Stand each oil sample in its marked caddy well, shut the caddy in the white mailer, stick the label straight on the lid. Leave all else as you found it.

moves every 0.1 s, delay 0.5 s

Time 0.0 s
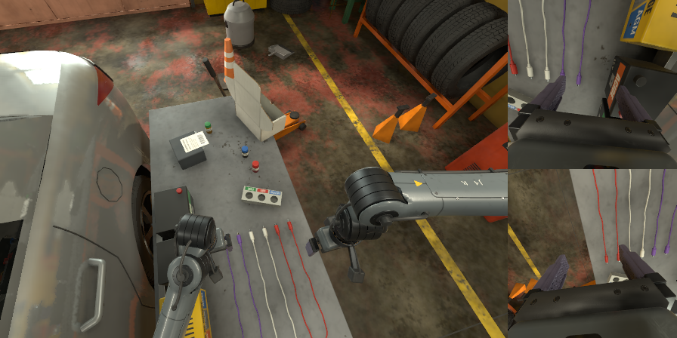C559 R544660283500600500403500474094e614576284 L463676282500600500403500474094e442652199

hold
R500497500 L500497500
R500490500e500491500 L500490500e500491500
R500483500e500482500 L500482500e500482500
R500477500e500478500 L500477501e500478500
R500476500e500478500 L500476500e500479501
R500477500e500478500 L500477500e500479501
R500482500e500480500 L500482500e500480499
R500489500e500486500 L500490500e500483498
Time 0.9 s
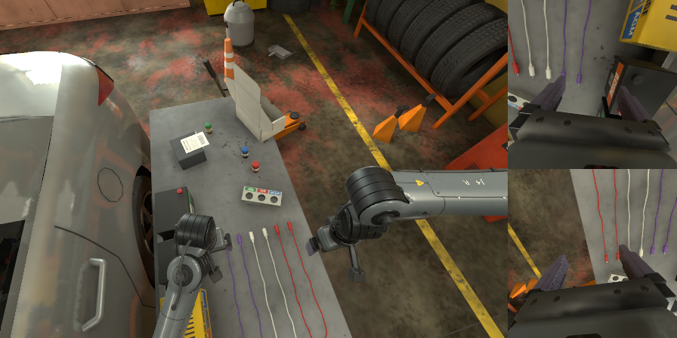C559 R544659283500600500403500474094e614577284 L463675282500600500403500474094e442653200

hold
hold
hold
hold
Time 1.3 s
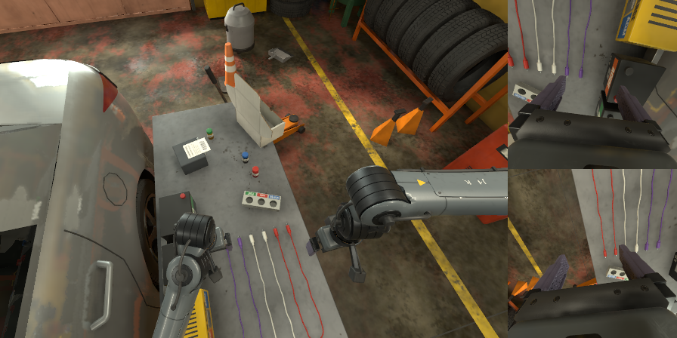C559 R544658283500600500403500474094e615577284 L463674282500600500403500474094e442653200

hold
B501499503
B502498511
B505496522
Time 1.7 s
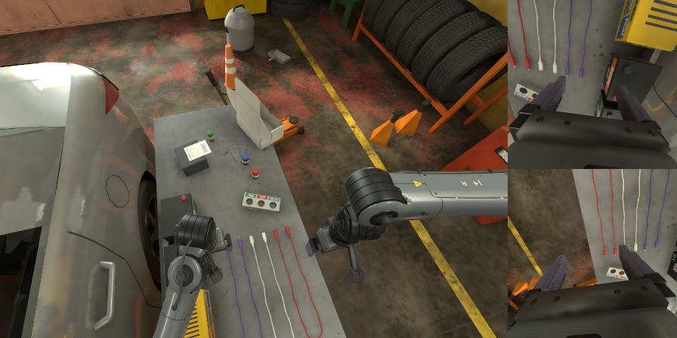C559 R544660282500600500403500474094e614577284 L463676282500600500403500474094e442652199

B508494533
R500500501 B511492544
B513490553
B515489561
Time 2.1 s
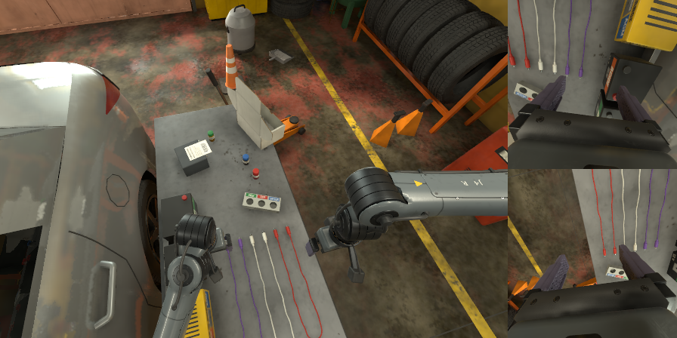C559 R544660282500600500403500474094e615576284 L463676282500600500403500474094e442652200

B516488567
B517487572
B518487575
B519487576
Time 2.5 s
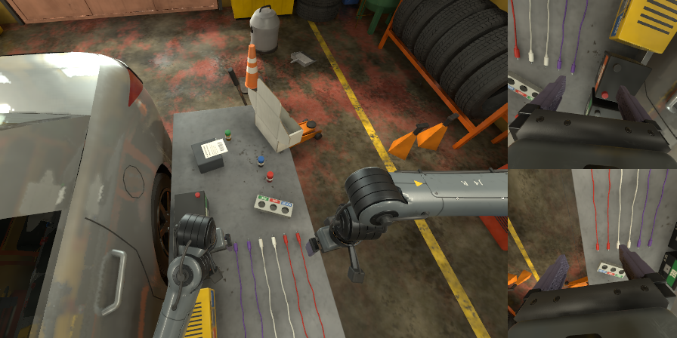C559 R544660283500600500403500474094e616576281 L463676282500600500403500474094e441652200

B518487575
B517487573
B517488568
B515489562
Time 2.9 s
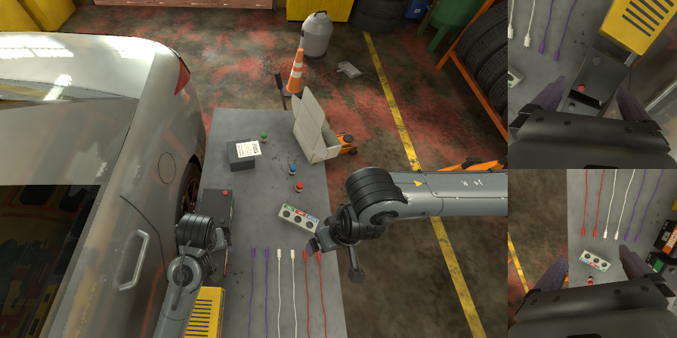C559 R544660283500600500403500474094e617577280 L463676282500600500403500474094e441652200

B513490555
B511491547
B509493536
B506495525
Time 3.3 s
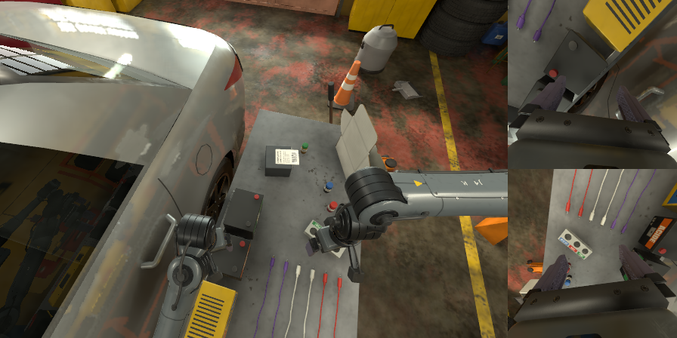C559 R544660283500600500403500474094e616576280 L463676282500600500403500474094e441652200

B503498514
hold
hold
hold
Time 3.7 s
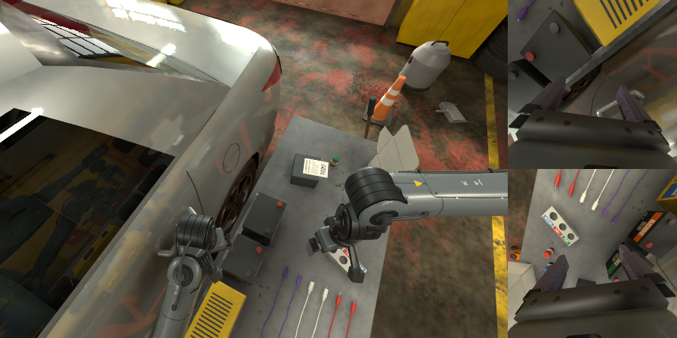C559 R544660283500600500403500474094e615577282 L463676282500600500403500474094e442652200

hold
hold
R509506504501505500500e507497494
R520514509502511499490e516495488
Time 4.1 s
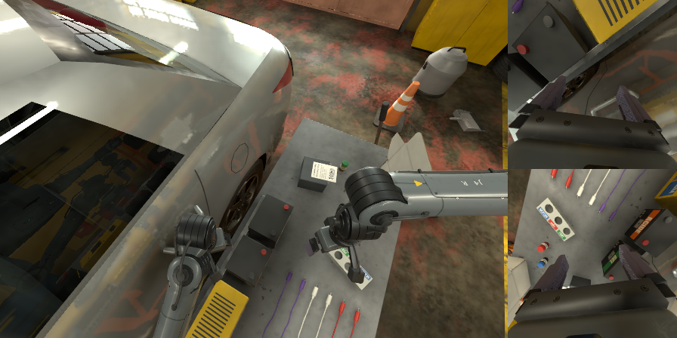C559 R544660283500600500403500474094e614577284 L463676282500600500403500474094e442652199

R529520513503516499500e520494483
R535524516503520499482e524496478
R539527517504523499500e524501475
R541528517504523499473
R541528517504523499500
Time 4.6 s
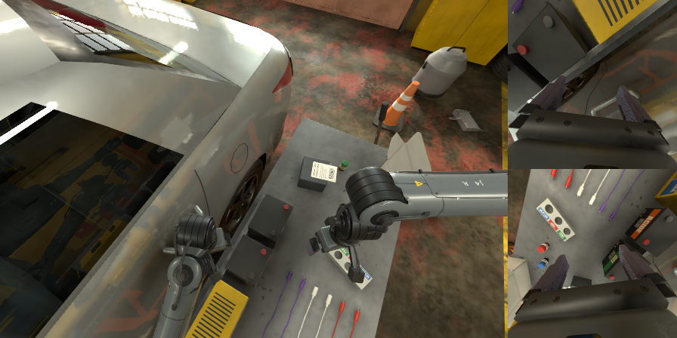C559 R546661283500600501403500477094e616576283 L463676282500600500403500474094e442652199

R541528518504523499486
R541528518505523499500
R540526517505522499492
R533522514504518499500
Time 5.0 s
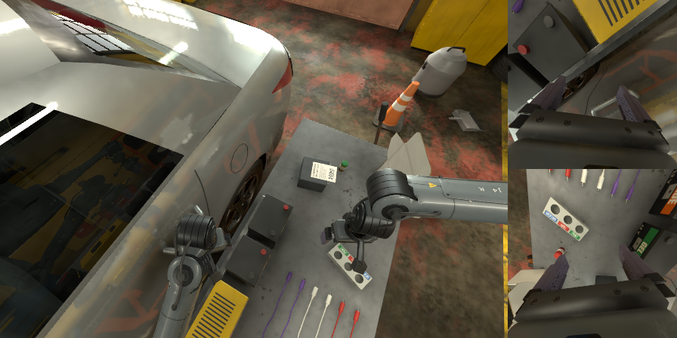C559 R560672290503600505400502507087e625575274 L463676282500600500403500474094e442652199

R524517511503514499500
R520514510502512500500e503506494
R520513509502512500500e505512489
R519513507502511499500e504515489
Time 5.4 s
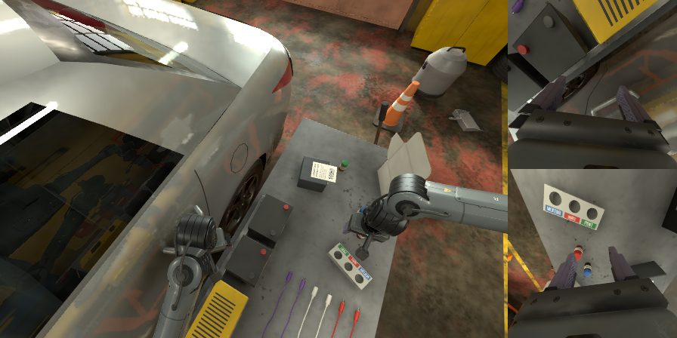C559 R579684298507599509409502541059e632577265 L463676282500600500403500474094e442652199

R514510505502508499500e503512491
R506504503501503500500
hold
hold
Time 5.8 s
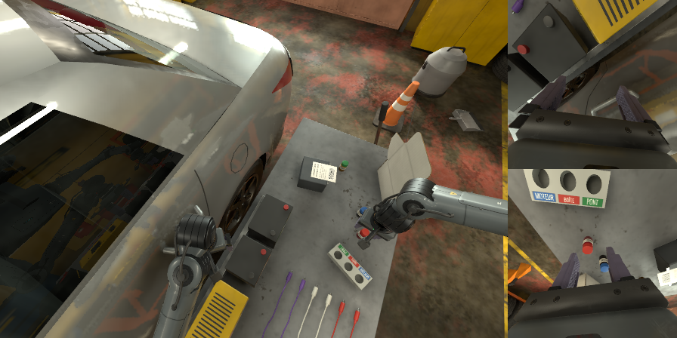C559 R591693304510599511422501562051e634579262 L463676282500600500403500474094e442652199

hold
hold
R500509500
R500518500
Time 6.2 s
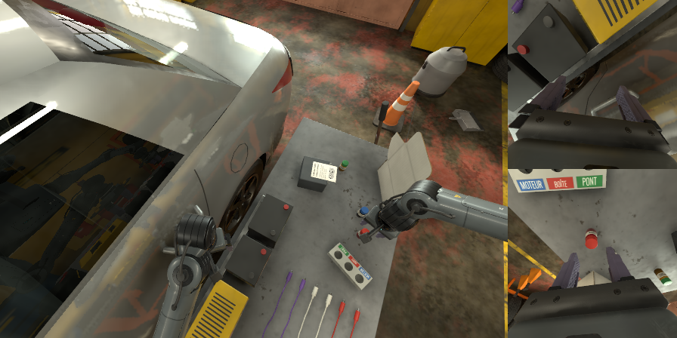C559 R597697306512598512430500571051e635584258 L463676282500600500403500474094e442652200

R499523500
R499524500500500500460
R500522499500500500460
R500517499500500500460
R500509500
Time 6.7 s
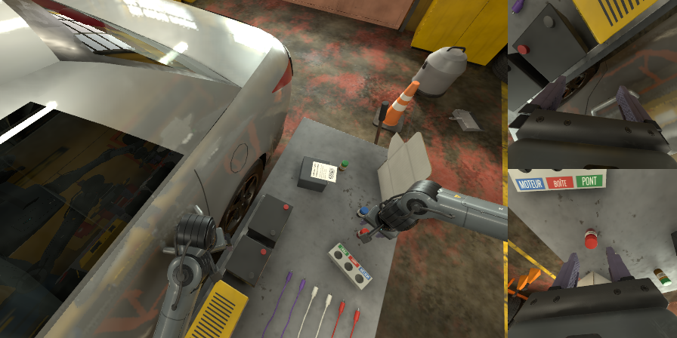C559 R597698306512598512429500571051e634585259 L463676282500600500403500474094e442652200

hold
R500500500500500500460
hold
hold
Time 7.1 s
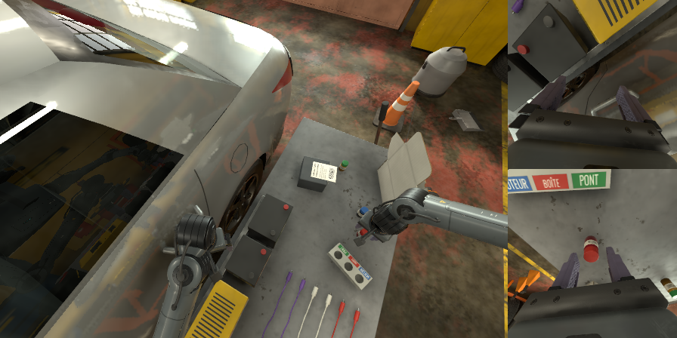C559 R597708306512599512429500571051e632590261 L463676282500600500403500474094e442652200

hold
hold
hold
R500489500
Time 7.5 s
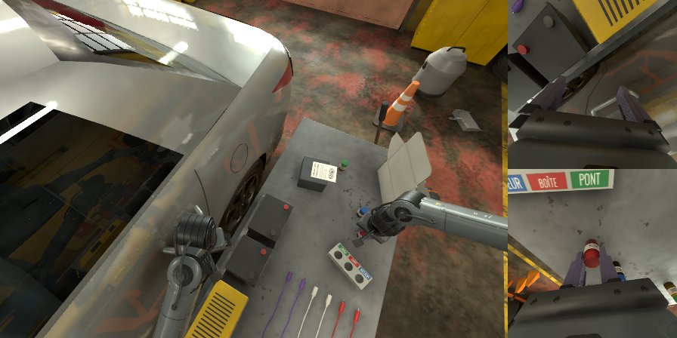C559 R597710306512599512429500571027e631591261 L463676282500600500403500474094e442652200

R499479499
R497480494499500501500
R493486489498500502500
R490489486498500502500
R489489486497500503500e505504488
R489493483497500503500e505512483
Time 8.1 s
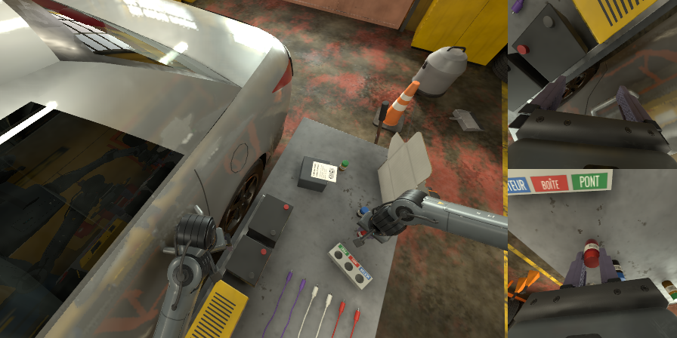C559 R597707306512599512429500571027e632590261 L463676282500600500403500474094e442652200

R487499477496500503500e504516482
R484501476496500504500e503517482
R483501476495500505500e502519481
R480501472495500505500e500523478
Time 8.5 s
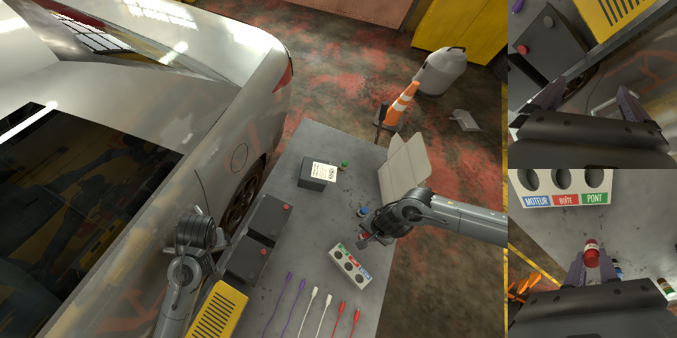C559 R593701301509599510429500571027e634586259 L463676282500600500403500474094e442652200

R478501468495500505500e498526475
R481501472495500505500e497524476
R486501479496500504500e497519481
R493501488e497511490
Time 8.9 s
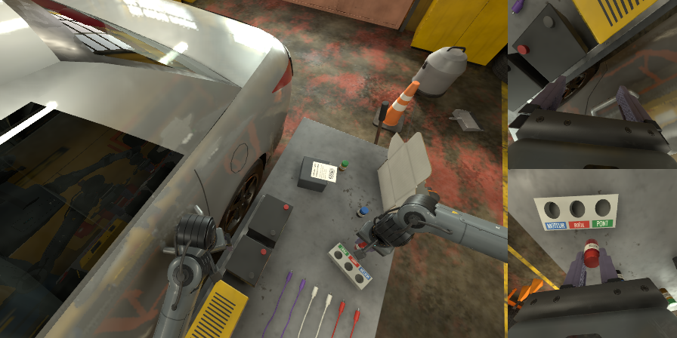C559 R587700291504600504429500571027e636593251 L463676282500600500403500474094e442652199

R497500496
hold
hold
R501500500499500500500
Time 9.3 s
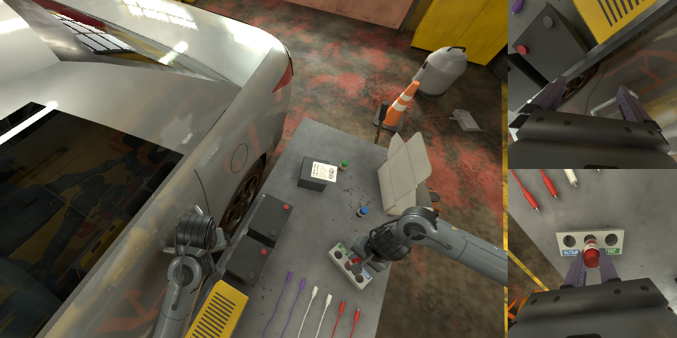C559 R579700279496600496429500571027e636603241 L463676282500600500403500474094e442652200

hold
R500500500
hold
R500501500
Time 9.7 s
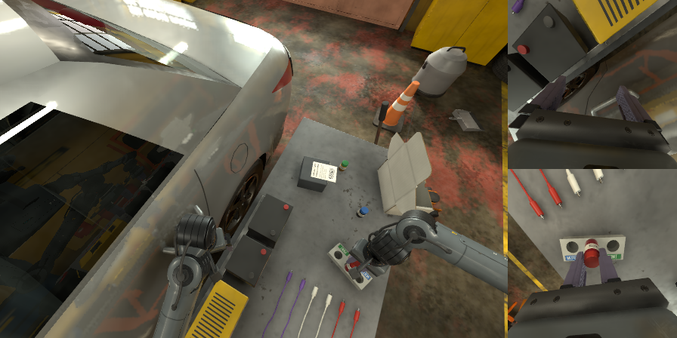C559 R577700277495600495429500571027e635605238 L463676282500600500403500474094e442652199

R501504501
R502508502
R503508503
R503506504
R503504504501500500500
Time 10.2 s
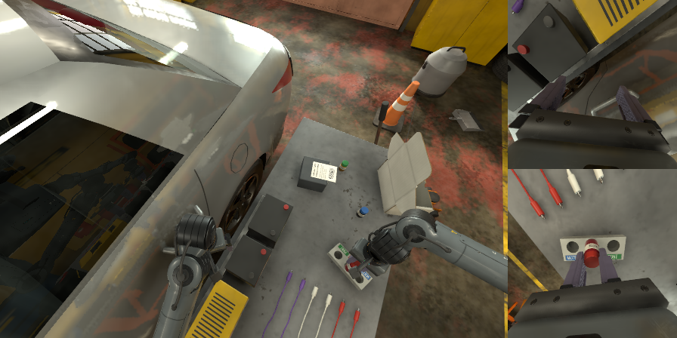C559 R577700277495600494429501571027e635606238 L463676282500600500403500474094e442652200

R503503504502500499500
R503504503503500497500
R501504501504500495500
R498506498508500492500
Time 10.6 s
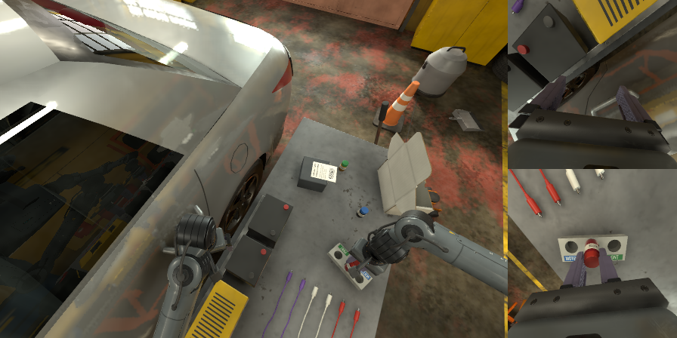C559 R578703277495600494429501570027e634607238 L463676282500600500403500474094e442652200

R496508496511500489500
R496509495509500491500
R498508498506500495500
R500504500
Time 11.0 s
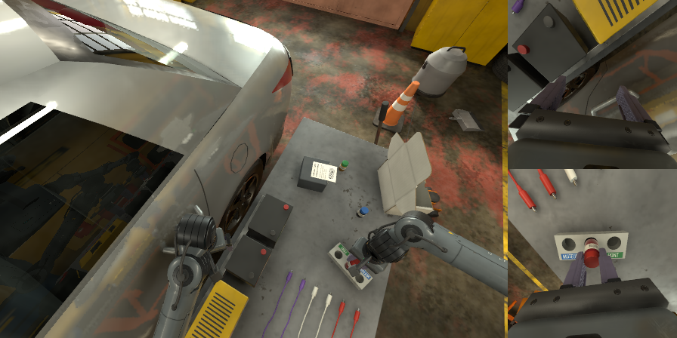C559 R580705279497600497429500570027e634608237 L463676282500600500403500474094e442652200

hold
hold
R500500500500500500510
R500500500500500500508
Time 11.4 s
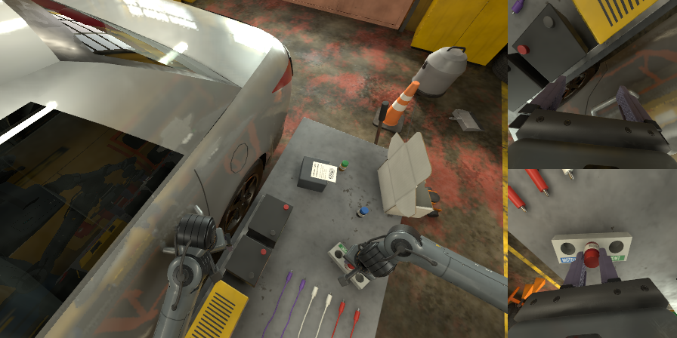C559 R578708278511599510429501571027e632612235 L463676282500600500403500474094e442652200

hold
hold
Re498504495
R499501500e494512485
R499501500e491519477
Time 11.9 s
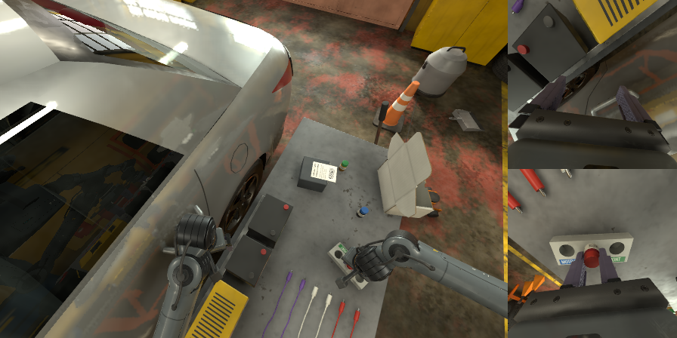C559 R578709278512598512429500571027e632613234 L463676282500600500403500474094e442652200

Re488522473
Re484523471
Re481523471
Re478524471
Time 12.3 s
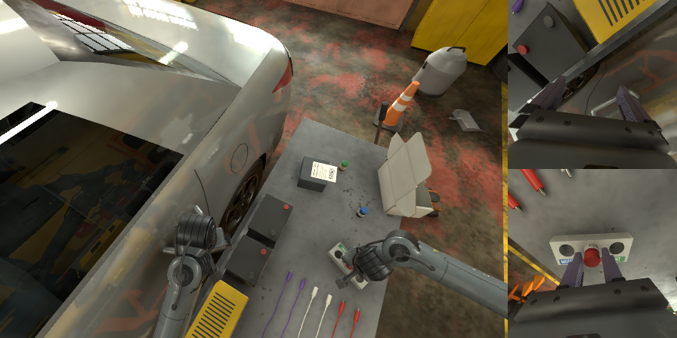C559 R578709278512599512429500571035e632613233 L463676282500600500403500474094e442652199

Re474524471
Re471523473
R500500500e469521475
Re467520476
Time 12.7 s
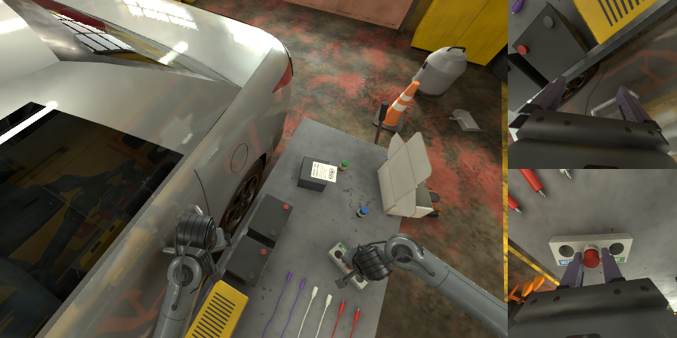C559 R578709278512599512429500571035e627622222 L463676282500600500403500474094e442652199

Re466518478
Re466515480
Re467512482
Re470510483
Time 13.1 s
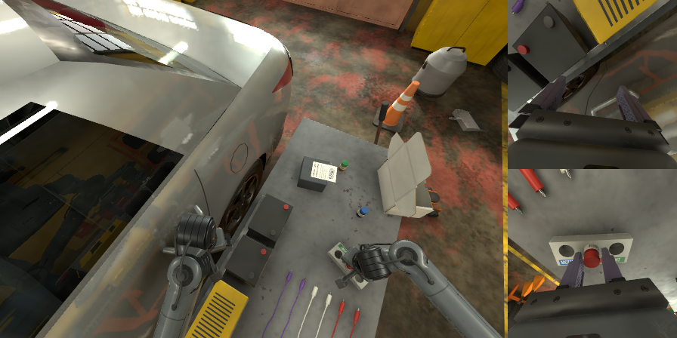C559 R578709278512599512429500571035e616633209 L463676282500600500403500474094e442652200

Re473507485
Re477504486
Re481502487
Re484501488
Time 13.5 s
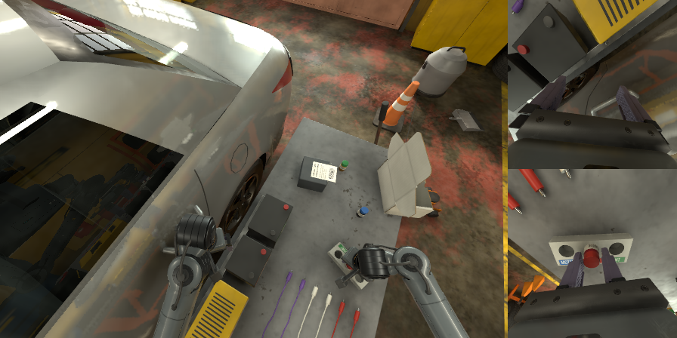C559 R578710278512599512429500571035e601641199 L463676282500600500403500474094e442652199

Re487500489
Re490499490
Re492498490
Re493497490
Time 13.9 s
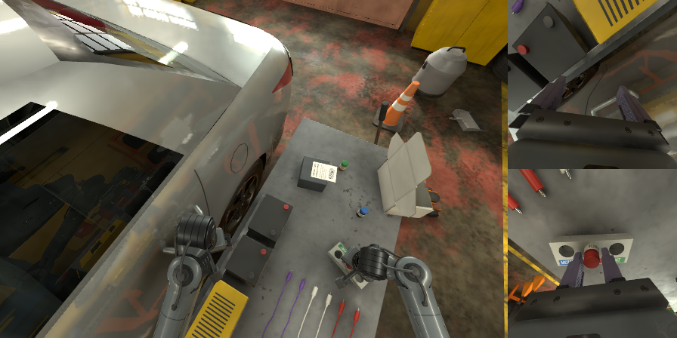C559 R578710278512599512429500571035e588644193 L463676282500600500403500474094e442652200

Re494497492
Re495498493
Re495498493
hold
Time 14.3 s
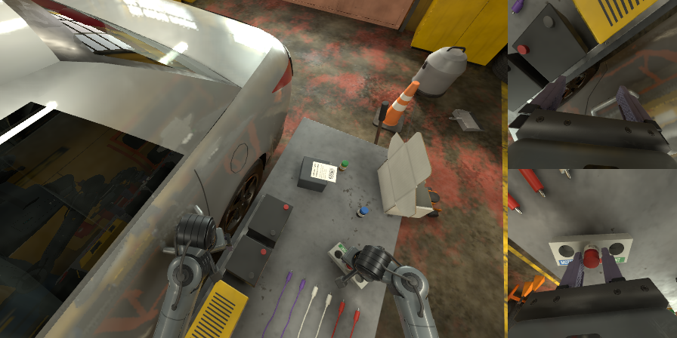C559 R578709278512599512429500571035e580645188 L463676282500600500403500474094e442652200

R500492500
R501480501
R503471507500503500500e472505504
R508468516500508500506e472509516
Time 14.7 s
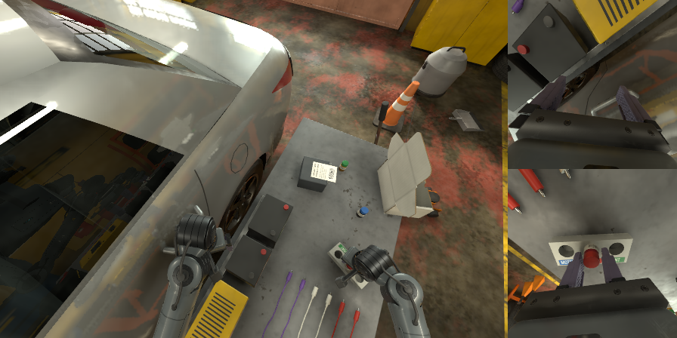C559 R578710278512599512429500571035e576644184 L463676282500600500403500474094e442652199

R515477528500513500500e486514533
R522491540500518499509e505515545
R525499545500521499500e517513550
R525500545500521500504e519509551
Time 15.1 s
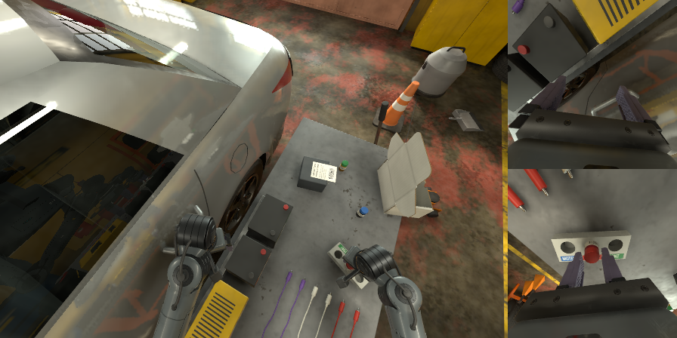C559 R578705278512599512429500571035e571644183 L463676282500600500403500474094e442652199

R524500545500521500500e519505550
R524500545500521499503
R524501544500520499500
R523501542501519500500
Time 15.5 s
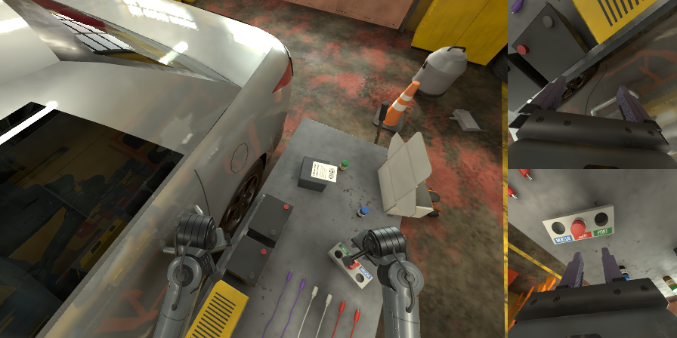C559 R584696289514599509444500583043e564650196 L463676282500600500403500474094e442652199

R518500534501516500500
R513500525501512500500
R508500514501507500500
hold
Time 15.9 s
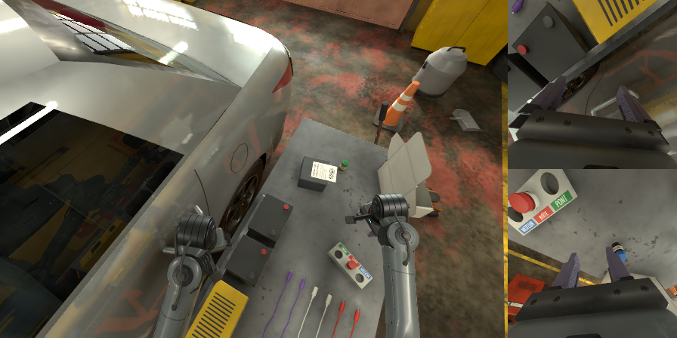C559 R595696309517599504474501596050e573652219 L463676282500600500403500474094e442652199

hold
hold
hold
R497509500
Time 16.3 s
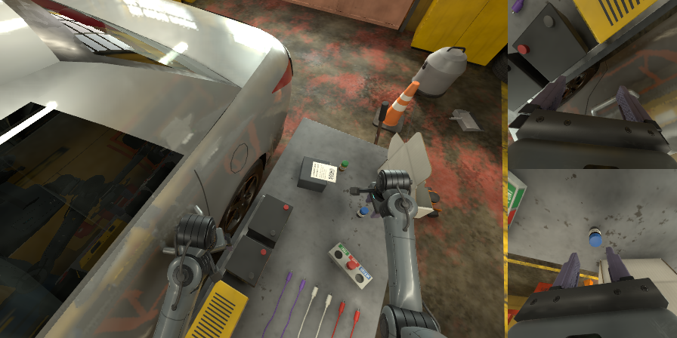C559 R604697325517599500498500600050e578649236 L463676282500600500403500474094e442652199

R494518500
R493523499
R495524500500500500460
R498522500500500500460
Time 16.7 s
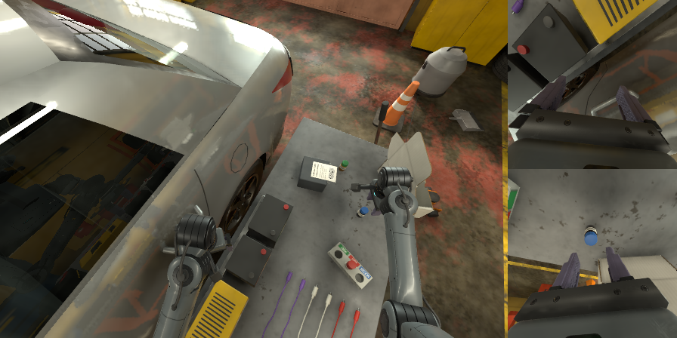C559 R604697326517599500500500600050e579649237 L463676282500600500403500474094e442652200

R499517500500500500460
R499509500
R500502500500500500464
R500500500
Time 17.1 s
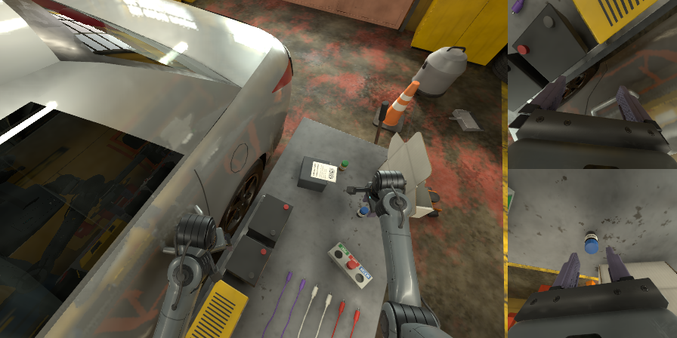C559 R602703326517599500500500600050e578649236 L463676282500600500403500474094e442652200

hold
hold
hold
hold
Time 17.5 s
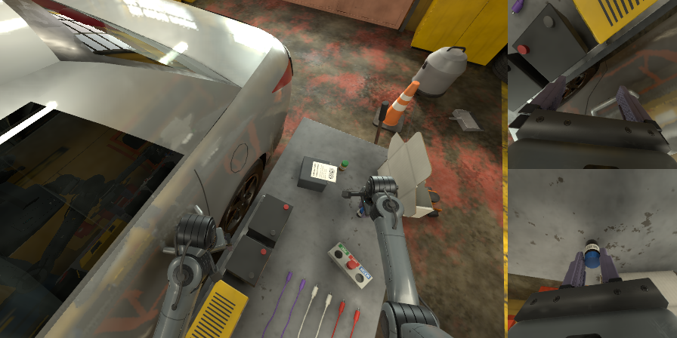C559 R602710326517599500500500600027e579649237 L463676282500600500403500474094e442652200

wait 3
Re496500502
hold
Re496500504
hold
Re496499506
R501496500
R499487500
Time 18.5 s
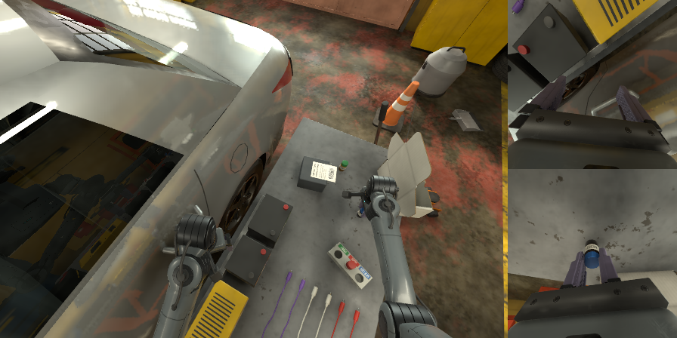C559 R602711326517599500500500600027e578649237 L463676282500600500403500474094e442652200

R501478494500501500500
R504475482500504502500
R506480469501507503500
R508490459501509504500
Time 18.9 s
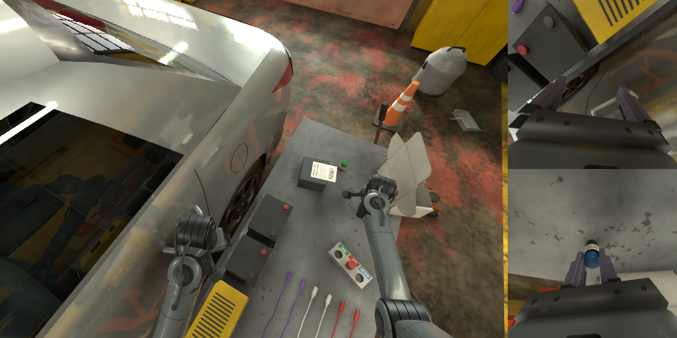C559 R602710326517599500500500600027e576649239 L463676282500600500403500474094e442652200

R506498453501511505500
R501501451501511506500
R495502452501512506500
R488502453500512505500
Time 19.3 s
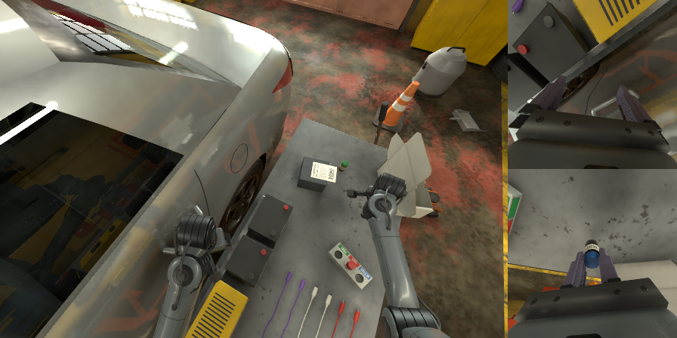C559 R603701321515599500504499600027e579649235 L463676282500600500403500474094e442652199

R482502455500512505500
R477501457501512505500
R474501460501511505500
R473501463501510505500e477492466
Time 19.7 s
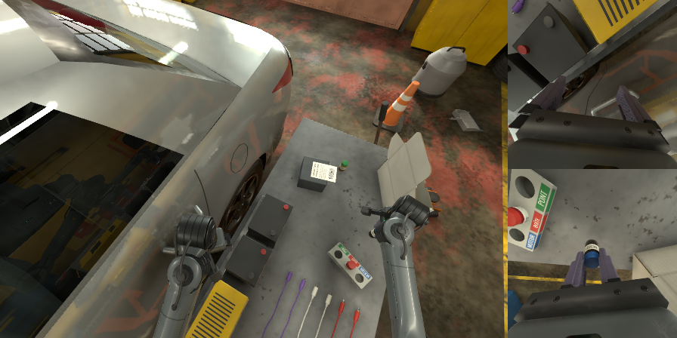C559 R604700300507600501521498598027e576651218 L463676282500600500403500474094e442652199

R474501468501509505500e481491472
R480501477500507503500e485492479
R487501486500504502500e489495487
R494500494e494498494
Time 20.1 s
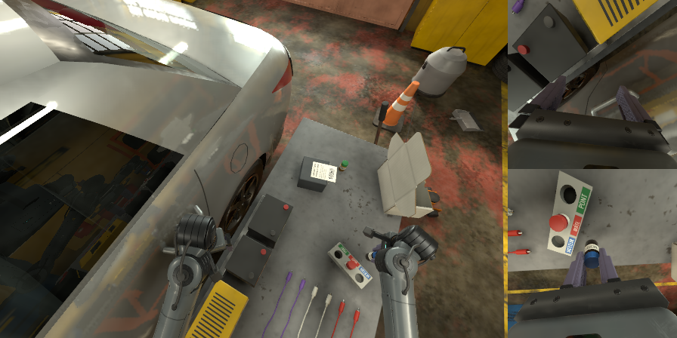C559 R596700280500600502538498592027e567651200 L463676282500600500403500474094e442652200

Re498499499
R500500500
hold
hold
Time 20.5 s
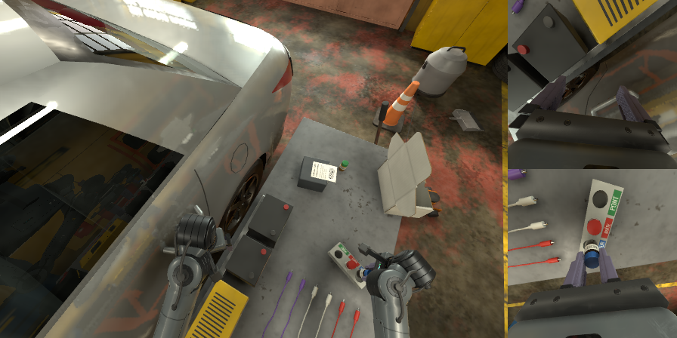C559 R586700268495600503549500587027e558647188 L463676282500600500403500474094e442652200

hold
hold
Re505501500
Re511501501
Re513501501
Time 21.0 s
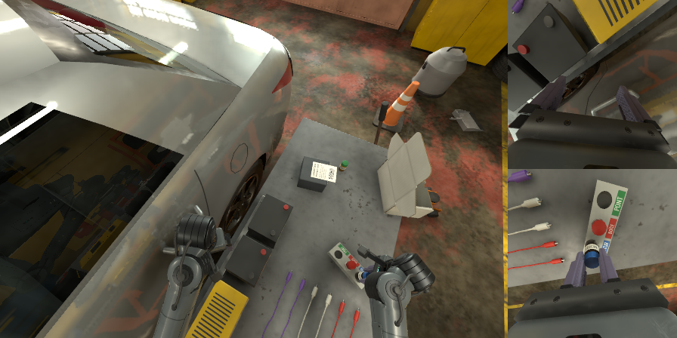C559 R585701267494600504550500587027e556646186 L463676282500600500403500474094e442652199

R501502500
R502507500
R503508499
R503507498
R505505497
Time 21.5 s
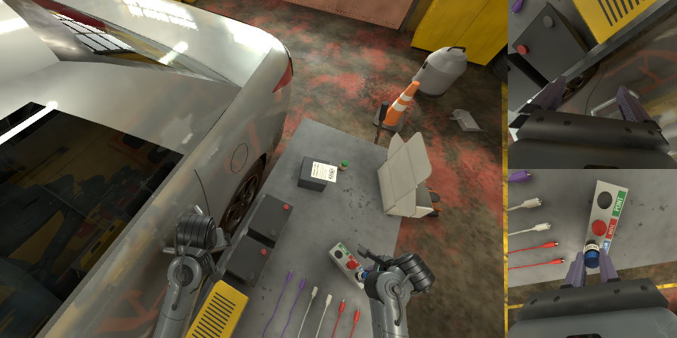C559 R585700267494600504550500587027e559646186 L463676282500600500403500474094e442652199

R505504498500500499500
R504503499498500497500
R502503499497500495500
R500505500495500491500
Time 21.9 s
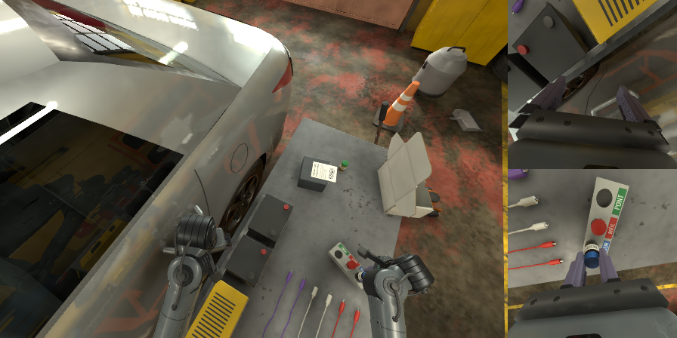C559 R585703267494600504550500587027e557647188 L463676282500600500403500474094e442652199

R495508503493500488500
R496509502493500488500e567491506
R498508501496500493500e535495509
R497506500498500497500e511499506
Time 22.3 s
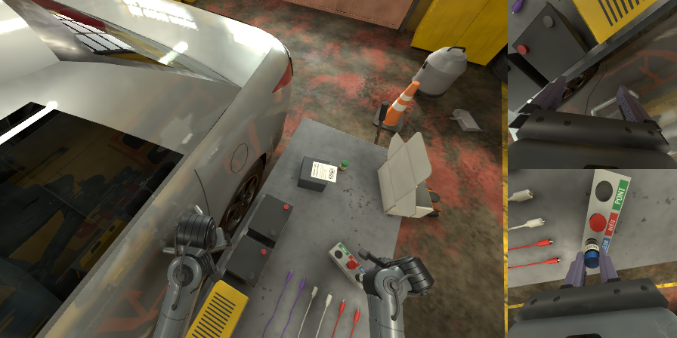C559 R587705266496600502550500587027e557647188 L463676282500600500403500474094e442652199

R497503500e502500502
Re500500501
hold
hold
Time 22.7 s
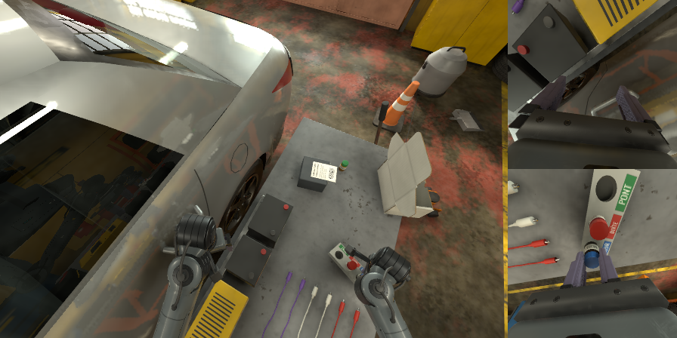C559 R586708266512599493550500587027e583644187 L463676282500600500403500474094e442652199

R500500500500500500510
R500500500500500500508
hold
hold
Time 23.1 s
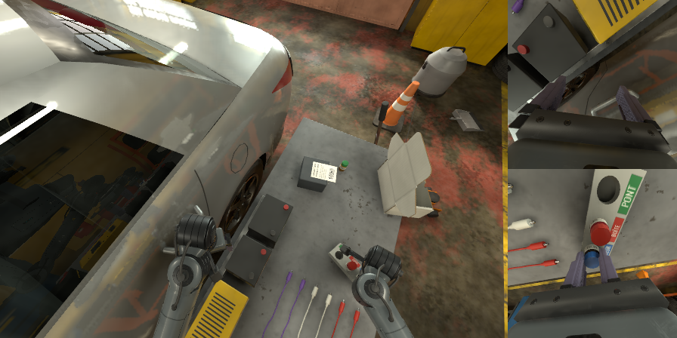C559 R586710266515598491550500587027e586644189 L463676282500600500403500474094e442652199

hold
hold
R500494500
R500483500
R502473505500498500500
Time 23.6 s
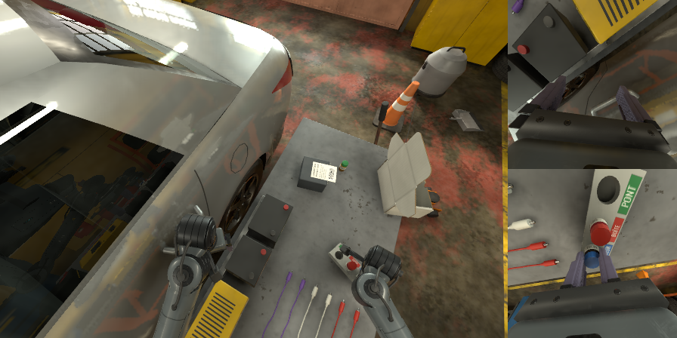C559 R586710266515598491550500587028e586644189 L463676282500600500403500474094e442652199

R503466515500494499500
R503470529501487498500
R505482544502480497500
R505491551501477496505
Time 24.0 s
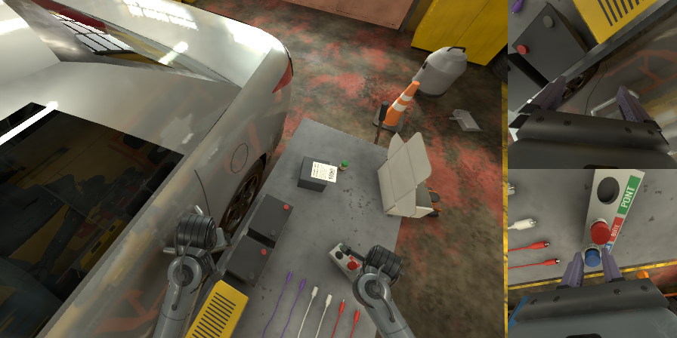C559 R585708266515599491550500587035e587643189 L463676282500600500403500474094e442652199

R506494553501477496500
R506494553502476496507
R506494553502476496500
R505495554502476496507
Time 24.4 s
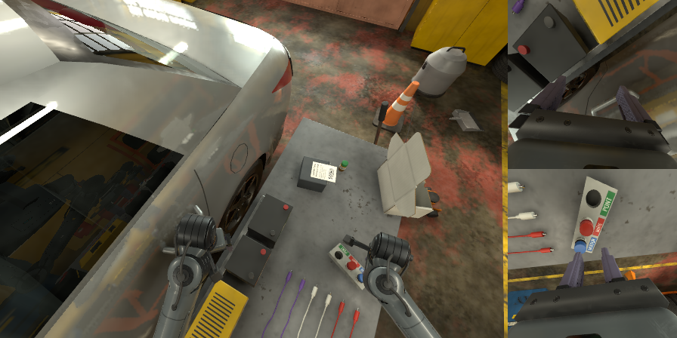C559 R587696273518598494541498591035e600640196 L463676282500600500403500474094e442652199

R505496554503476496500
R505498553503476496500
R505500553502476496500
R505501554502476496504
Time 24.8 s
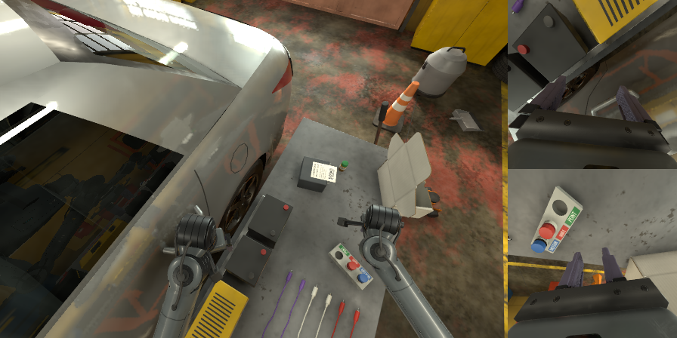C559 R589692299525597505501495600042e598644211 L463676282500600500403500474094e442652199

R504502554503475496500
R504503553503475496500
R504505553503476495500
R504506554503476495500
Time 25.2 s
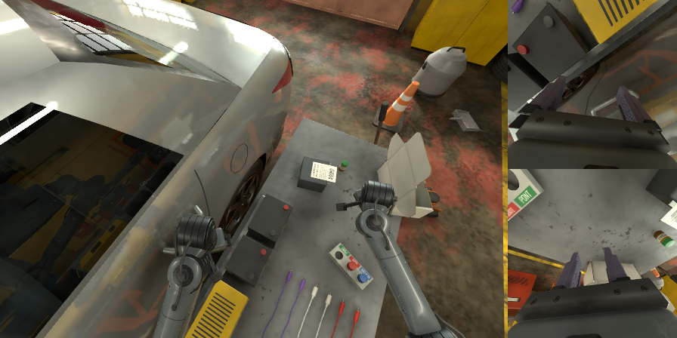C559 R592691323526595517464493593044e589648225 L463676282500600500403500474094e442652199

R504507553502476496500
R504507551502477496503
R504506550503478496500
R503505542502480497500
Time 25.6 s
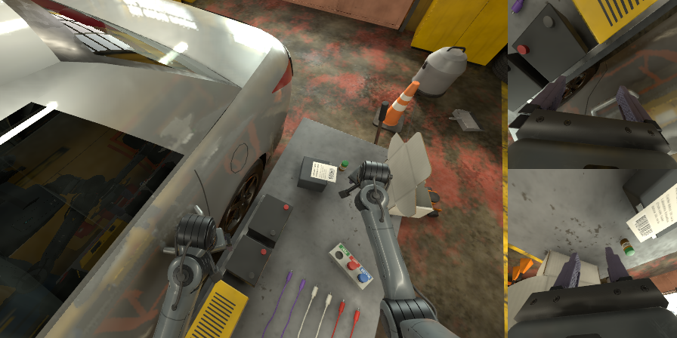C559 R594692347523593529432494573048e579648239 L463676282500600500403500474094e442652199

R502504531502485498500
R501503518502491499500
R501502507
hold
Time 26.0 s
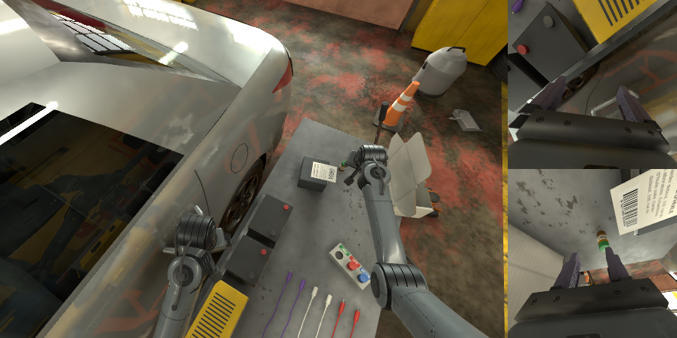C559 R595695368518591538412498548048e575642257 L463676282500600500403500474094e442652199

hold
hold
hold
R498509499
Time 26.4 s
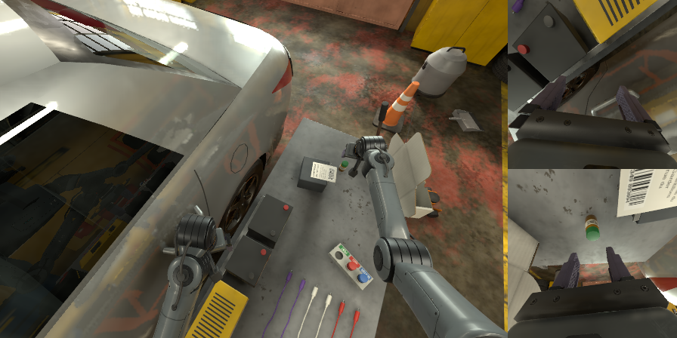C559 R596696382512589544403500526051e577634269 L463676282500600500403500474094e442652199

R496518499
R495523498
R496524499500500500460
R498521500500500500460
R500516500500500500460
R501509500
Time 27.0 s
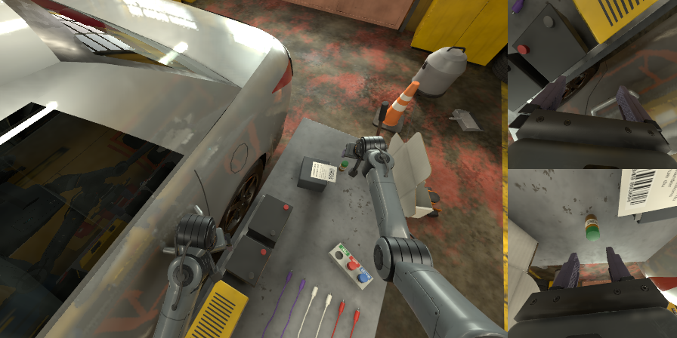C559 R596698382512589544403500526051e577634270 L463676282500600500403500474094e442652199

hold
R500500500500500500462
hold
hold
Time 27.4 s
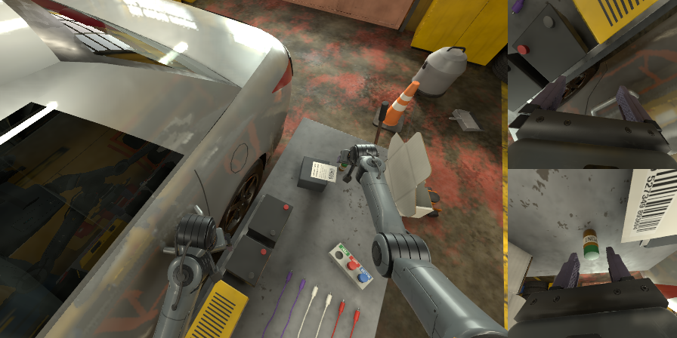C559 R594708382512589544403500526051e576632272 L463676282500600500403500474094e442652199

hold
hold
hold
R500488499
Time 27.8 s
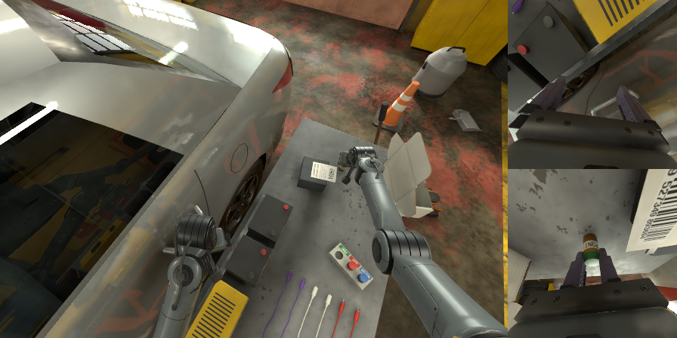C559 R594710382512589544403500526027e575631273 L463676282500600500403500474094e442652199

R500476496500499500500
R500474482501497500500
R501479465502495500500
R502490451503493500500
R503498447504492500500
R502501446504492500500
R501501446504492500500
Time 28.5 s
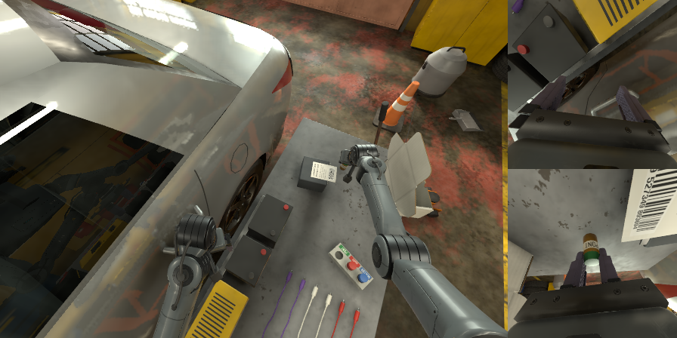C559 R594705381511589544403500526027e576634270 L463676282500600500403500474094e442652199

R497501446504491500500
R493501446504491500500
R488502447504491501500
R485502448504491501500
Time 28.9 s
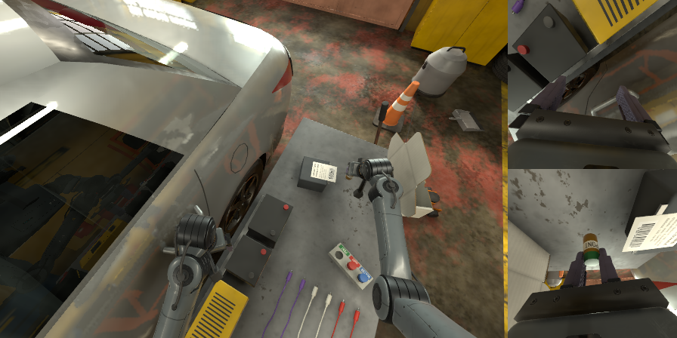C559 R595699362507587549401499516027e576647246 L463676282500600500403500474094e442652199

R481501449504492500500
R477501450504492500500
R474502451504491501500
R473501453504491501500e493486449
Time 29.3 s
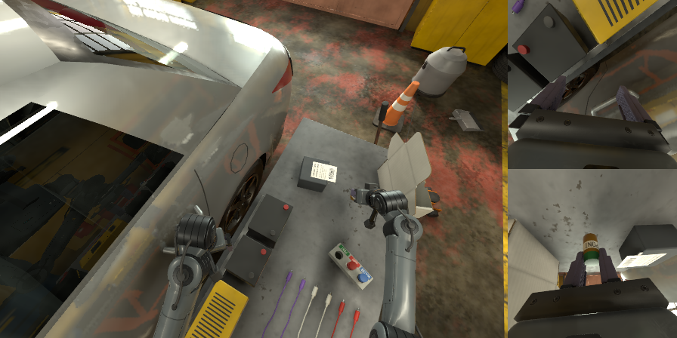C559 R594699338501584555400499503027e569652223 L463676282500600500403500474094e442652199

R472501454504492500500e509480444
R473501457503492500500e513476447
R479500466503494501500e510478460
R484500477502496501500e509483473
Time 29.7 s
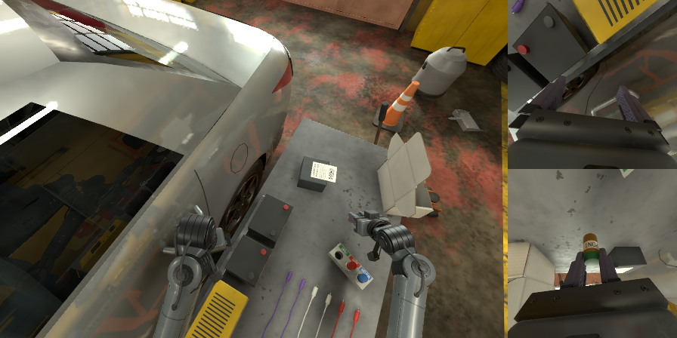C559 R586699315494580560400499491027e561651201 L463676282500600500403500474094e442652199

R492500488e507490486
R498500497501499500500
hold
hold
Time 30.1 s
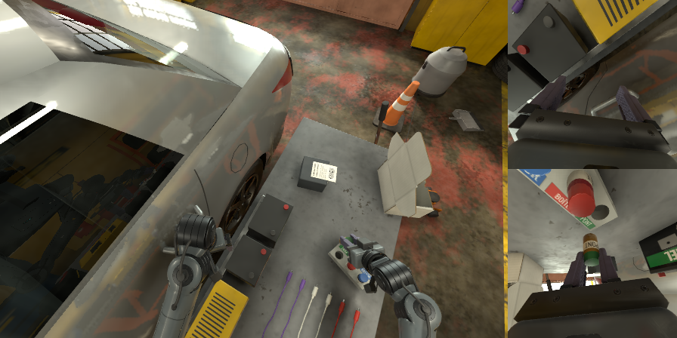C559 R574699295486577562402500478027e562642177 L463676282500600500403500474094e442652200

hold
R502504498
R503508496
R503508495
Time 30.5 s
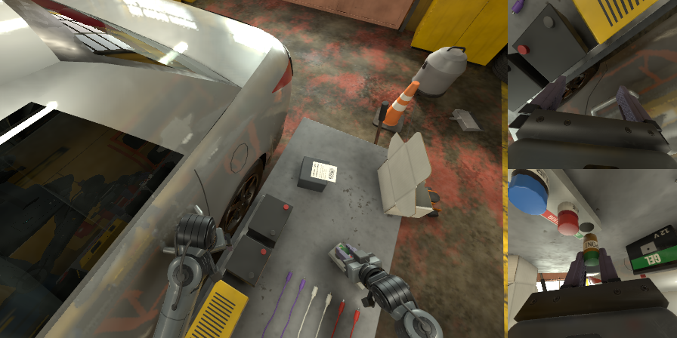C559 R570699289483575564403500474027e564638170 L463676282500600500403500474094e442652199

R502506495
R502505495499500500500
R502504495498500499500
R501504497495500499500
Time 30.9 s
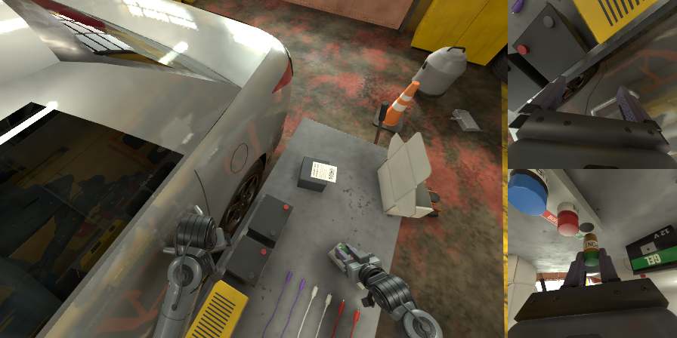C559 R570700288483575564403500474027e564637170 L463676282500600500403500474094e442652199

R500505499492500498500
R499508504488500497500
R498510506485500496500
R498510506489500497500
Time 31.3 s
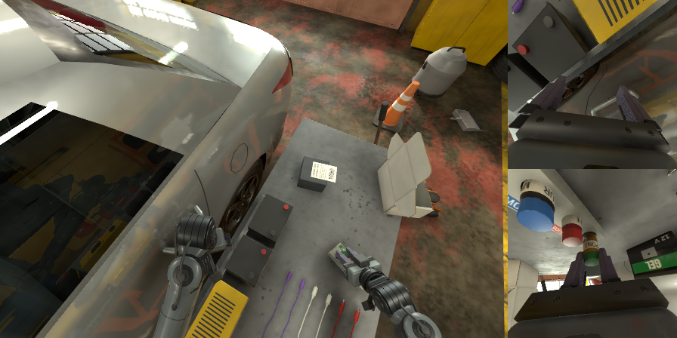C559 R571703286483575563403500474027e564637169 L463676282500600500403500474094e442652199

R499508503494500498500
R500505500
hold
hold
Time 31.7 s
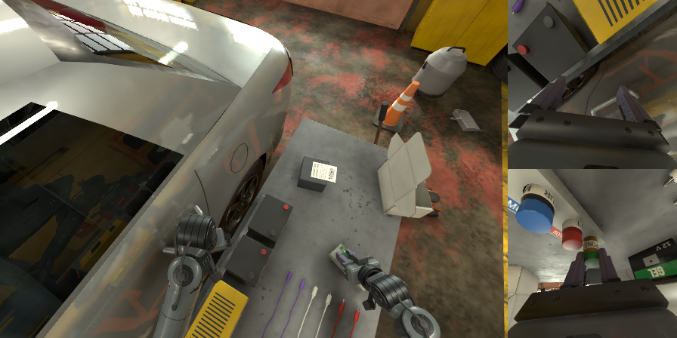C559 R571706286485583554403499474027e566639172 L463676282500600500403500474094e442652200

hold
R499500500500500500510
R499500500500500500508
hold
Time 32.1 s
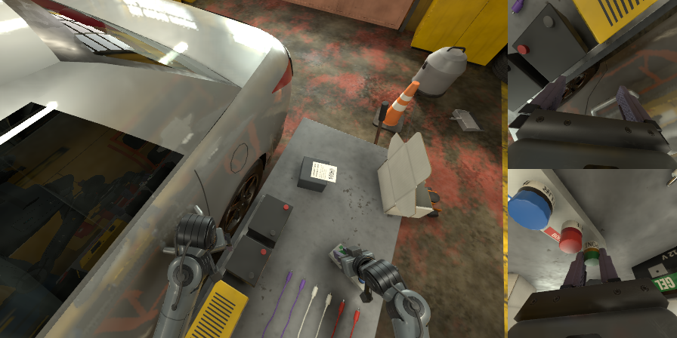C559 R571709287488589544403500474027e568642178 L463676282500600500403500474094e442652199

hold
hold
hold
R500498500
R500488500
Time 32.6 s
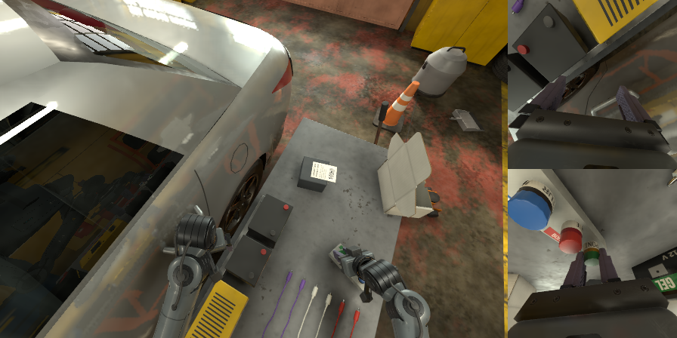C559 R570709287488589544403500474027e568642178 L463676282500600500403500474094e442652199

R502477500
R511469498500497500500
R523468495499493499505
R538480491498489498500e552498514
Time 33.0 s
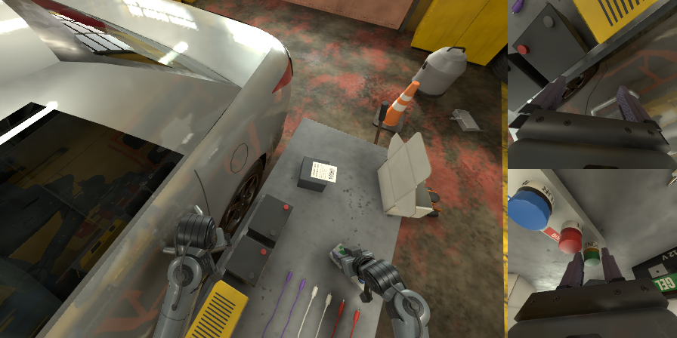C559 R570709287488589544403500474035e568642178 L463676282500600500403500474094e442652199

R549493490497486498509e578483508
R553498494497483498500e589469510
R549497501497483498500e583461515
R530498504498490499500e560464511
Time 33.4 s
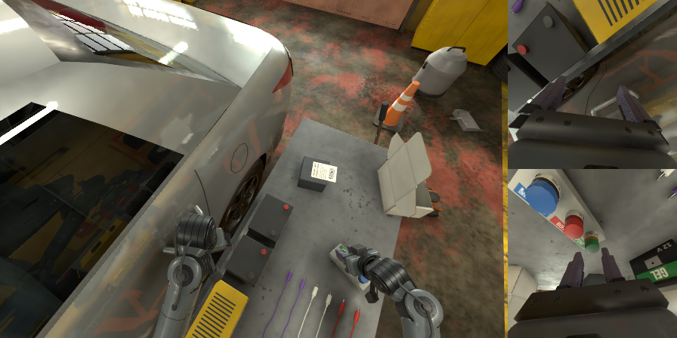C559 R571702287488589544403500474035e569643179 L463676282500600500403500474094e442652199

Re538470504
Re529473501
R499500499e527473502
Re526472505
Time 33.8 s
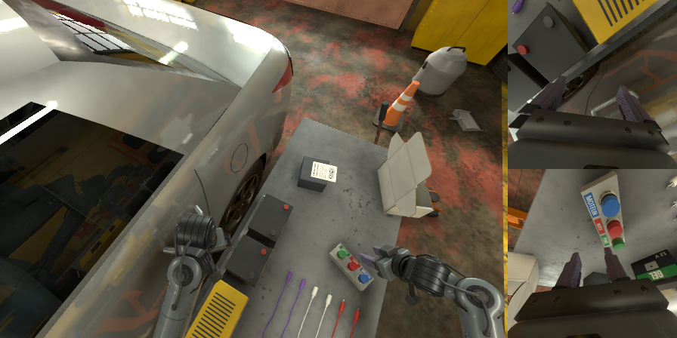C559 R591695284482591538411502454044e599636184 L463676282500600500403500474094e442652200

R501500500500499500500e524473508
R511500503500495500500e521477513
R524499509499490499500
R532498513499488498500
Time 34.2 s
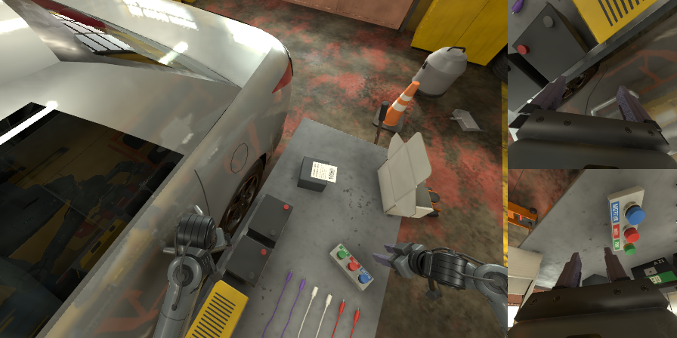C559 R599694285480592535416502446044e619622187 L463676282500600500403500474094e442652199

R535497515499487498500
R539498516498484498500
R544498520497482497500
R542497520498484497500
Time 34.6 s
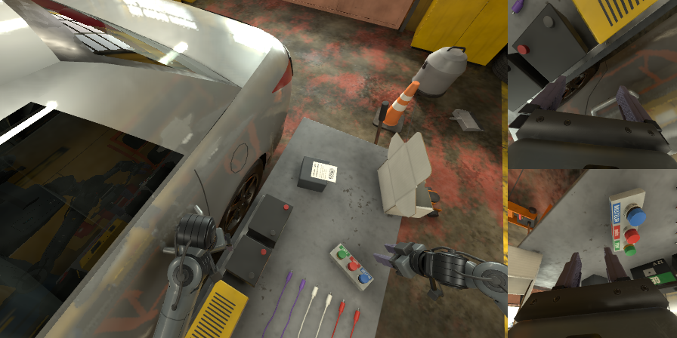C559 R601694285479592534418502443044e630610191 L463676282500600500403500474094e442652200

R535497516498487498500
R531499514498487498500
R530499518498487498500
R524498518499490498500
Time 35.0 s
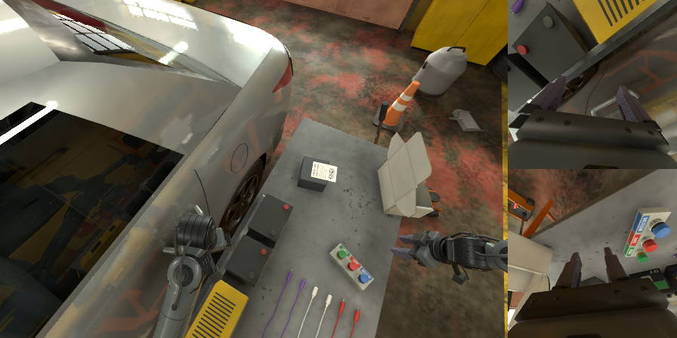C559 R616693292475593527432503427044e637604203 L463676282500600500403500474094e442652200

R516498514499493498500
R511500510499494499500
R511500512499495499500
R512499512499495499500e496492523
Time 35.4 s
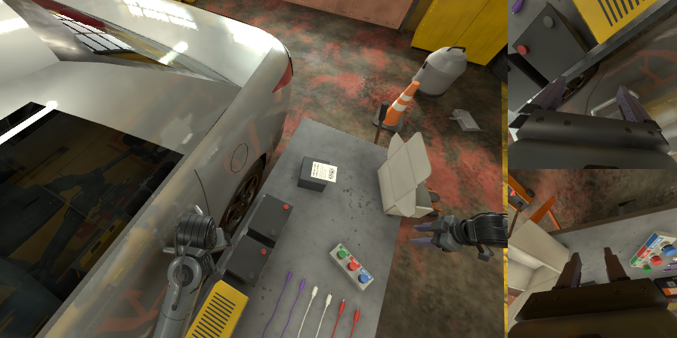C559 R633692299473594518450502413044e642596221 L463676282500600500403500474094e442652200

R512499512500495499500e495498521
R512499511500495499500e493506519
R509500512499495499500e490511520
R508500513499496499500
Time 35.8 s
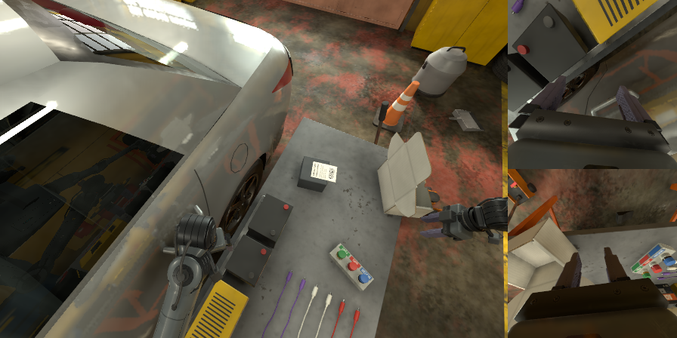C559 R641692306473595513462502407044e642590234 L463676282500600500403500474094e442652200

R508499514500496499500
R507500513499495499500
R507501512499495499500
R506500513500495500500
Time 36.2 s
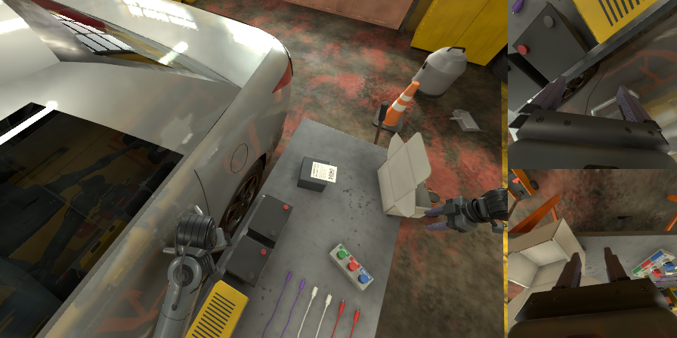C559 R646692311473596510469502405044e640590244 L463676282500600500403500474094e442652199

R502502510499497500500e477500535
R499503508499498500500e482496526
R505499507500498499500e486495521
R509496509500498498500e489494516
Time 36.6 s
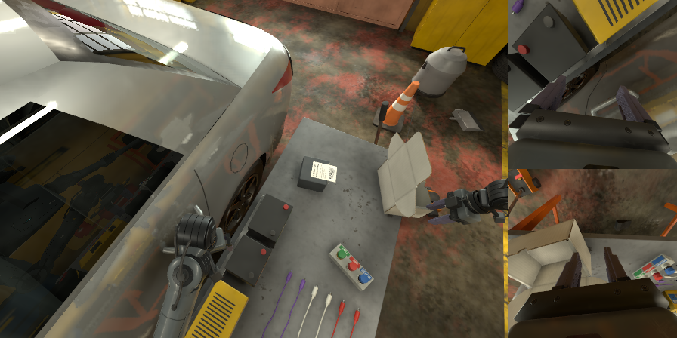C559 R650691316474596508475501403044e634595255 L463676282500600500403500474094e442652200

R508497509500498498500e493495510
R504500506500498499500e495498506
R503500502499498500500e497498504
Re499498502
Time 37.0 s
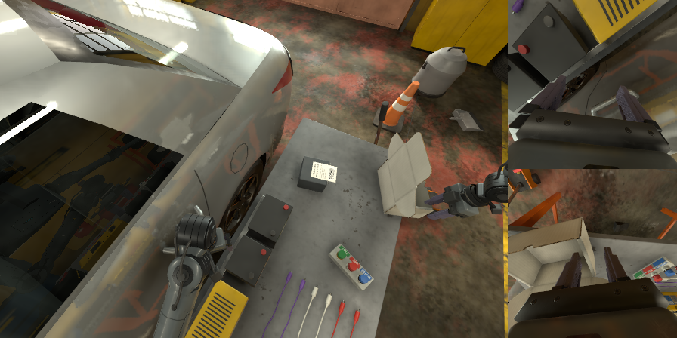C559 R651692321473596505481500402044e624595269 L463676282500600500403500474094e442652199

hold
hold
hold
hold
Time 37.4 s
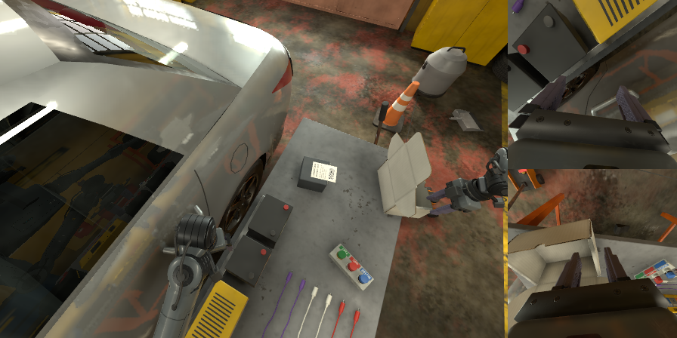C559 R654691325474597505484501401044e621593274 L463676282500600500403500474094e442652199

R497509500
R494517500
R491522500
R492524501500500500460
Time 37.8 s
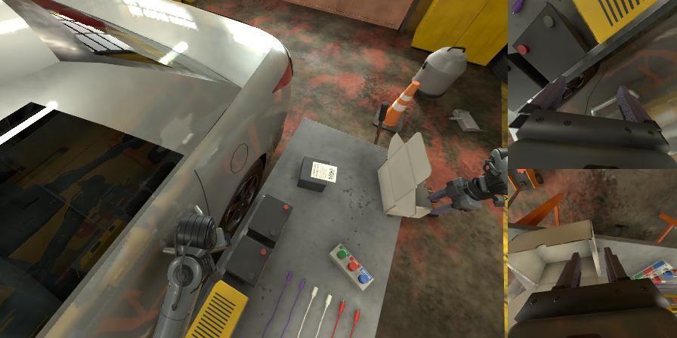C559 R654691325474597504486500401044e620593275 L463676282500600500403500474094e442652200

R494521501500500500460
R495516501500500500460
R498510501
R500503501501500499460
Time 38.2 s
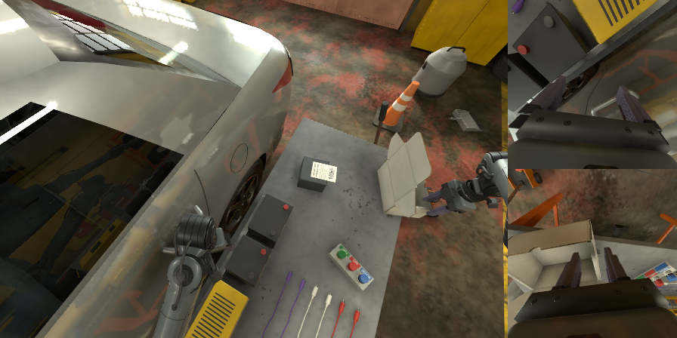C559 R652696325474597503486500401044e619595275 L463676282500600500403500474094e442652199

hold
R501499500500500500500
hold
R500500500
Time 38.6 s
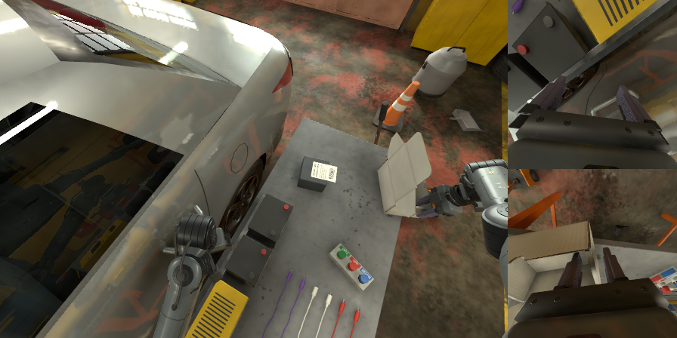C559 R650704325474596503486499401033e615601276 L463676282500600500403500474094e442652199

hold
hold
hold
Re505496498
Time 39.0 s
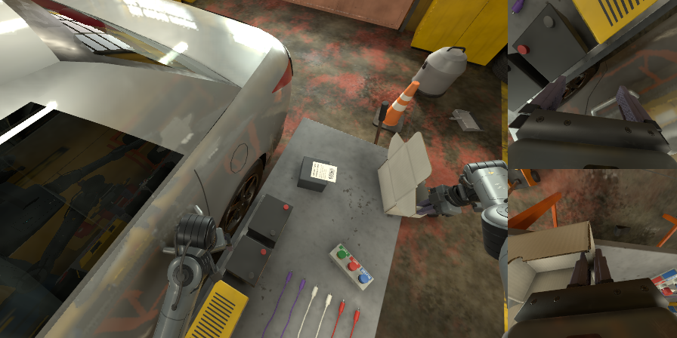C559 R650704325474597504486500401013e615602275 L463676282500600500403500474094e442652199

Re509492496
R499499499500501500500e513489493
R492494496500504500500e525482484
R485489494500508500500e536476472
R478490493500512500500
R471494492500516501500
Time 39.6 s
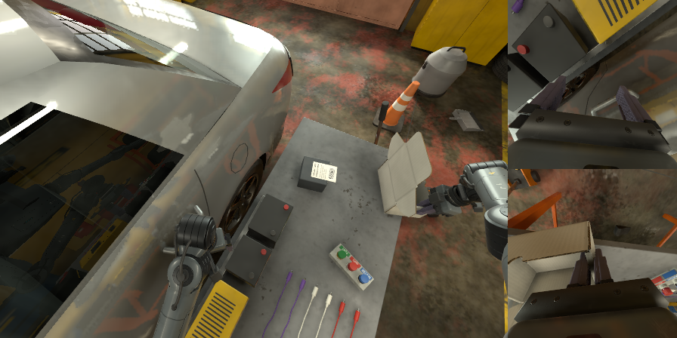C559 R650704325474597504486500401013e615601275 L463676282500600500403500474094e442652199

R468497492501517501500
R468498492501517501500
R467499492501518501500
R467500493500518501500
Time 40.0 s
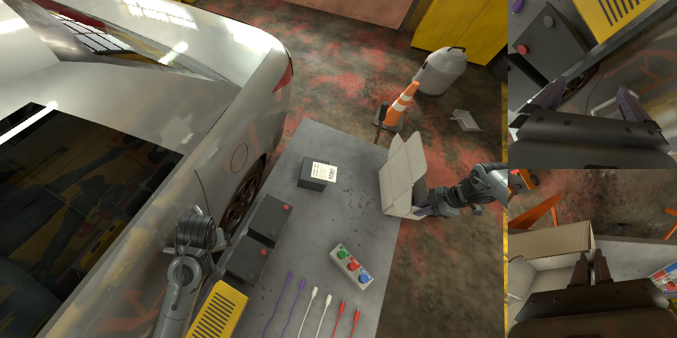C559 R646702324475597505479500402013e626594268 L463676282500600500403500474094e442652199

R468500494500518500500
R470500495500517500500
R470500496500517501500
R469500497500519501500
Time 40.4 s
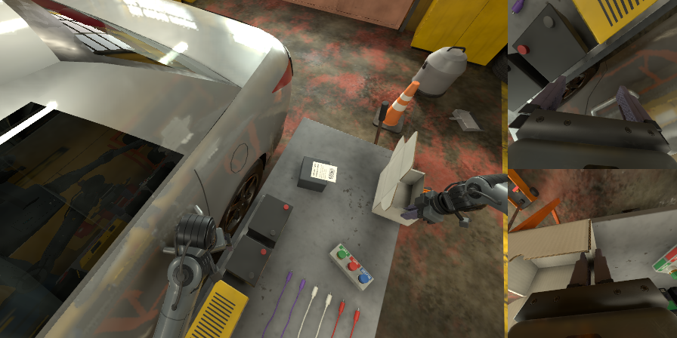C559 R632700320478597512452500412013e636585255 L463676282500600500403500474094e442652199

R469500498500519501500
R471500498500518501500
R473500499499518500500
R472500500499519500500
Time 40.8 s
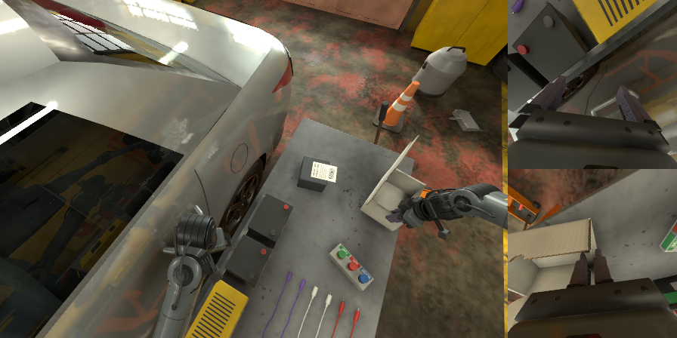C559 R618700317482597518430500429013e639581250 L463676282500600500403500474094e442652199

R472500501500519500500
R473501501500519500500
R476501502500519500500
R477500503500519500500
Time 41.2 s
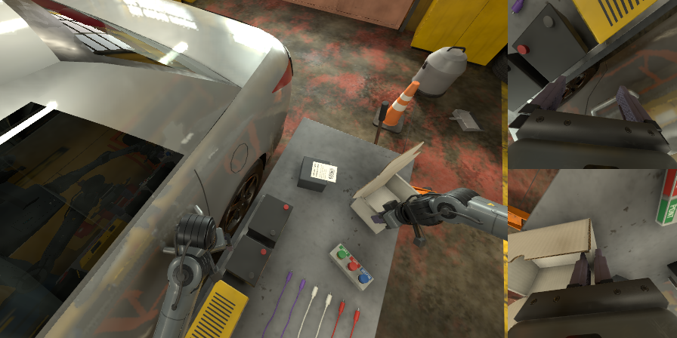C559 R605700316487596523412500452013e639582250 L463676282500600500403500474094e442652199

R478499503500519500500
R479500503500520500500
R480500503500520500500
R481500503500519500500
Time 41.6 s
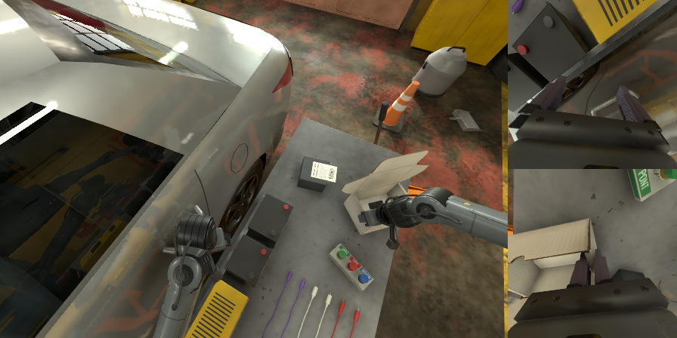C559 R593701316495597525402500480013e637587253 L463676282500600500403500474094e442652200

R483500503500519500500e485514514
R484501503500520500500
R487506503500517500500
R491512501500512500500
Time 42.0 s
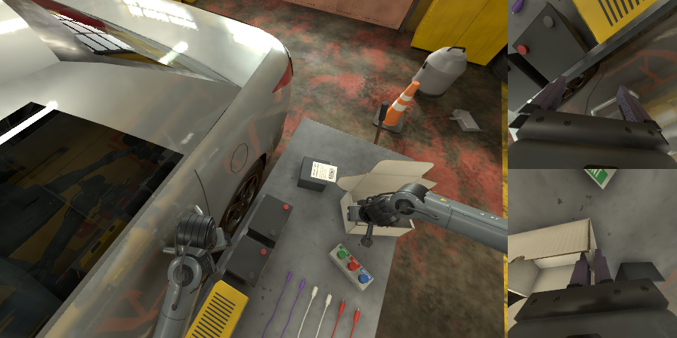C559 R583701318503597526401500511013e632594257 L463676282500600500403500474094e442652199

R495511500500507500500
hold
hold
hold
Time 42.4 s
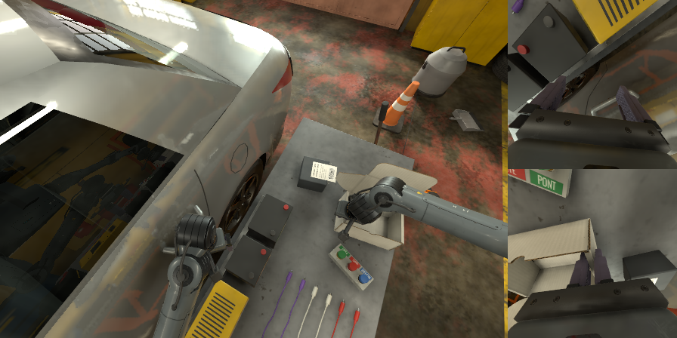C559 R576701319510597524408500540013e626601263 L463676282500600500403500474094e442652199

R498501496
R497501492
R496501490
R496501491
hold
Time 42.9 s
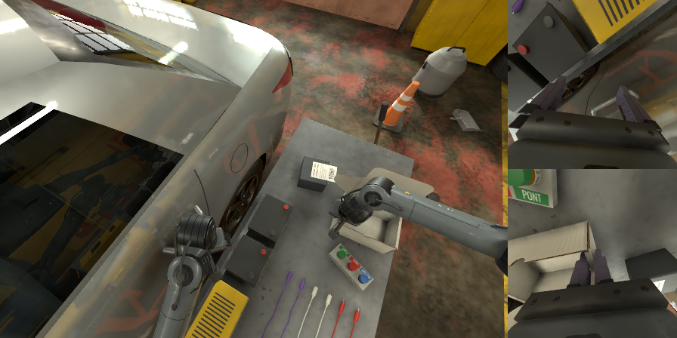C559 R574704319513597523412500548013e622605265 L463676282500600500403500474094e442652199

hold
hold
R500501499500500500522
hold
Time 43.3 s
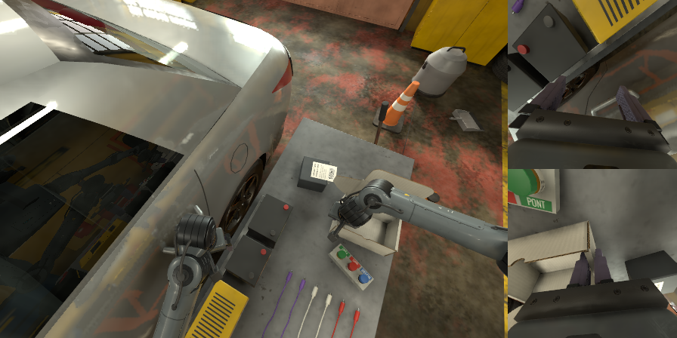C559 R573704317513597523412500548013e622606264 L463676282500600500403500474094e442652199

hold
hold
hold
R500500500
R499495499
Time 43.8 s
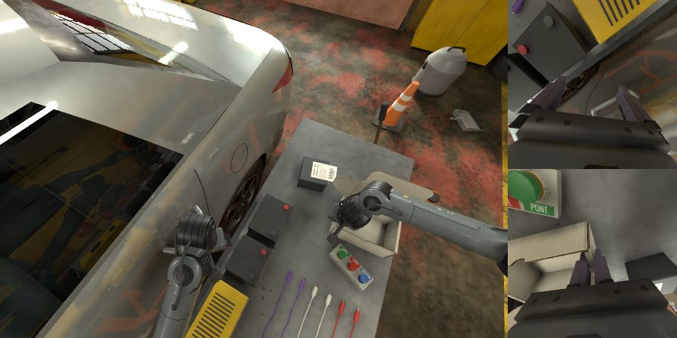C559 R572704316513597523412500548013e622606264 L463676282500600500403500474094e442652199

R498486497
R497475495
R496465492
R497463493500501500508
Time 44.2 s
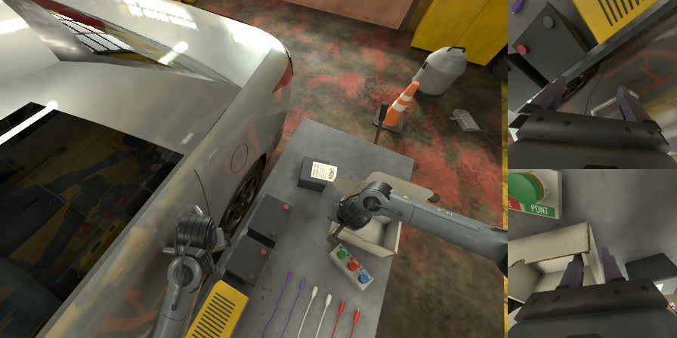C559 R572704315513597523412500548035e622606264 L463676282500600500403500474094e442652199

R498468496
R501478503499500500525e501499500
R505491510
R506500510
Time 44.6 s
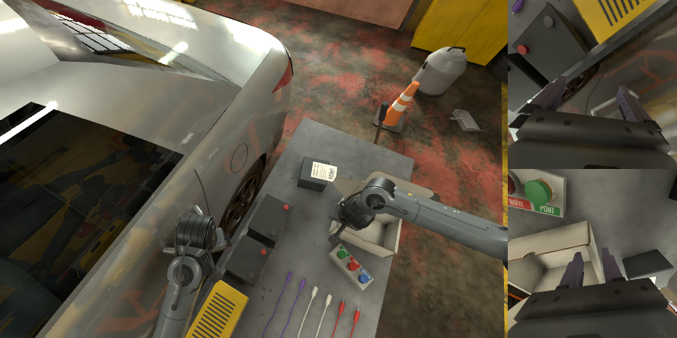C559 R571696313512596523412500548035e623604264 L463676282500600500403500474094e442652199

R503501506
R501500502
R500500500
hold
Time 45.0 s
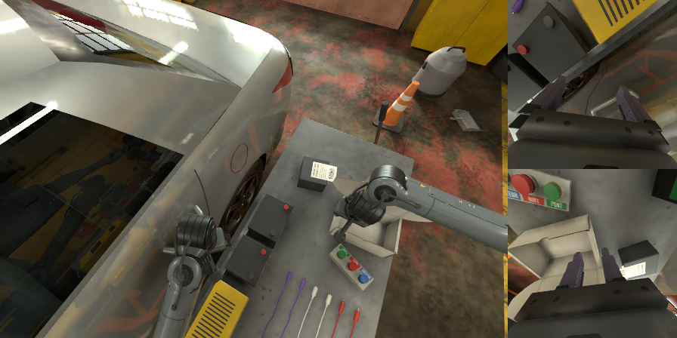C559 R571684313512597523412500548037e625600264 L463676282500600500403500474094e442652199

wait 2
B499499496
B497495483
B493490466
B490486451
B487483441
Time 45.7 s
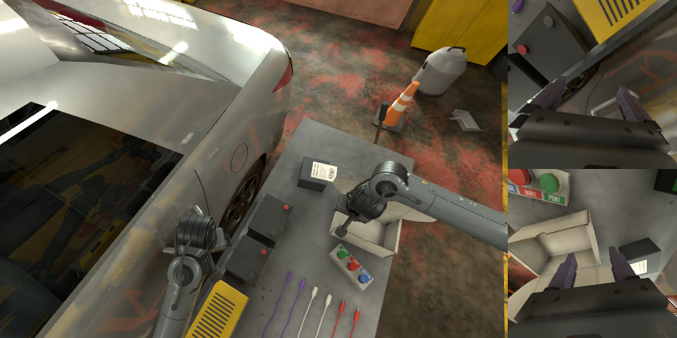C559 R572684315512597522412500548060e625600264 L463676282500600500403500474094e442652199

B486482437
B487482438
B489484444
B491488456
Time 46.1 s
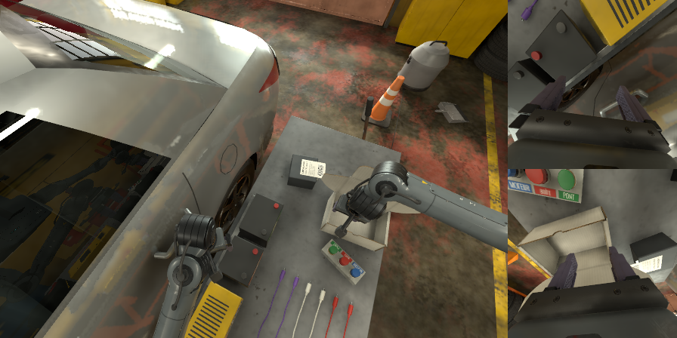C559 R572684316512597522412500548060e623600267 L463676282500600500403500474094e441652199

B494492471
B497496487
B499496489
B498492477
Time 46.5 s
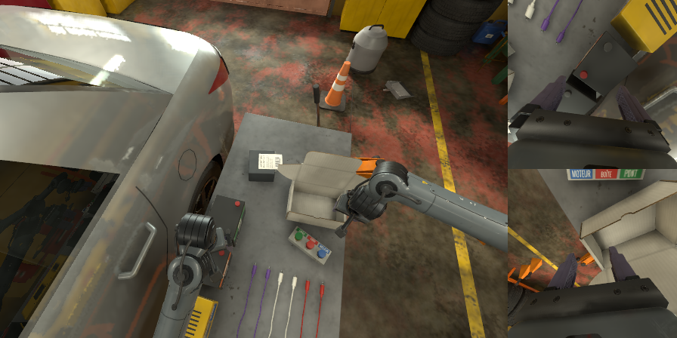C559 R572684315512597522412500548060e622600267 L463676282500600500403500474094e440652199

B496486459
B495481445
B494478437
B493478436
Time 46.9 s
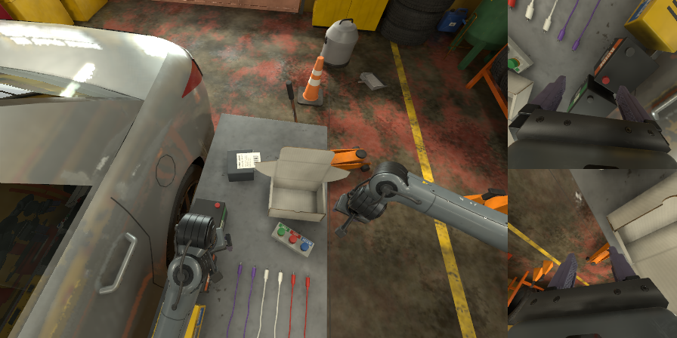C559 R572684315512597523412500548060e625600265 L463676282500600500403500474094e441652199

B493480440
B495483450
B497487464
B498494482
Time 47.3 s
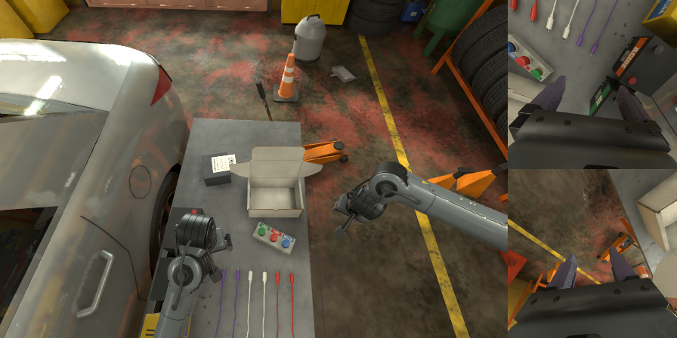C559 R572684315513597522412500548060e622600267 L463676282500600500403500474094e440652198

hold
hold
hold
hold
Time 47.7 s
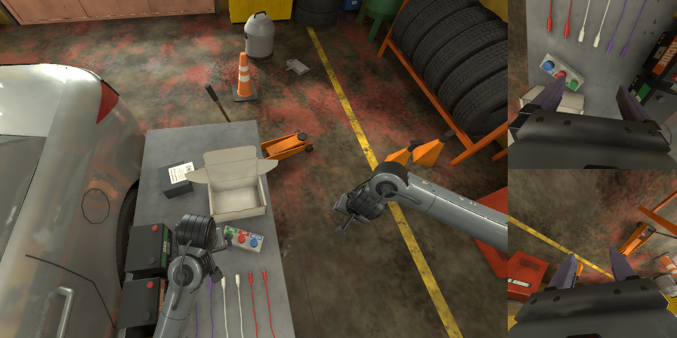C559 R572684315512597522412500548060e623600266 L464676282500600500403500474094e441652199

hold
hold
hold
R498500500500499500500 L499500500501500500495
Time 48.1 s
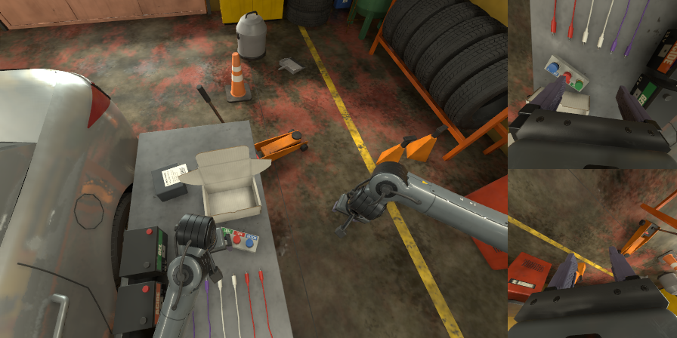C559 R572684315512597522412500548060e625600264 L463676282500600500403500474094e442652200

R488502498500493500500 L493501497503500501500
R475504496500486500500 L484502493507500502482
R463506495500480500500 L475504488511500503500
R456507494500477500505 L469505485513500504481
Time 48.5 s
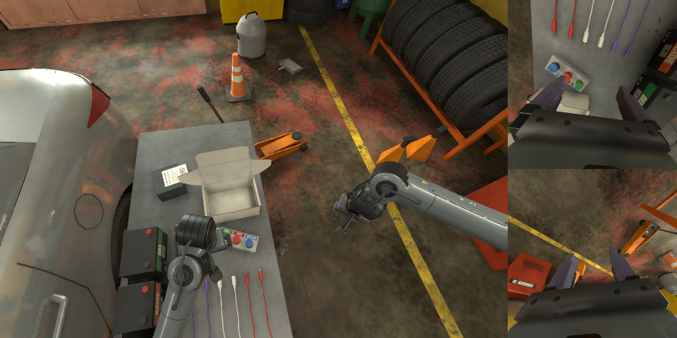C559 R572684315512597522412500548060e625600264 L463676282500600500403500474094e442652199

R453508493500475500500 L468504485514500504500
R453508493499474500509 L470503487514500503496
R453507494499474500500 L477502490511500502500
R453507494500475500508 L484502493508500502500
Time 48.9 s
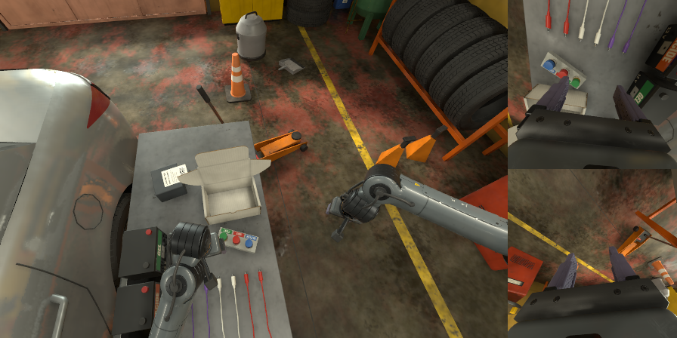C559 R565685314509597524406500534060e623602265 L459677280498600508403500474077e438652195

R454507494500475500500 L492501497
R454507493500474500504e475510512
R454507493500474500500e474508512
R454506493500475500503e472509511
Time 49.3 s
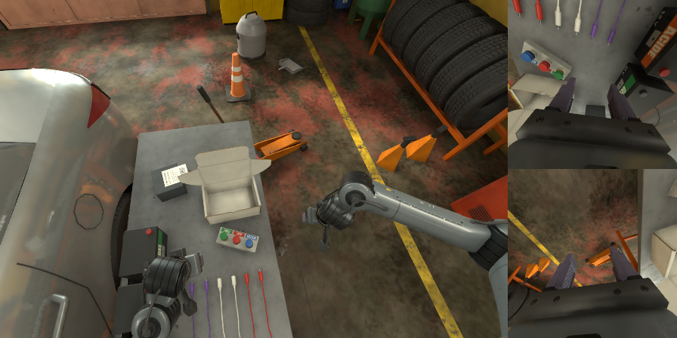C559 R544689312499597525400500496069e615610270 L445678273493596528403500474060e427651176

R453507491500475500500e470509511
R453507491500474500503
R455507492499474500500
R454507493499475500500
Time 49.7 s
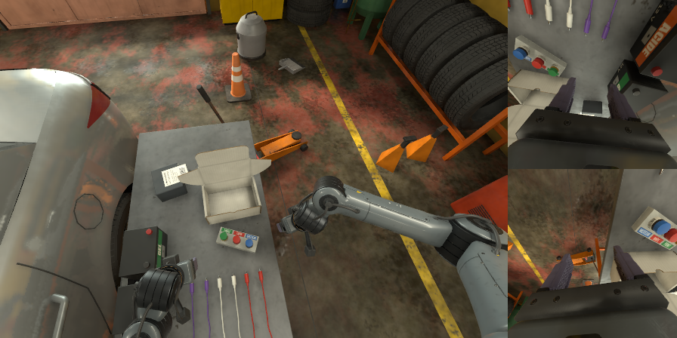C559 R523692308490597523409501458076e603616275 L442679272491594533403500474060e423649170

R454507492500475500500
R456506492500476501500
R465506493500480501500
R475504496500485500500
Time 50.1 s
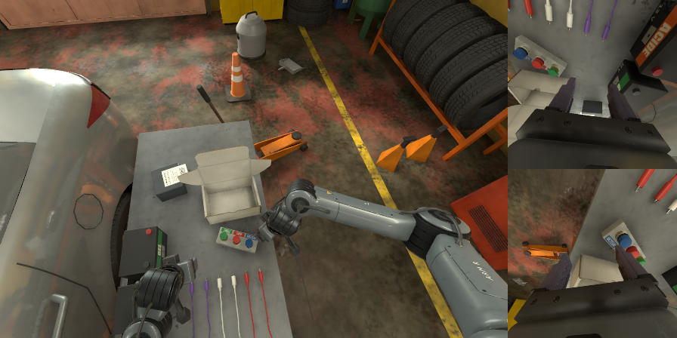C559 R503695305483597517433501426082e589619280 L442678272491594533403500474060e423649170

R487502497500492500500
hold
R501500500
hold
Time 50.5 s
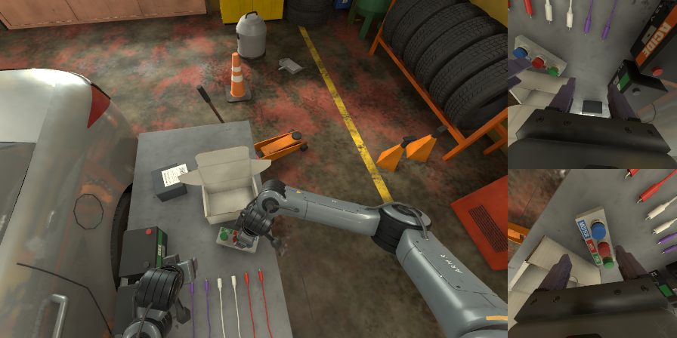C559 R483698301477597509465500407082e573621284 L442678272491594533403500474060e423649170

hold
R501511500
R501523500
R501529499500499500500
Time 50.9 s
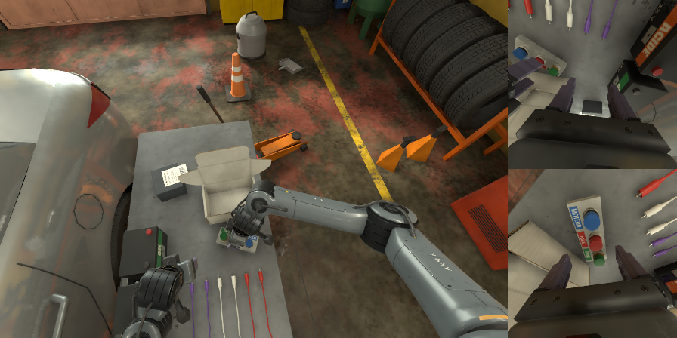C559 R478699300477597506475500403082e567621285 L442679272491594533403500474060e423649170

R500529499500499500460e496505495
R500526500500500500460
R501521501500500500460
R501513499
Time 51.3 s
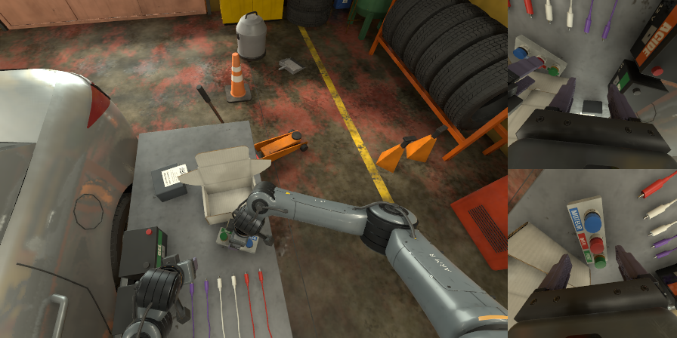C559 R478703300477597506474500403082e567621284 L442678272491594533403500474060e423649170

R500504499500500500460
R500500500500500500460
R500500501500500500490
R500500501500500500490
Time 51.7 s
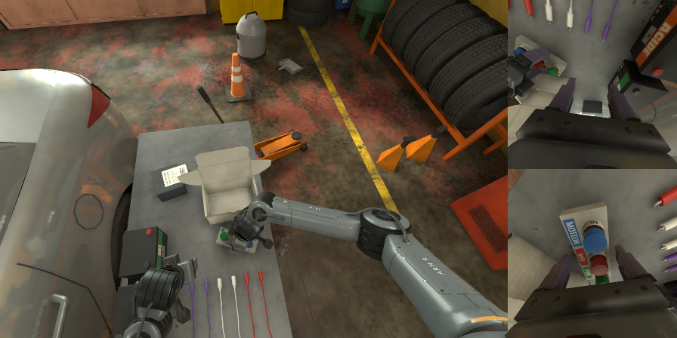C559 R478715300477597506475500403081e565624282 L442679272491594533403500474060e423649170

R500500500500500500490
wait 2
R500488500
R501475501
R504463504
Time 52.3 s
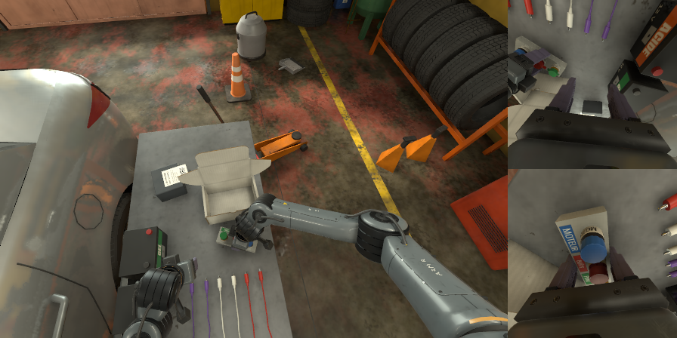C559 R478717300477597506475500403058e564625281 L442679272491594533403500474060e423649170

R509457507500499500500
R514454510500497500500 L500500500
R519454513500496500500e517478515
R520453517500495500500e517469519
R519455520500494499500e516460522
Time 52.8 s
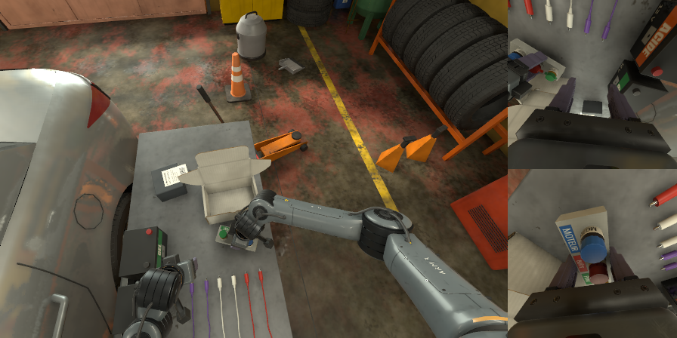C559 R479710300477597506475500403058e566624282 L442679272491594533403500474060e423649170

R514462521499492499500e510457521
R508470523499491500500e504459518
R501478526500490500500e496462516
R497484529500489500500e490472512
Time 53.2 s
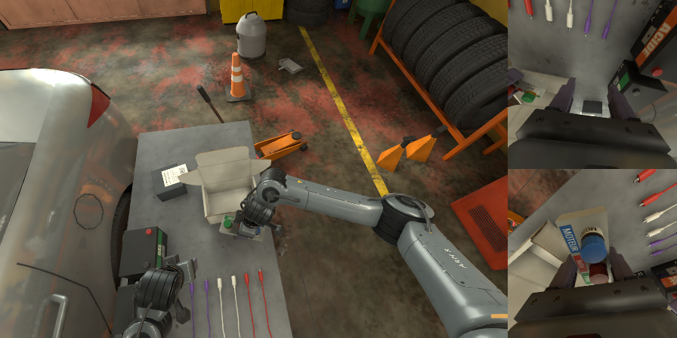C559 R485689305476597505480500402058e573617287 L442679272492594533403500474060e423649170

R493488529500489500500e485482508
R490494526500489500500
R483510522500490500500
R475525518500491500500
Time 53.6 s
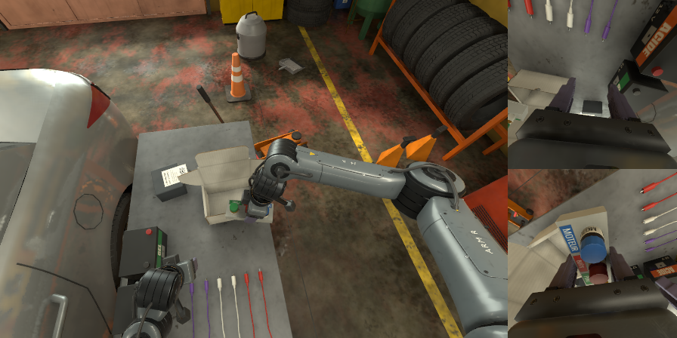C559 R490674315476597502492500400058e578599296 L442679272492594533403500474060e423649170

R471534513501493500500
R472535510501494500500
R478530506501496500500
R484521503501498500500
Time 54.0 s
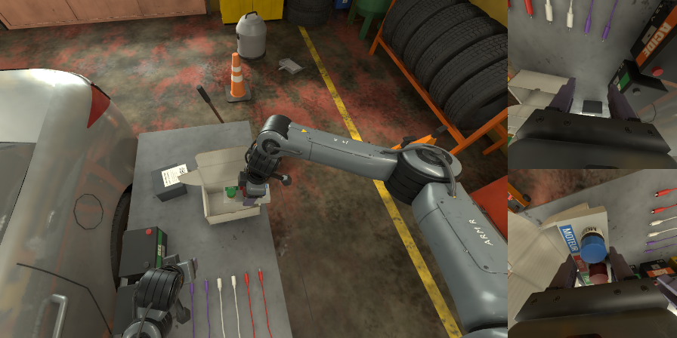C559 R487671327476597497509500400058e571590300 L442679272491594533403500474060e423649170

R493511502
R498503501
R501500500500500500500
hold
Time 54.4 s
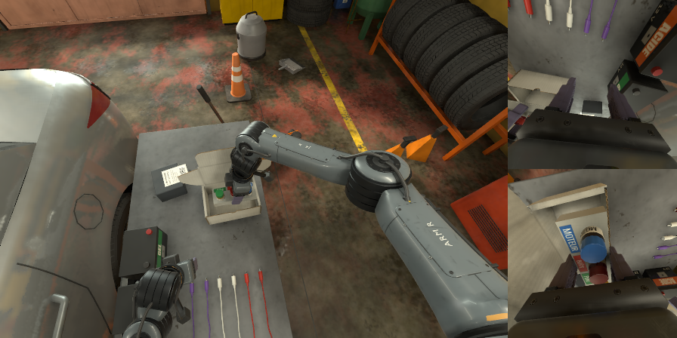C559 R475685332477597495520499402058e552594299 L442679272491594532403500474060e423649170

R500500500
hold
hold
hold
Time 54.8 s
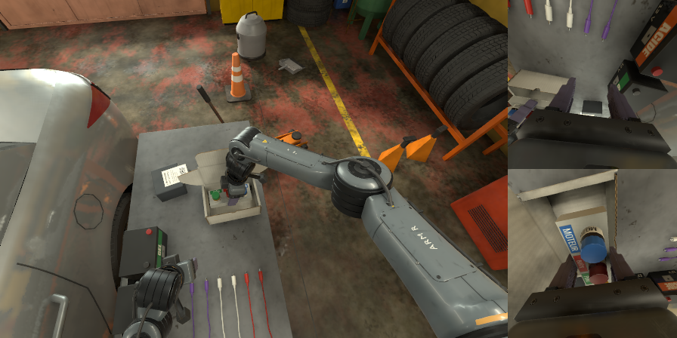C559 R472689333477597495521500402058e545596297 L442679272491594533403500474060e423649170

R497509504500499500500
R495521507
R495531506
R497536504500500500500
R499532501
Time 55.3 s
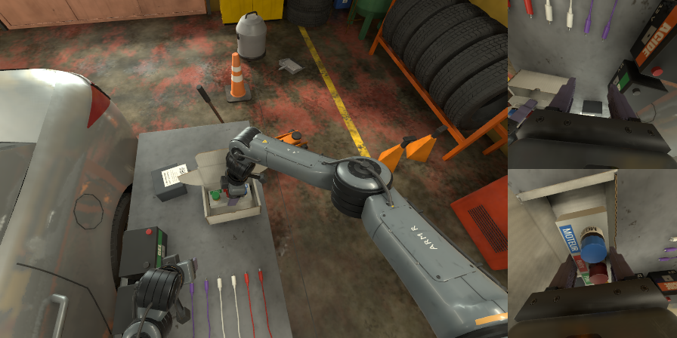C559 R472689333477597495521500402058e545596297 L442679272491594533403500474060e423649170

R500525500e467512477
R500520503501500500500e474510480 L500500500501500500500
R499518503e486511485
R500518501 L500500500
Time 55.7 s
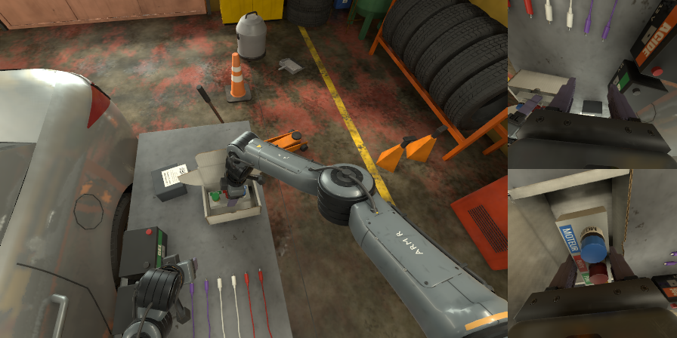C559 R471698335477597494522500403058e536599293 L442679272491594533403500474060e423649170

R501516500
R500508500
hold
hold
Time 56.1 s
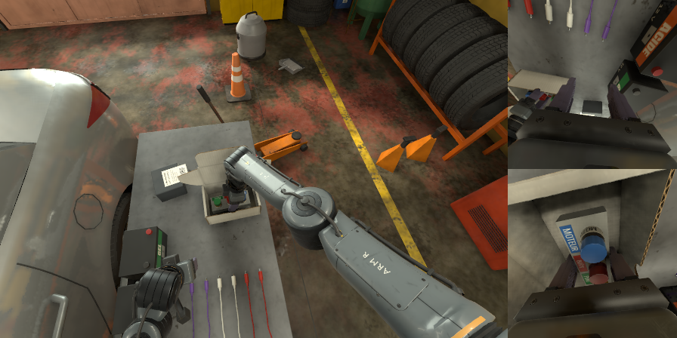C559 R470710335476597494522500403058e521605283 L442679272491594533403500474060e422649170

hold
R501501500500500500513 L499498511499507501500
R501500500e503497504 L498495524497515501497
R502491500e512486517 L498492535497520501500
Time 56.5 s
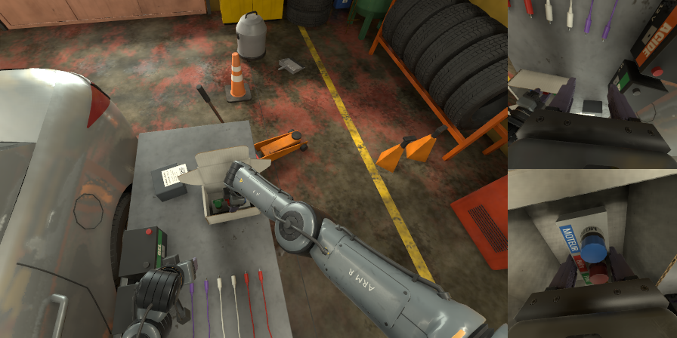C559 R470716335477597495523500403058e519609279 L442679272491594533403500474060e422648170

R502477500e524475530 L497492539497523501500
R498459503e535466535 L496491542496525502497
R499450502e540463533 L496490543496526502494
R505448499502500501500e549466529 L495490542497525502500e512494554
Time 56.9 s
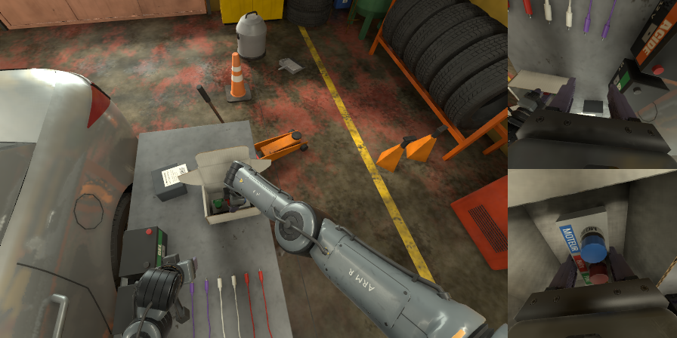C559 R470716335477597495522500403058e520609280 L442678274492594533402499478060e425649171

R511451496505500503486e559472522 L496491539497525502497
R520460494509500506500e569485515 L496492536497523502500
R528468493513499508472e577499505 L496492535497522502497
R532471496513500507500e570500498 L496492535497522502500
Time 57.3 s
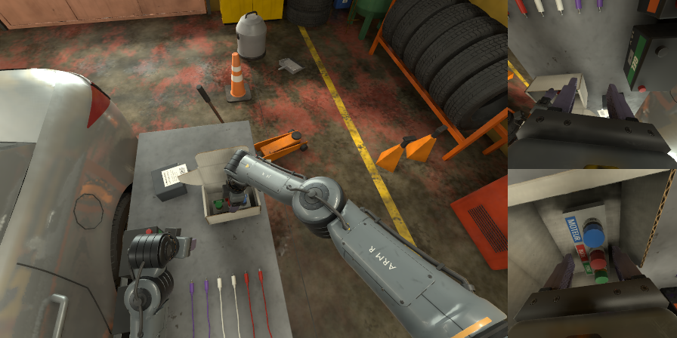C559 R471707335477597495522500402071e529600290 L440675290502596529401498513055e446653190

R532471503511501505470e556493495 L495491538497523502497
R528474510507500501500 L494491541496524502500
R523479514503500498500 L494490541496525502500
R521481517501501497500 L494490540497525502500
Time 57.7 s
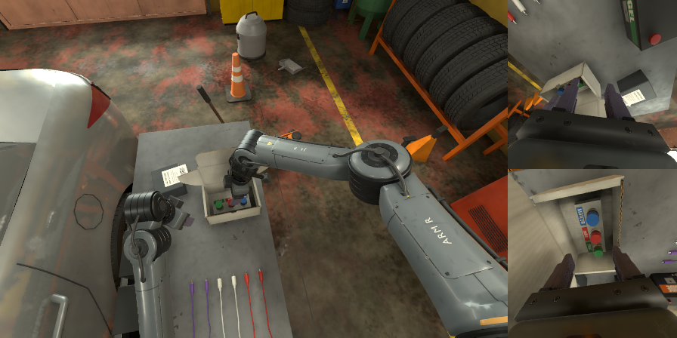C559 R475686334472596504522510403071e555588301 L438671308509597522413497549048e450648213

R523481519500501496500 L494491540497525501500
R522481522499501495500 L495492535497522501500
R517484524496501494500 L495493528498517501497
R510492524492500493500e475483507 L496497517499510501497
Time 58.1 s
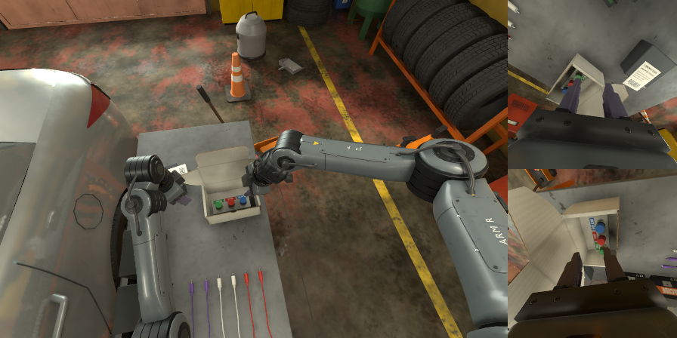C559 R489673335466592520521528406041e580586300 L436668325513598511436499577042e448638234

R503498525489500493500e456480510 L498499506500504501497
R500500525487501492500e441482507 L499500500501500500497
R499500523488500492500e436488503 L500500500501499500497
R498501518491500494500e440497498 Le500502500
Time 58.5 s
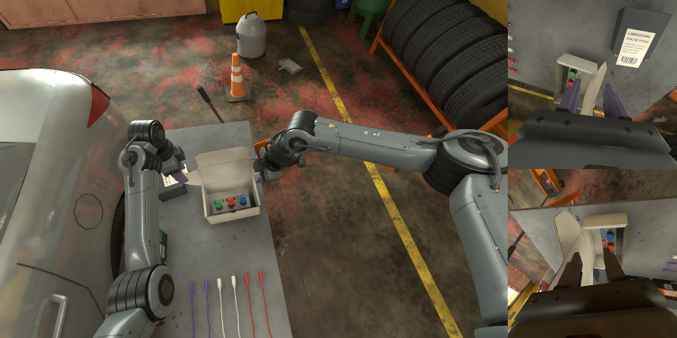C559 R499665344471594521521527406041e583580300 L434664342514599501469503595042e440620253

R500502513492501495500e438506491
R498499511495501497500
R496499506
hold
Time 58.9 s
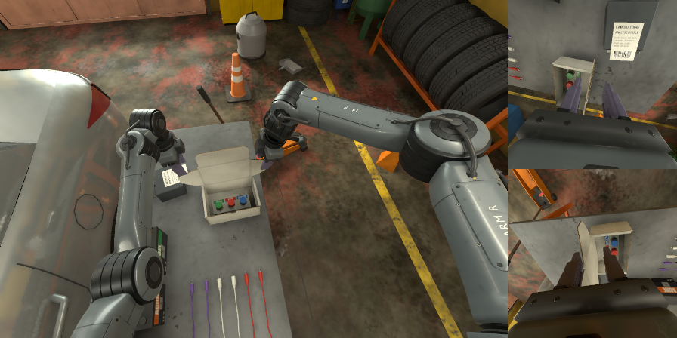C559 R501663355482598505522510403041e565572303 L433663347513599499478504597039e438614258

hold
hold
hold
hold
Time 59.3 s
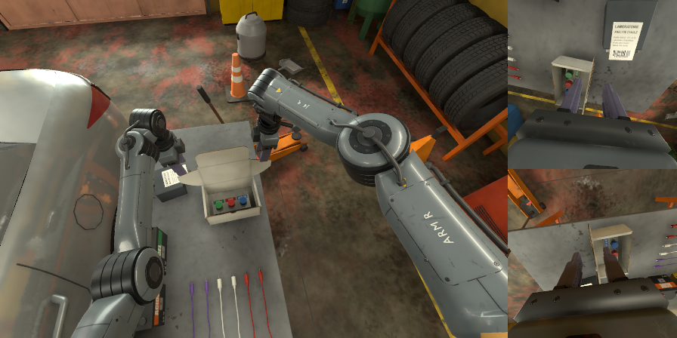C559 R500663361489599493522496403041e540573300 L433662347512599499477504597039e438614258

hold
Re493506499
Re486511495
Re481513493
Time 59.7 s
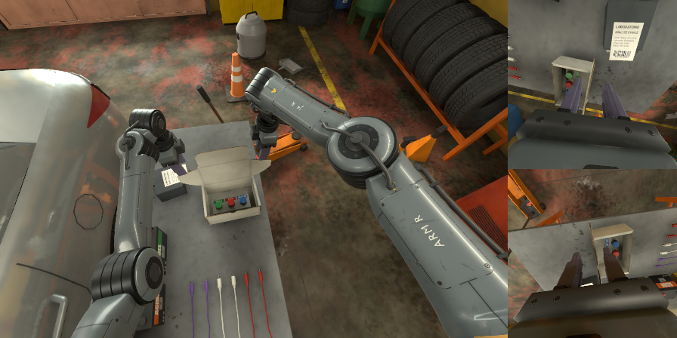C559 R500662362489599494522496403041e538573300 L433662347513599499477504597039e438614258

R500500500e479512491
Re478512490
Re480512490
Re485514489
Re487514491
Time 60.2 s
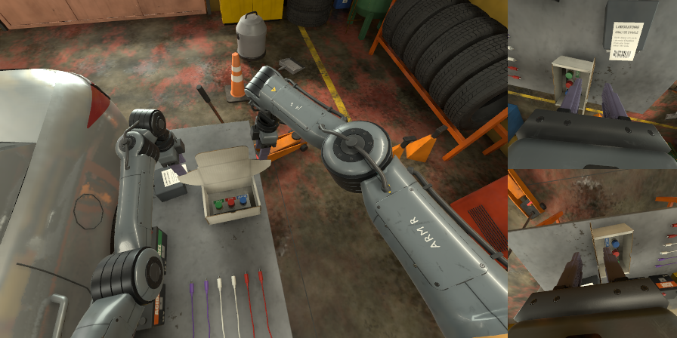C559 R500663362489599494522496403041e535576299 L433663347513599499477504597039e438614258

Re491512493
hold
hold
hold
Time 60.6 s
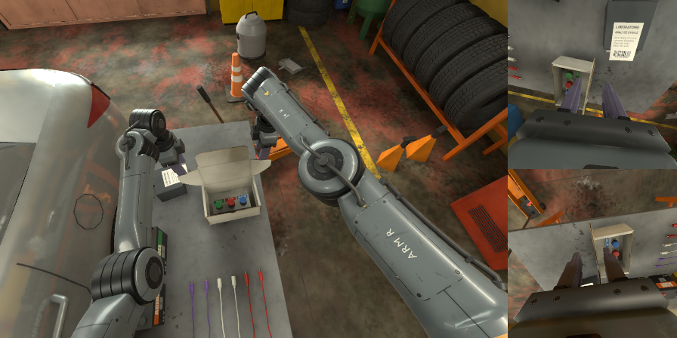C559 R500662362489599494522496403041e526581294 L433663347513599499477504597039e438614258

hold
Re505493504
Re509488507
Re511487508
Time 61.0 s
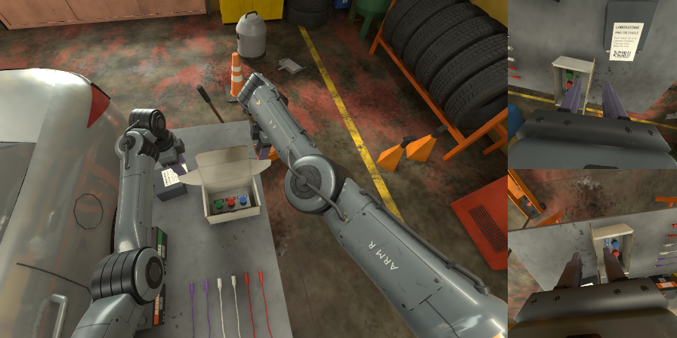C559 R500662362489599494522496403041e522586292 L433662346513599499477504597039e438614258

Re514488508
Re517488510
Re519489510
Re519489509
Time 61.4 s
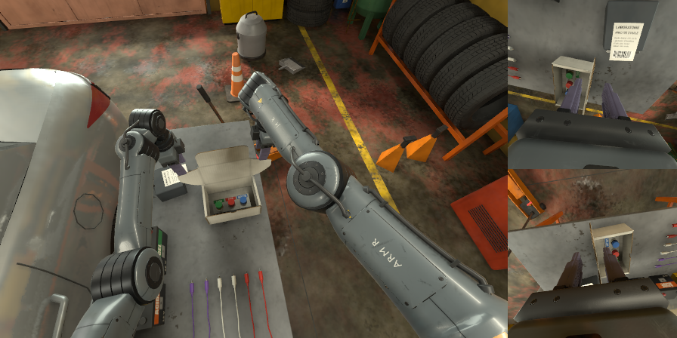C559 R500662362489599494522496403041e523584292 L433662347513599499477504597039e438614258

R507498501e525487510
R517495503501500500500e535486511
R523496508506500501500e553488513
R521496514513499502500e565492511
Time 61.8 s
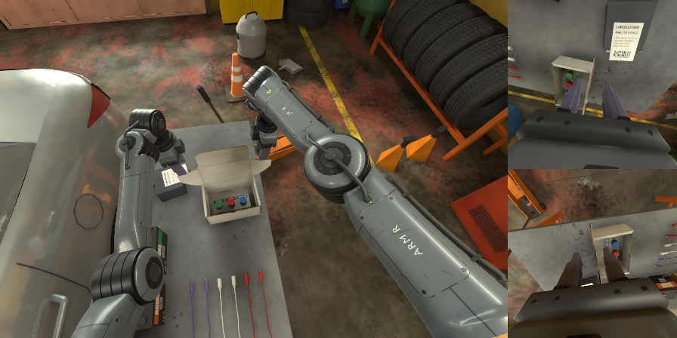C559 R500663362489599494522496403041e529579296 L433663347513599499477504597039e438614258

R518496518518500503500
R514497520522500504500
R512497520523500505500
R512498520524500505500
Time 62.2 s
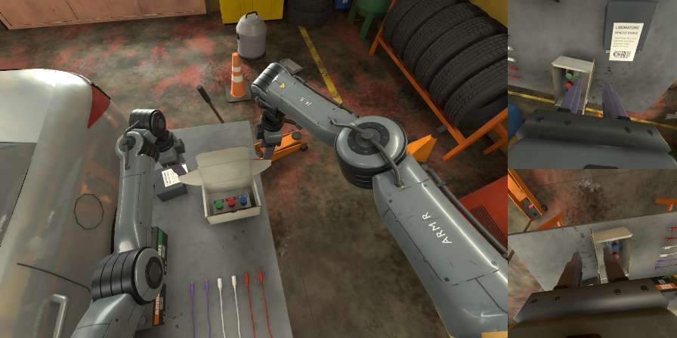C559 R505661363489599496522498403041e541574301 L433663347513599499477504597039e438614258

R512498519523499504500
R510499515518499503500
R507499510513500502500
hold
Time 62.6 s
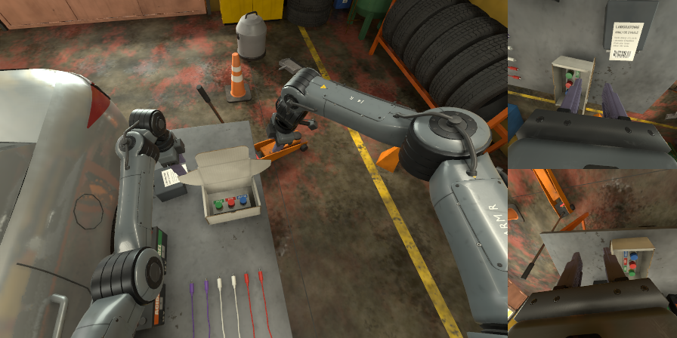C559 R512660371485596524522527406041e568572303 L433663347513599499477504597039e438614258

hold
R499500501
hold
Re501507499
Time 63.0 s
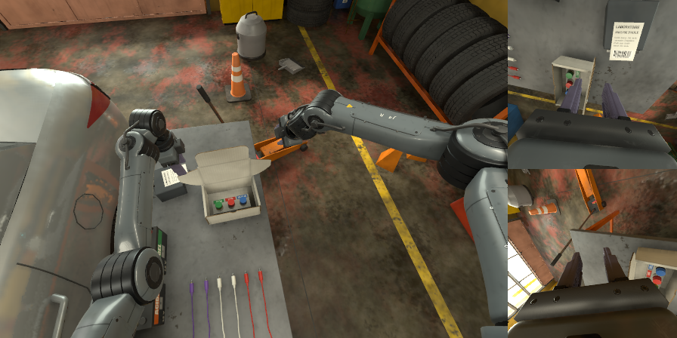C559 R517659379480583552520555419041e586574300 L433663347513599499477504597039e437614258

Re506517496
Re507524494
Re504526494
R500500500501500500500e504526493
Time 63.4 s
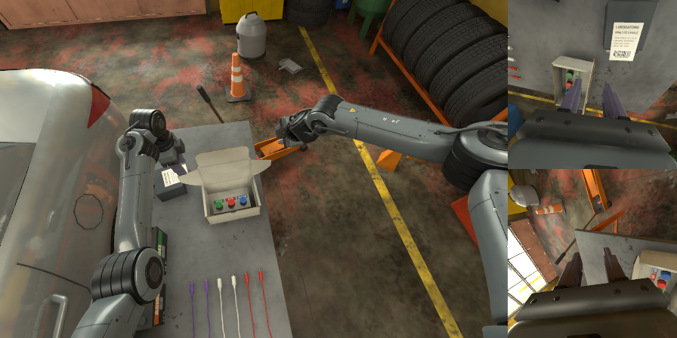C559 R518659380479581554520558421041e588575299 L433663347513599499477504597039e438614258

Re503527492
Re500527492
Re497527492
Re496527491
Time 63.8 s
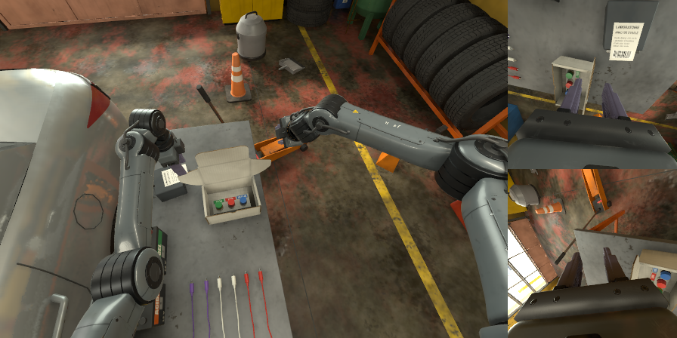C559 R517658380479581554520558421041e589581298 L433663347513599499477504597039e438614258

Re494527491
R499500500e492527490
Re491526490
Re489525490
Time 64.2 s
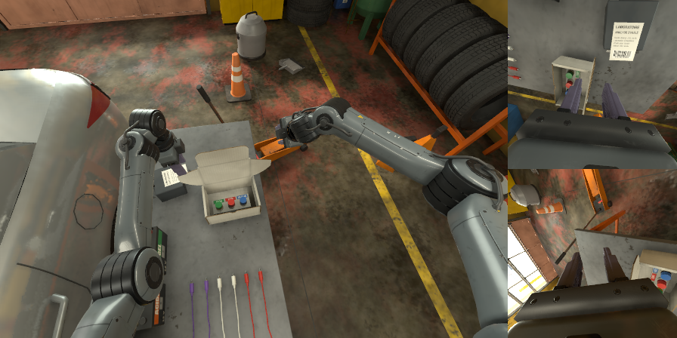C559 R518658380479581555520558421041e590593294 L433663347513599499477504597039e438614258

Re487525489
Re486525488
Re484524487
Re482523487
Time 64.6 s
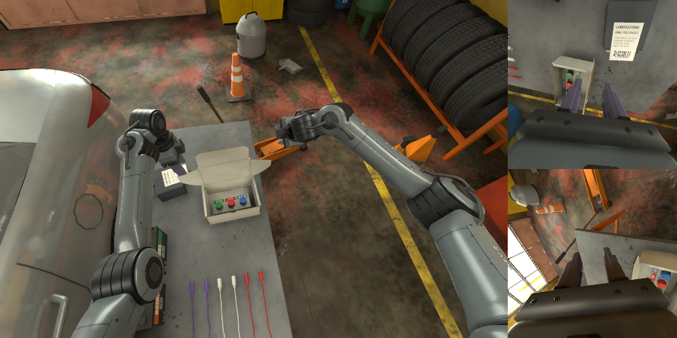C559 R517659380479581555520558421041e588605290 L433663347513599499477504597039e438614258

Re481522487
Re480521487
Re479519487
Re478517486
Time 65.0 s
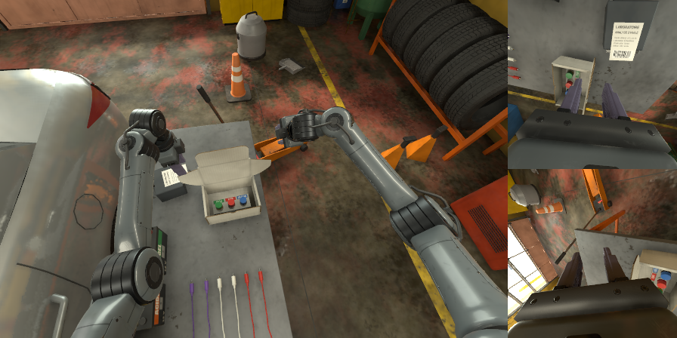C559 R518658380479581555520558421041e583616285 L433662347513599499477504597039e438613258

Re478515486
Re479513487
R500500501e480511488
Re487507492
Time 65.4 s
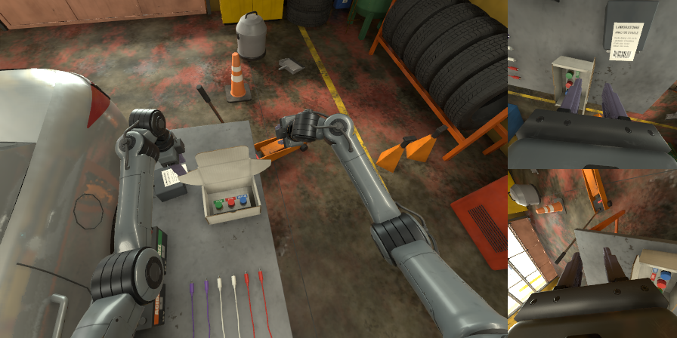C559 R518658380479581555520558421041e574626279 L433662347513599499477504597039e438614258

hold
L500500500
hold
hold
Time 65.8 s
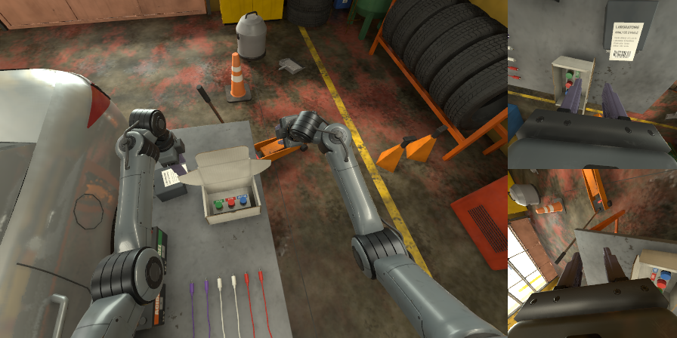C559 R518659380479581554520558421041e565633273 L433663347513599499477504597039e438613258

R497501493493500499500
R494501487486500498500
R490501484482501497500
R490501480479501497500
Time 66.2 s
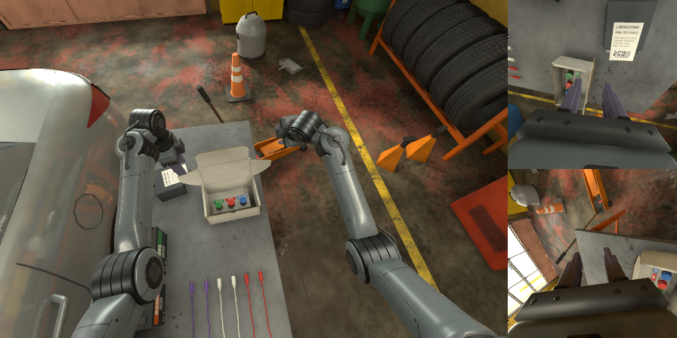C559 R518659380479581555520558421041e561634271 L433662347513599499477504597039e437614258

R489501478477500497500
R488501478477500496500
R485501478478500496500
R481503479480500497500 L501501500
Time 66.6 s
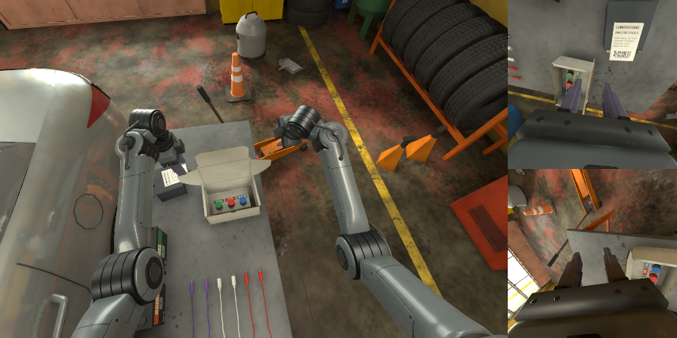C559 R516659376481588544520547414041e555633273 L433663346513599499477504597039e438614258

R477509485487500498500 L503507499501501500500
R477515492495500498500 L504514499
R486521495 L505519498501500500500
R494523498500500500460 L505519499501500500461
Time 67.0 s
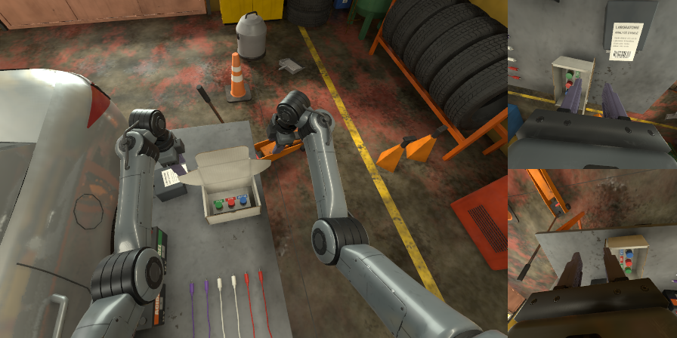C559 R511660367486598512521515403041e540624278 L433663347513599499477504597039e438614258

R497521499 L504517500501500500500
R498517500 L502513501
R499510500 L500508500
hold
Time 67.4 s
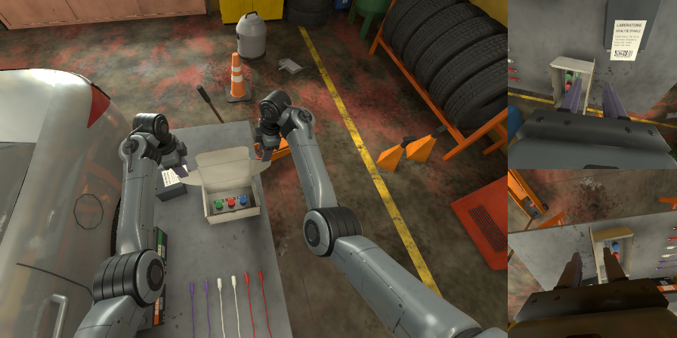C559 R502665361489599496522499402041e535618282 L435667346512599500478503598039e438615257

hold
hold
hold
hold
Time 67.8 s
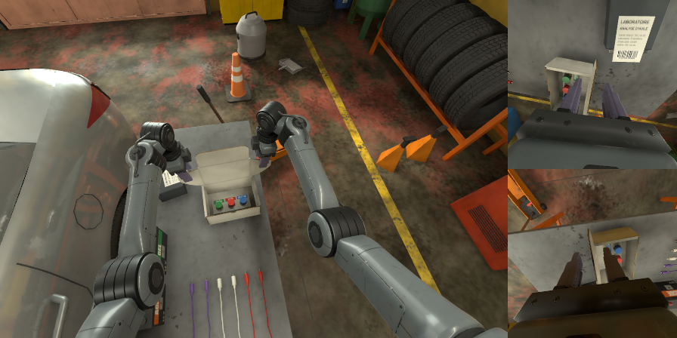C559 R500673360489599496522498402038e537619282 L436673346512599501478502598034e438616256

R500500498500507500500 L501500498500494500500
R500500495501514500500 L502500495501486500500
R500501491501521501500 L504500492501479501500
R500501489501526501500 L505500490501474501500
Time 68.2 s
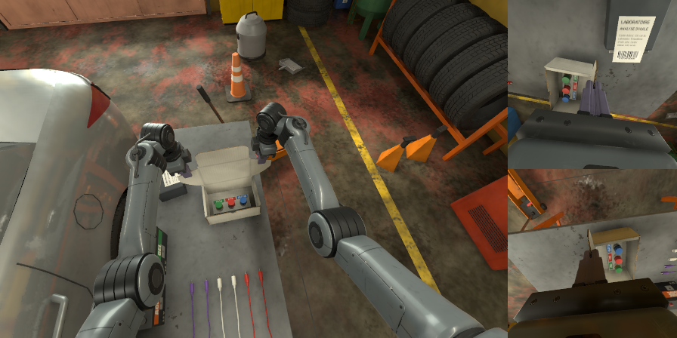C559 R500673360489599496522499402002e538619282 L436674346512599501478502598002e437617256

R498500488502528501500 L506501490502472500500
R497501488502529501500 L507501490502471500500
R496501489501529501500 L508501491501471500500
R496501489501528501500 L508501492502471499500
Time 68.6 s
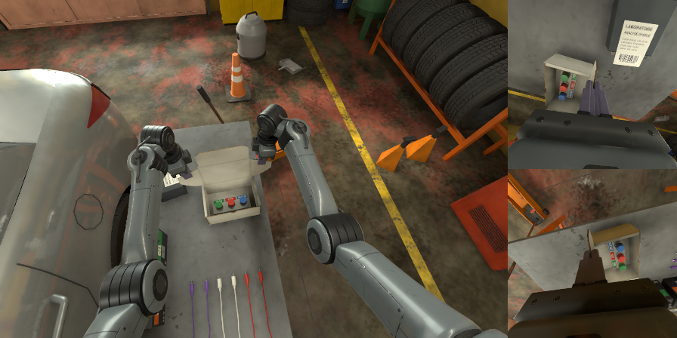C559 R501673359488599499507500400002e537622279 L436674345512599504464500593002e439620254

R495501490502528502500 L509501493502472499500
R494502490503529502500 L510501493503472499500
R493502491503529503500 L510501494503471499500
R492502490503528503500 L511502495503471498500
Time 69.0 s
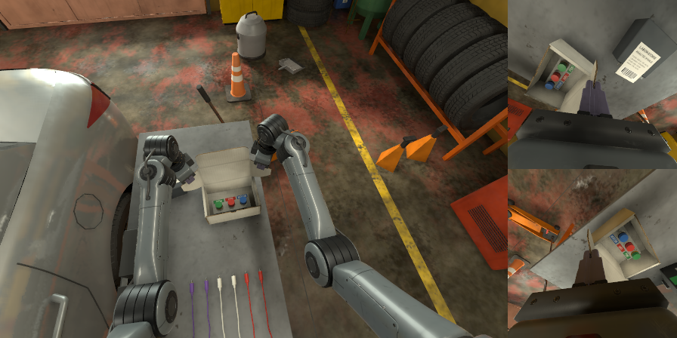C559 R500674354488599507465502406002e537631269 L439674340508599511429498570002e442629246

R492502491503528504500 L511502496504472498500
R492503492505527505500 L511502496506472498500
R492504491507526506500 L511504494509473497500
R493507489511524507500 L510506493512476498500
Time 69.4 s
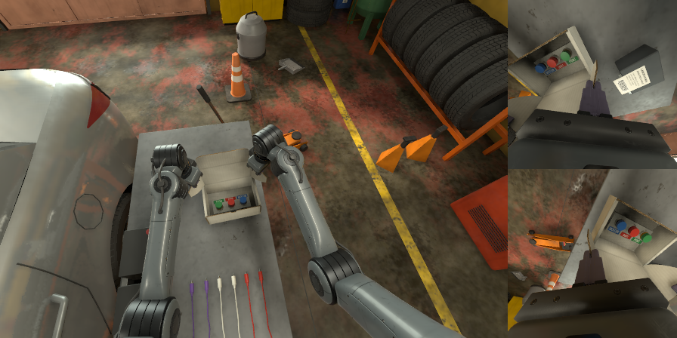C559 R498674350491598515428504431002e539637262 L443674337502598518406496533002e444635239

R497511486517517508500 L508511489518483500500e497519466
R501515484523508508500 L507516484524491502500
R503519482526502507500 L506519482526497504500
R502520484526500506500e562491506 L503521484526500506500
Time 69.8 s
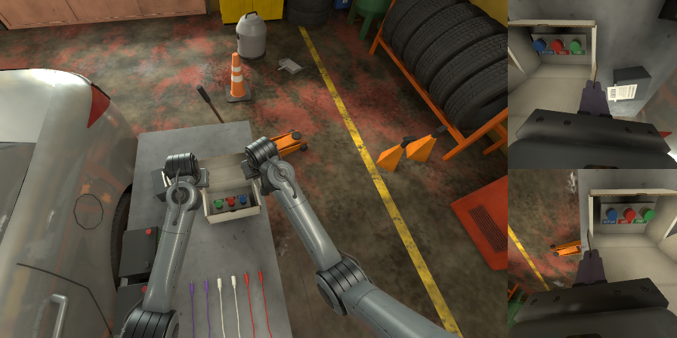C559 R495675346493597525406502467002e544641258 L447675335495597526401498490002e443638234

R502522487527498506500e545486513 L502521488527501507500
R503523490527498505500e522491508 L502522490526502507500
R503520492523498503500e503499500 L502520492522502506500
R502515495518499502500 L501515495517501505500
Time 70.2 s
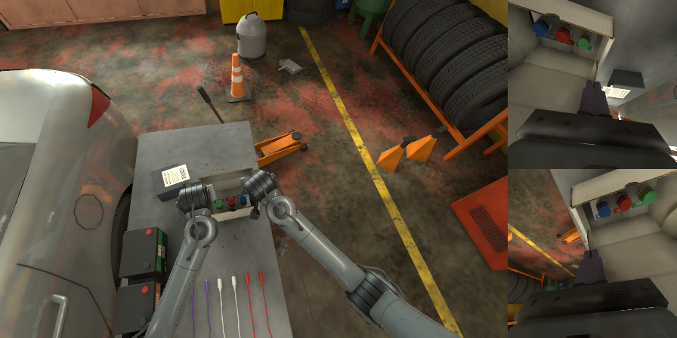C559 R494680340490584553401496488002e562646251 L451680330487584553405504470002e441646219

R501508498510500501500 L500508498509501502500
R500503500 L500503499
L499500500500500500500
hold
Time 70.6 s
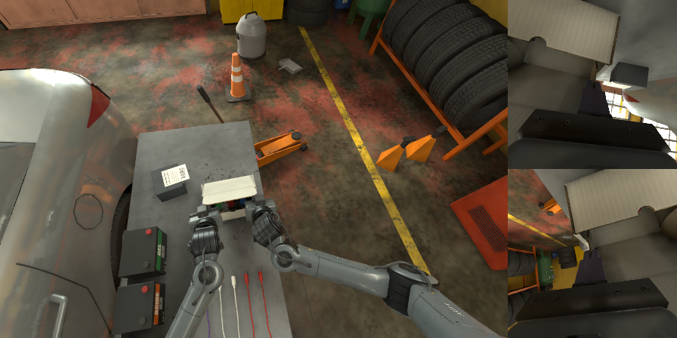C559 R495689335483556581402493484002e581642254 L452689325481556581404506473002e439652197

hold
hold
R500500501500500500520 L500500500500500500520
hold
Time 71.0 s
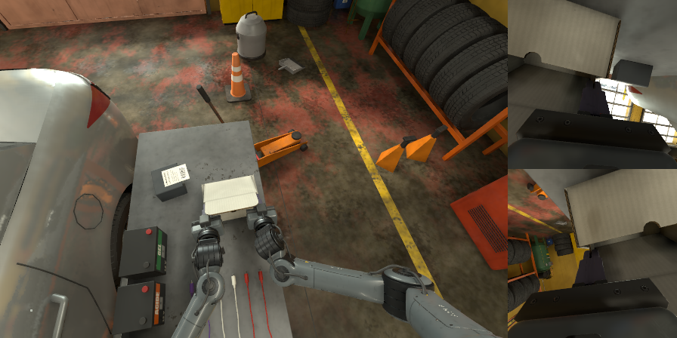C559 R495692333482545588402494482002e580643253 L452692324480545587403506475002e438652193

hold
hold
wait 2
R501497495 L501497495
R503492485 L504492485
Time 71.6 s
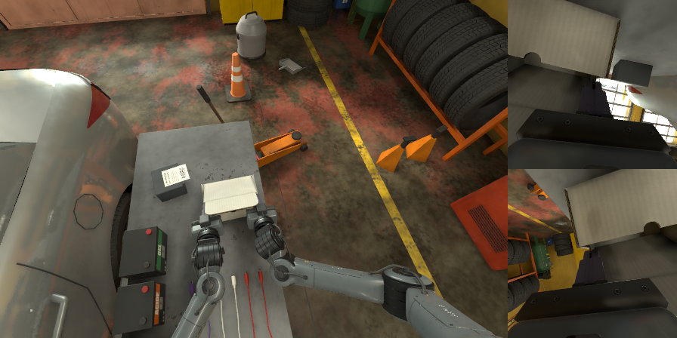C559 R495692334482545587402495482007e580643253 L452692324480545587403506475012e438652193

R511489476 L500489474
R525487474 L488487467
R532484482503496500500e542486497 L477490473497500498510
R527483495507488500500 L473497492491502495500
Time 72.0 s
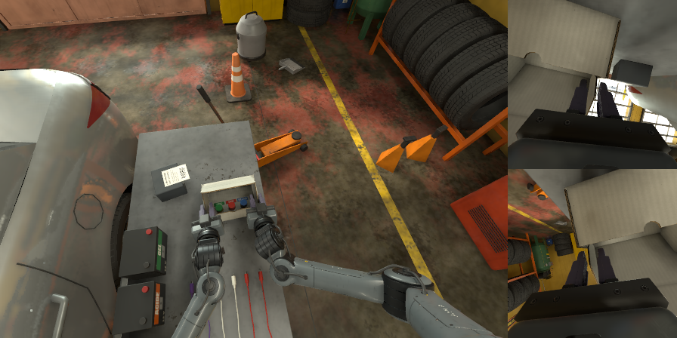C559 R495692334482545588402494482022e580643253 L452692324480545587403506475022e438652193

R517482507511480501503 L477503511485504492522
R503483511513476501500 L484507522482504491500
R496485509513475501506 L489509527480504490533
R494485508513474501500 L490511528478504489500
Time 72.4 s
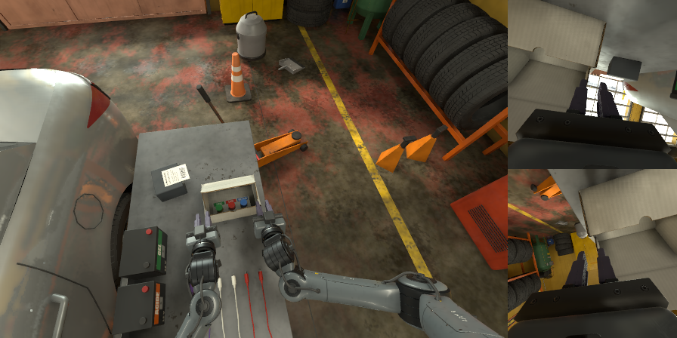C559 R503687324481545587402494481022e587643249 L449687312480546587403506475022e435652183

R494485508513474501508 L491510526479504490538
R495485508513474500500 L494508522482504491500
R495486507514474500500 L498505514487504493500
R495486506514474501500e502482519 L500502506
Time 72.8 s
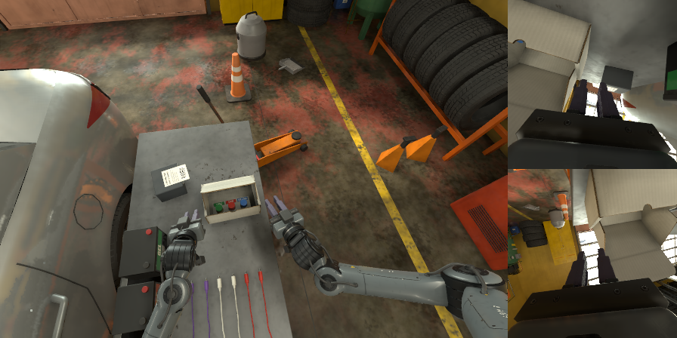C559 R508679326455530584412499453022e607631253 L440689317491566574403512478022e427651185

R495486504513473501503
R496486505513474501500
R497486506513474500500
R497486505513474500500
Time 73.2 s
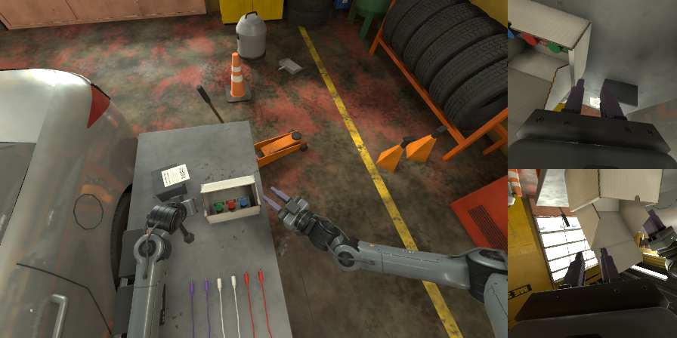C559 R506672329425514565436512424030e614621259 L436693327506585553404520478039e437650207

R498486505514474501503
R498487505513475501500
R499488505512477500500 L500500500
R499491504510481500500
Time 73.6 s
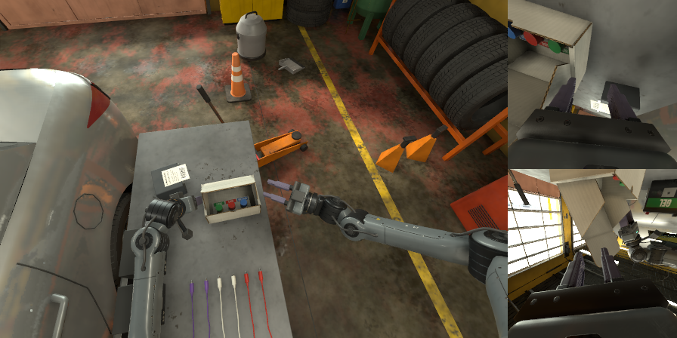C559 R504666331405503532470528409033e614614267 L437693328508586550404521479060e439649211

R500494502507487500500
R500497500503494500500
hold
hold
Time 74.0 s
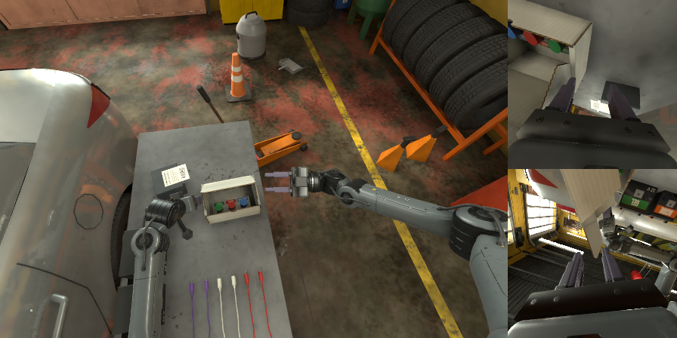C559 R503660333400499495504547412036e606610277 L437693328508586550404521479060e439649211

hold
hold
R492501499501500501500 L502506502
R483502498502500501500 L504513504
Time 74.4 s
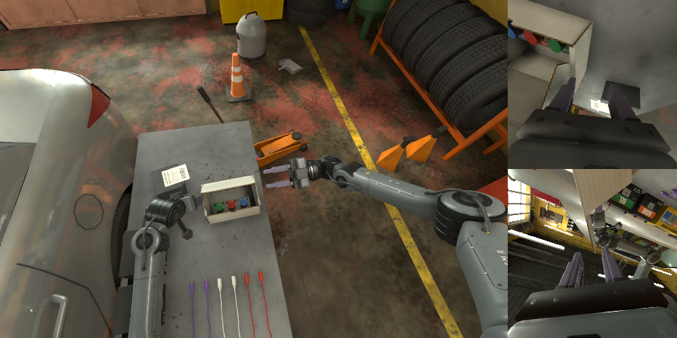C559 R503658334402500479518554418036e599607284 L437693328508586550404521479060e439649211

R477501497 L502514503
R477500496501500500464 L500511502
R480500496 L500508500
R485501497
R492500498
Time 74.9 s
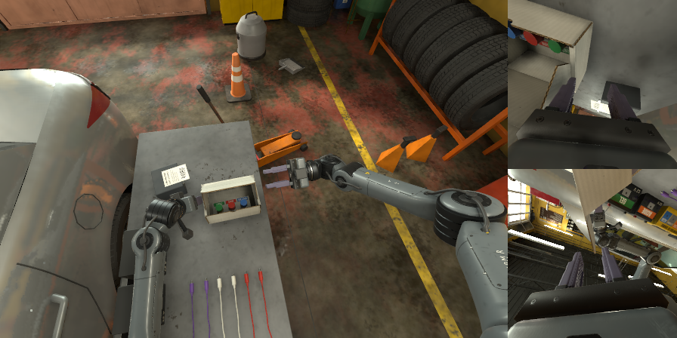C559 R502658334402500479518555418036e598607284 L437695329508586550404521479060e439649212

hold
hold
hold
hold
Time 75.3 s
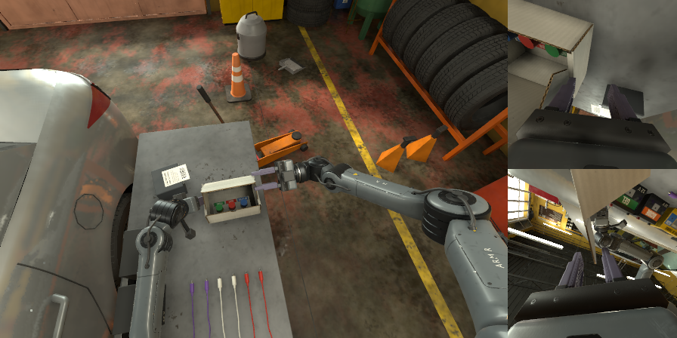C559 R492659332402500478518556419032e593609286 L438698330509586551405522480061e439649212

hold
R501503496509500501500
R502507492519500504500
R503511490528500506500
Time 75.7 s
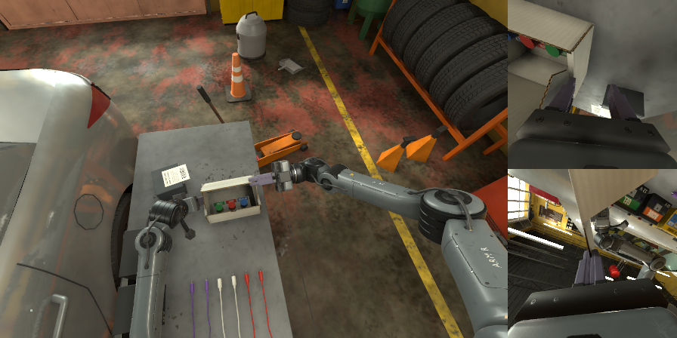C559 R490659332402500479517556419002e593609286 L438698330509585551405522480061e439649212

R503514489534500507500
R503516491537499507500
R502517494538500508500
R501518496539500508500
R501519498539500508500e481511500
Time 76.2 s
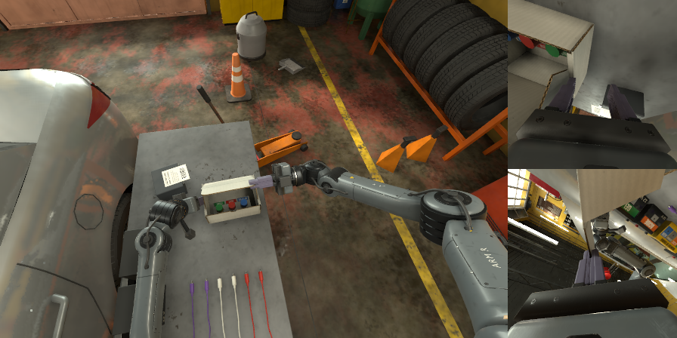C559 R490661329402499479514571432002e593609286 L438698330509585551405522480061e439649212

R500519502538500508500
R499518504538500508500
R498517506538500508500
R498516508536500507500
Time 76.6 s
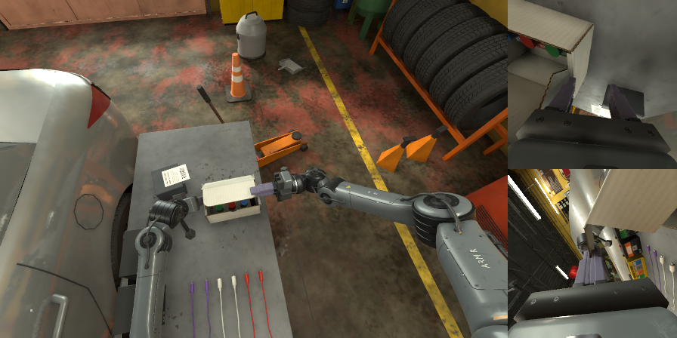C559 R491668326402499478504598480002e591612285 L438698330509585551405522479061e439649212

R498513508530501506500
R499509507523501505500
R499505504513501503500
R500501501503501501534
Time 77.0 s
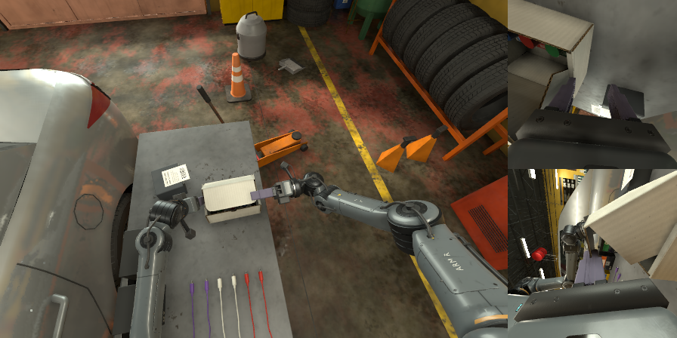C559 R491676327402500478491592537002e581619284 L438698330509585551405522479061e439649212

R501496497490501498500
R501492494480501496500
R502489492473500494500
R502486492469500494500
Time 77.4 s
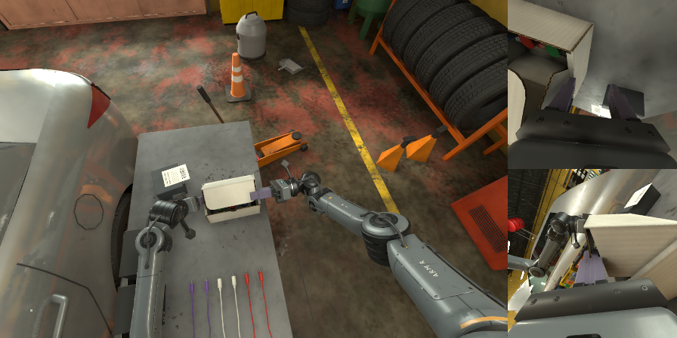C559 R490681330403500478484569571002e569626280 L438698330509585551405522479061e439649212

R502486494469500493500
R502487495471500493500
R502489497477500495500
R503492498483500496504
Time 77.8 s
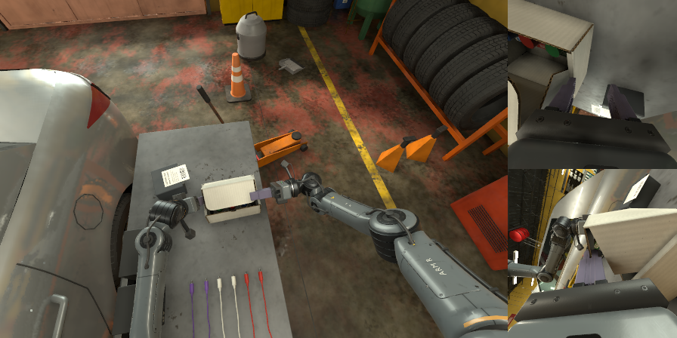C559 R491679328402500478488582556003e573624281 L438698330509585551405522479061e439649212

R510494501488500497500
R520495504492500498505
R525494506491502498500
R524491506487504496504
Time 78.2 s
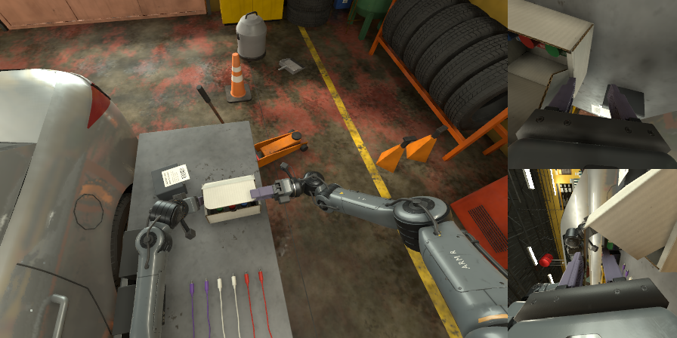C559 R491673326402500479497599514036e584616285 L438698330509585551405522480061e439649212

R514487506483508493500
R503483505480512491503
R498483504478514491500e527469500
R499484503479513491500
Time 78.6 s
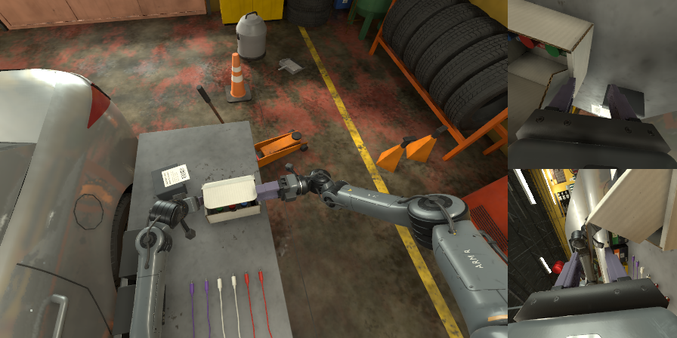C559 R497670327402501479501600496045e590613285 L438698330509585551405522480061e439649212

R499487502484510492500
R500491502489508494500
R500495501494504497500
R500498500498501499503
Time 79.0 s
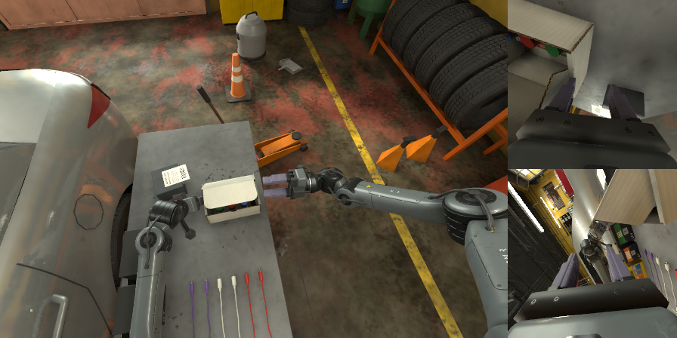C559 R501663330401507493509594468052e602604284 L438698330509585551405522480061e439649212

R500500499
hold
hold
hold
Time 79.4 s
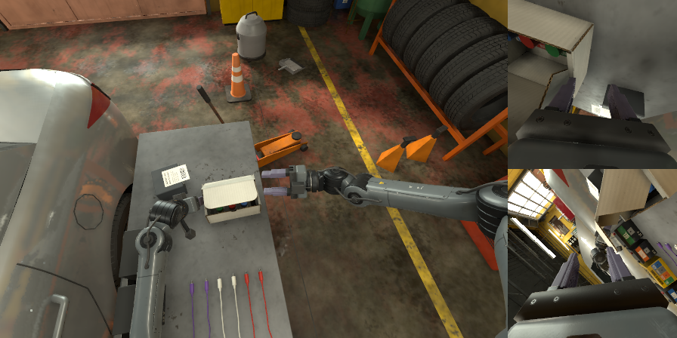C559 R501658331402517505512583446052e610594283 L438698330509585551405522479061e439649212

hold
hold
R491499501497506496500
R479498501494512490500
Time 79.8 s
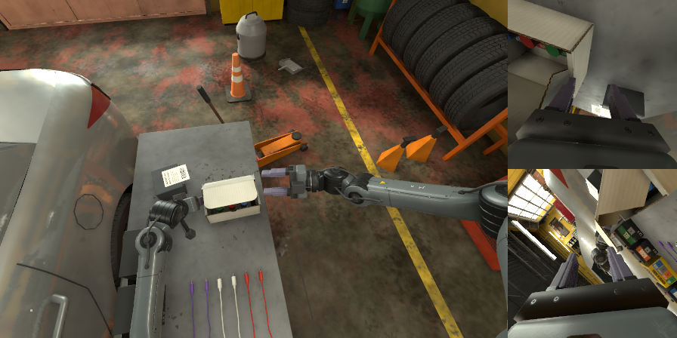C559 R501658331402518505512583446055e610594283 L438698330509585551405522479061e439649212

R467499498494515486500
R460502495494517484500
R457503493495517483500e475493519
R460504493496516483500e466494522
R468509495496512488500e468500517 L501506498498500501500
R477515495497507493500e473506511
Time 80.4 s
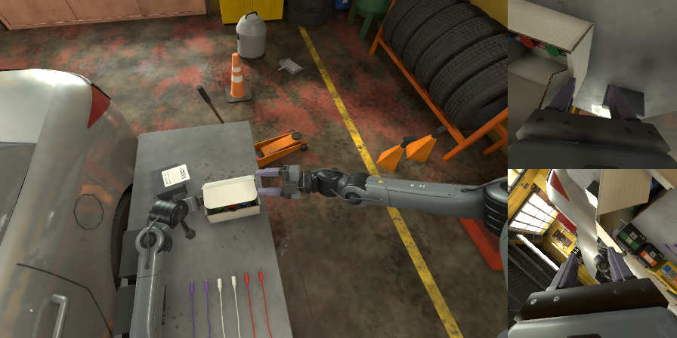C559 R495658331405528515513578439055e610592284 L438698330509585551405522479060e439649212

R488520494497503496500e482509505
R495522493497501498500e490510501
R499524496496500499500e492510500
R499524500495500499500e490509501
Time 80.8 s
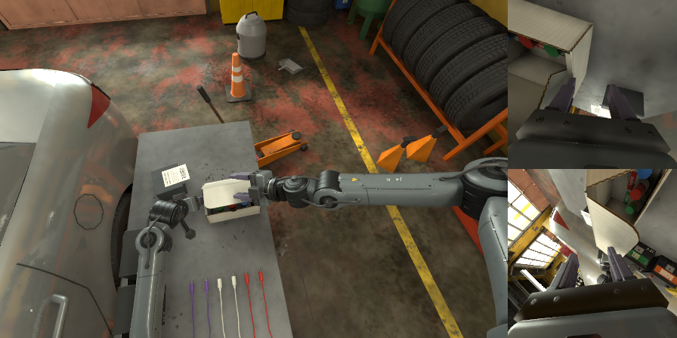C559 R476659328420550533515570430055e600589291 L438698330509586551405522479060e439649212

R499520508493500499500
R498517514492500499500
R497512518493500498500
R497508517494500498500
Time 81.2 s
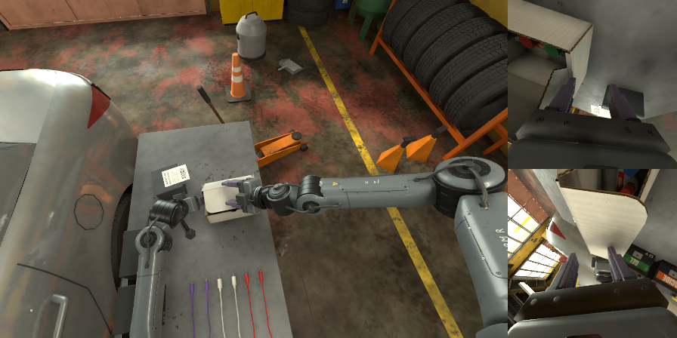C559 R471668326425556534516566426055e591592294 L438698330509586551405522479060e439649213

R499503512496500499500
hold
hold
hold
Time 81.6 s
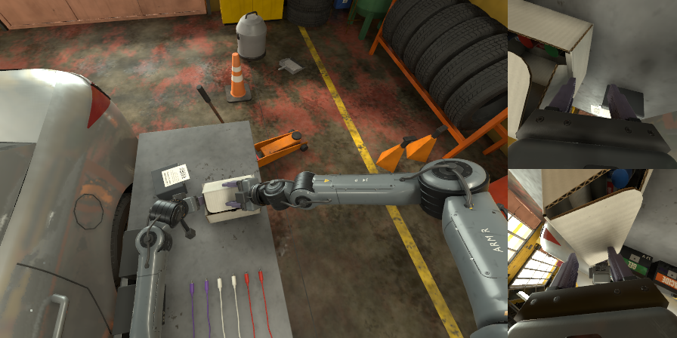C559 R470676330425561527517557420055e587595295 L438698330509586551405522479060e439649213

hold
R502508499
R503516496
R503520493
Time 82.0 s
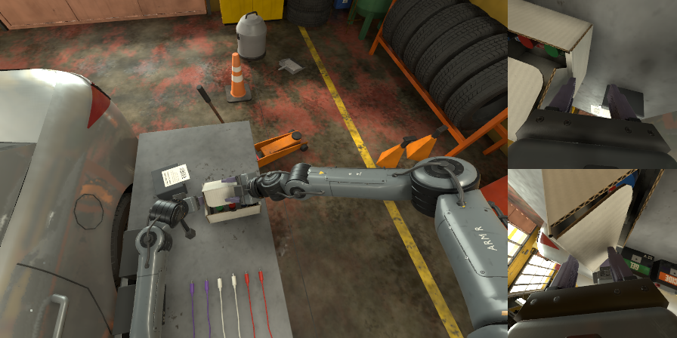C559 R469678334426563523518552417055e583595296 L438698330509586551405522479060e439649213

R503519493
R504518491499500499497
R504516490496500498500e497503499
R504512490490501497500e495498502
R503508491484501496500e493496504
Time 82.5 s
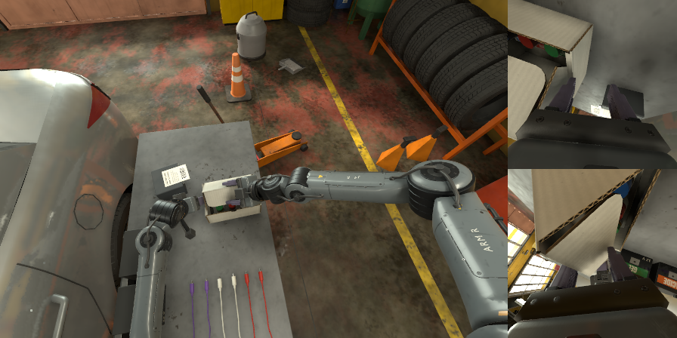C559 R470682332426563524518553417056e583597295 L438698330509586551405522479060e439649213

R503508493480500495500e488495505
R502508494479499495500e483496505
R501509497480500496500e480499504
R501511498482500496500
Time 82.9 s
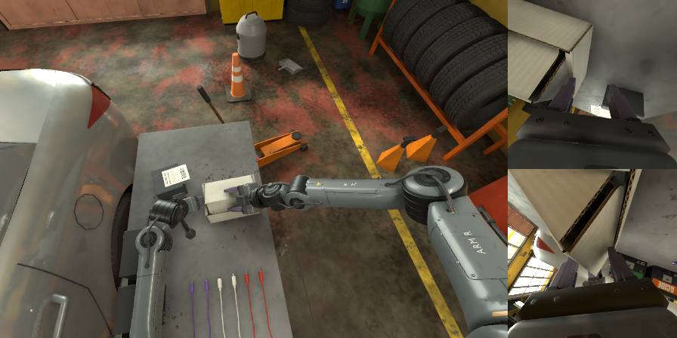C559 R471689328427565521519549415056e582601294 L438698330509586551405522479060e439649213

R501511499486500496500
R500510500489500497500
R500507500493500498500
hold
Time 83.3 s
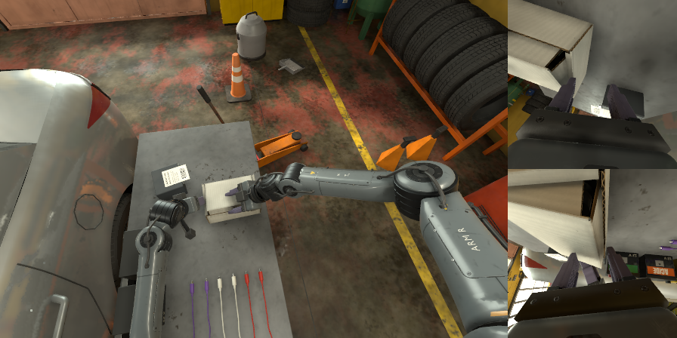C559 R471692326431572501521521405053e577599296 L438698330509586551405522479060e439649213

R500502499500500500500
hold
R500501499 L500504498
R501492498 L500495498
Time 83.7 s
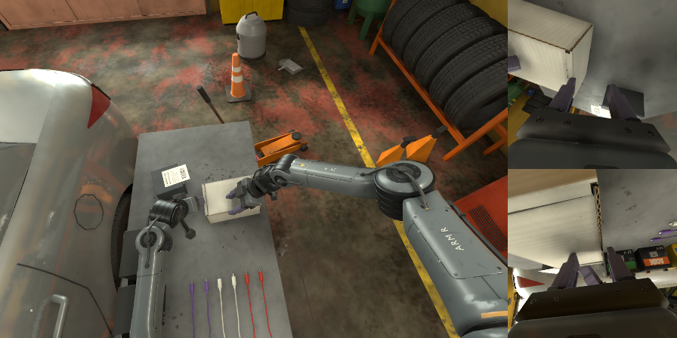C559 R472696326434574486521501402052e568600297 L438698330509586551405522479060e439649213

R504481497500501499500 L500483497499500502500
R515473497500506498500 L499467496501499503500
R528472496500511498503 L497456494503499504500
R538475494499514497500e551483493 L497452490504499505500
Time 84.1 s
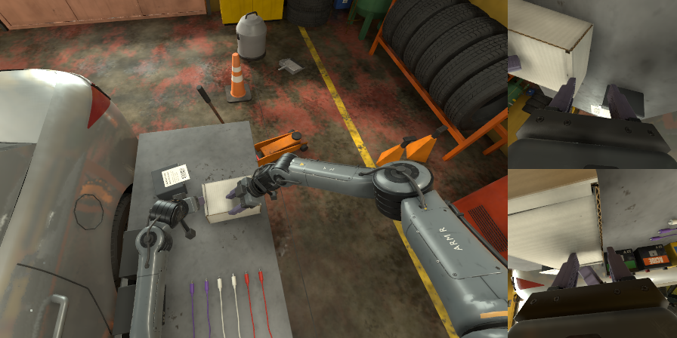C559 R472696326435574486521500402053e567600297 L438698330509586551405522479060e439649213

R543479493499516496504e550483489 L496452488505499506500
R544480495499517496500e549483485 L495451489505498506500
R545481495499517496500 L494451489505498506500
R545481494499517495500 L495452489505499506500
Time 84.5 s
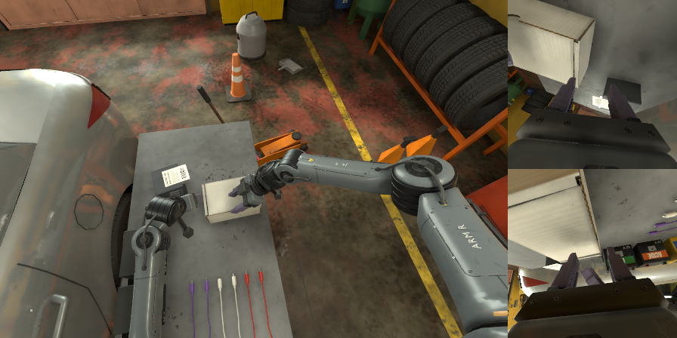C559 R476687325435576490515500401053e574596297 L437688328506586551404520478060e440649212

R545480494499517495500 L495451488505499506500
R546481494499518496500 L495450488505498506500
R546481494499517496503 L495451489505498506500
R544482494498516496500 L495454490504498505500
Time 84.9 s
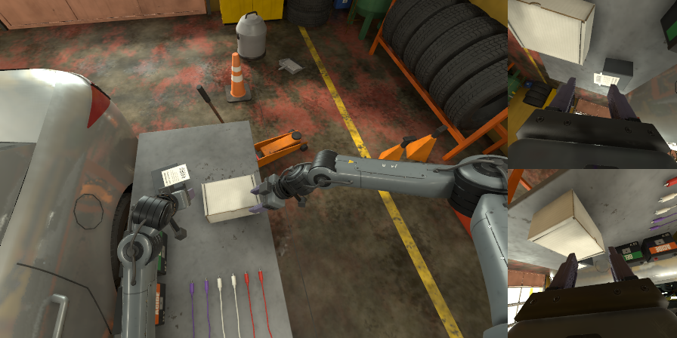C559 R495677322439579505489498401057e597589293 L435666324498582558403513478060e437650207

R540483495498515496500 L495457490504499505500
R532487496499512496500 L496466492504499504500
R522492497500508497500 L497476494503499503500e498497509
R511496499500504499500 L498487497e501498506
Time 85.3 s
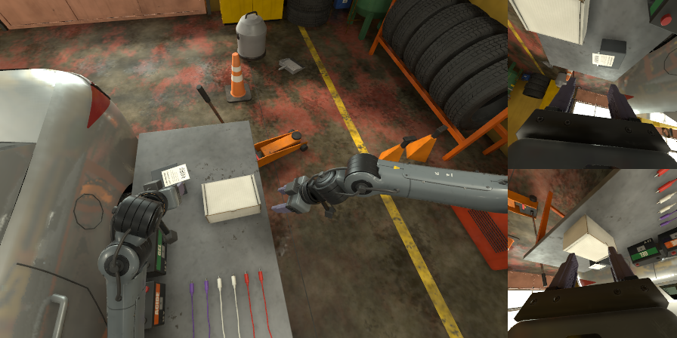C559 R516668320448583520463499407057e615583283 L433644318489576564403506476060e433650207

L500496500e501499503
hold
hold
hold
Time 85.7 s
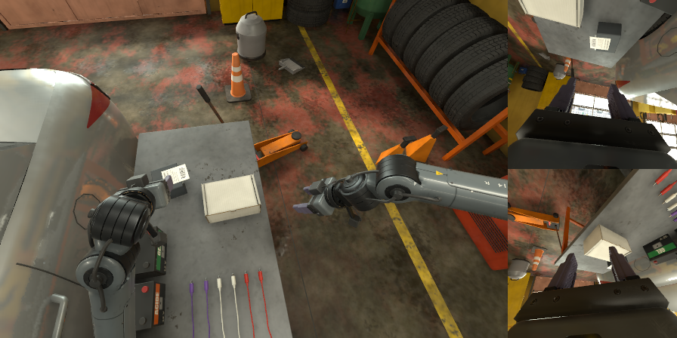C559 R532661318458586528444500417060e627577272 L431627314483571568403501475060e429648211

hold
B500500504
B500501515
B501503531
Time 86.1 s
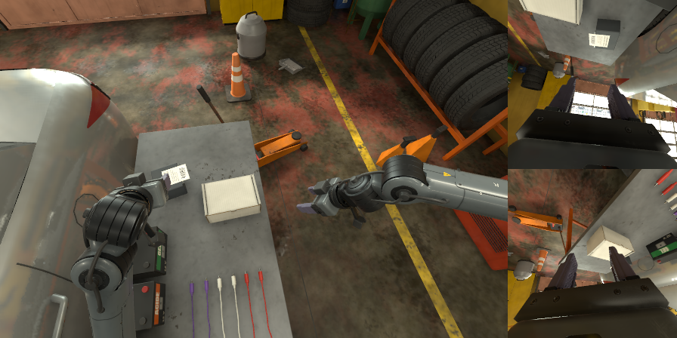C559 R534661317459587529443500418060e628577270 L431624314482571568403500474060e430648212

B501505546
B501505557
B501506564
B502506567
B502506567
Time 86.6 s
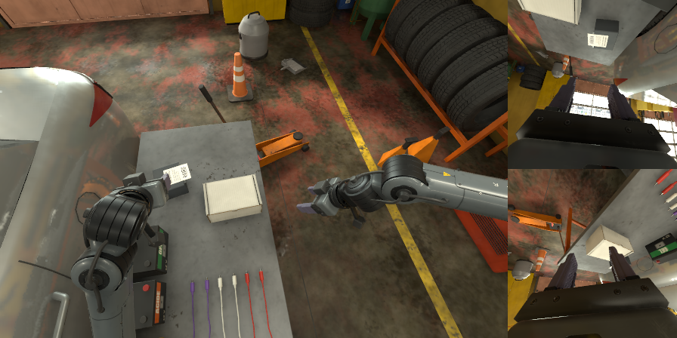C559 R534660318459587529443500418060e628577270 L431624314482571568403500474060e430648212

B501505562
B501505552
B501504539
B501502524
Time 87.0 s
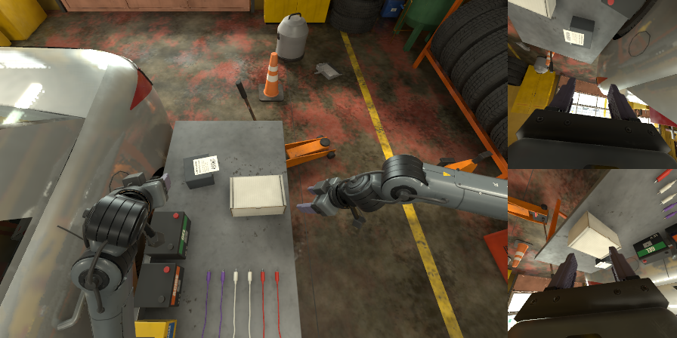C559 R534661317459587529443500418060e628577270 L431624314482571568403500474060e430648212

B500500511
B500500510
B501502523
B503503539
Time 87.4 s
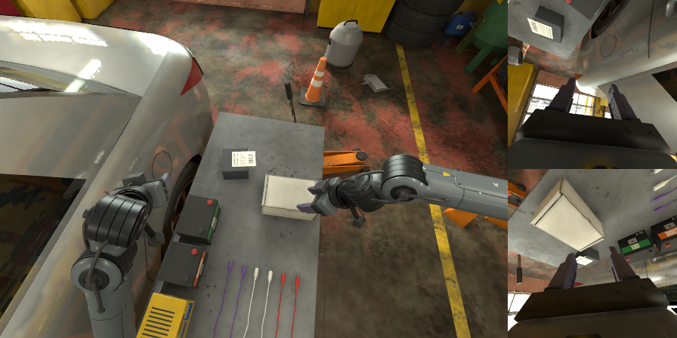C559 R534661317459587529443500418060e628577270 L431624314482571568403500475060e430648212

B503504553
B504505562
B504505567
B504505568
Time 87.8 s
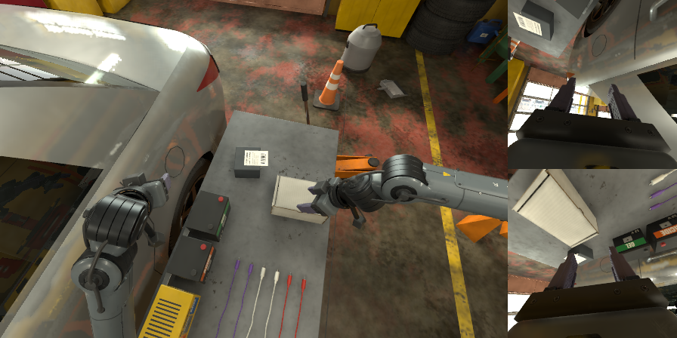C559 R534661318459587529443500418060e628577270 L431625314482571568403501474060e430648212

B503504564
B503504557
B503503546
B502502532
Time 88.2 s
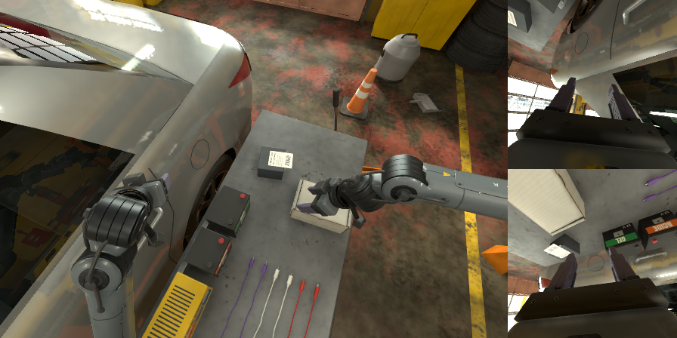C559 R534661318459587529443500418060e626577274 L431624314482571568403500474060e429648211

B501501516
hold
hold
hold
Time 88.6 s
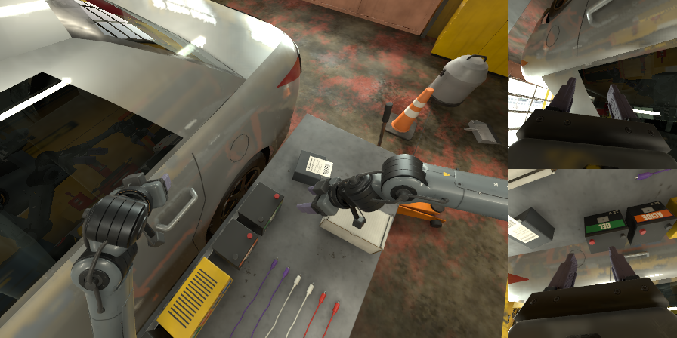C559 R534661317459587529443500418060e628577270 L431624314482571568403500475060e430648212

hold
hold
R500503500 L500503500
R500509500e500509500 L500509500e500509500
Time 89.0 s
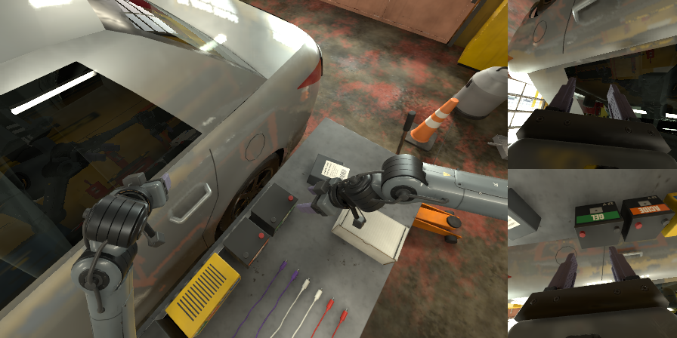C559 R534661317459587529443500418060e628577270 L431624314482571568403500474060e430648212

R500517500e500518500 L500518500e501518500
R500523500e500522500 L500523500e499522499
R500525500e499522500 L500525500e497521497
R500523500e500521500 L500523500e499520498
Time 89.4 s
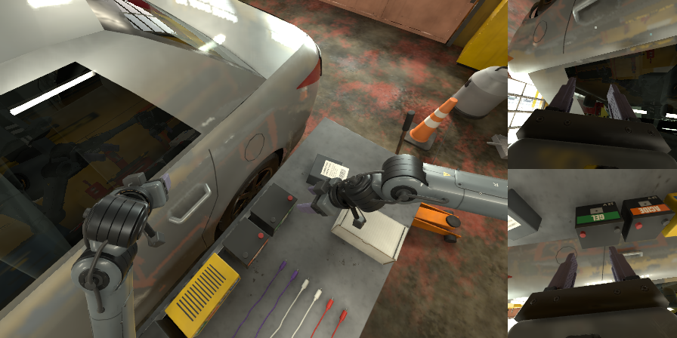C559 R534661318459587529443500418060e628577270 L431625314482571568403500474060e430648212

R500520499e500520500 L500519500e500520500
R500514500e501518499 L500514500e503519504
Re501510499 Le504512505
hold
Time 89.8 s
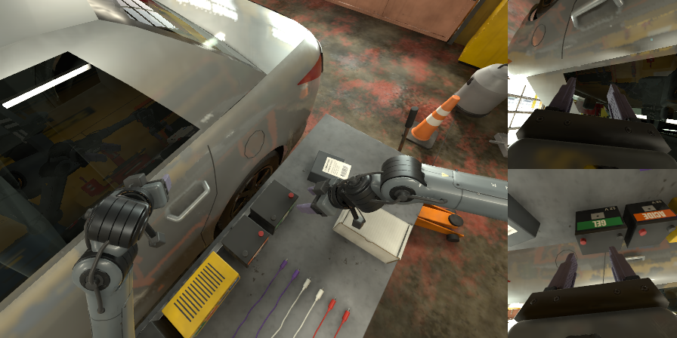C559 R534662318459587529443500418060e628576271 L431626314482571568403500474060e429647212

hold
L500501500
hold
R502501501501499500500
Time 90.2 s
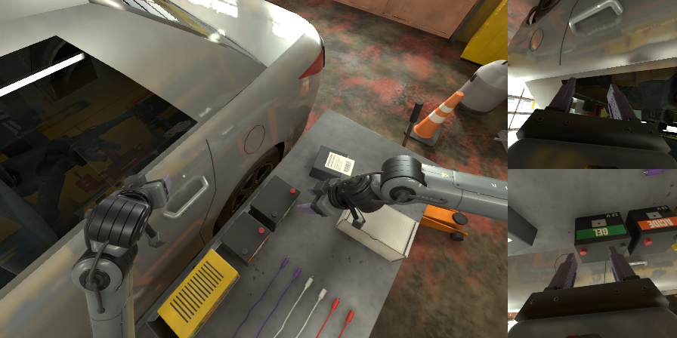C559 R534661317459587529443500418060e628576270 L431625314482571568403500474060e429647212

R510503506506496499500
R519505511511492498497
R527507515515488497500
R531509519518486497500
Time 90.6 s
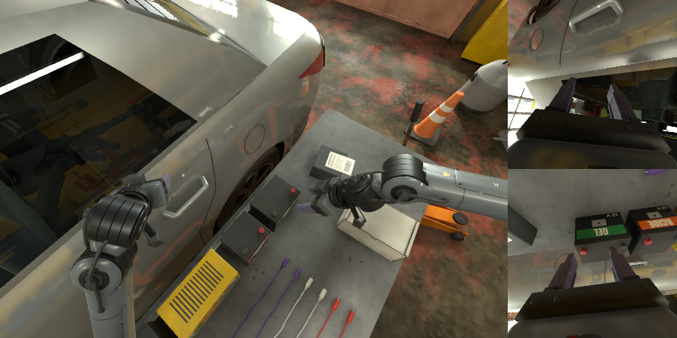C559 R534660318459587529443500418060e628577270 L431624314482571568403500474060e430648212

R532509520519486497500
R533508520520485497500
R533507519520485496492
R533507519520486496488
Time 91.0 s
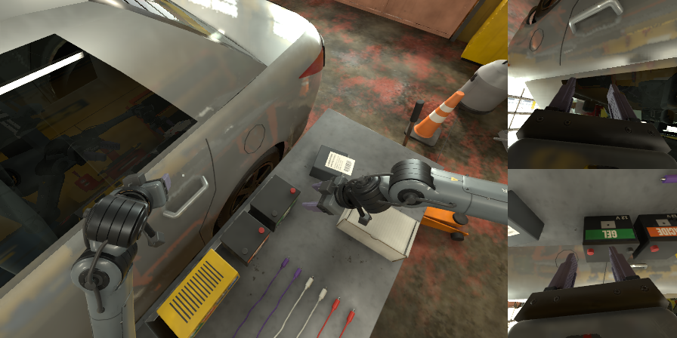C559 R539662321458584535451511414060e631577267 L431624314482571568403500474060e430648212

R532508519520486497500
R532508519519485497495
R532508519519485496500
R532508519520485496496
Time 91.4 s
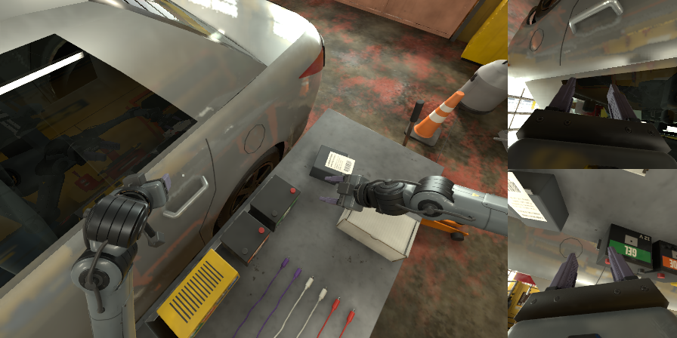C559 R554666330453574548472539412051e637576256 L431624314482571568403500474060e430648212

R532507518520486497500
R532507518519486497496
R532508517519486497500
R531508517520486497500e485521521
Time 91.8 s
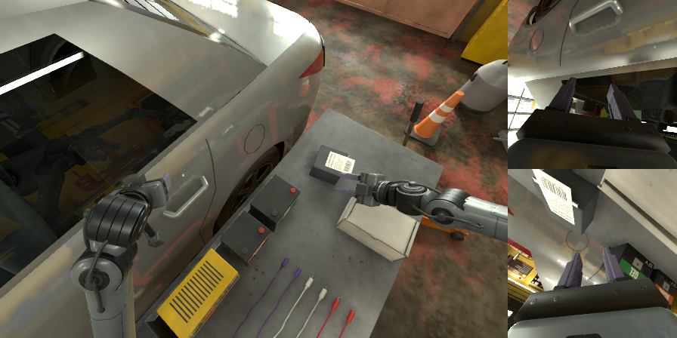C559 R568669339444561556493564424040e639576252 L431625314482571568403500474060e430648212

R531508517519486496500e481528522
R528505518519486496500e478540516
R524506514516488497500e476546509
R519506509512491498497
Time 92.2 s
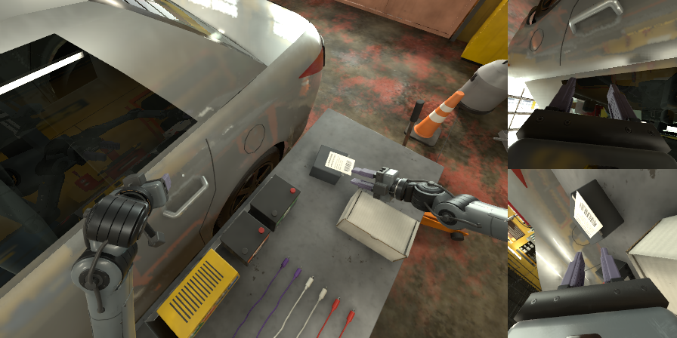C559 R581672346435549559510582444032e637580255 L431624314482571568403500474060e430648212

R513504505507496499497
R506502501502500500497
R502500501500501500497
R500500501500500500497
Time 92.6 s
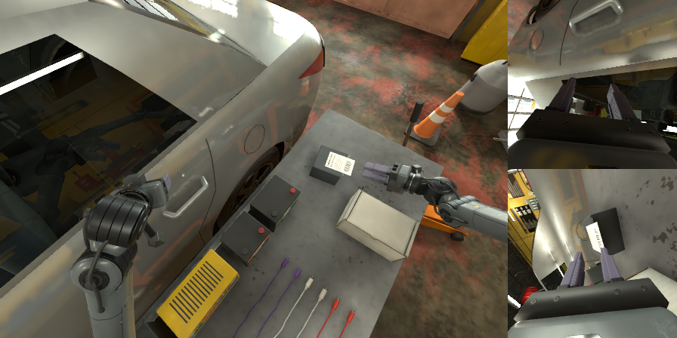C559 R595676354423534554526594477032e629593263 L431624314482571568403500474060e430648212

R500500501500500500500
hold
hold
hold
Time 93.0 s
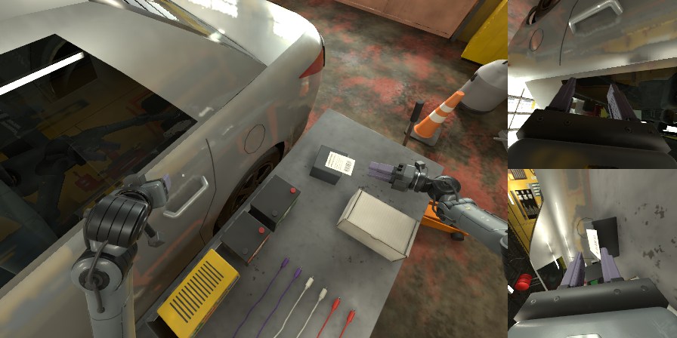C559 R600677355421531553528595487030e622606264 L431625314482571568403500474060e430648212

hold
R489506503501500502500
R479512507501500503500
R473516509501500503500
R473514512501501502471
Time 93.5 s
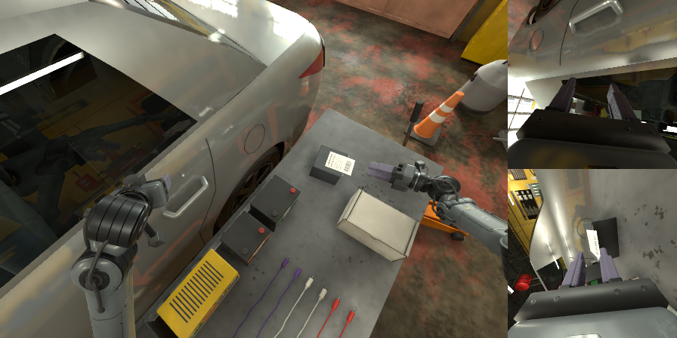C559 R600677356421531553528595487029e622606264 L431625314482571568403500474060e430648212

R477510513501501501500
R482505512
R490502507
R497501502500500500500
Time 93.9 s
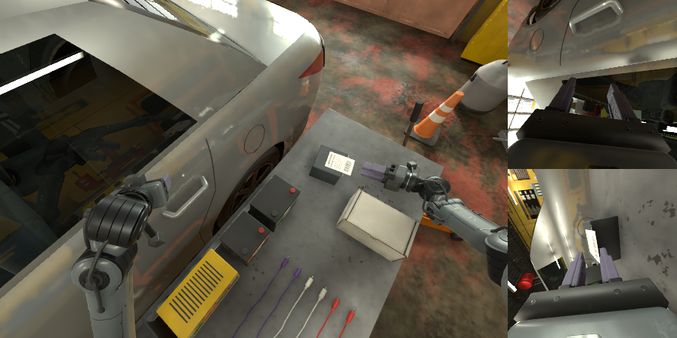C559 R594680358420528553525596488029e619610265 L431625314482571568403500474060e430648212

hold
hold
hold
hold
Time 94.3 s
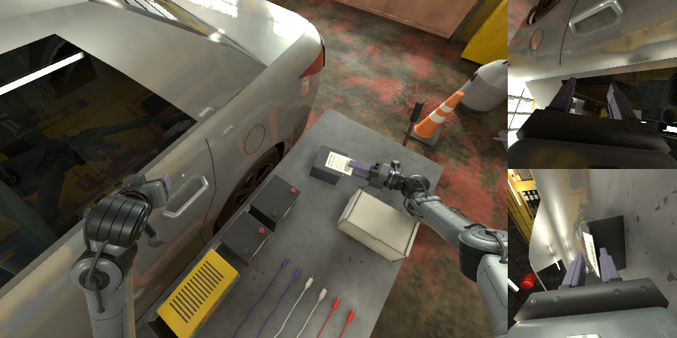C559 R584684363420526554523597489025e611616268 L431625314482571568403500474060e430648212

R497494501
R494485503
R490477505
R489473505
R495469502
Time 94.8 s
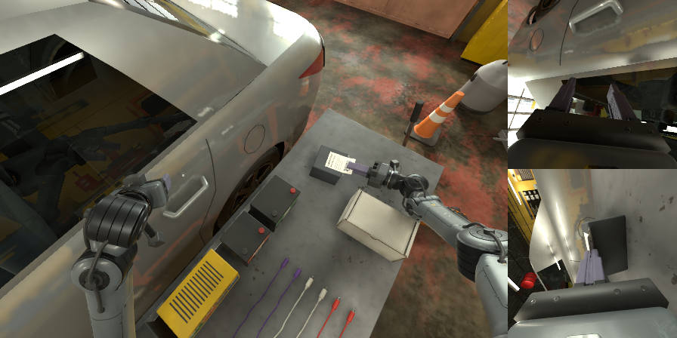C559 R584684363419525554523597489000e610616268 L431625314482571568403500474060e430648212

R500466500
R502464499
R502466499e516470495
R502473499
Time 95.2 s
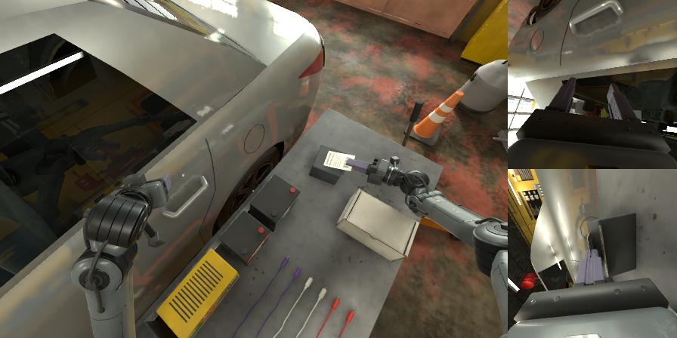C559 R582678364420526554523597489000e616608270 L431625314482571568403500474060e430648212

R500480499
R500490499
hold
hold
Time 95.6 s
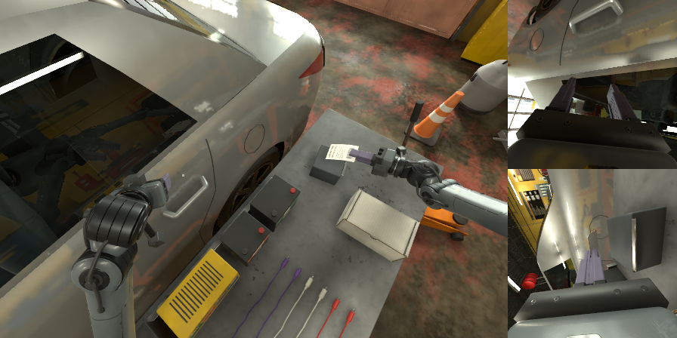C559 R580663365420526554523597489000e626593268 L431625314482571569403500474060e430648212

hold
B500500496
B499498486
B497497472
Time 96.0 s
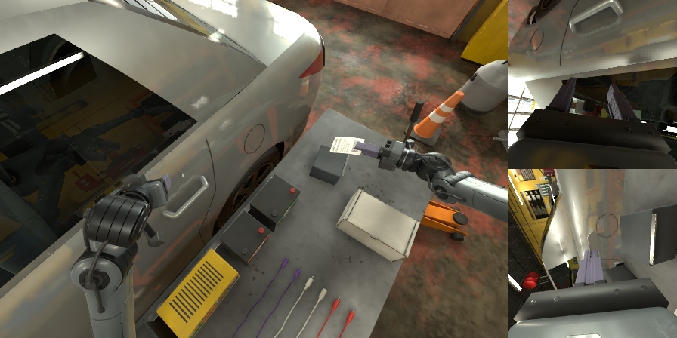C559 R581654364420526554524597489000e630585266 L431624314482571568403500474060e430648212

B496496458
B495495446
B494493437
B493493432
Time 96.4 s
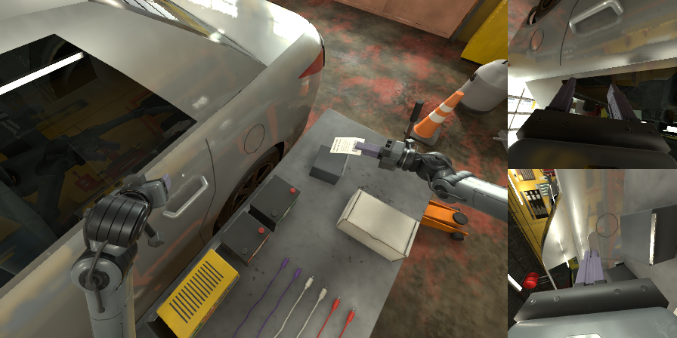C559 R581654364420526554523597489000e630585266 L431624314482571568403500474060e430648212

B493493430
B493493431
B494493435
B494494442
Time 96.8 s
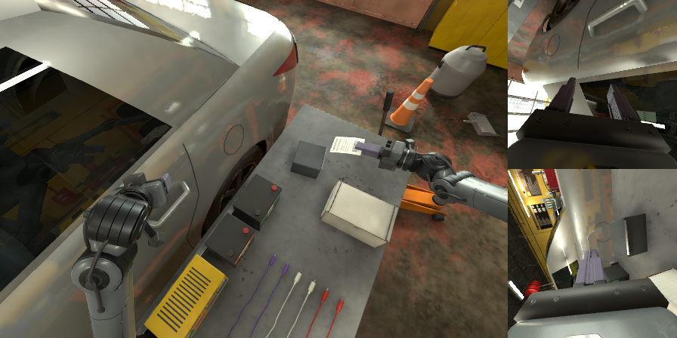C559 R581654364420526554523597489000e630585266 L431624314482571568403500474060e430648212

B495496453
B497497465
B498498479
B499499491
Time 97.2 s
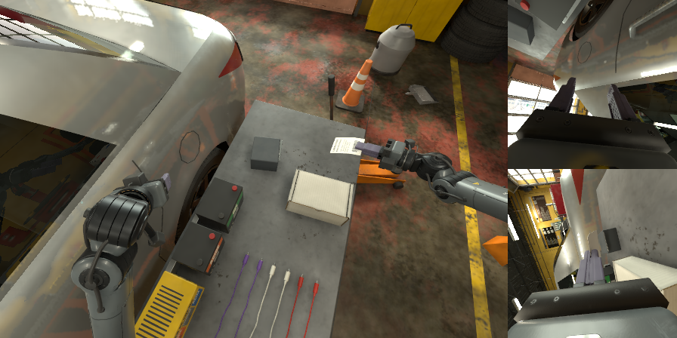C559 R581654364420526554524597489000e630585266 L431625314482571568403500474060e430648212

B500498490
R499500500 B500497477
B499495462
B498493449
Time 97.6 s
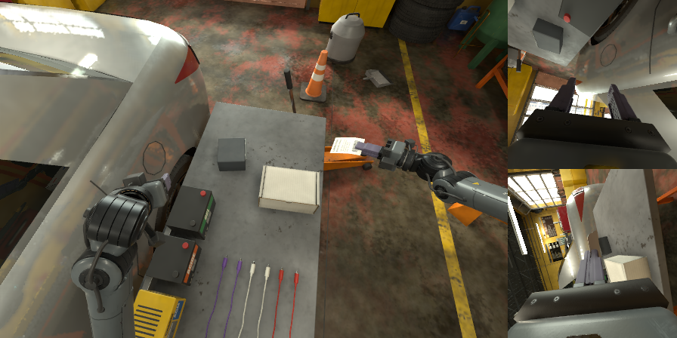C559 R581654364420526554524597489000e629585266 L431625314482571568403500474060e429648213

B498491439
B498490433
B497490430
B497491431
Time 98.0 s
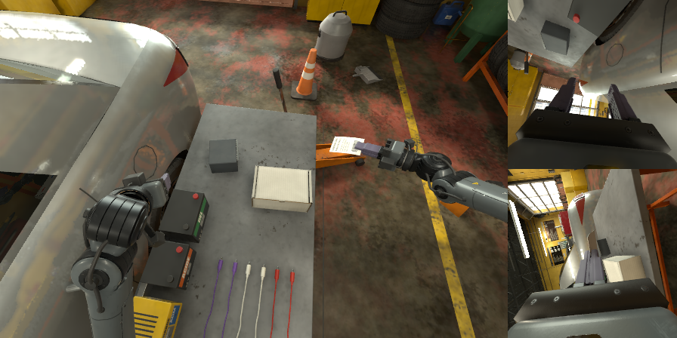C559 R580654364419526554523597489000e631585265 L431624314482571568403500474060e430648213

B497491434
B498492441
B499493451
B499495463
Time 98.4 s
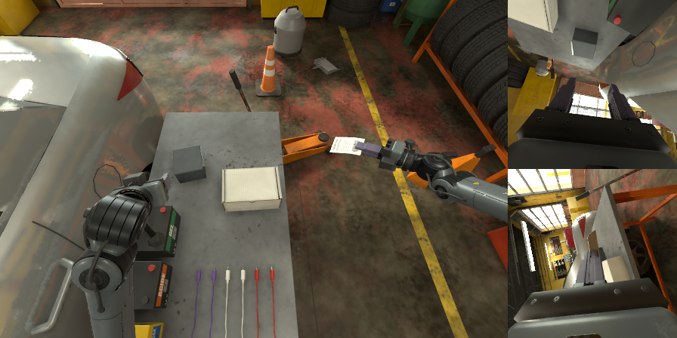C559 R581654364420526554524597489000e630585266 L431624314482571568403500474060e430648212

B499497477
hold
hold
hold
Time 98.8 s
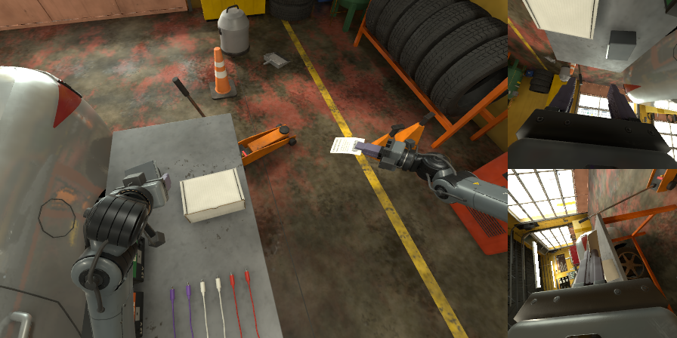C559 R581654364420526554524597489000e630585266 L431625314482571568403500474060e429648212

hold
hold
R489501497500502500500 L496506504496506502500
R476501494499504500500 L490513508493513504493
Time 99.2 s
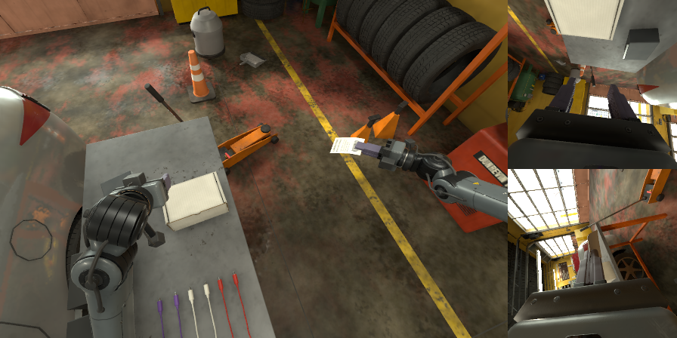C559 R581654364420526554524597489000e629585266 L431625314482571568403500474060e429648212

R465501490499505499500 L489518510491518505500
R461503488499506498500 L490518510490519506500
R473502492 L494511507493512505500e513495512
L497503503e490501500
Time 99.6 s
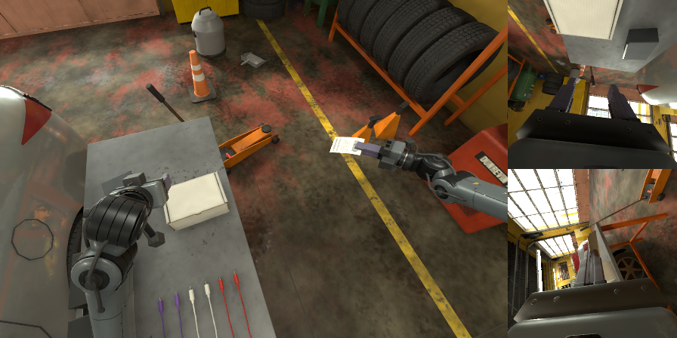C559 R581654364420526554523597489000e629585266 L431625314482571568403500474060e430648212

L499501500e484503495
Le484502495
R500500500 Le484502496
R496500499500501500500 L499501501499501500494e488501499
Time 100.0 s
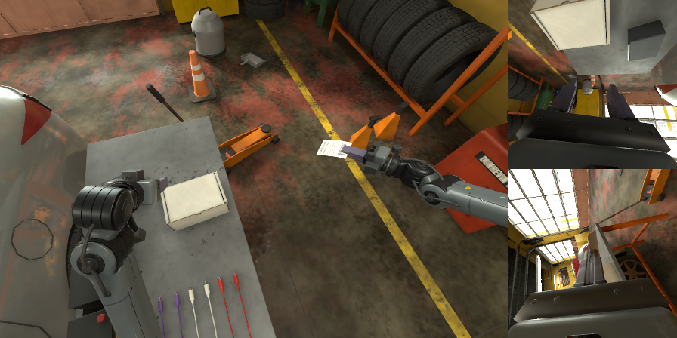C559 R567655360424527559524596486000e631582264 L427631318493578562400492499053e448647218

R479501494499504500500 L496509505495509503500e503497508
R460502490499506499500 L494517509491517505488e516492517
R451503487499507499500 L495520512489521506500
R450503486499508499500 L496520512488521507482
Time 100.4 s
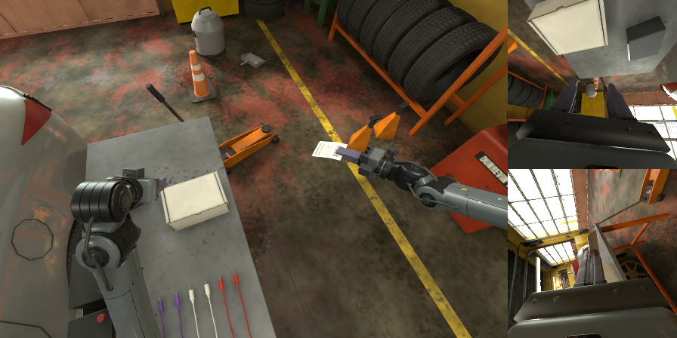C559 R565655360425528560524596485000e632582264 L426632318493580560401490503053e443647218

R451504486499508499500e488506515 L498520511489521507500
R451504485498507499500 L500520511489521507494
R451502486498507498500 L502520511488521507500
R451503486499508498500 L503519511488521507494
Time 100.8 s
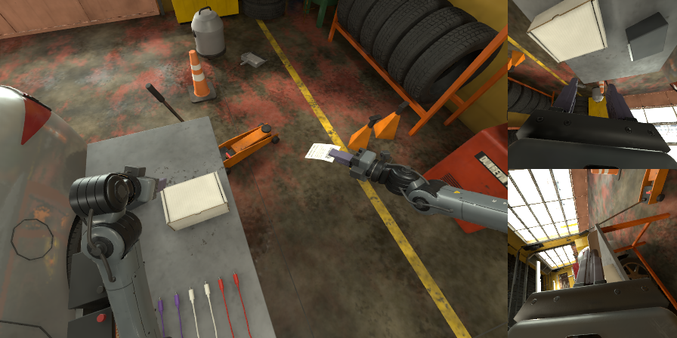C559 R556656357428529563524596483000e631582265 L425636320498584555402487517053e444646221

R451503486499508499500 L505519511489521507500
R451503486499507499500e468519522 L507519512489521507494
R452503486499507499500e463520522 L510520512489520506500
R451503486499508499500e459523520 L512518511489520506500
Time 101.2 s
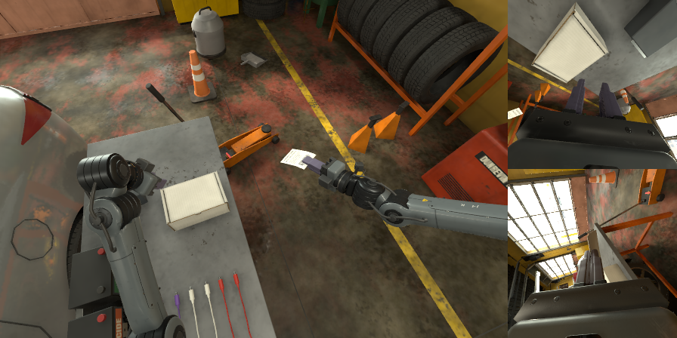C559 R534657351436531571523595479000e626586271 L424645326505592539415483550029e446641230

R451503486498508499500e454525518 L511515509491517506500
R451503486498508499500e451524515 L508512507493513504500
R452503486499508498500e447523512 L505507504496507502500
R452503485499507498500e443521509
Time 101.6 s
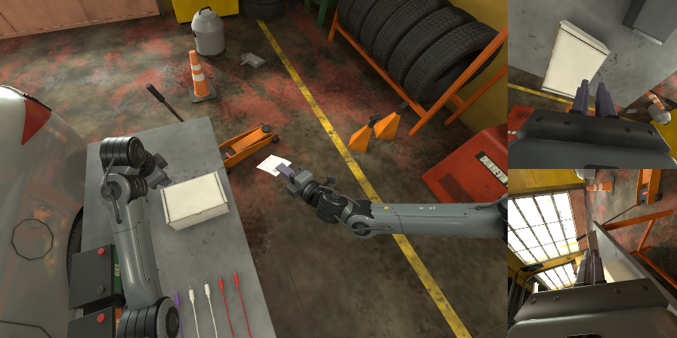C559 R512659345446534577522594474000e614594280 L426654331504598520438487578017e442635239

R451503485499507499500e440517506 L500500500
R452503485499508499500e438514503
R452503485499508499500e437511498
R451503485499508499500e438509493
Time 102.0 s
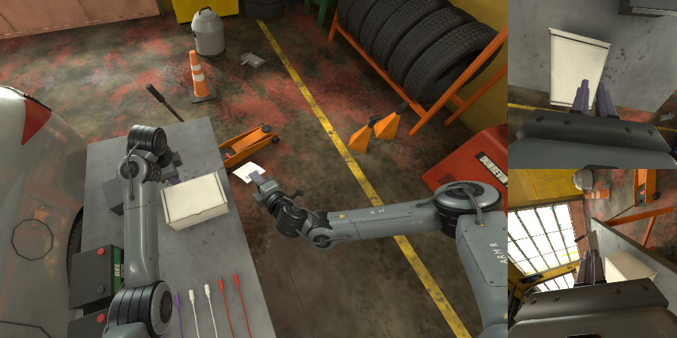C559 R490660338456537582520593469000e594604288 L431662335499600505461495592017e440629246

R453502486498508499500
R456502487498507499500
R466502489499505499500
R477501492500503499500
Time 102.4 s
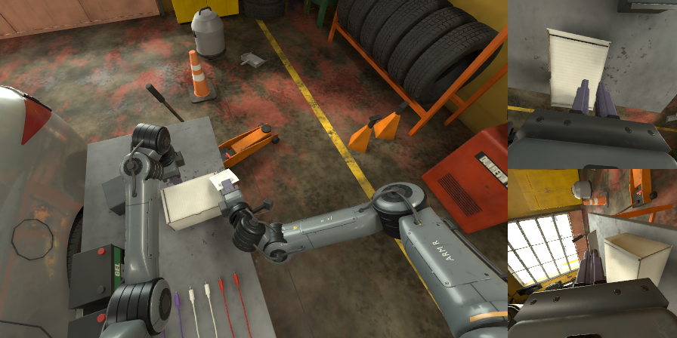C559 R469661332466539586519592466000e568612291 L431662335498600504463496593017e439628247

R489501496500502499500
hold
R500500500
hold
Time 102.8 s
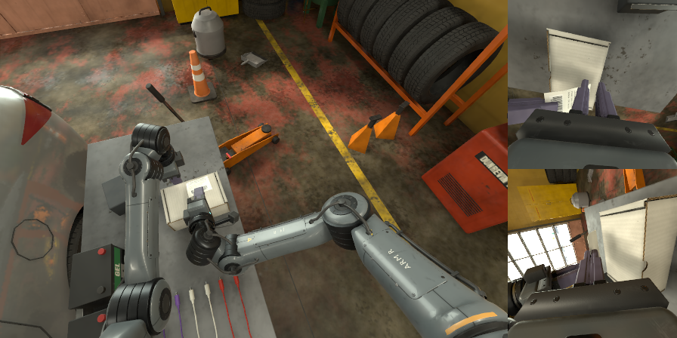C559 R448662326477541588516591461000e542616285 L431662335498600504463496593017e440628247

hold
hold
hold
R501510501 L501508499
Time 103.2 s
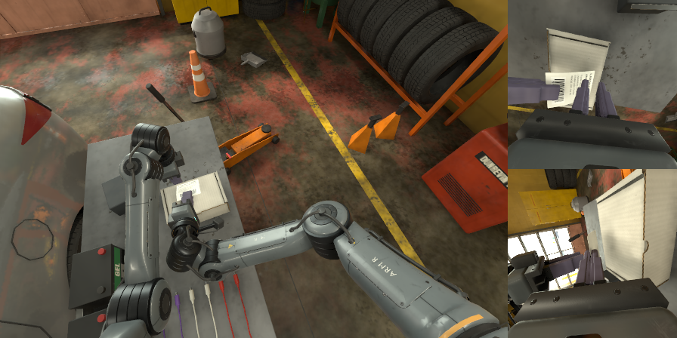C559 R442663323481542589516591461000e534617282 L431662335498600504463496593017e440628247

R502520502 L502516499
R503524500 L502520498
R502522498 L502520498
R501519498 L502520498
R501515497 L502519498
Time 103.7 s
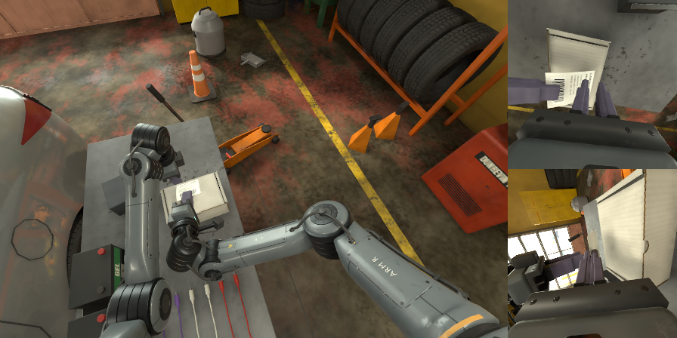C559 R442663323480542589516591461000e534617282 L431662335498600504463496593017e440628247

R501509498 L502518498
R501503500500500500515 L502517498
R500500500 L501516498
L500514499
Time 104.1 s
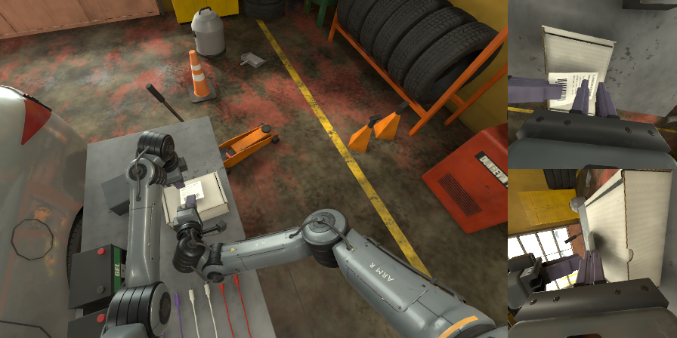C559 R443672324481542589516591461000e534621278 L432670335498600504463496593017e439630245

L500508500
L500506499
hold
hold
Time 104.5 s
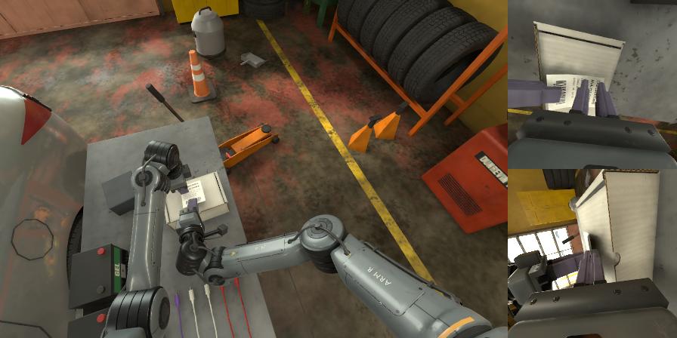C559 R443677323480542589516591461000e533623276 L433678334498600504463496593017e438632243

hold
L500503499500501500500
hold
hold
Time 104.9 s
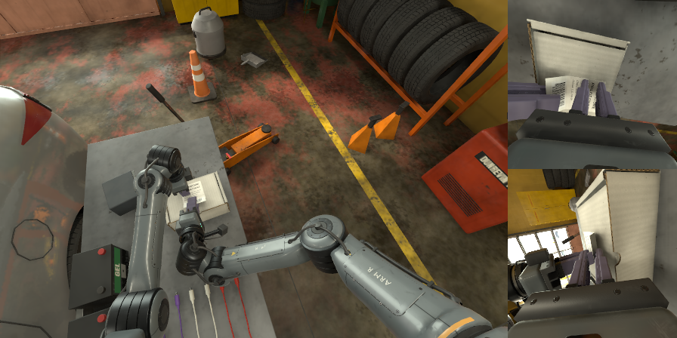C559 R443677323480542589516591461015e534623276 L433681334499600504463496593017e438632242

R503499492
R506498484
R508495479
R509492478500500500503 L500502500
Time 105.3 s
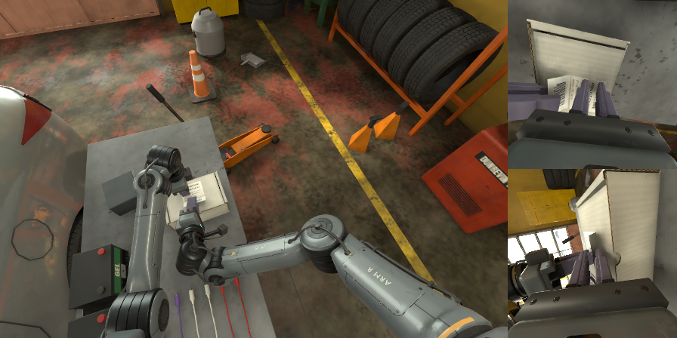C559 R443676323480542589516591461015e534623276 L433681334499600504463496593017e438632242

R510485476 L504497501
R510480476 L509491503
R506486486 L507491504
R502496496 L502496502
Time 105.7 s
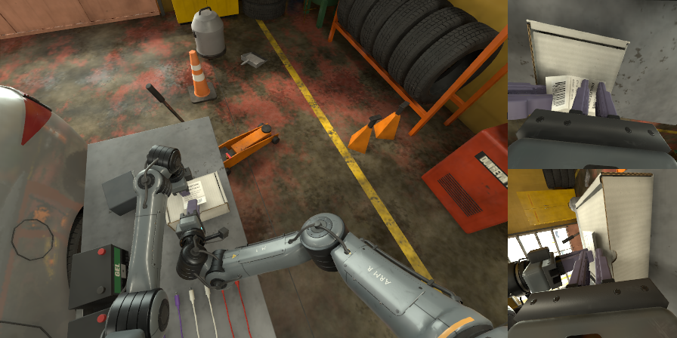C559 R444676319480542589516591461015e534622277 L433681334499600504464496593017e438632242

Le498496504
hold
R501493495500500500521 L507500503
R506484484 L519501507e503490510
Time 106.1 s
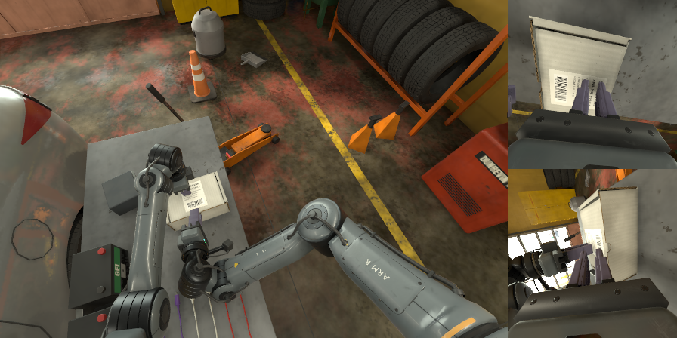C559 R448670309480542589516591461015e531613283 L435679334499600504464496593017e439632243

R507483483e490472511 L521501508e502487514
R504491493 L510500505e498489511
R501498498 L502500501e495490509
Le493489509
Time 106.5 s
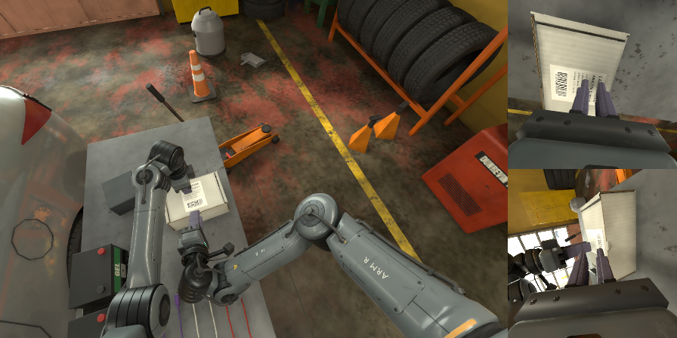C559 R449669308480542589516591461018e530611284 L436678335498600504464496593017e439630244

Le492488510
Le491487511
Le491485511
Le490484511
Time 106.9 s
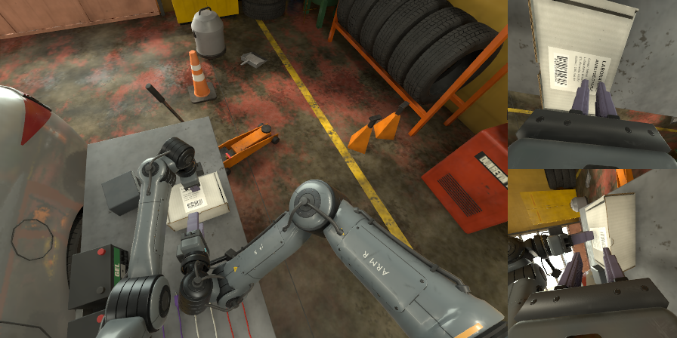C559 R451663302480542589516591461039e526602288 L442679337498600504464496593017e439626248

Le489483511
Le490482511
Le490481510
L500500500e491482509
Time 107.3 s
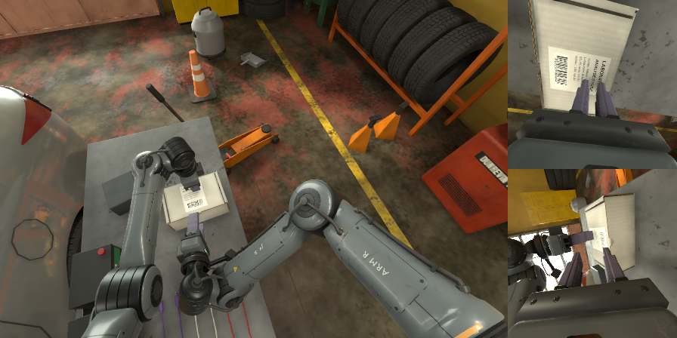C559 R451663302480542589516591461039e526602288 L442679337498600504464496593017e436621253

Le493483509
Le494483508
Le495484507
Le496484507
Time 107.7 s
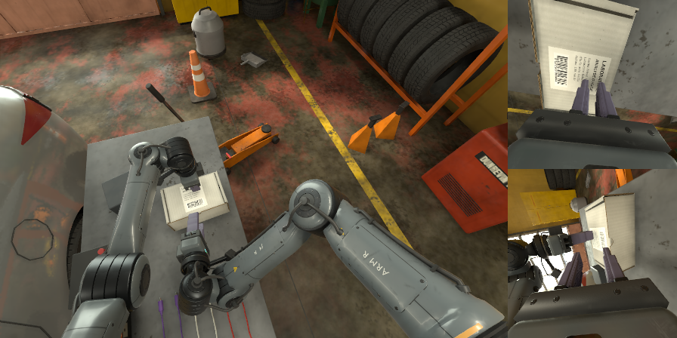C559 R451663302480542589516591461039e526602288 L442679337498600504464496593017e431614257

Le497486506
Le498487505
Le499488505
Le500488505
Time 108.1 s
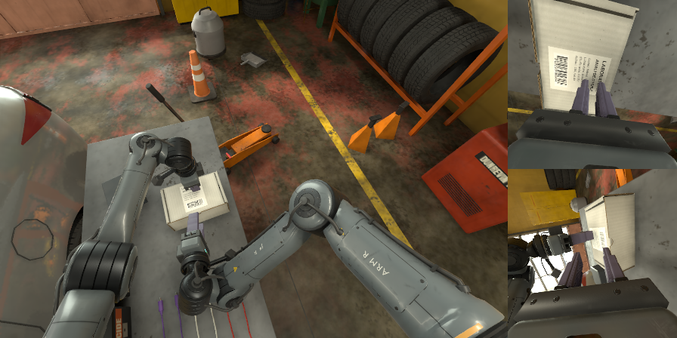C559 R451663302480542589516591461039e526602288 L442679337498600504464496593017e428606261

Le499488504
Le499489504
Le499490503
Le499490503
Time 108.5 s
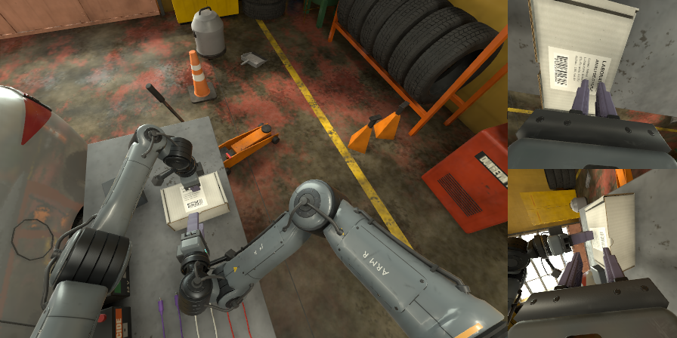C559 R451663302480542589516591461039e526602288 L442679337498600504464496593017e427600264

Le499489503
Le499489503
hold
Re507501503
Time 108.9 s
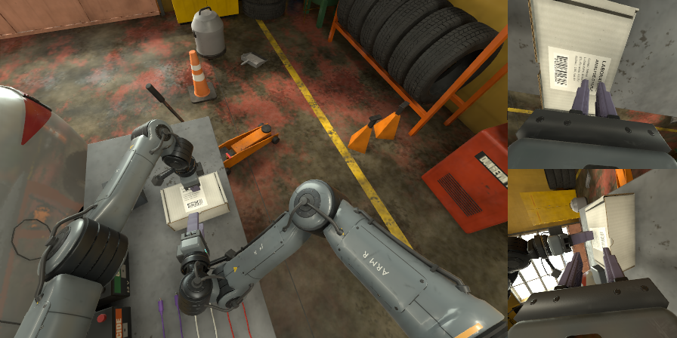C559 R451663302480542589516591461039e526602288 L442679337498600504464496593017e426595266

Re513502505
Re513502505
Re511502504
Re511502503
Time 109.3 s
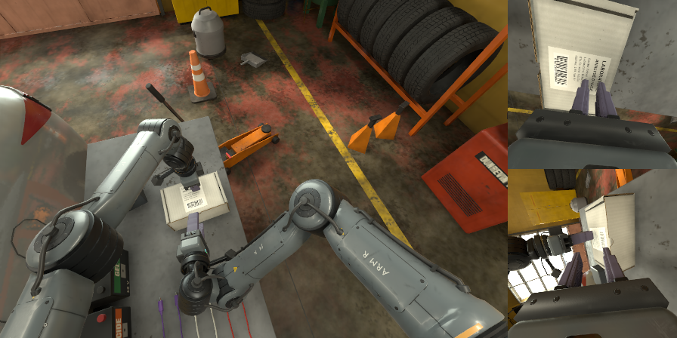C559 R451663302480542589516591461039e526602288 L442679337499600504464496593017e426590267

hold
Re509503502
hold
R501500500500500500511e509504501 L500500500
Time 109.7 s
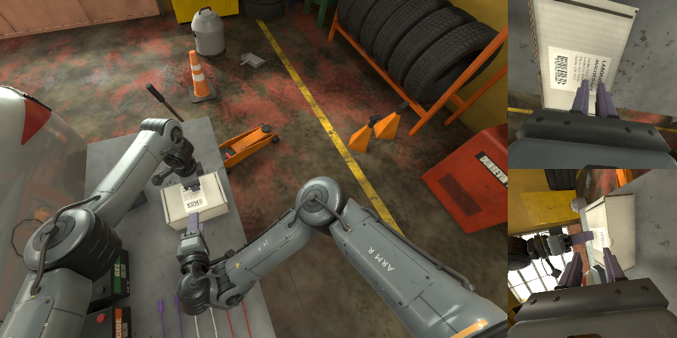C559 R451663302480542589516591461039e530603289 L442679337499600504464496593017e426590267

R502496496e508503501 L500504500
R504491491 L502510501
R503492492 L503509500
hold
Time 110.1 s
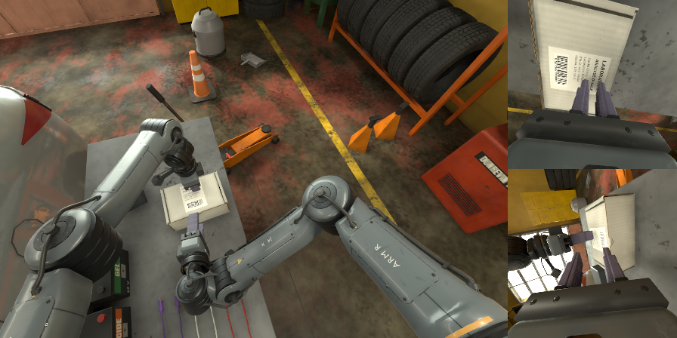C559 R451663302480542589516591461039e534604290 L442679337499600504464496593017e426590267

R501500499 L503499495
R501500499 L506493488
L508492479e467498492
L510497472e466497490
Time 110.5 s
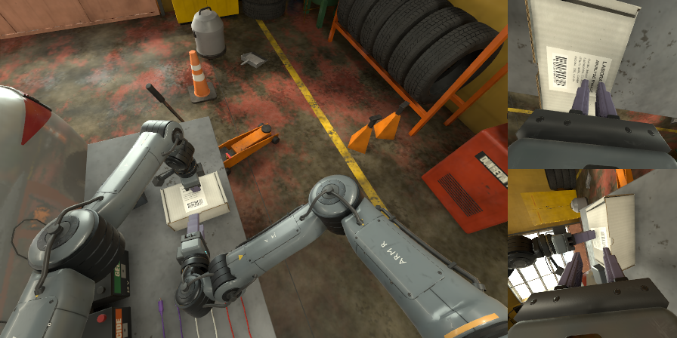C559 R452661300480542589515591461039e536604291 L443681337499600504464496593017e427591267

L509506474e477498492
L506512484e491499497
L502509495e498500499
L500503499e499498500
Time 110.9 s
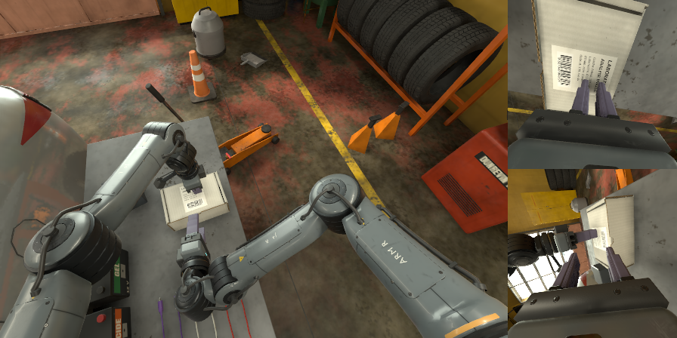C559 R452661299480542589516591461050e536604291 L444680335499600504464496593017e423592266

L497499498e496495500
L492493496e490493498
L483491493
L475496491
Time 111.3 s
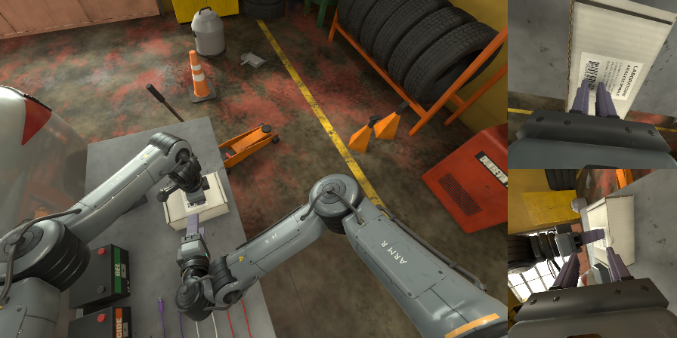C559 R452661299480542589516591461050e536604291 L448682325498600504464496593017e413591263

L479504492
L490511496
L498510499
hold
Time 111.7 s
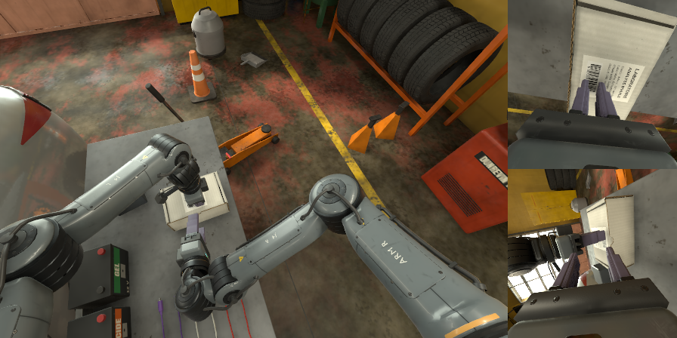C559 R452661299480542589516591461050e536604291 L447681324498600504464496593017e411589263

L500504500
hold
hold
L500492500
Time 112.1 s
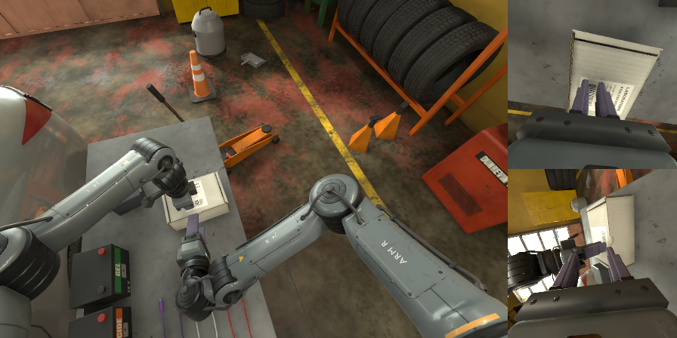C559 R452660299480542589516591461050e537604291 L438682321499600504464496593017e404589259

L498479499501500500510e492483501
L490467497506500500500e474471492
L479465491511500501539e458474478
L476471483516500501500e449485464
L483479479520500500540e449493456
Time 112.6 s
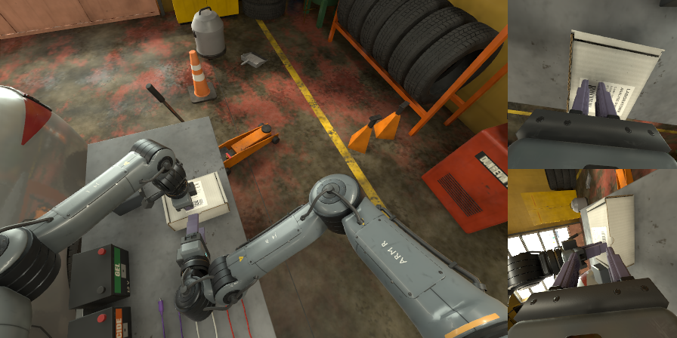C559 R452661299480542589516591461050e536604291 L438681321499600504464496593017e404589259

L502482478522500500540
L519481480522500500540
L524485485517500500500
L520490490511500500500
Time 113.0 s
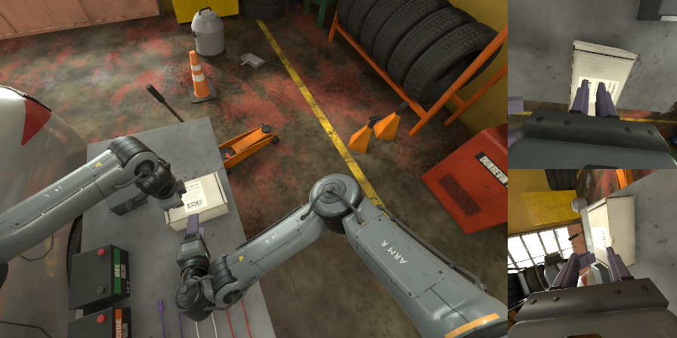C559 R452661299480542589516591461050e537604291 L432668318497599516464484592018e393580255

L511495496506500500500
hold
hold
hold
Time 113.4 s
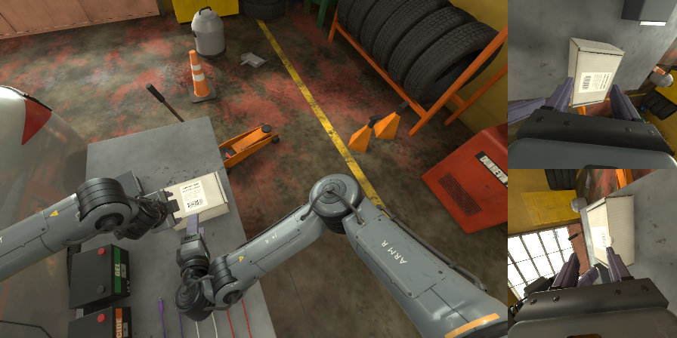C559 R452661299480542589516591461050e537604291 L434659309497588547464456582076e376579239

hold
hold
hold
hold
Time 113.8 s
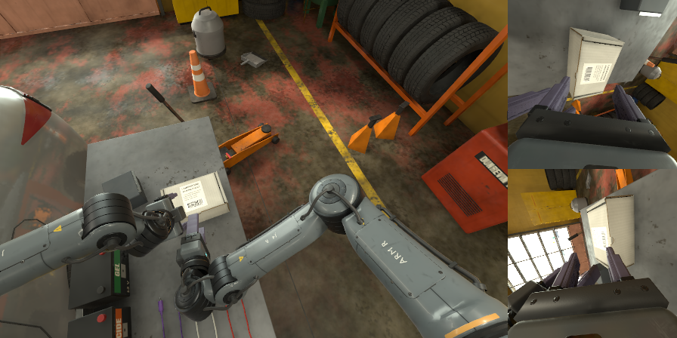C559 R452661299480542589516591461050e536604291 L438657307497585553464449578080e376580238

hold
hold
hold
hold
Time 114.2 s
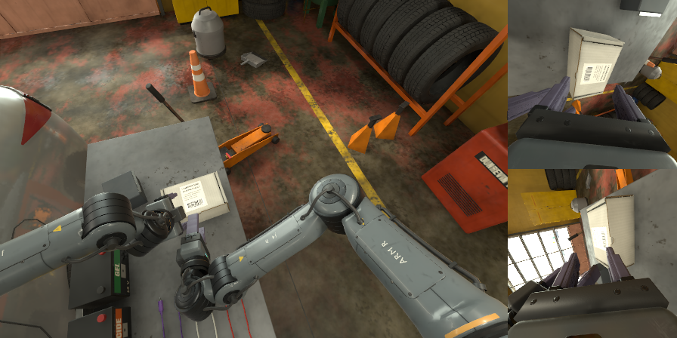C559 R452661299480542589516591461050e536604291 L438657307497585553464449578080e376580238

hold
hold
hold
hold
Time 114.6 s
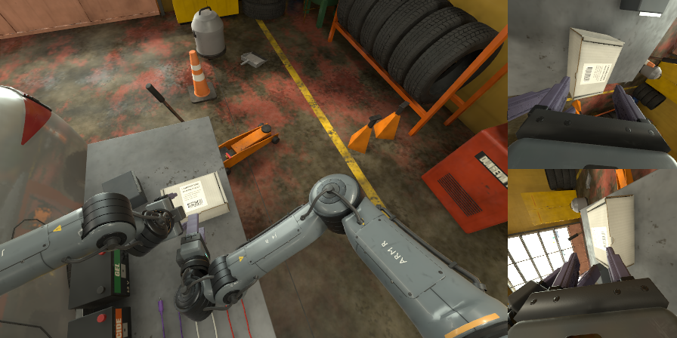C559 R452661299480542589516591461050e536604291 L438657307497585553464449578080e376580238

done
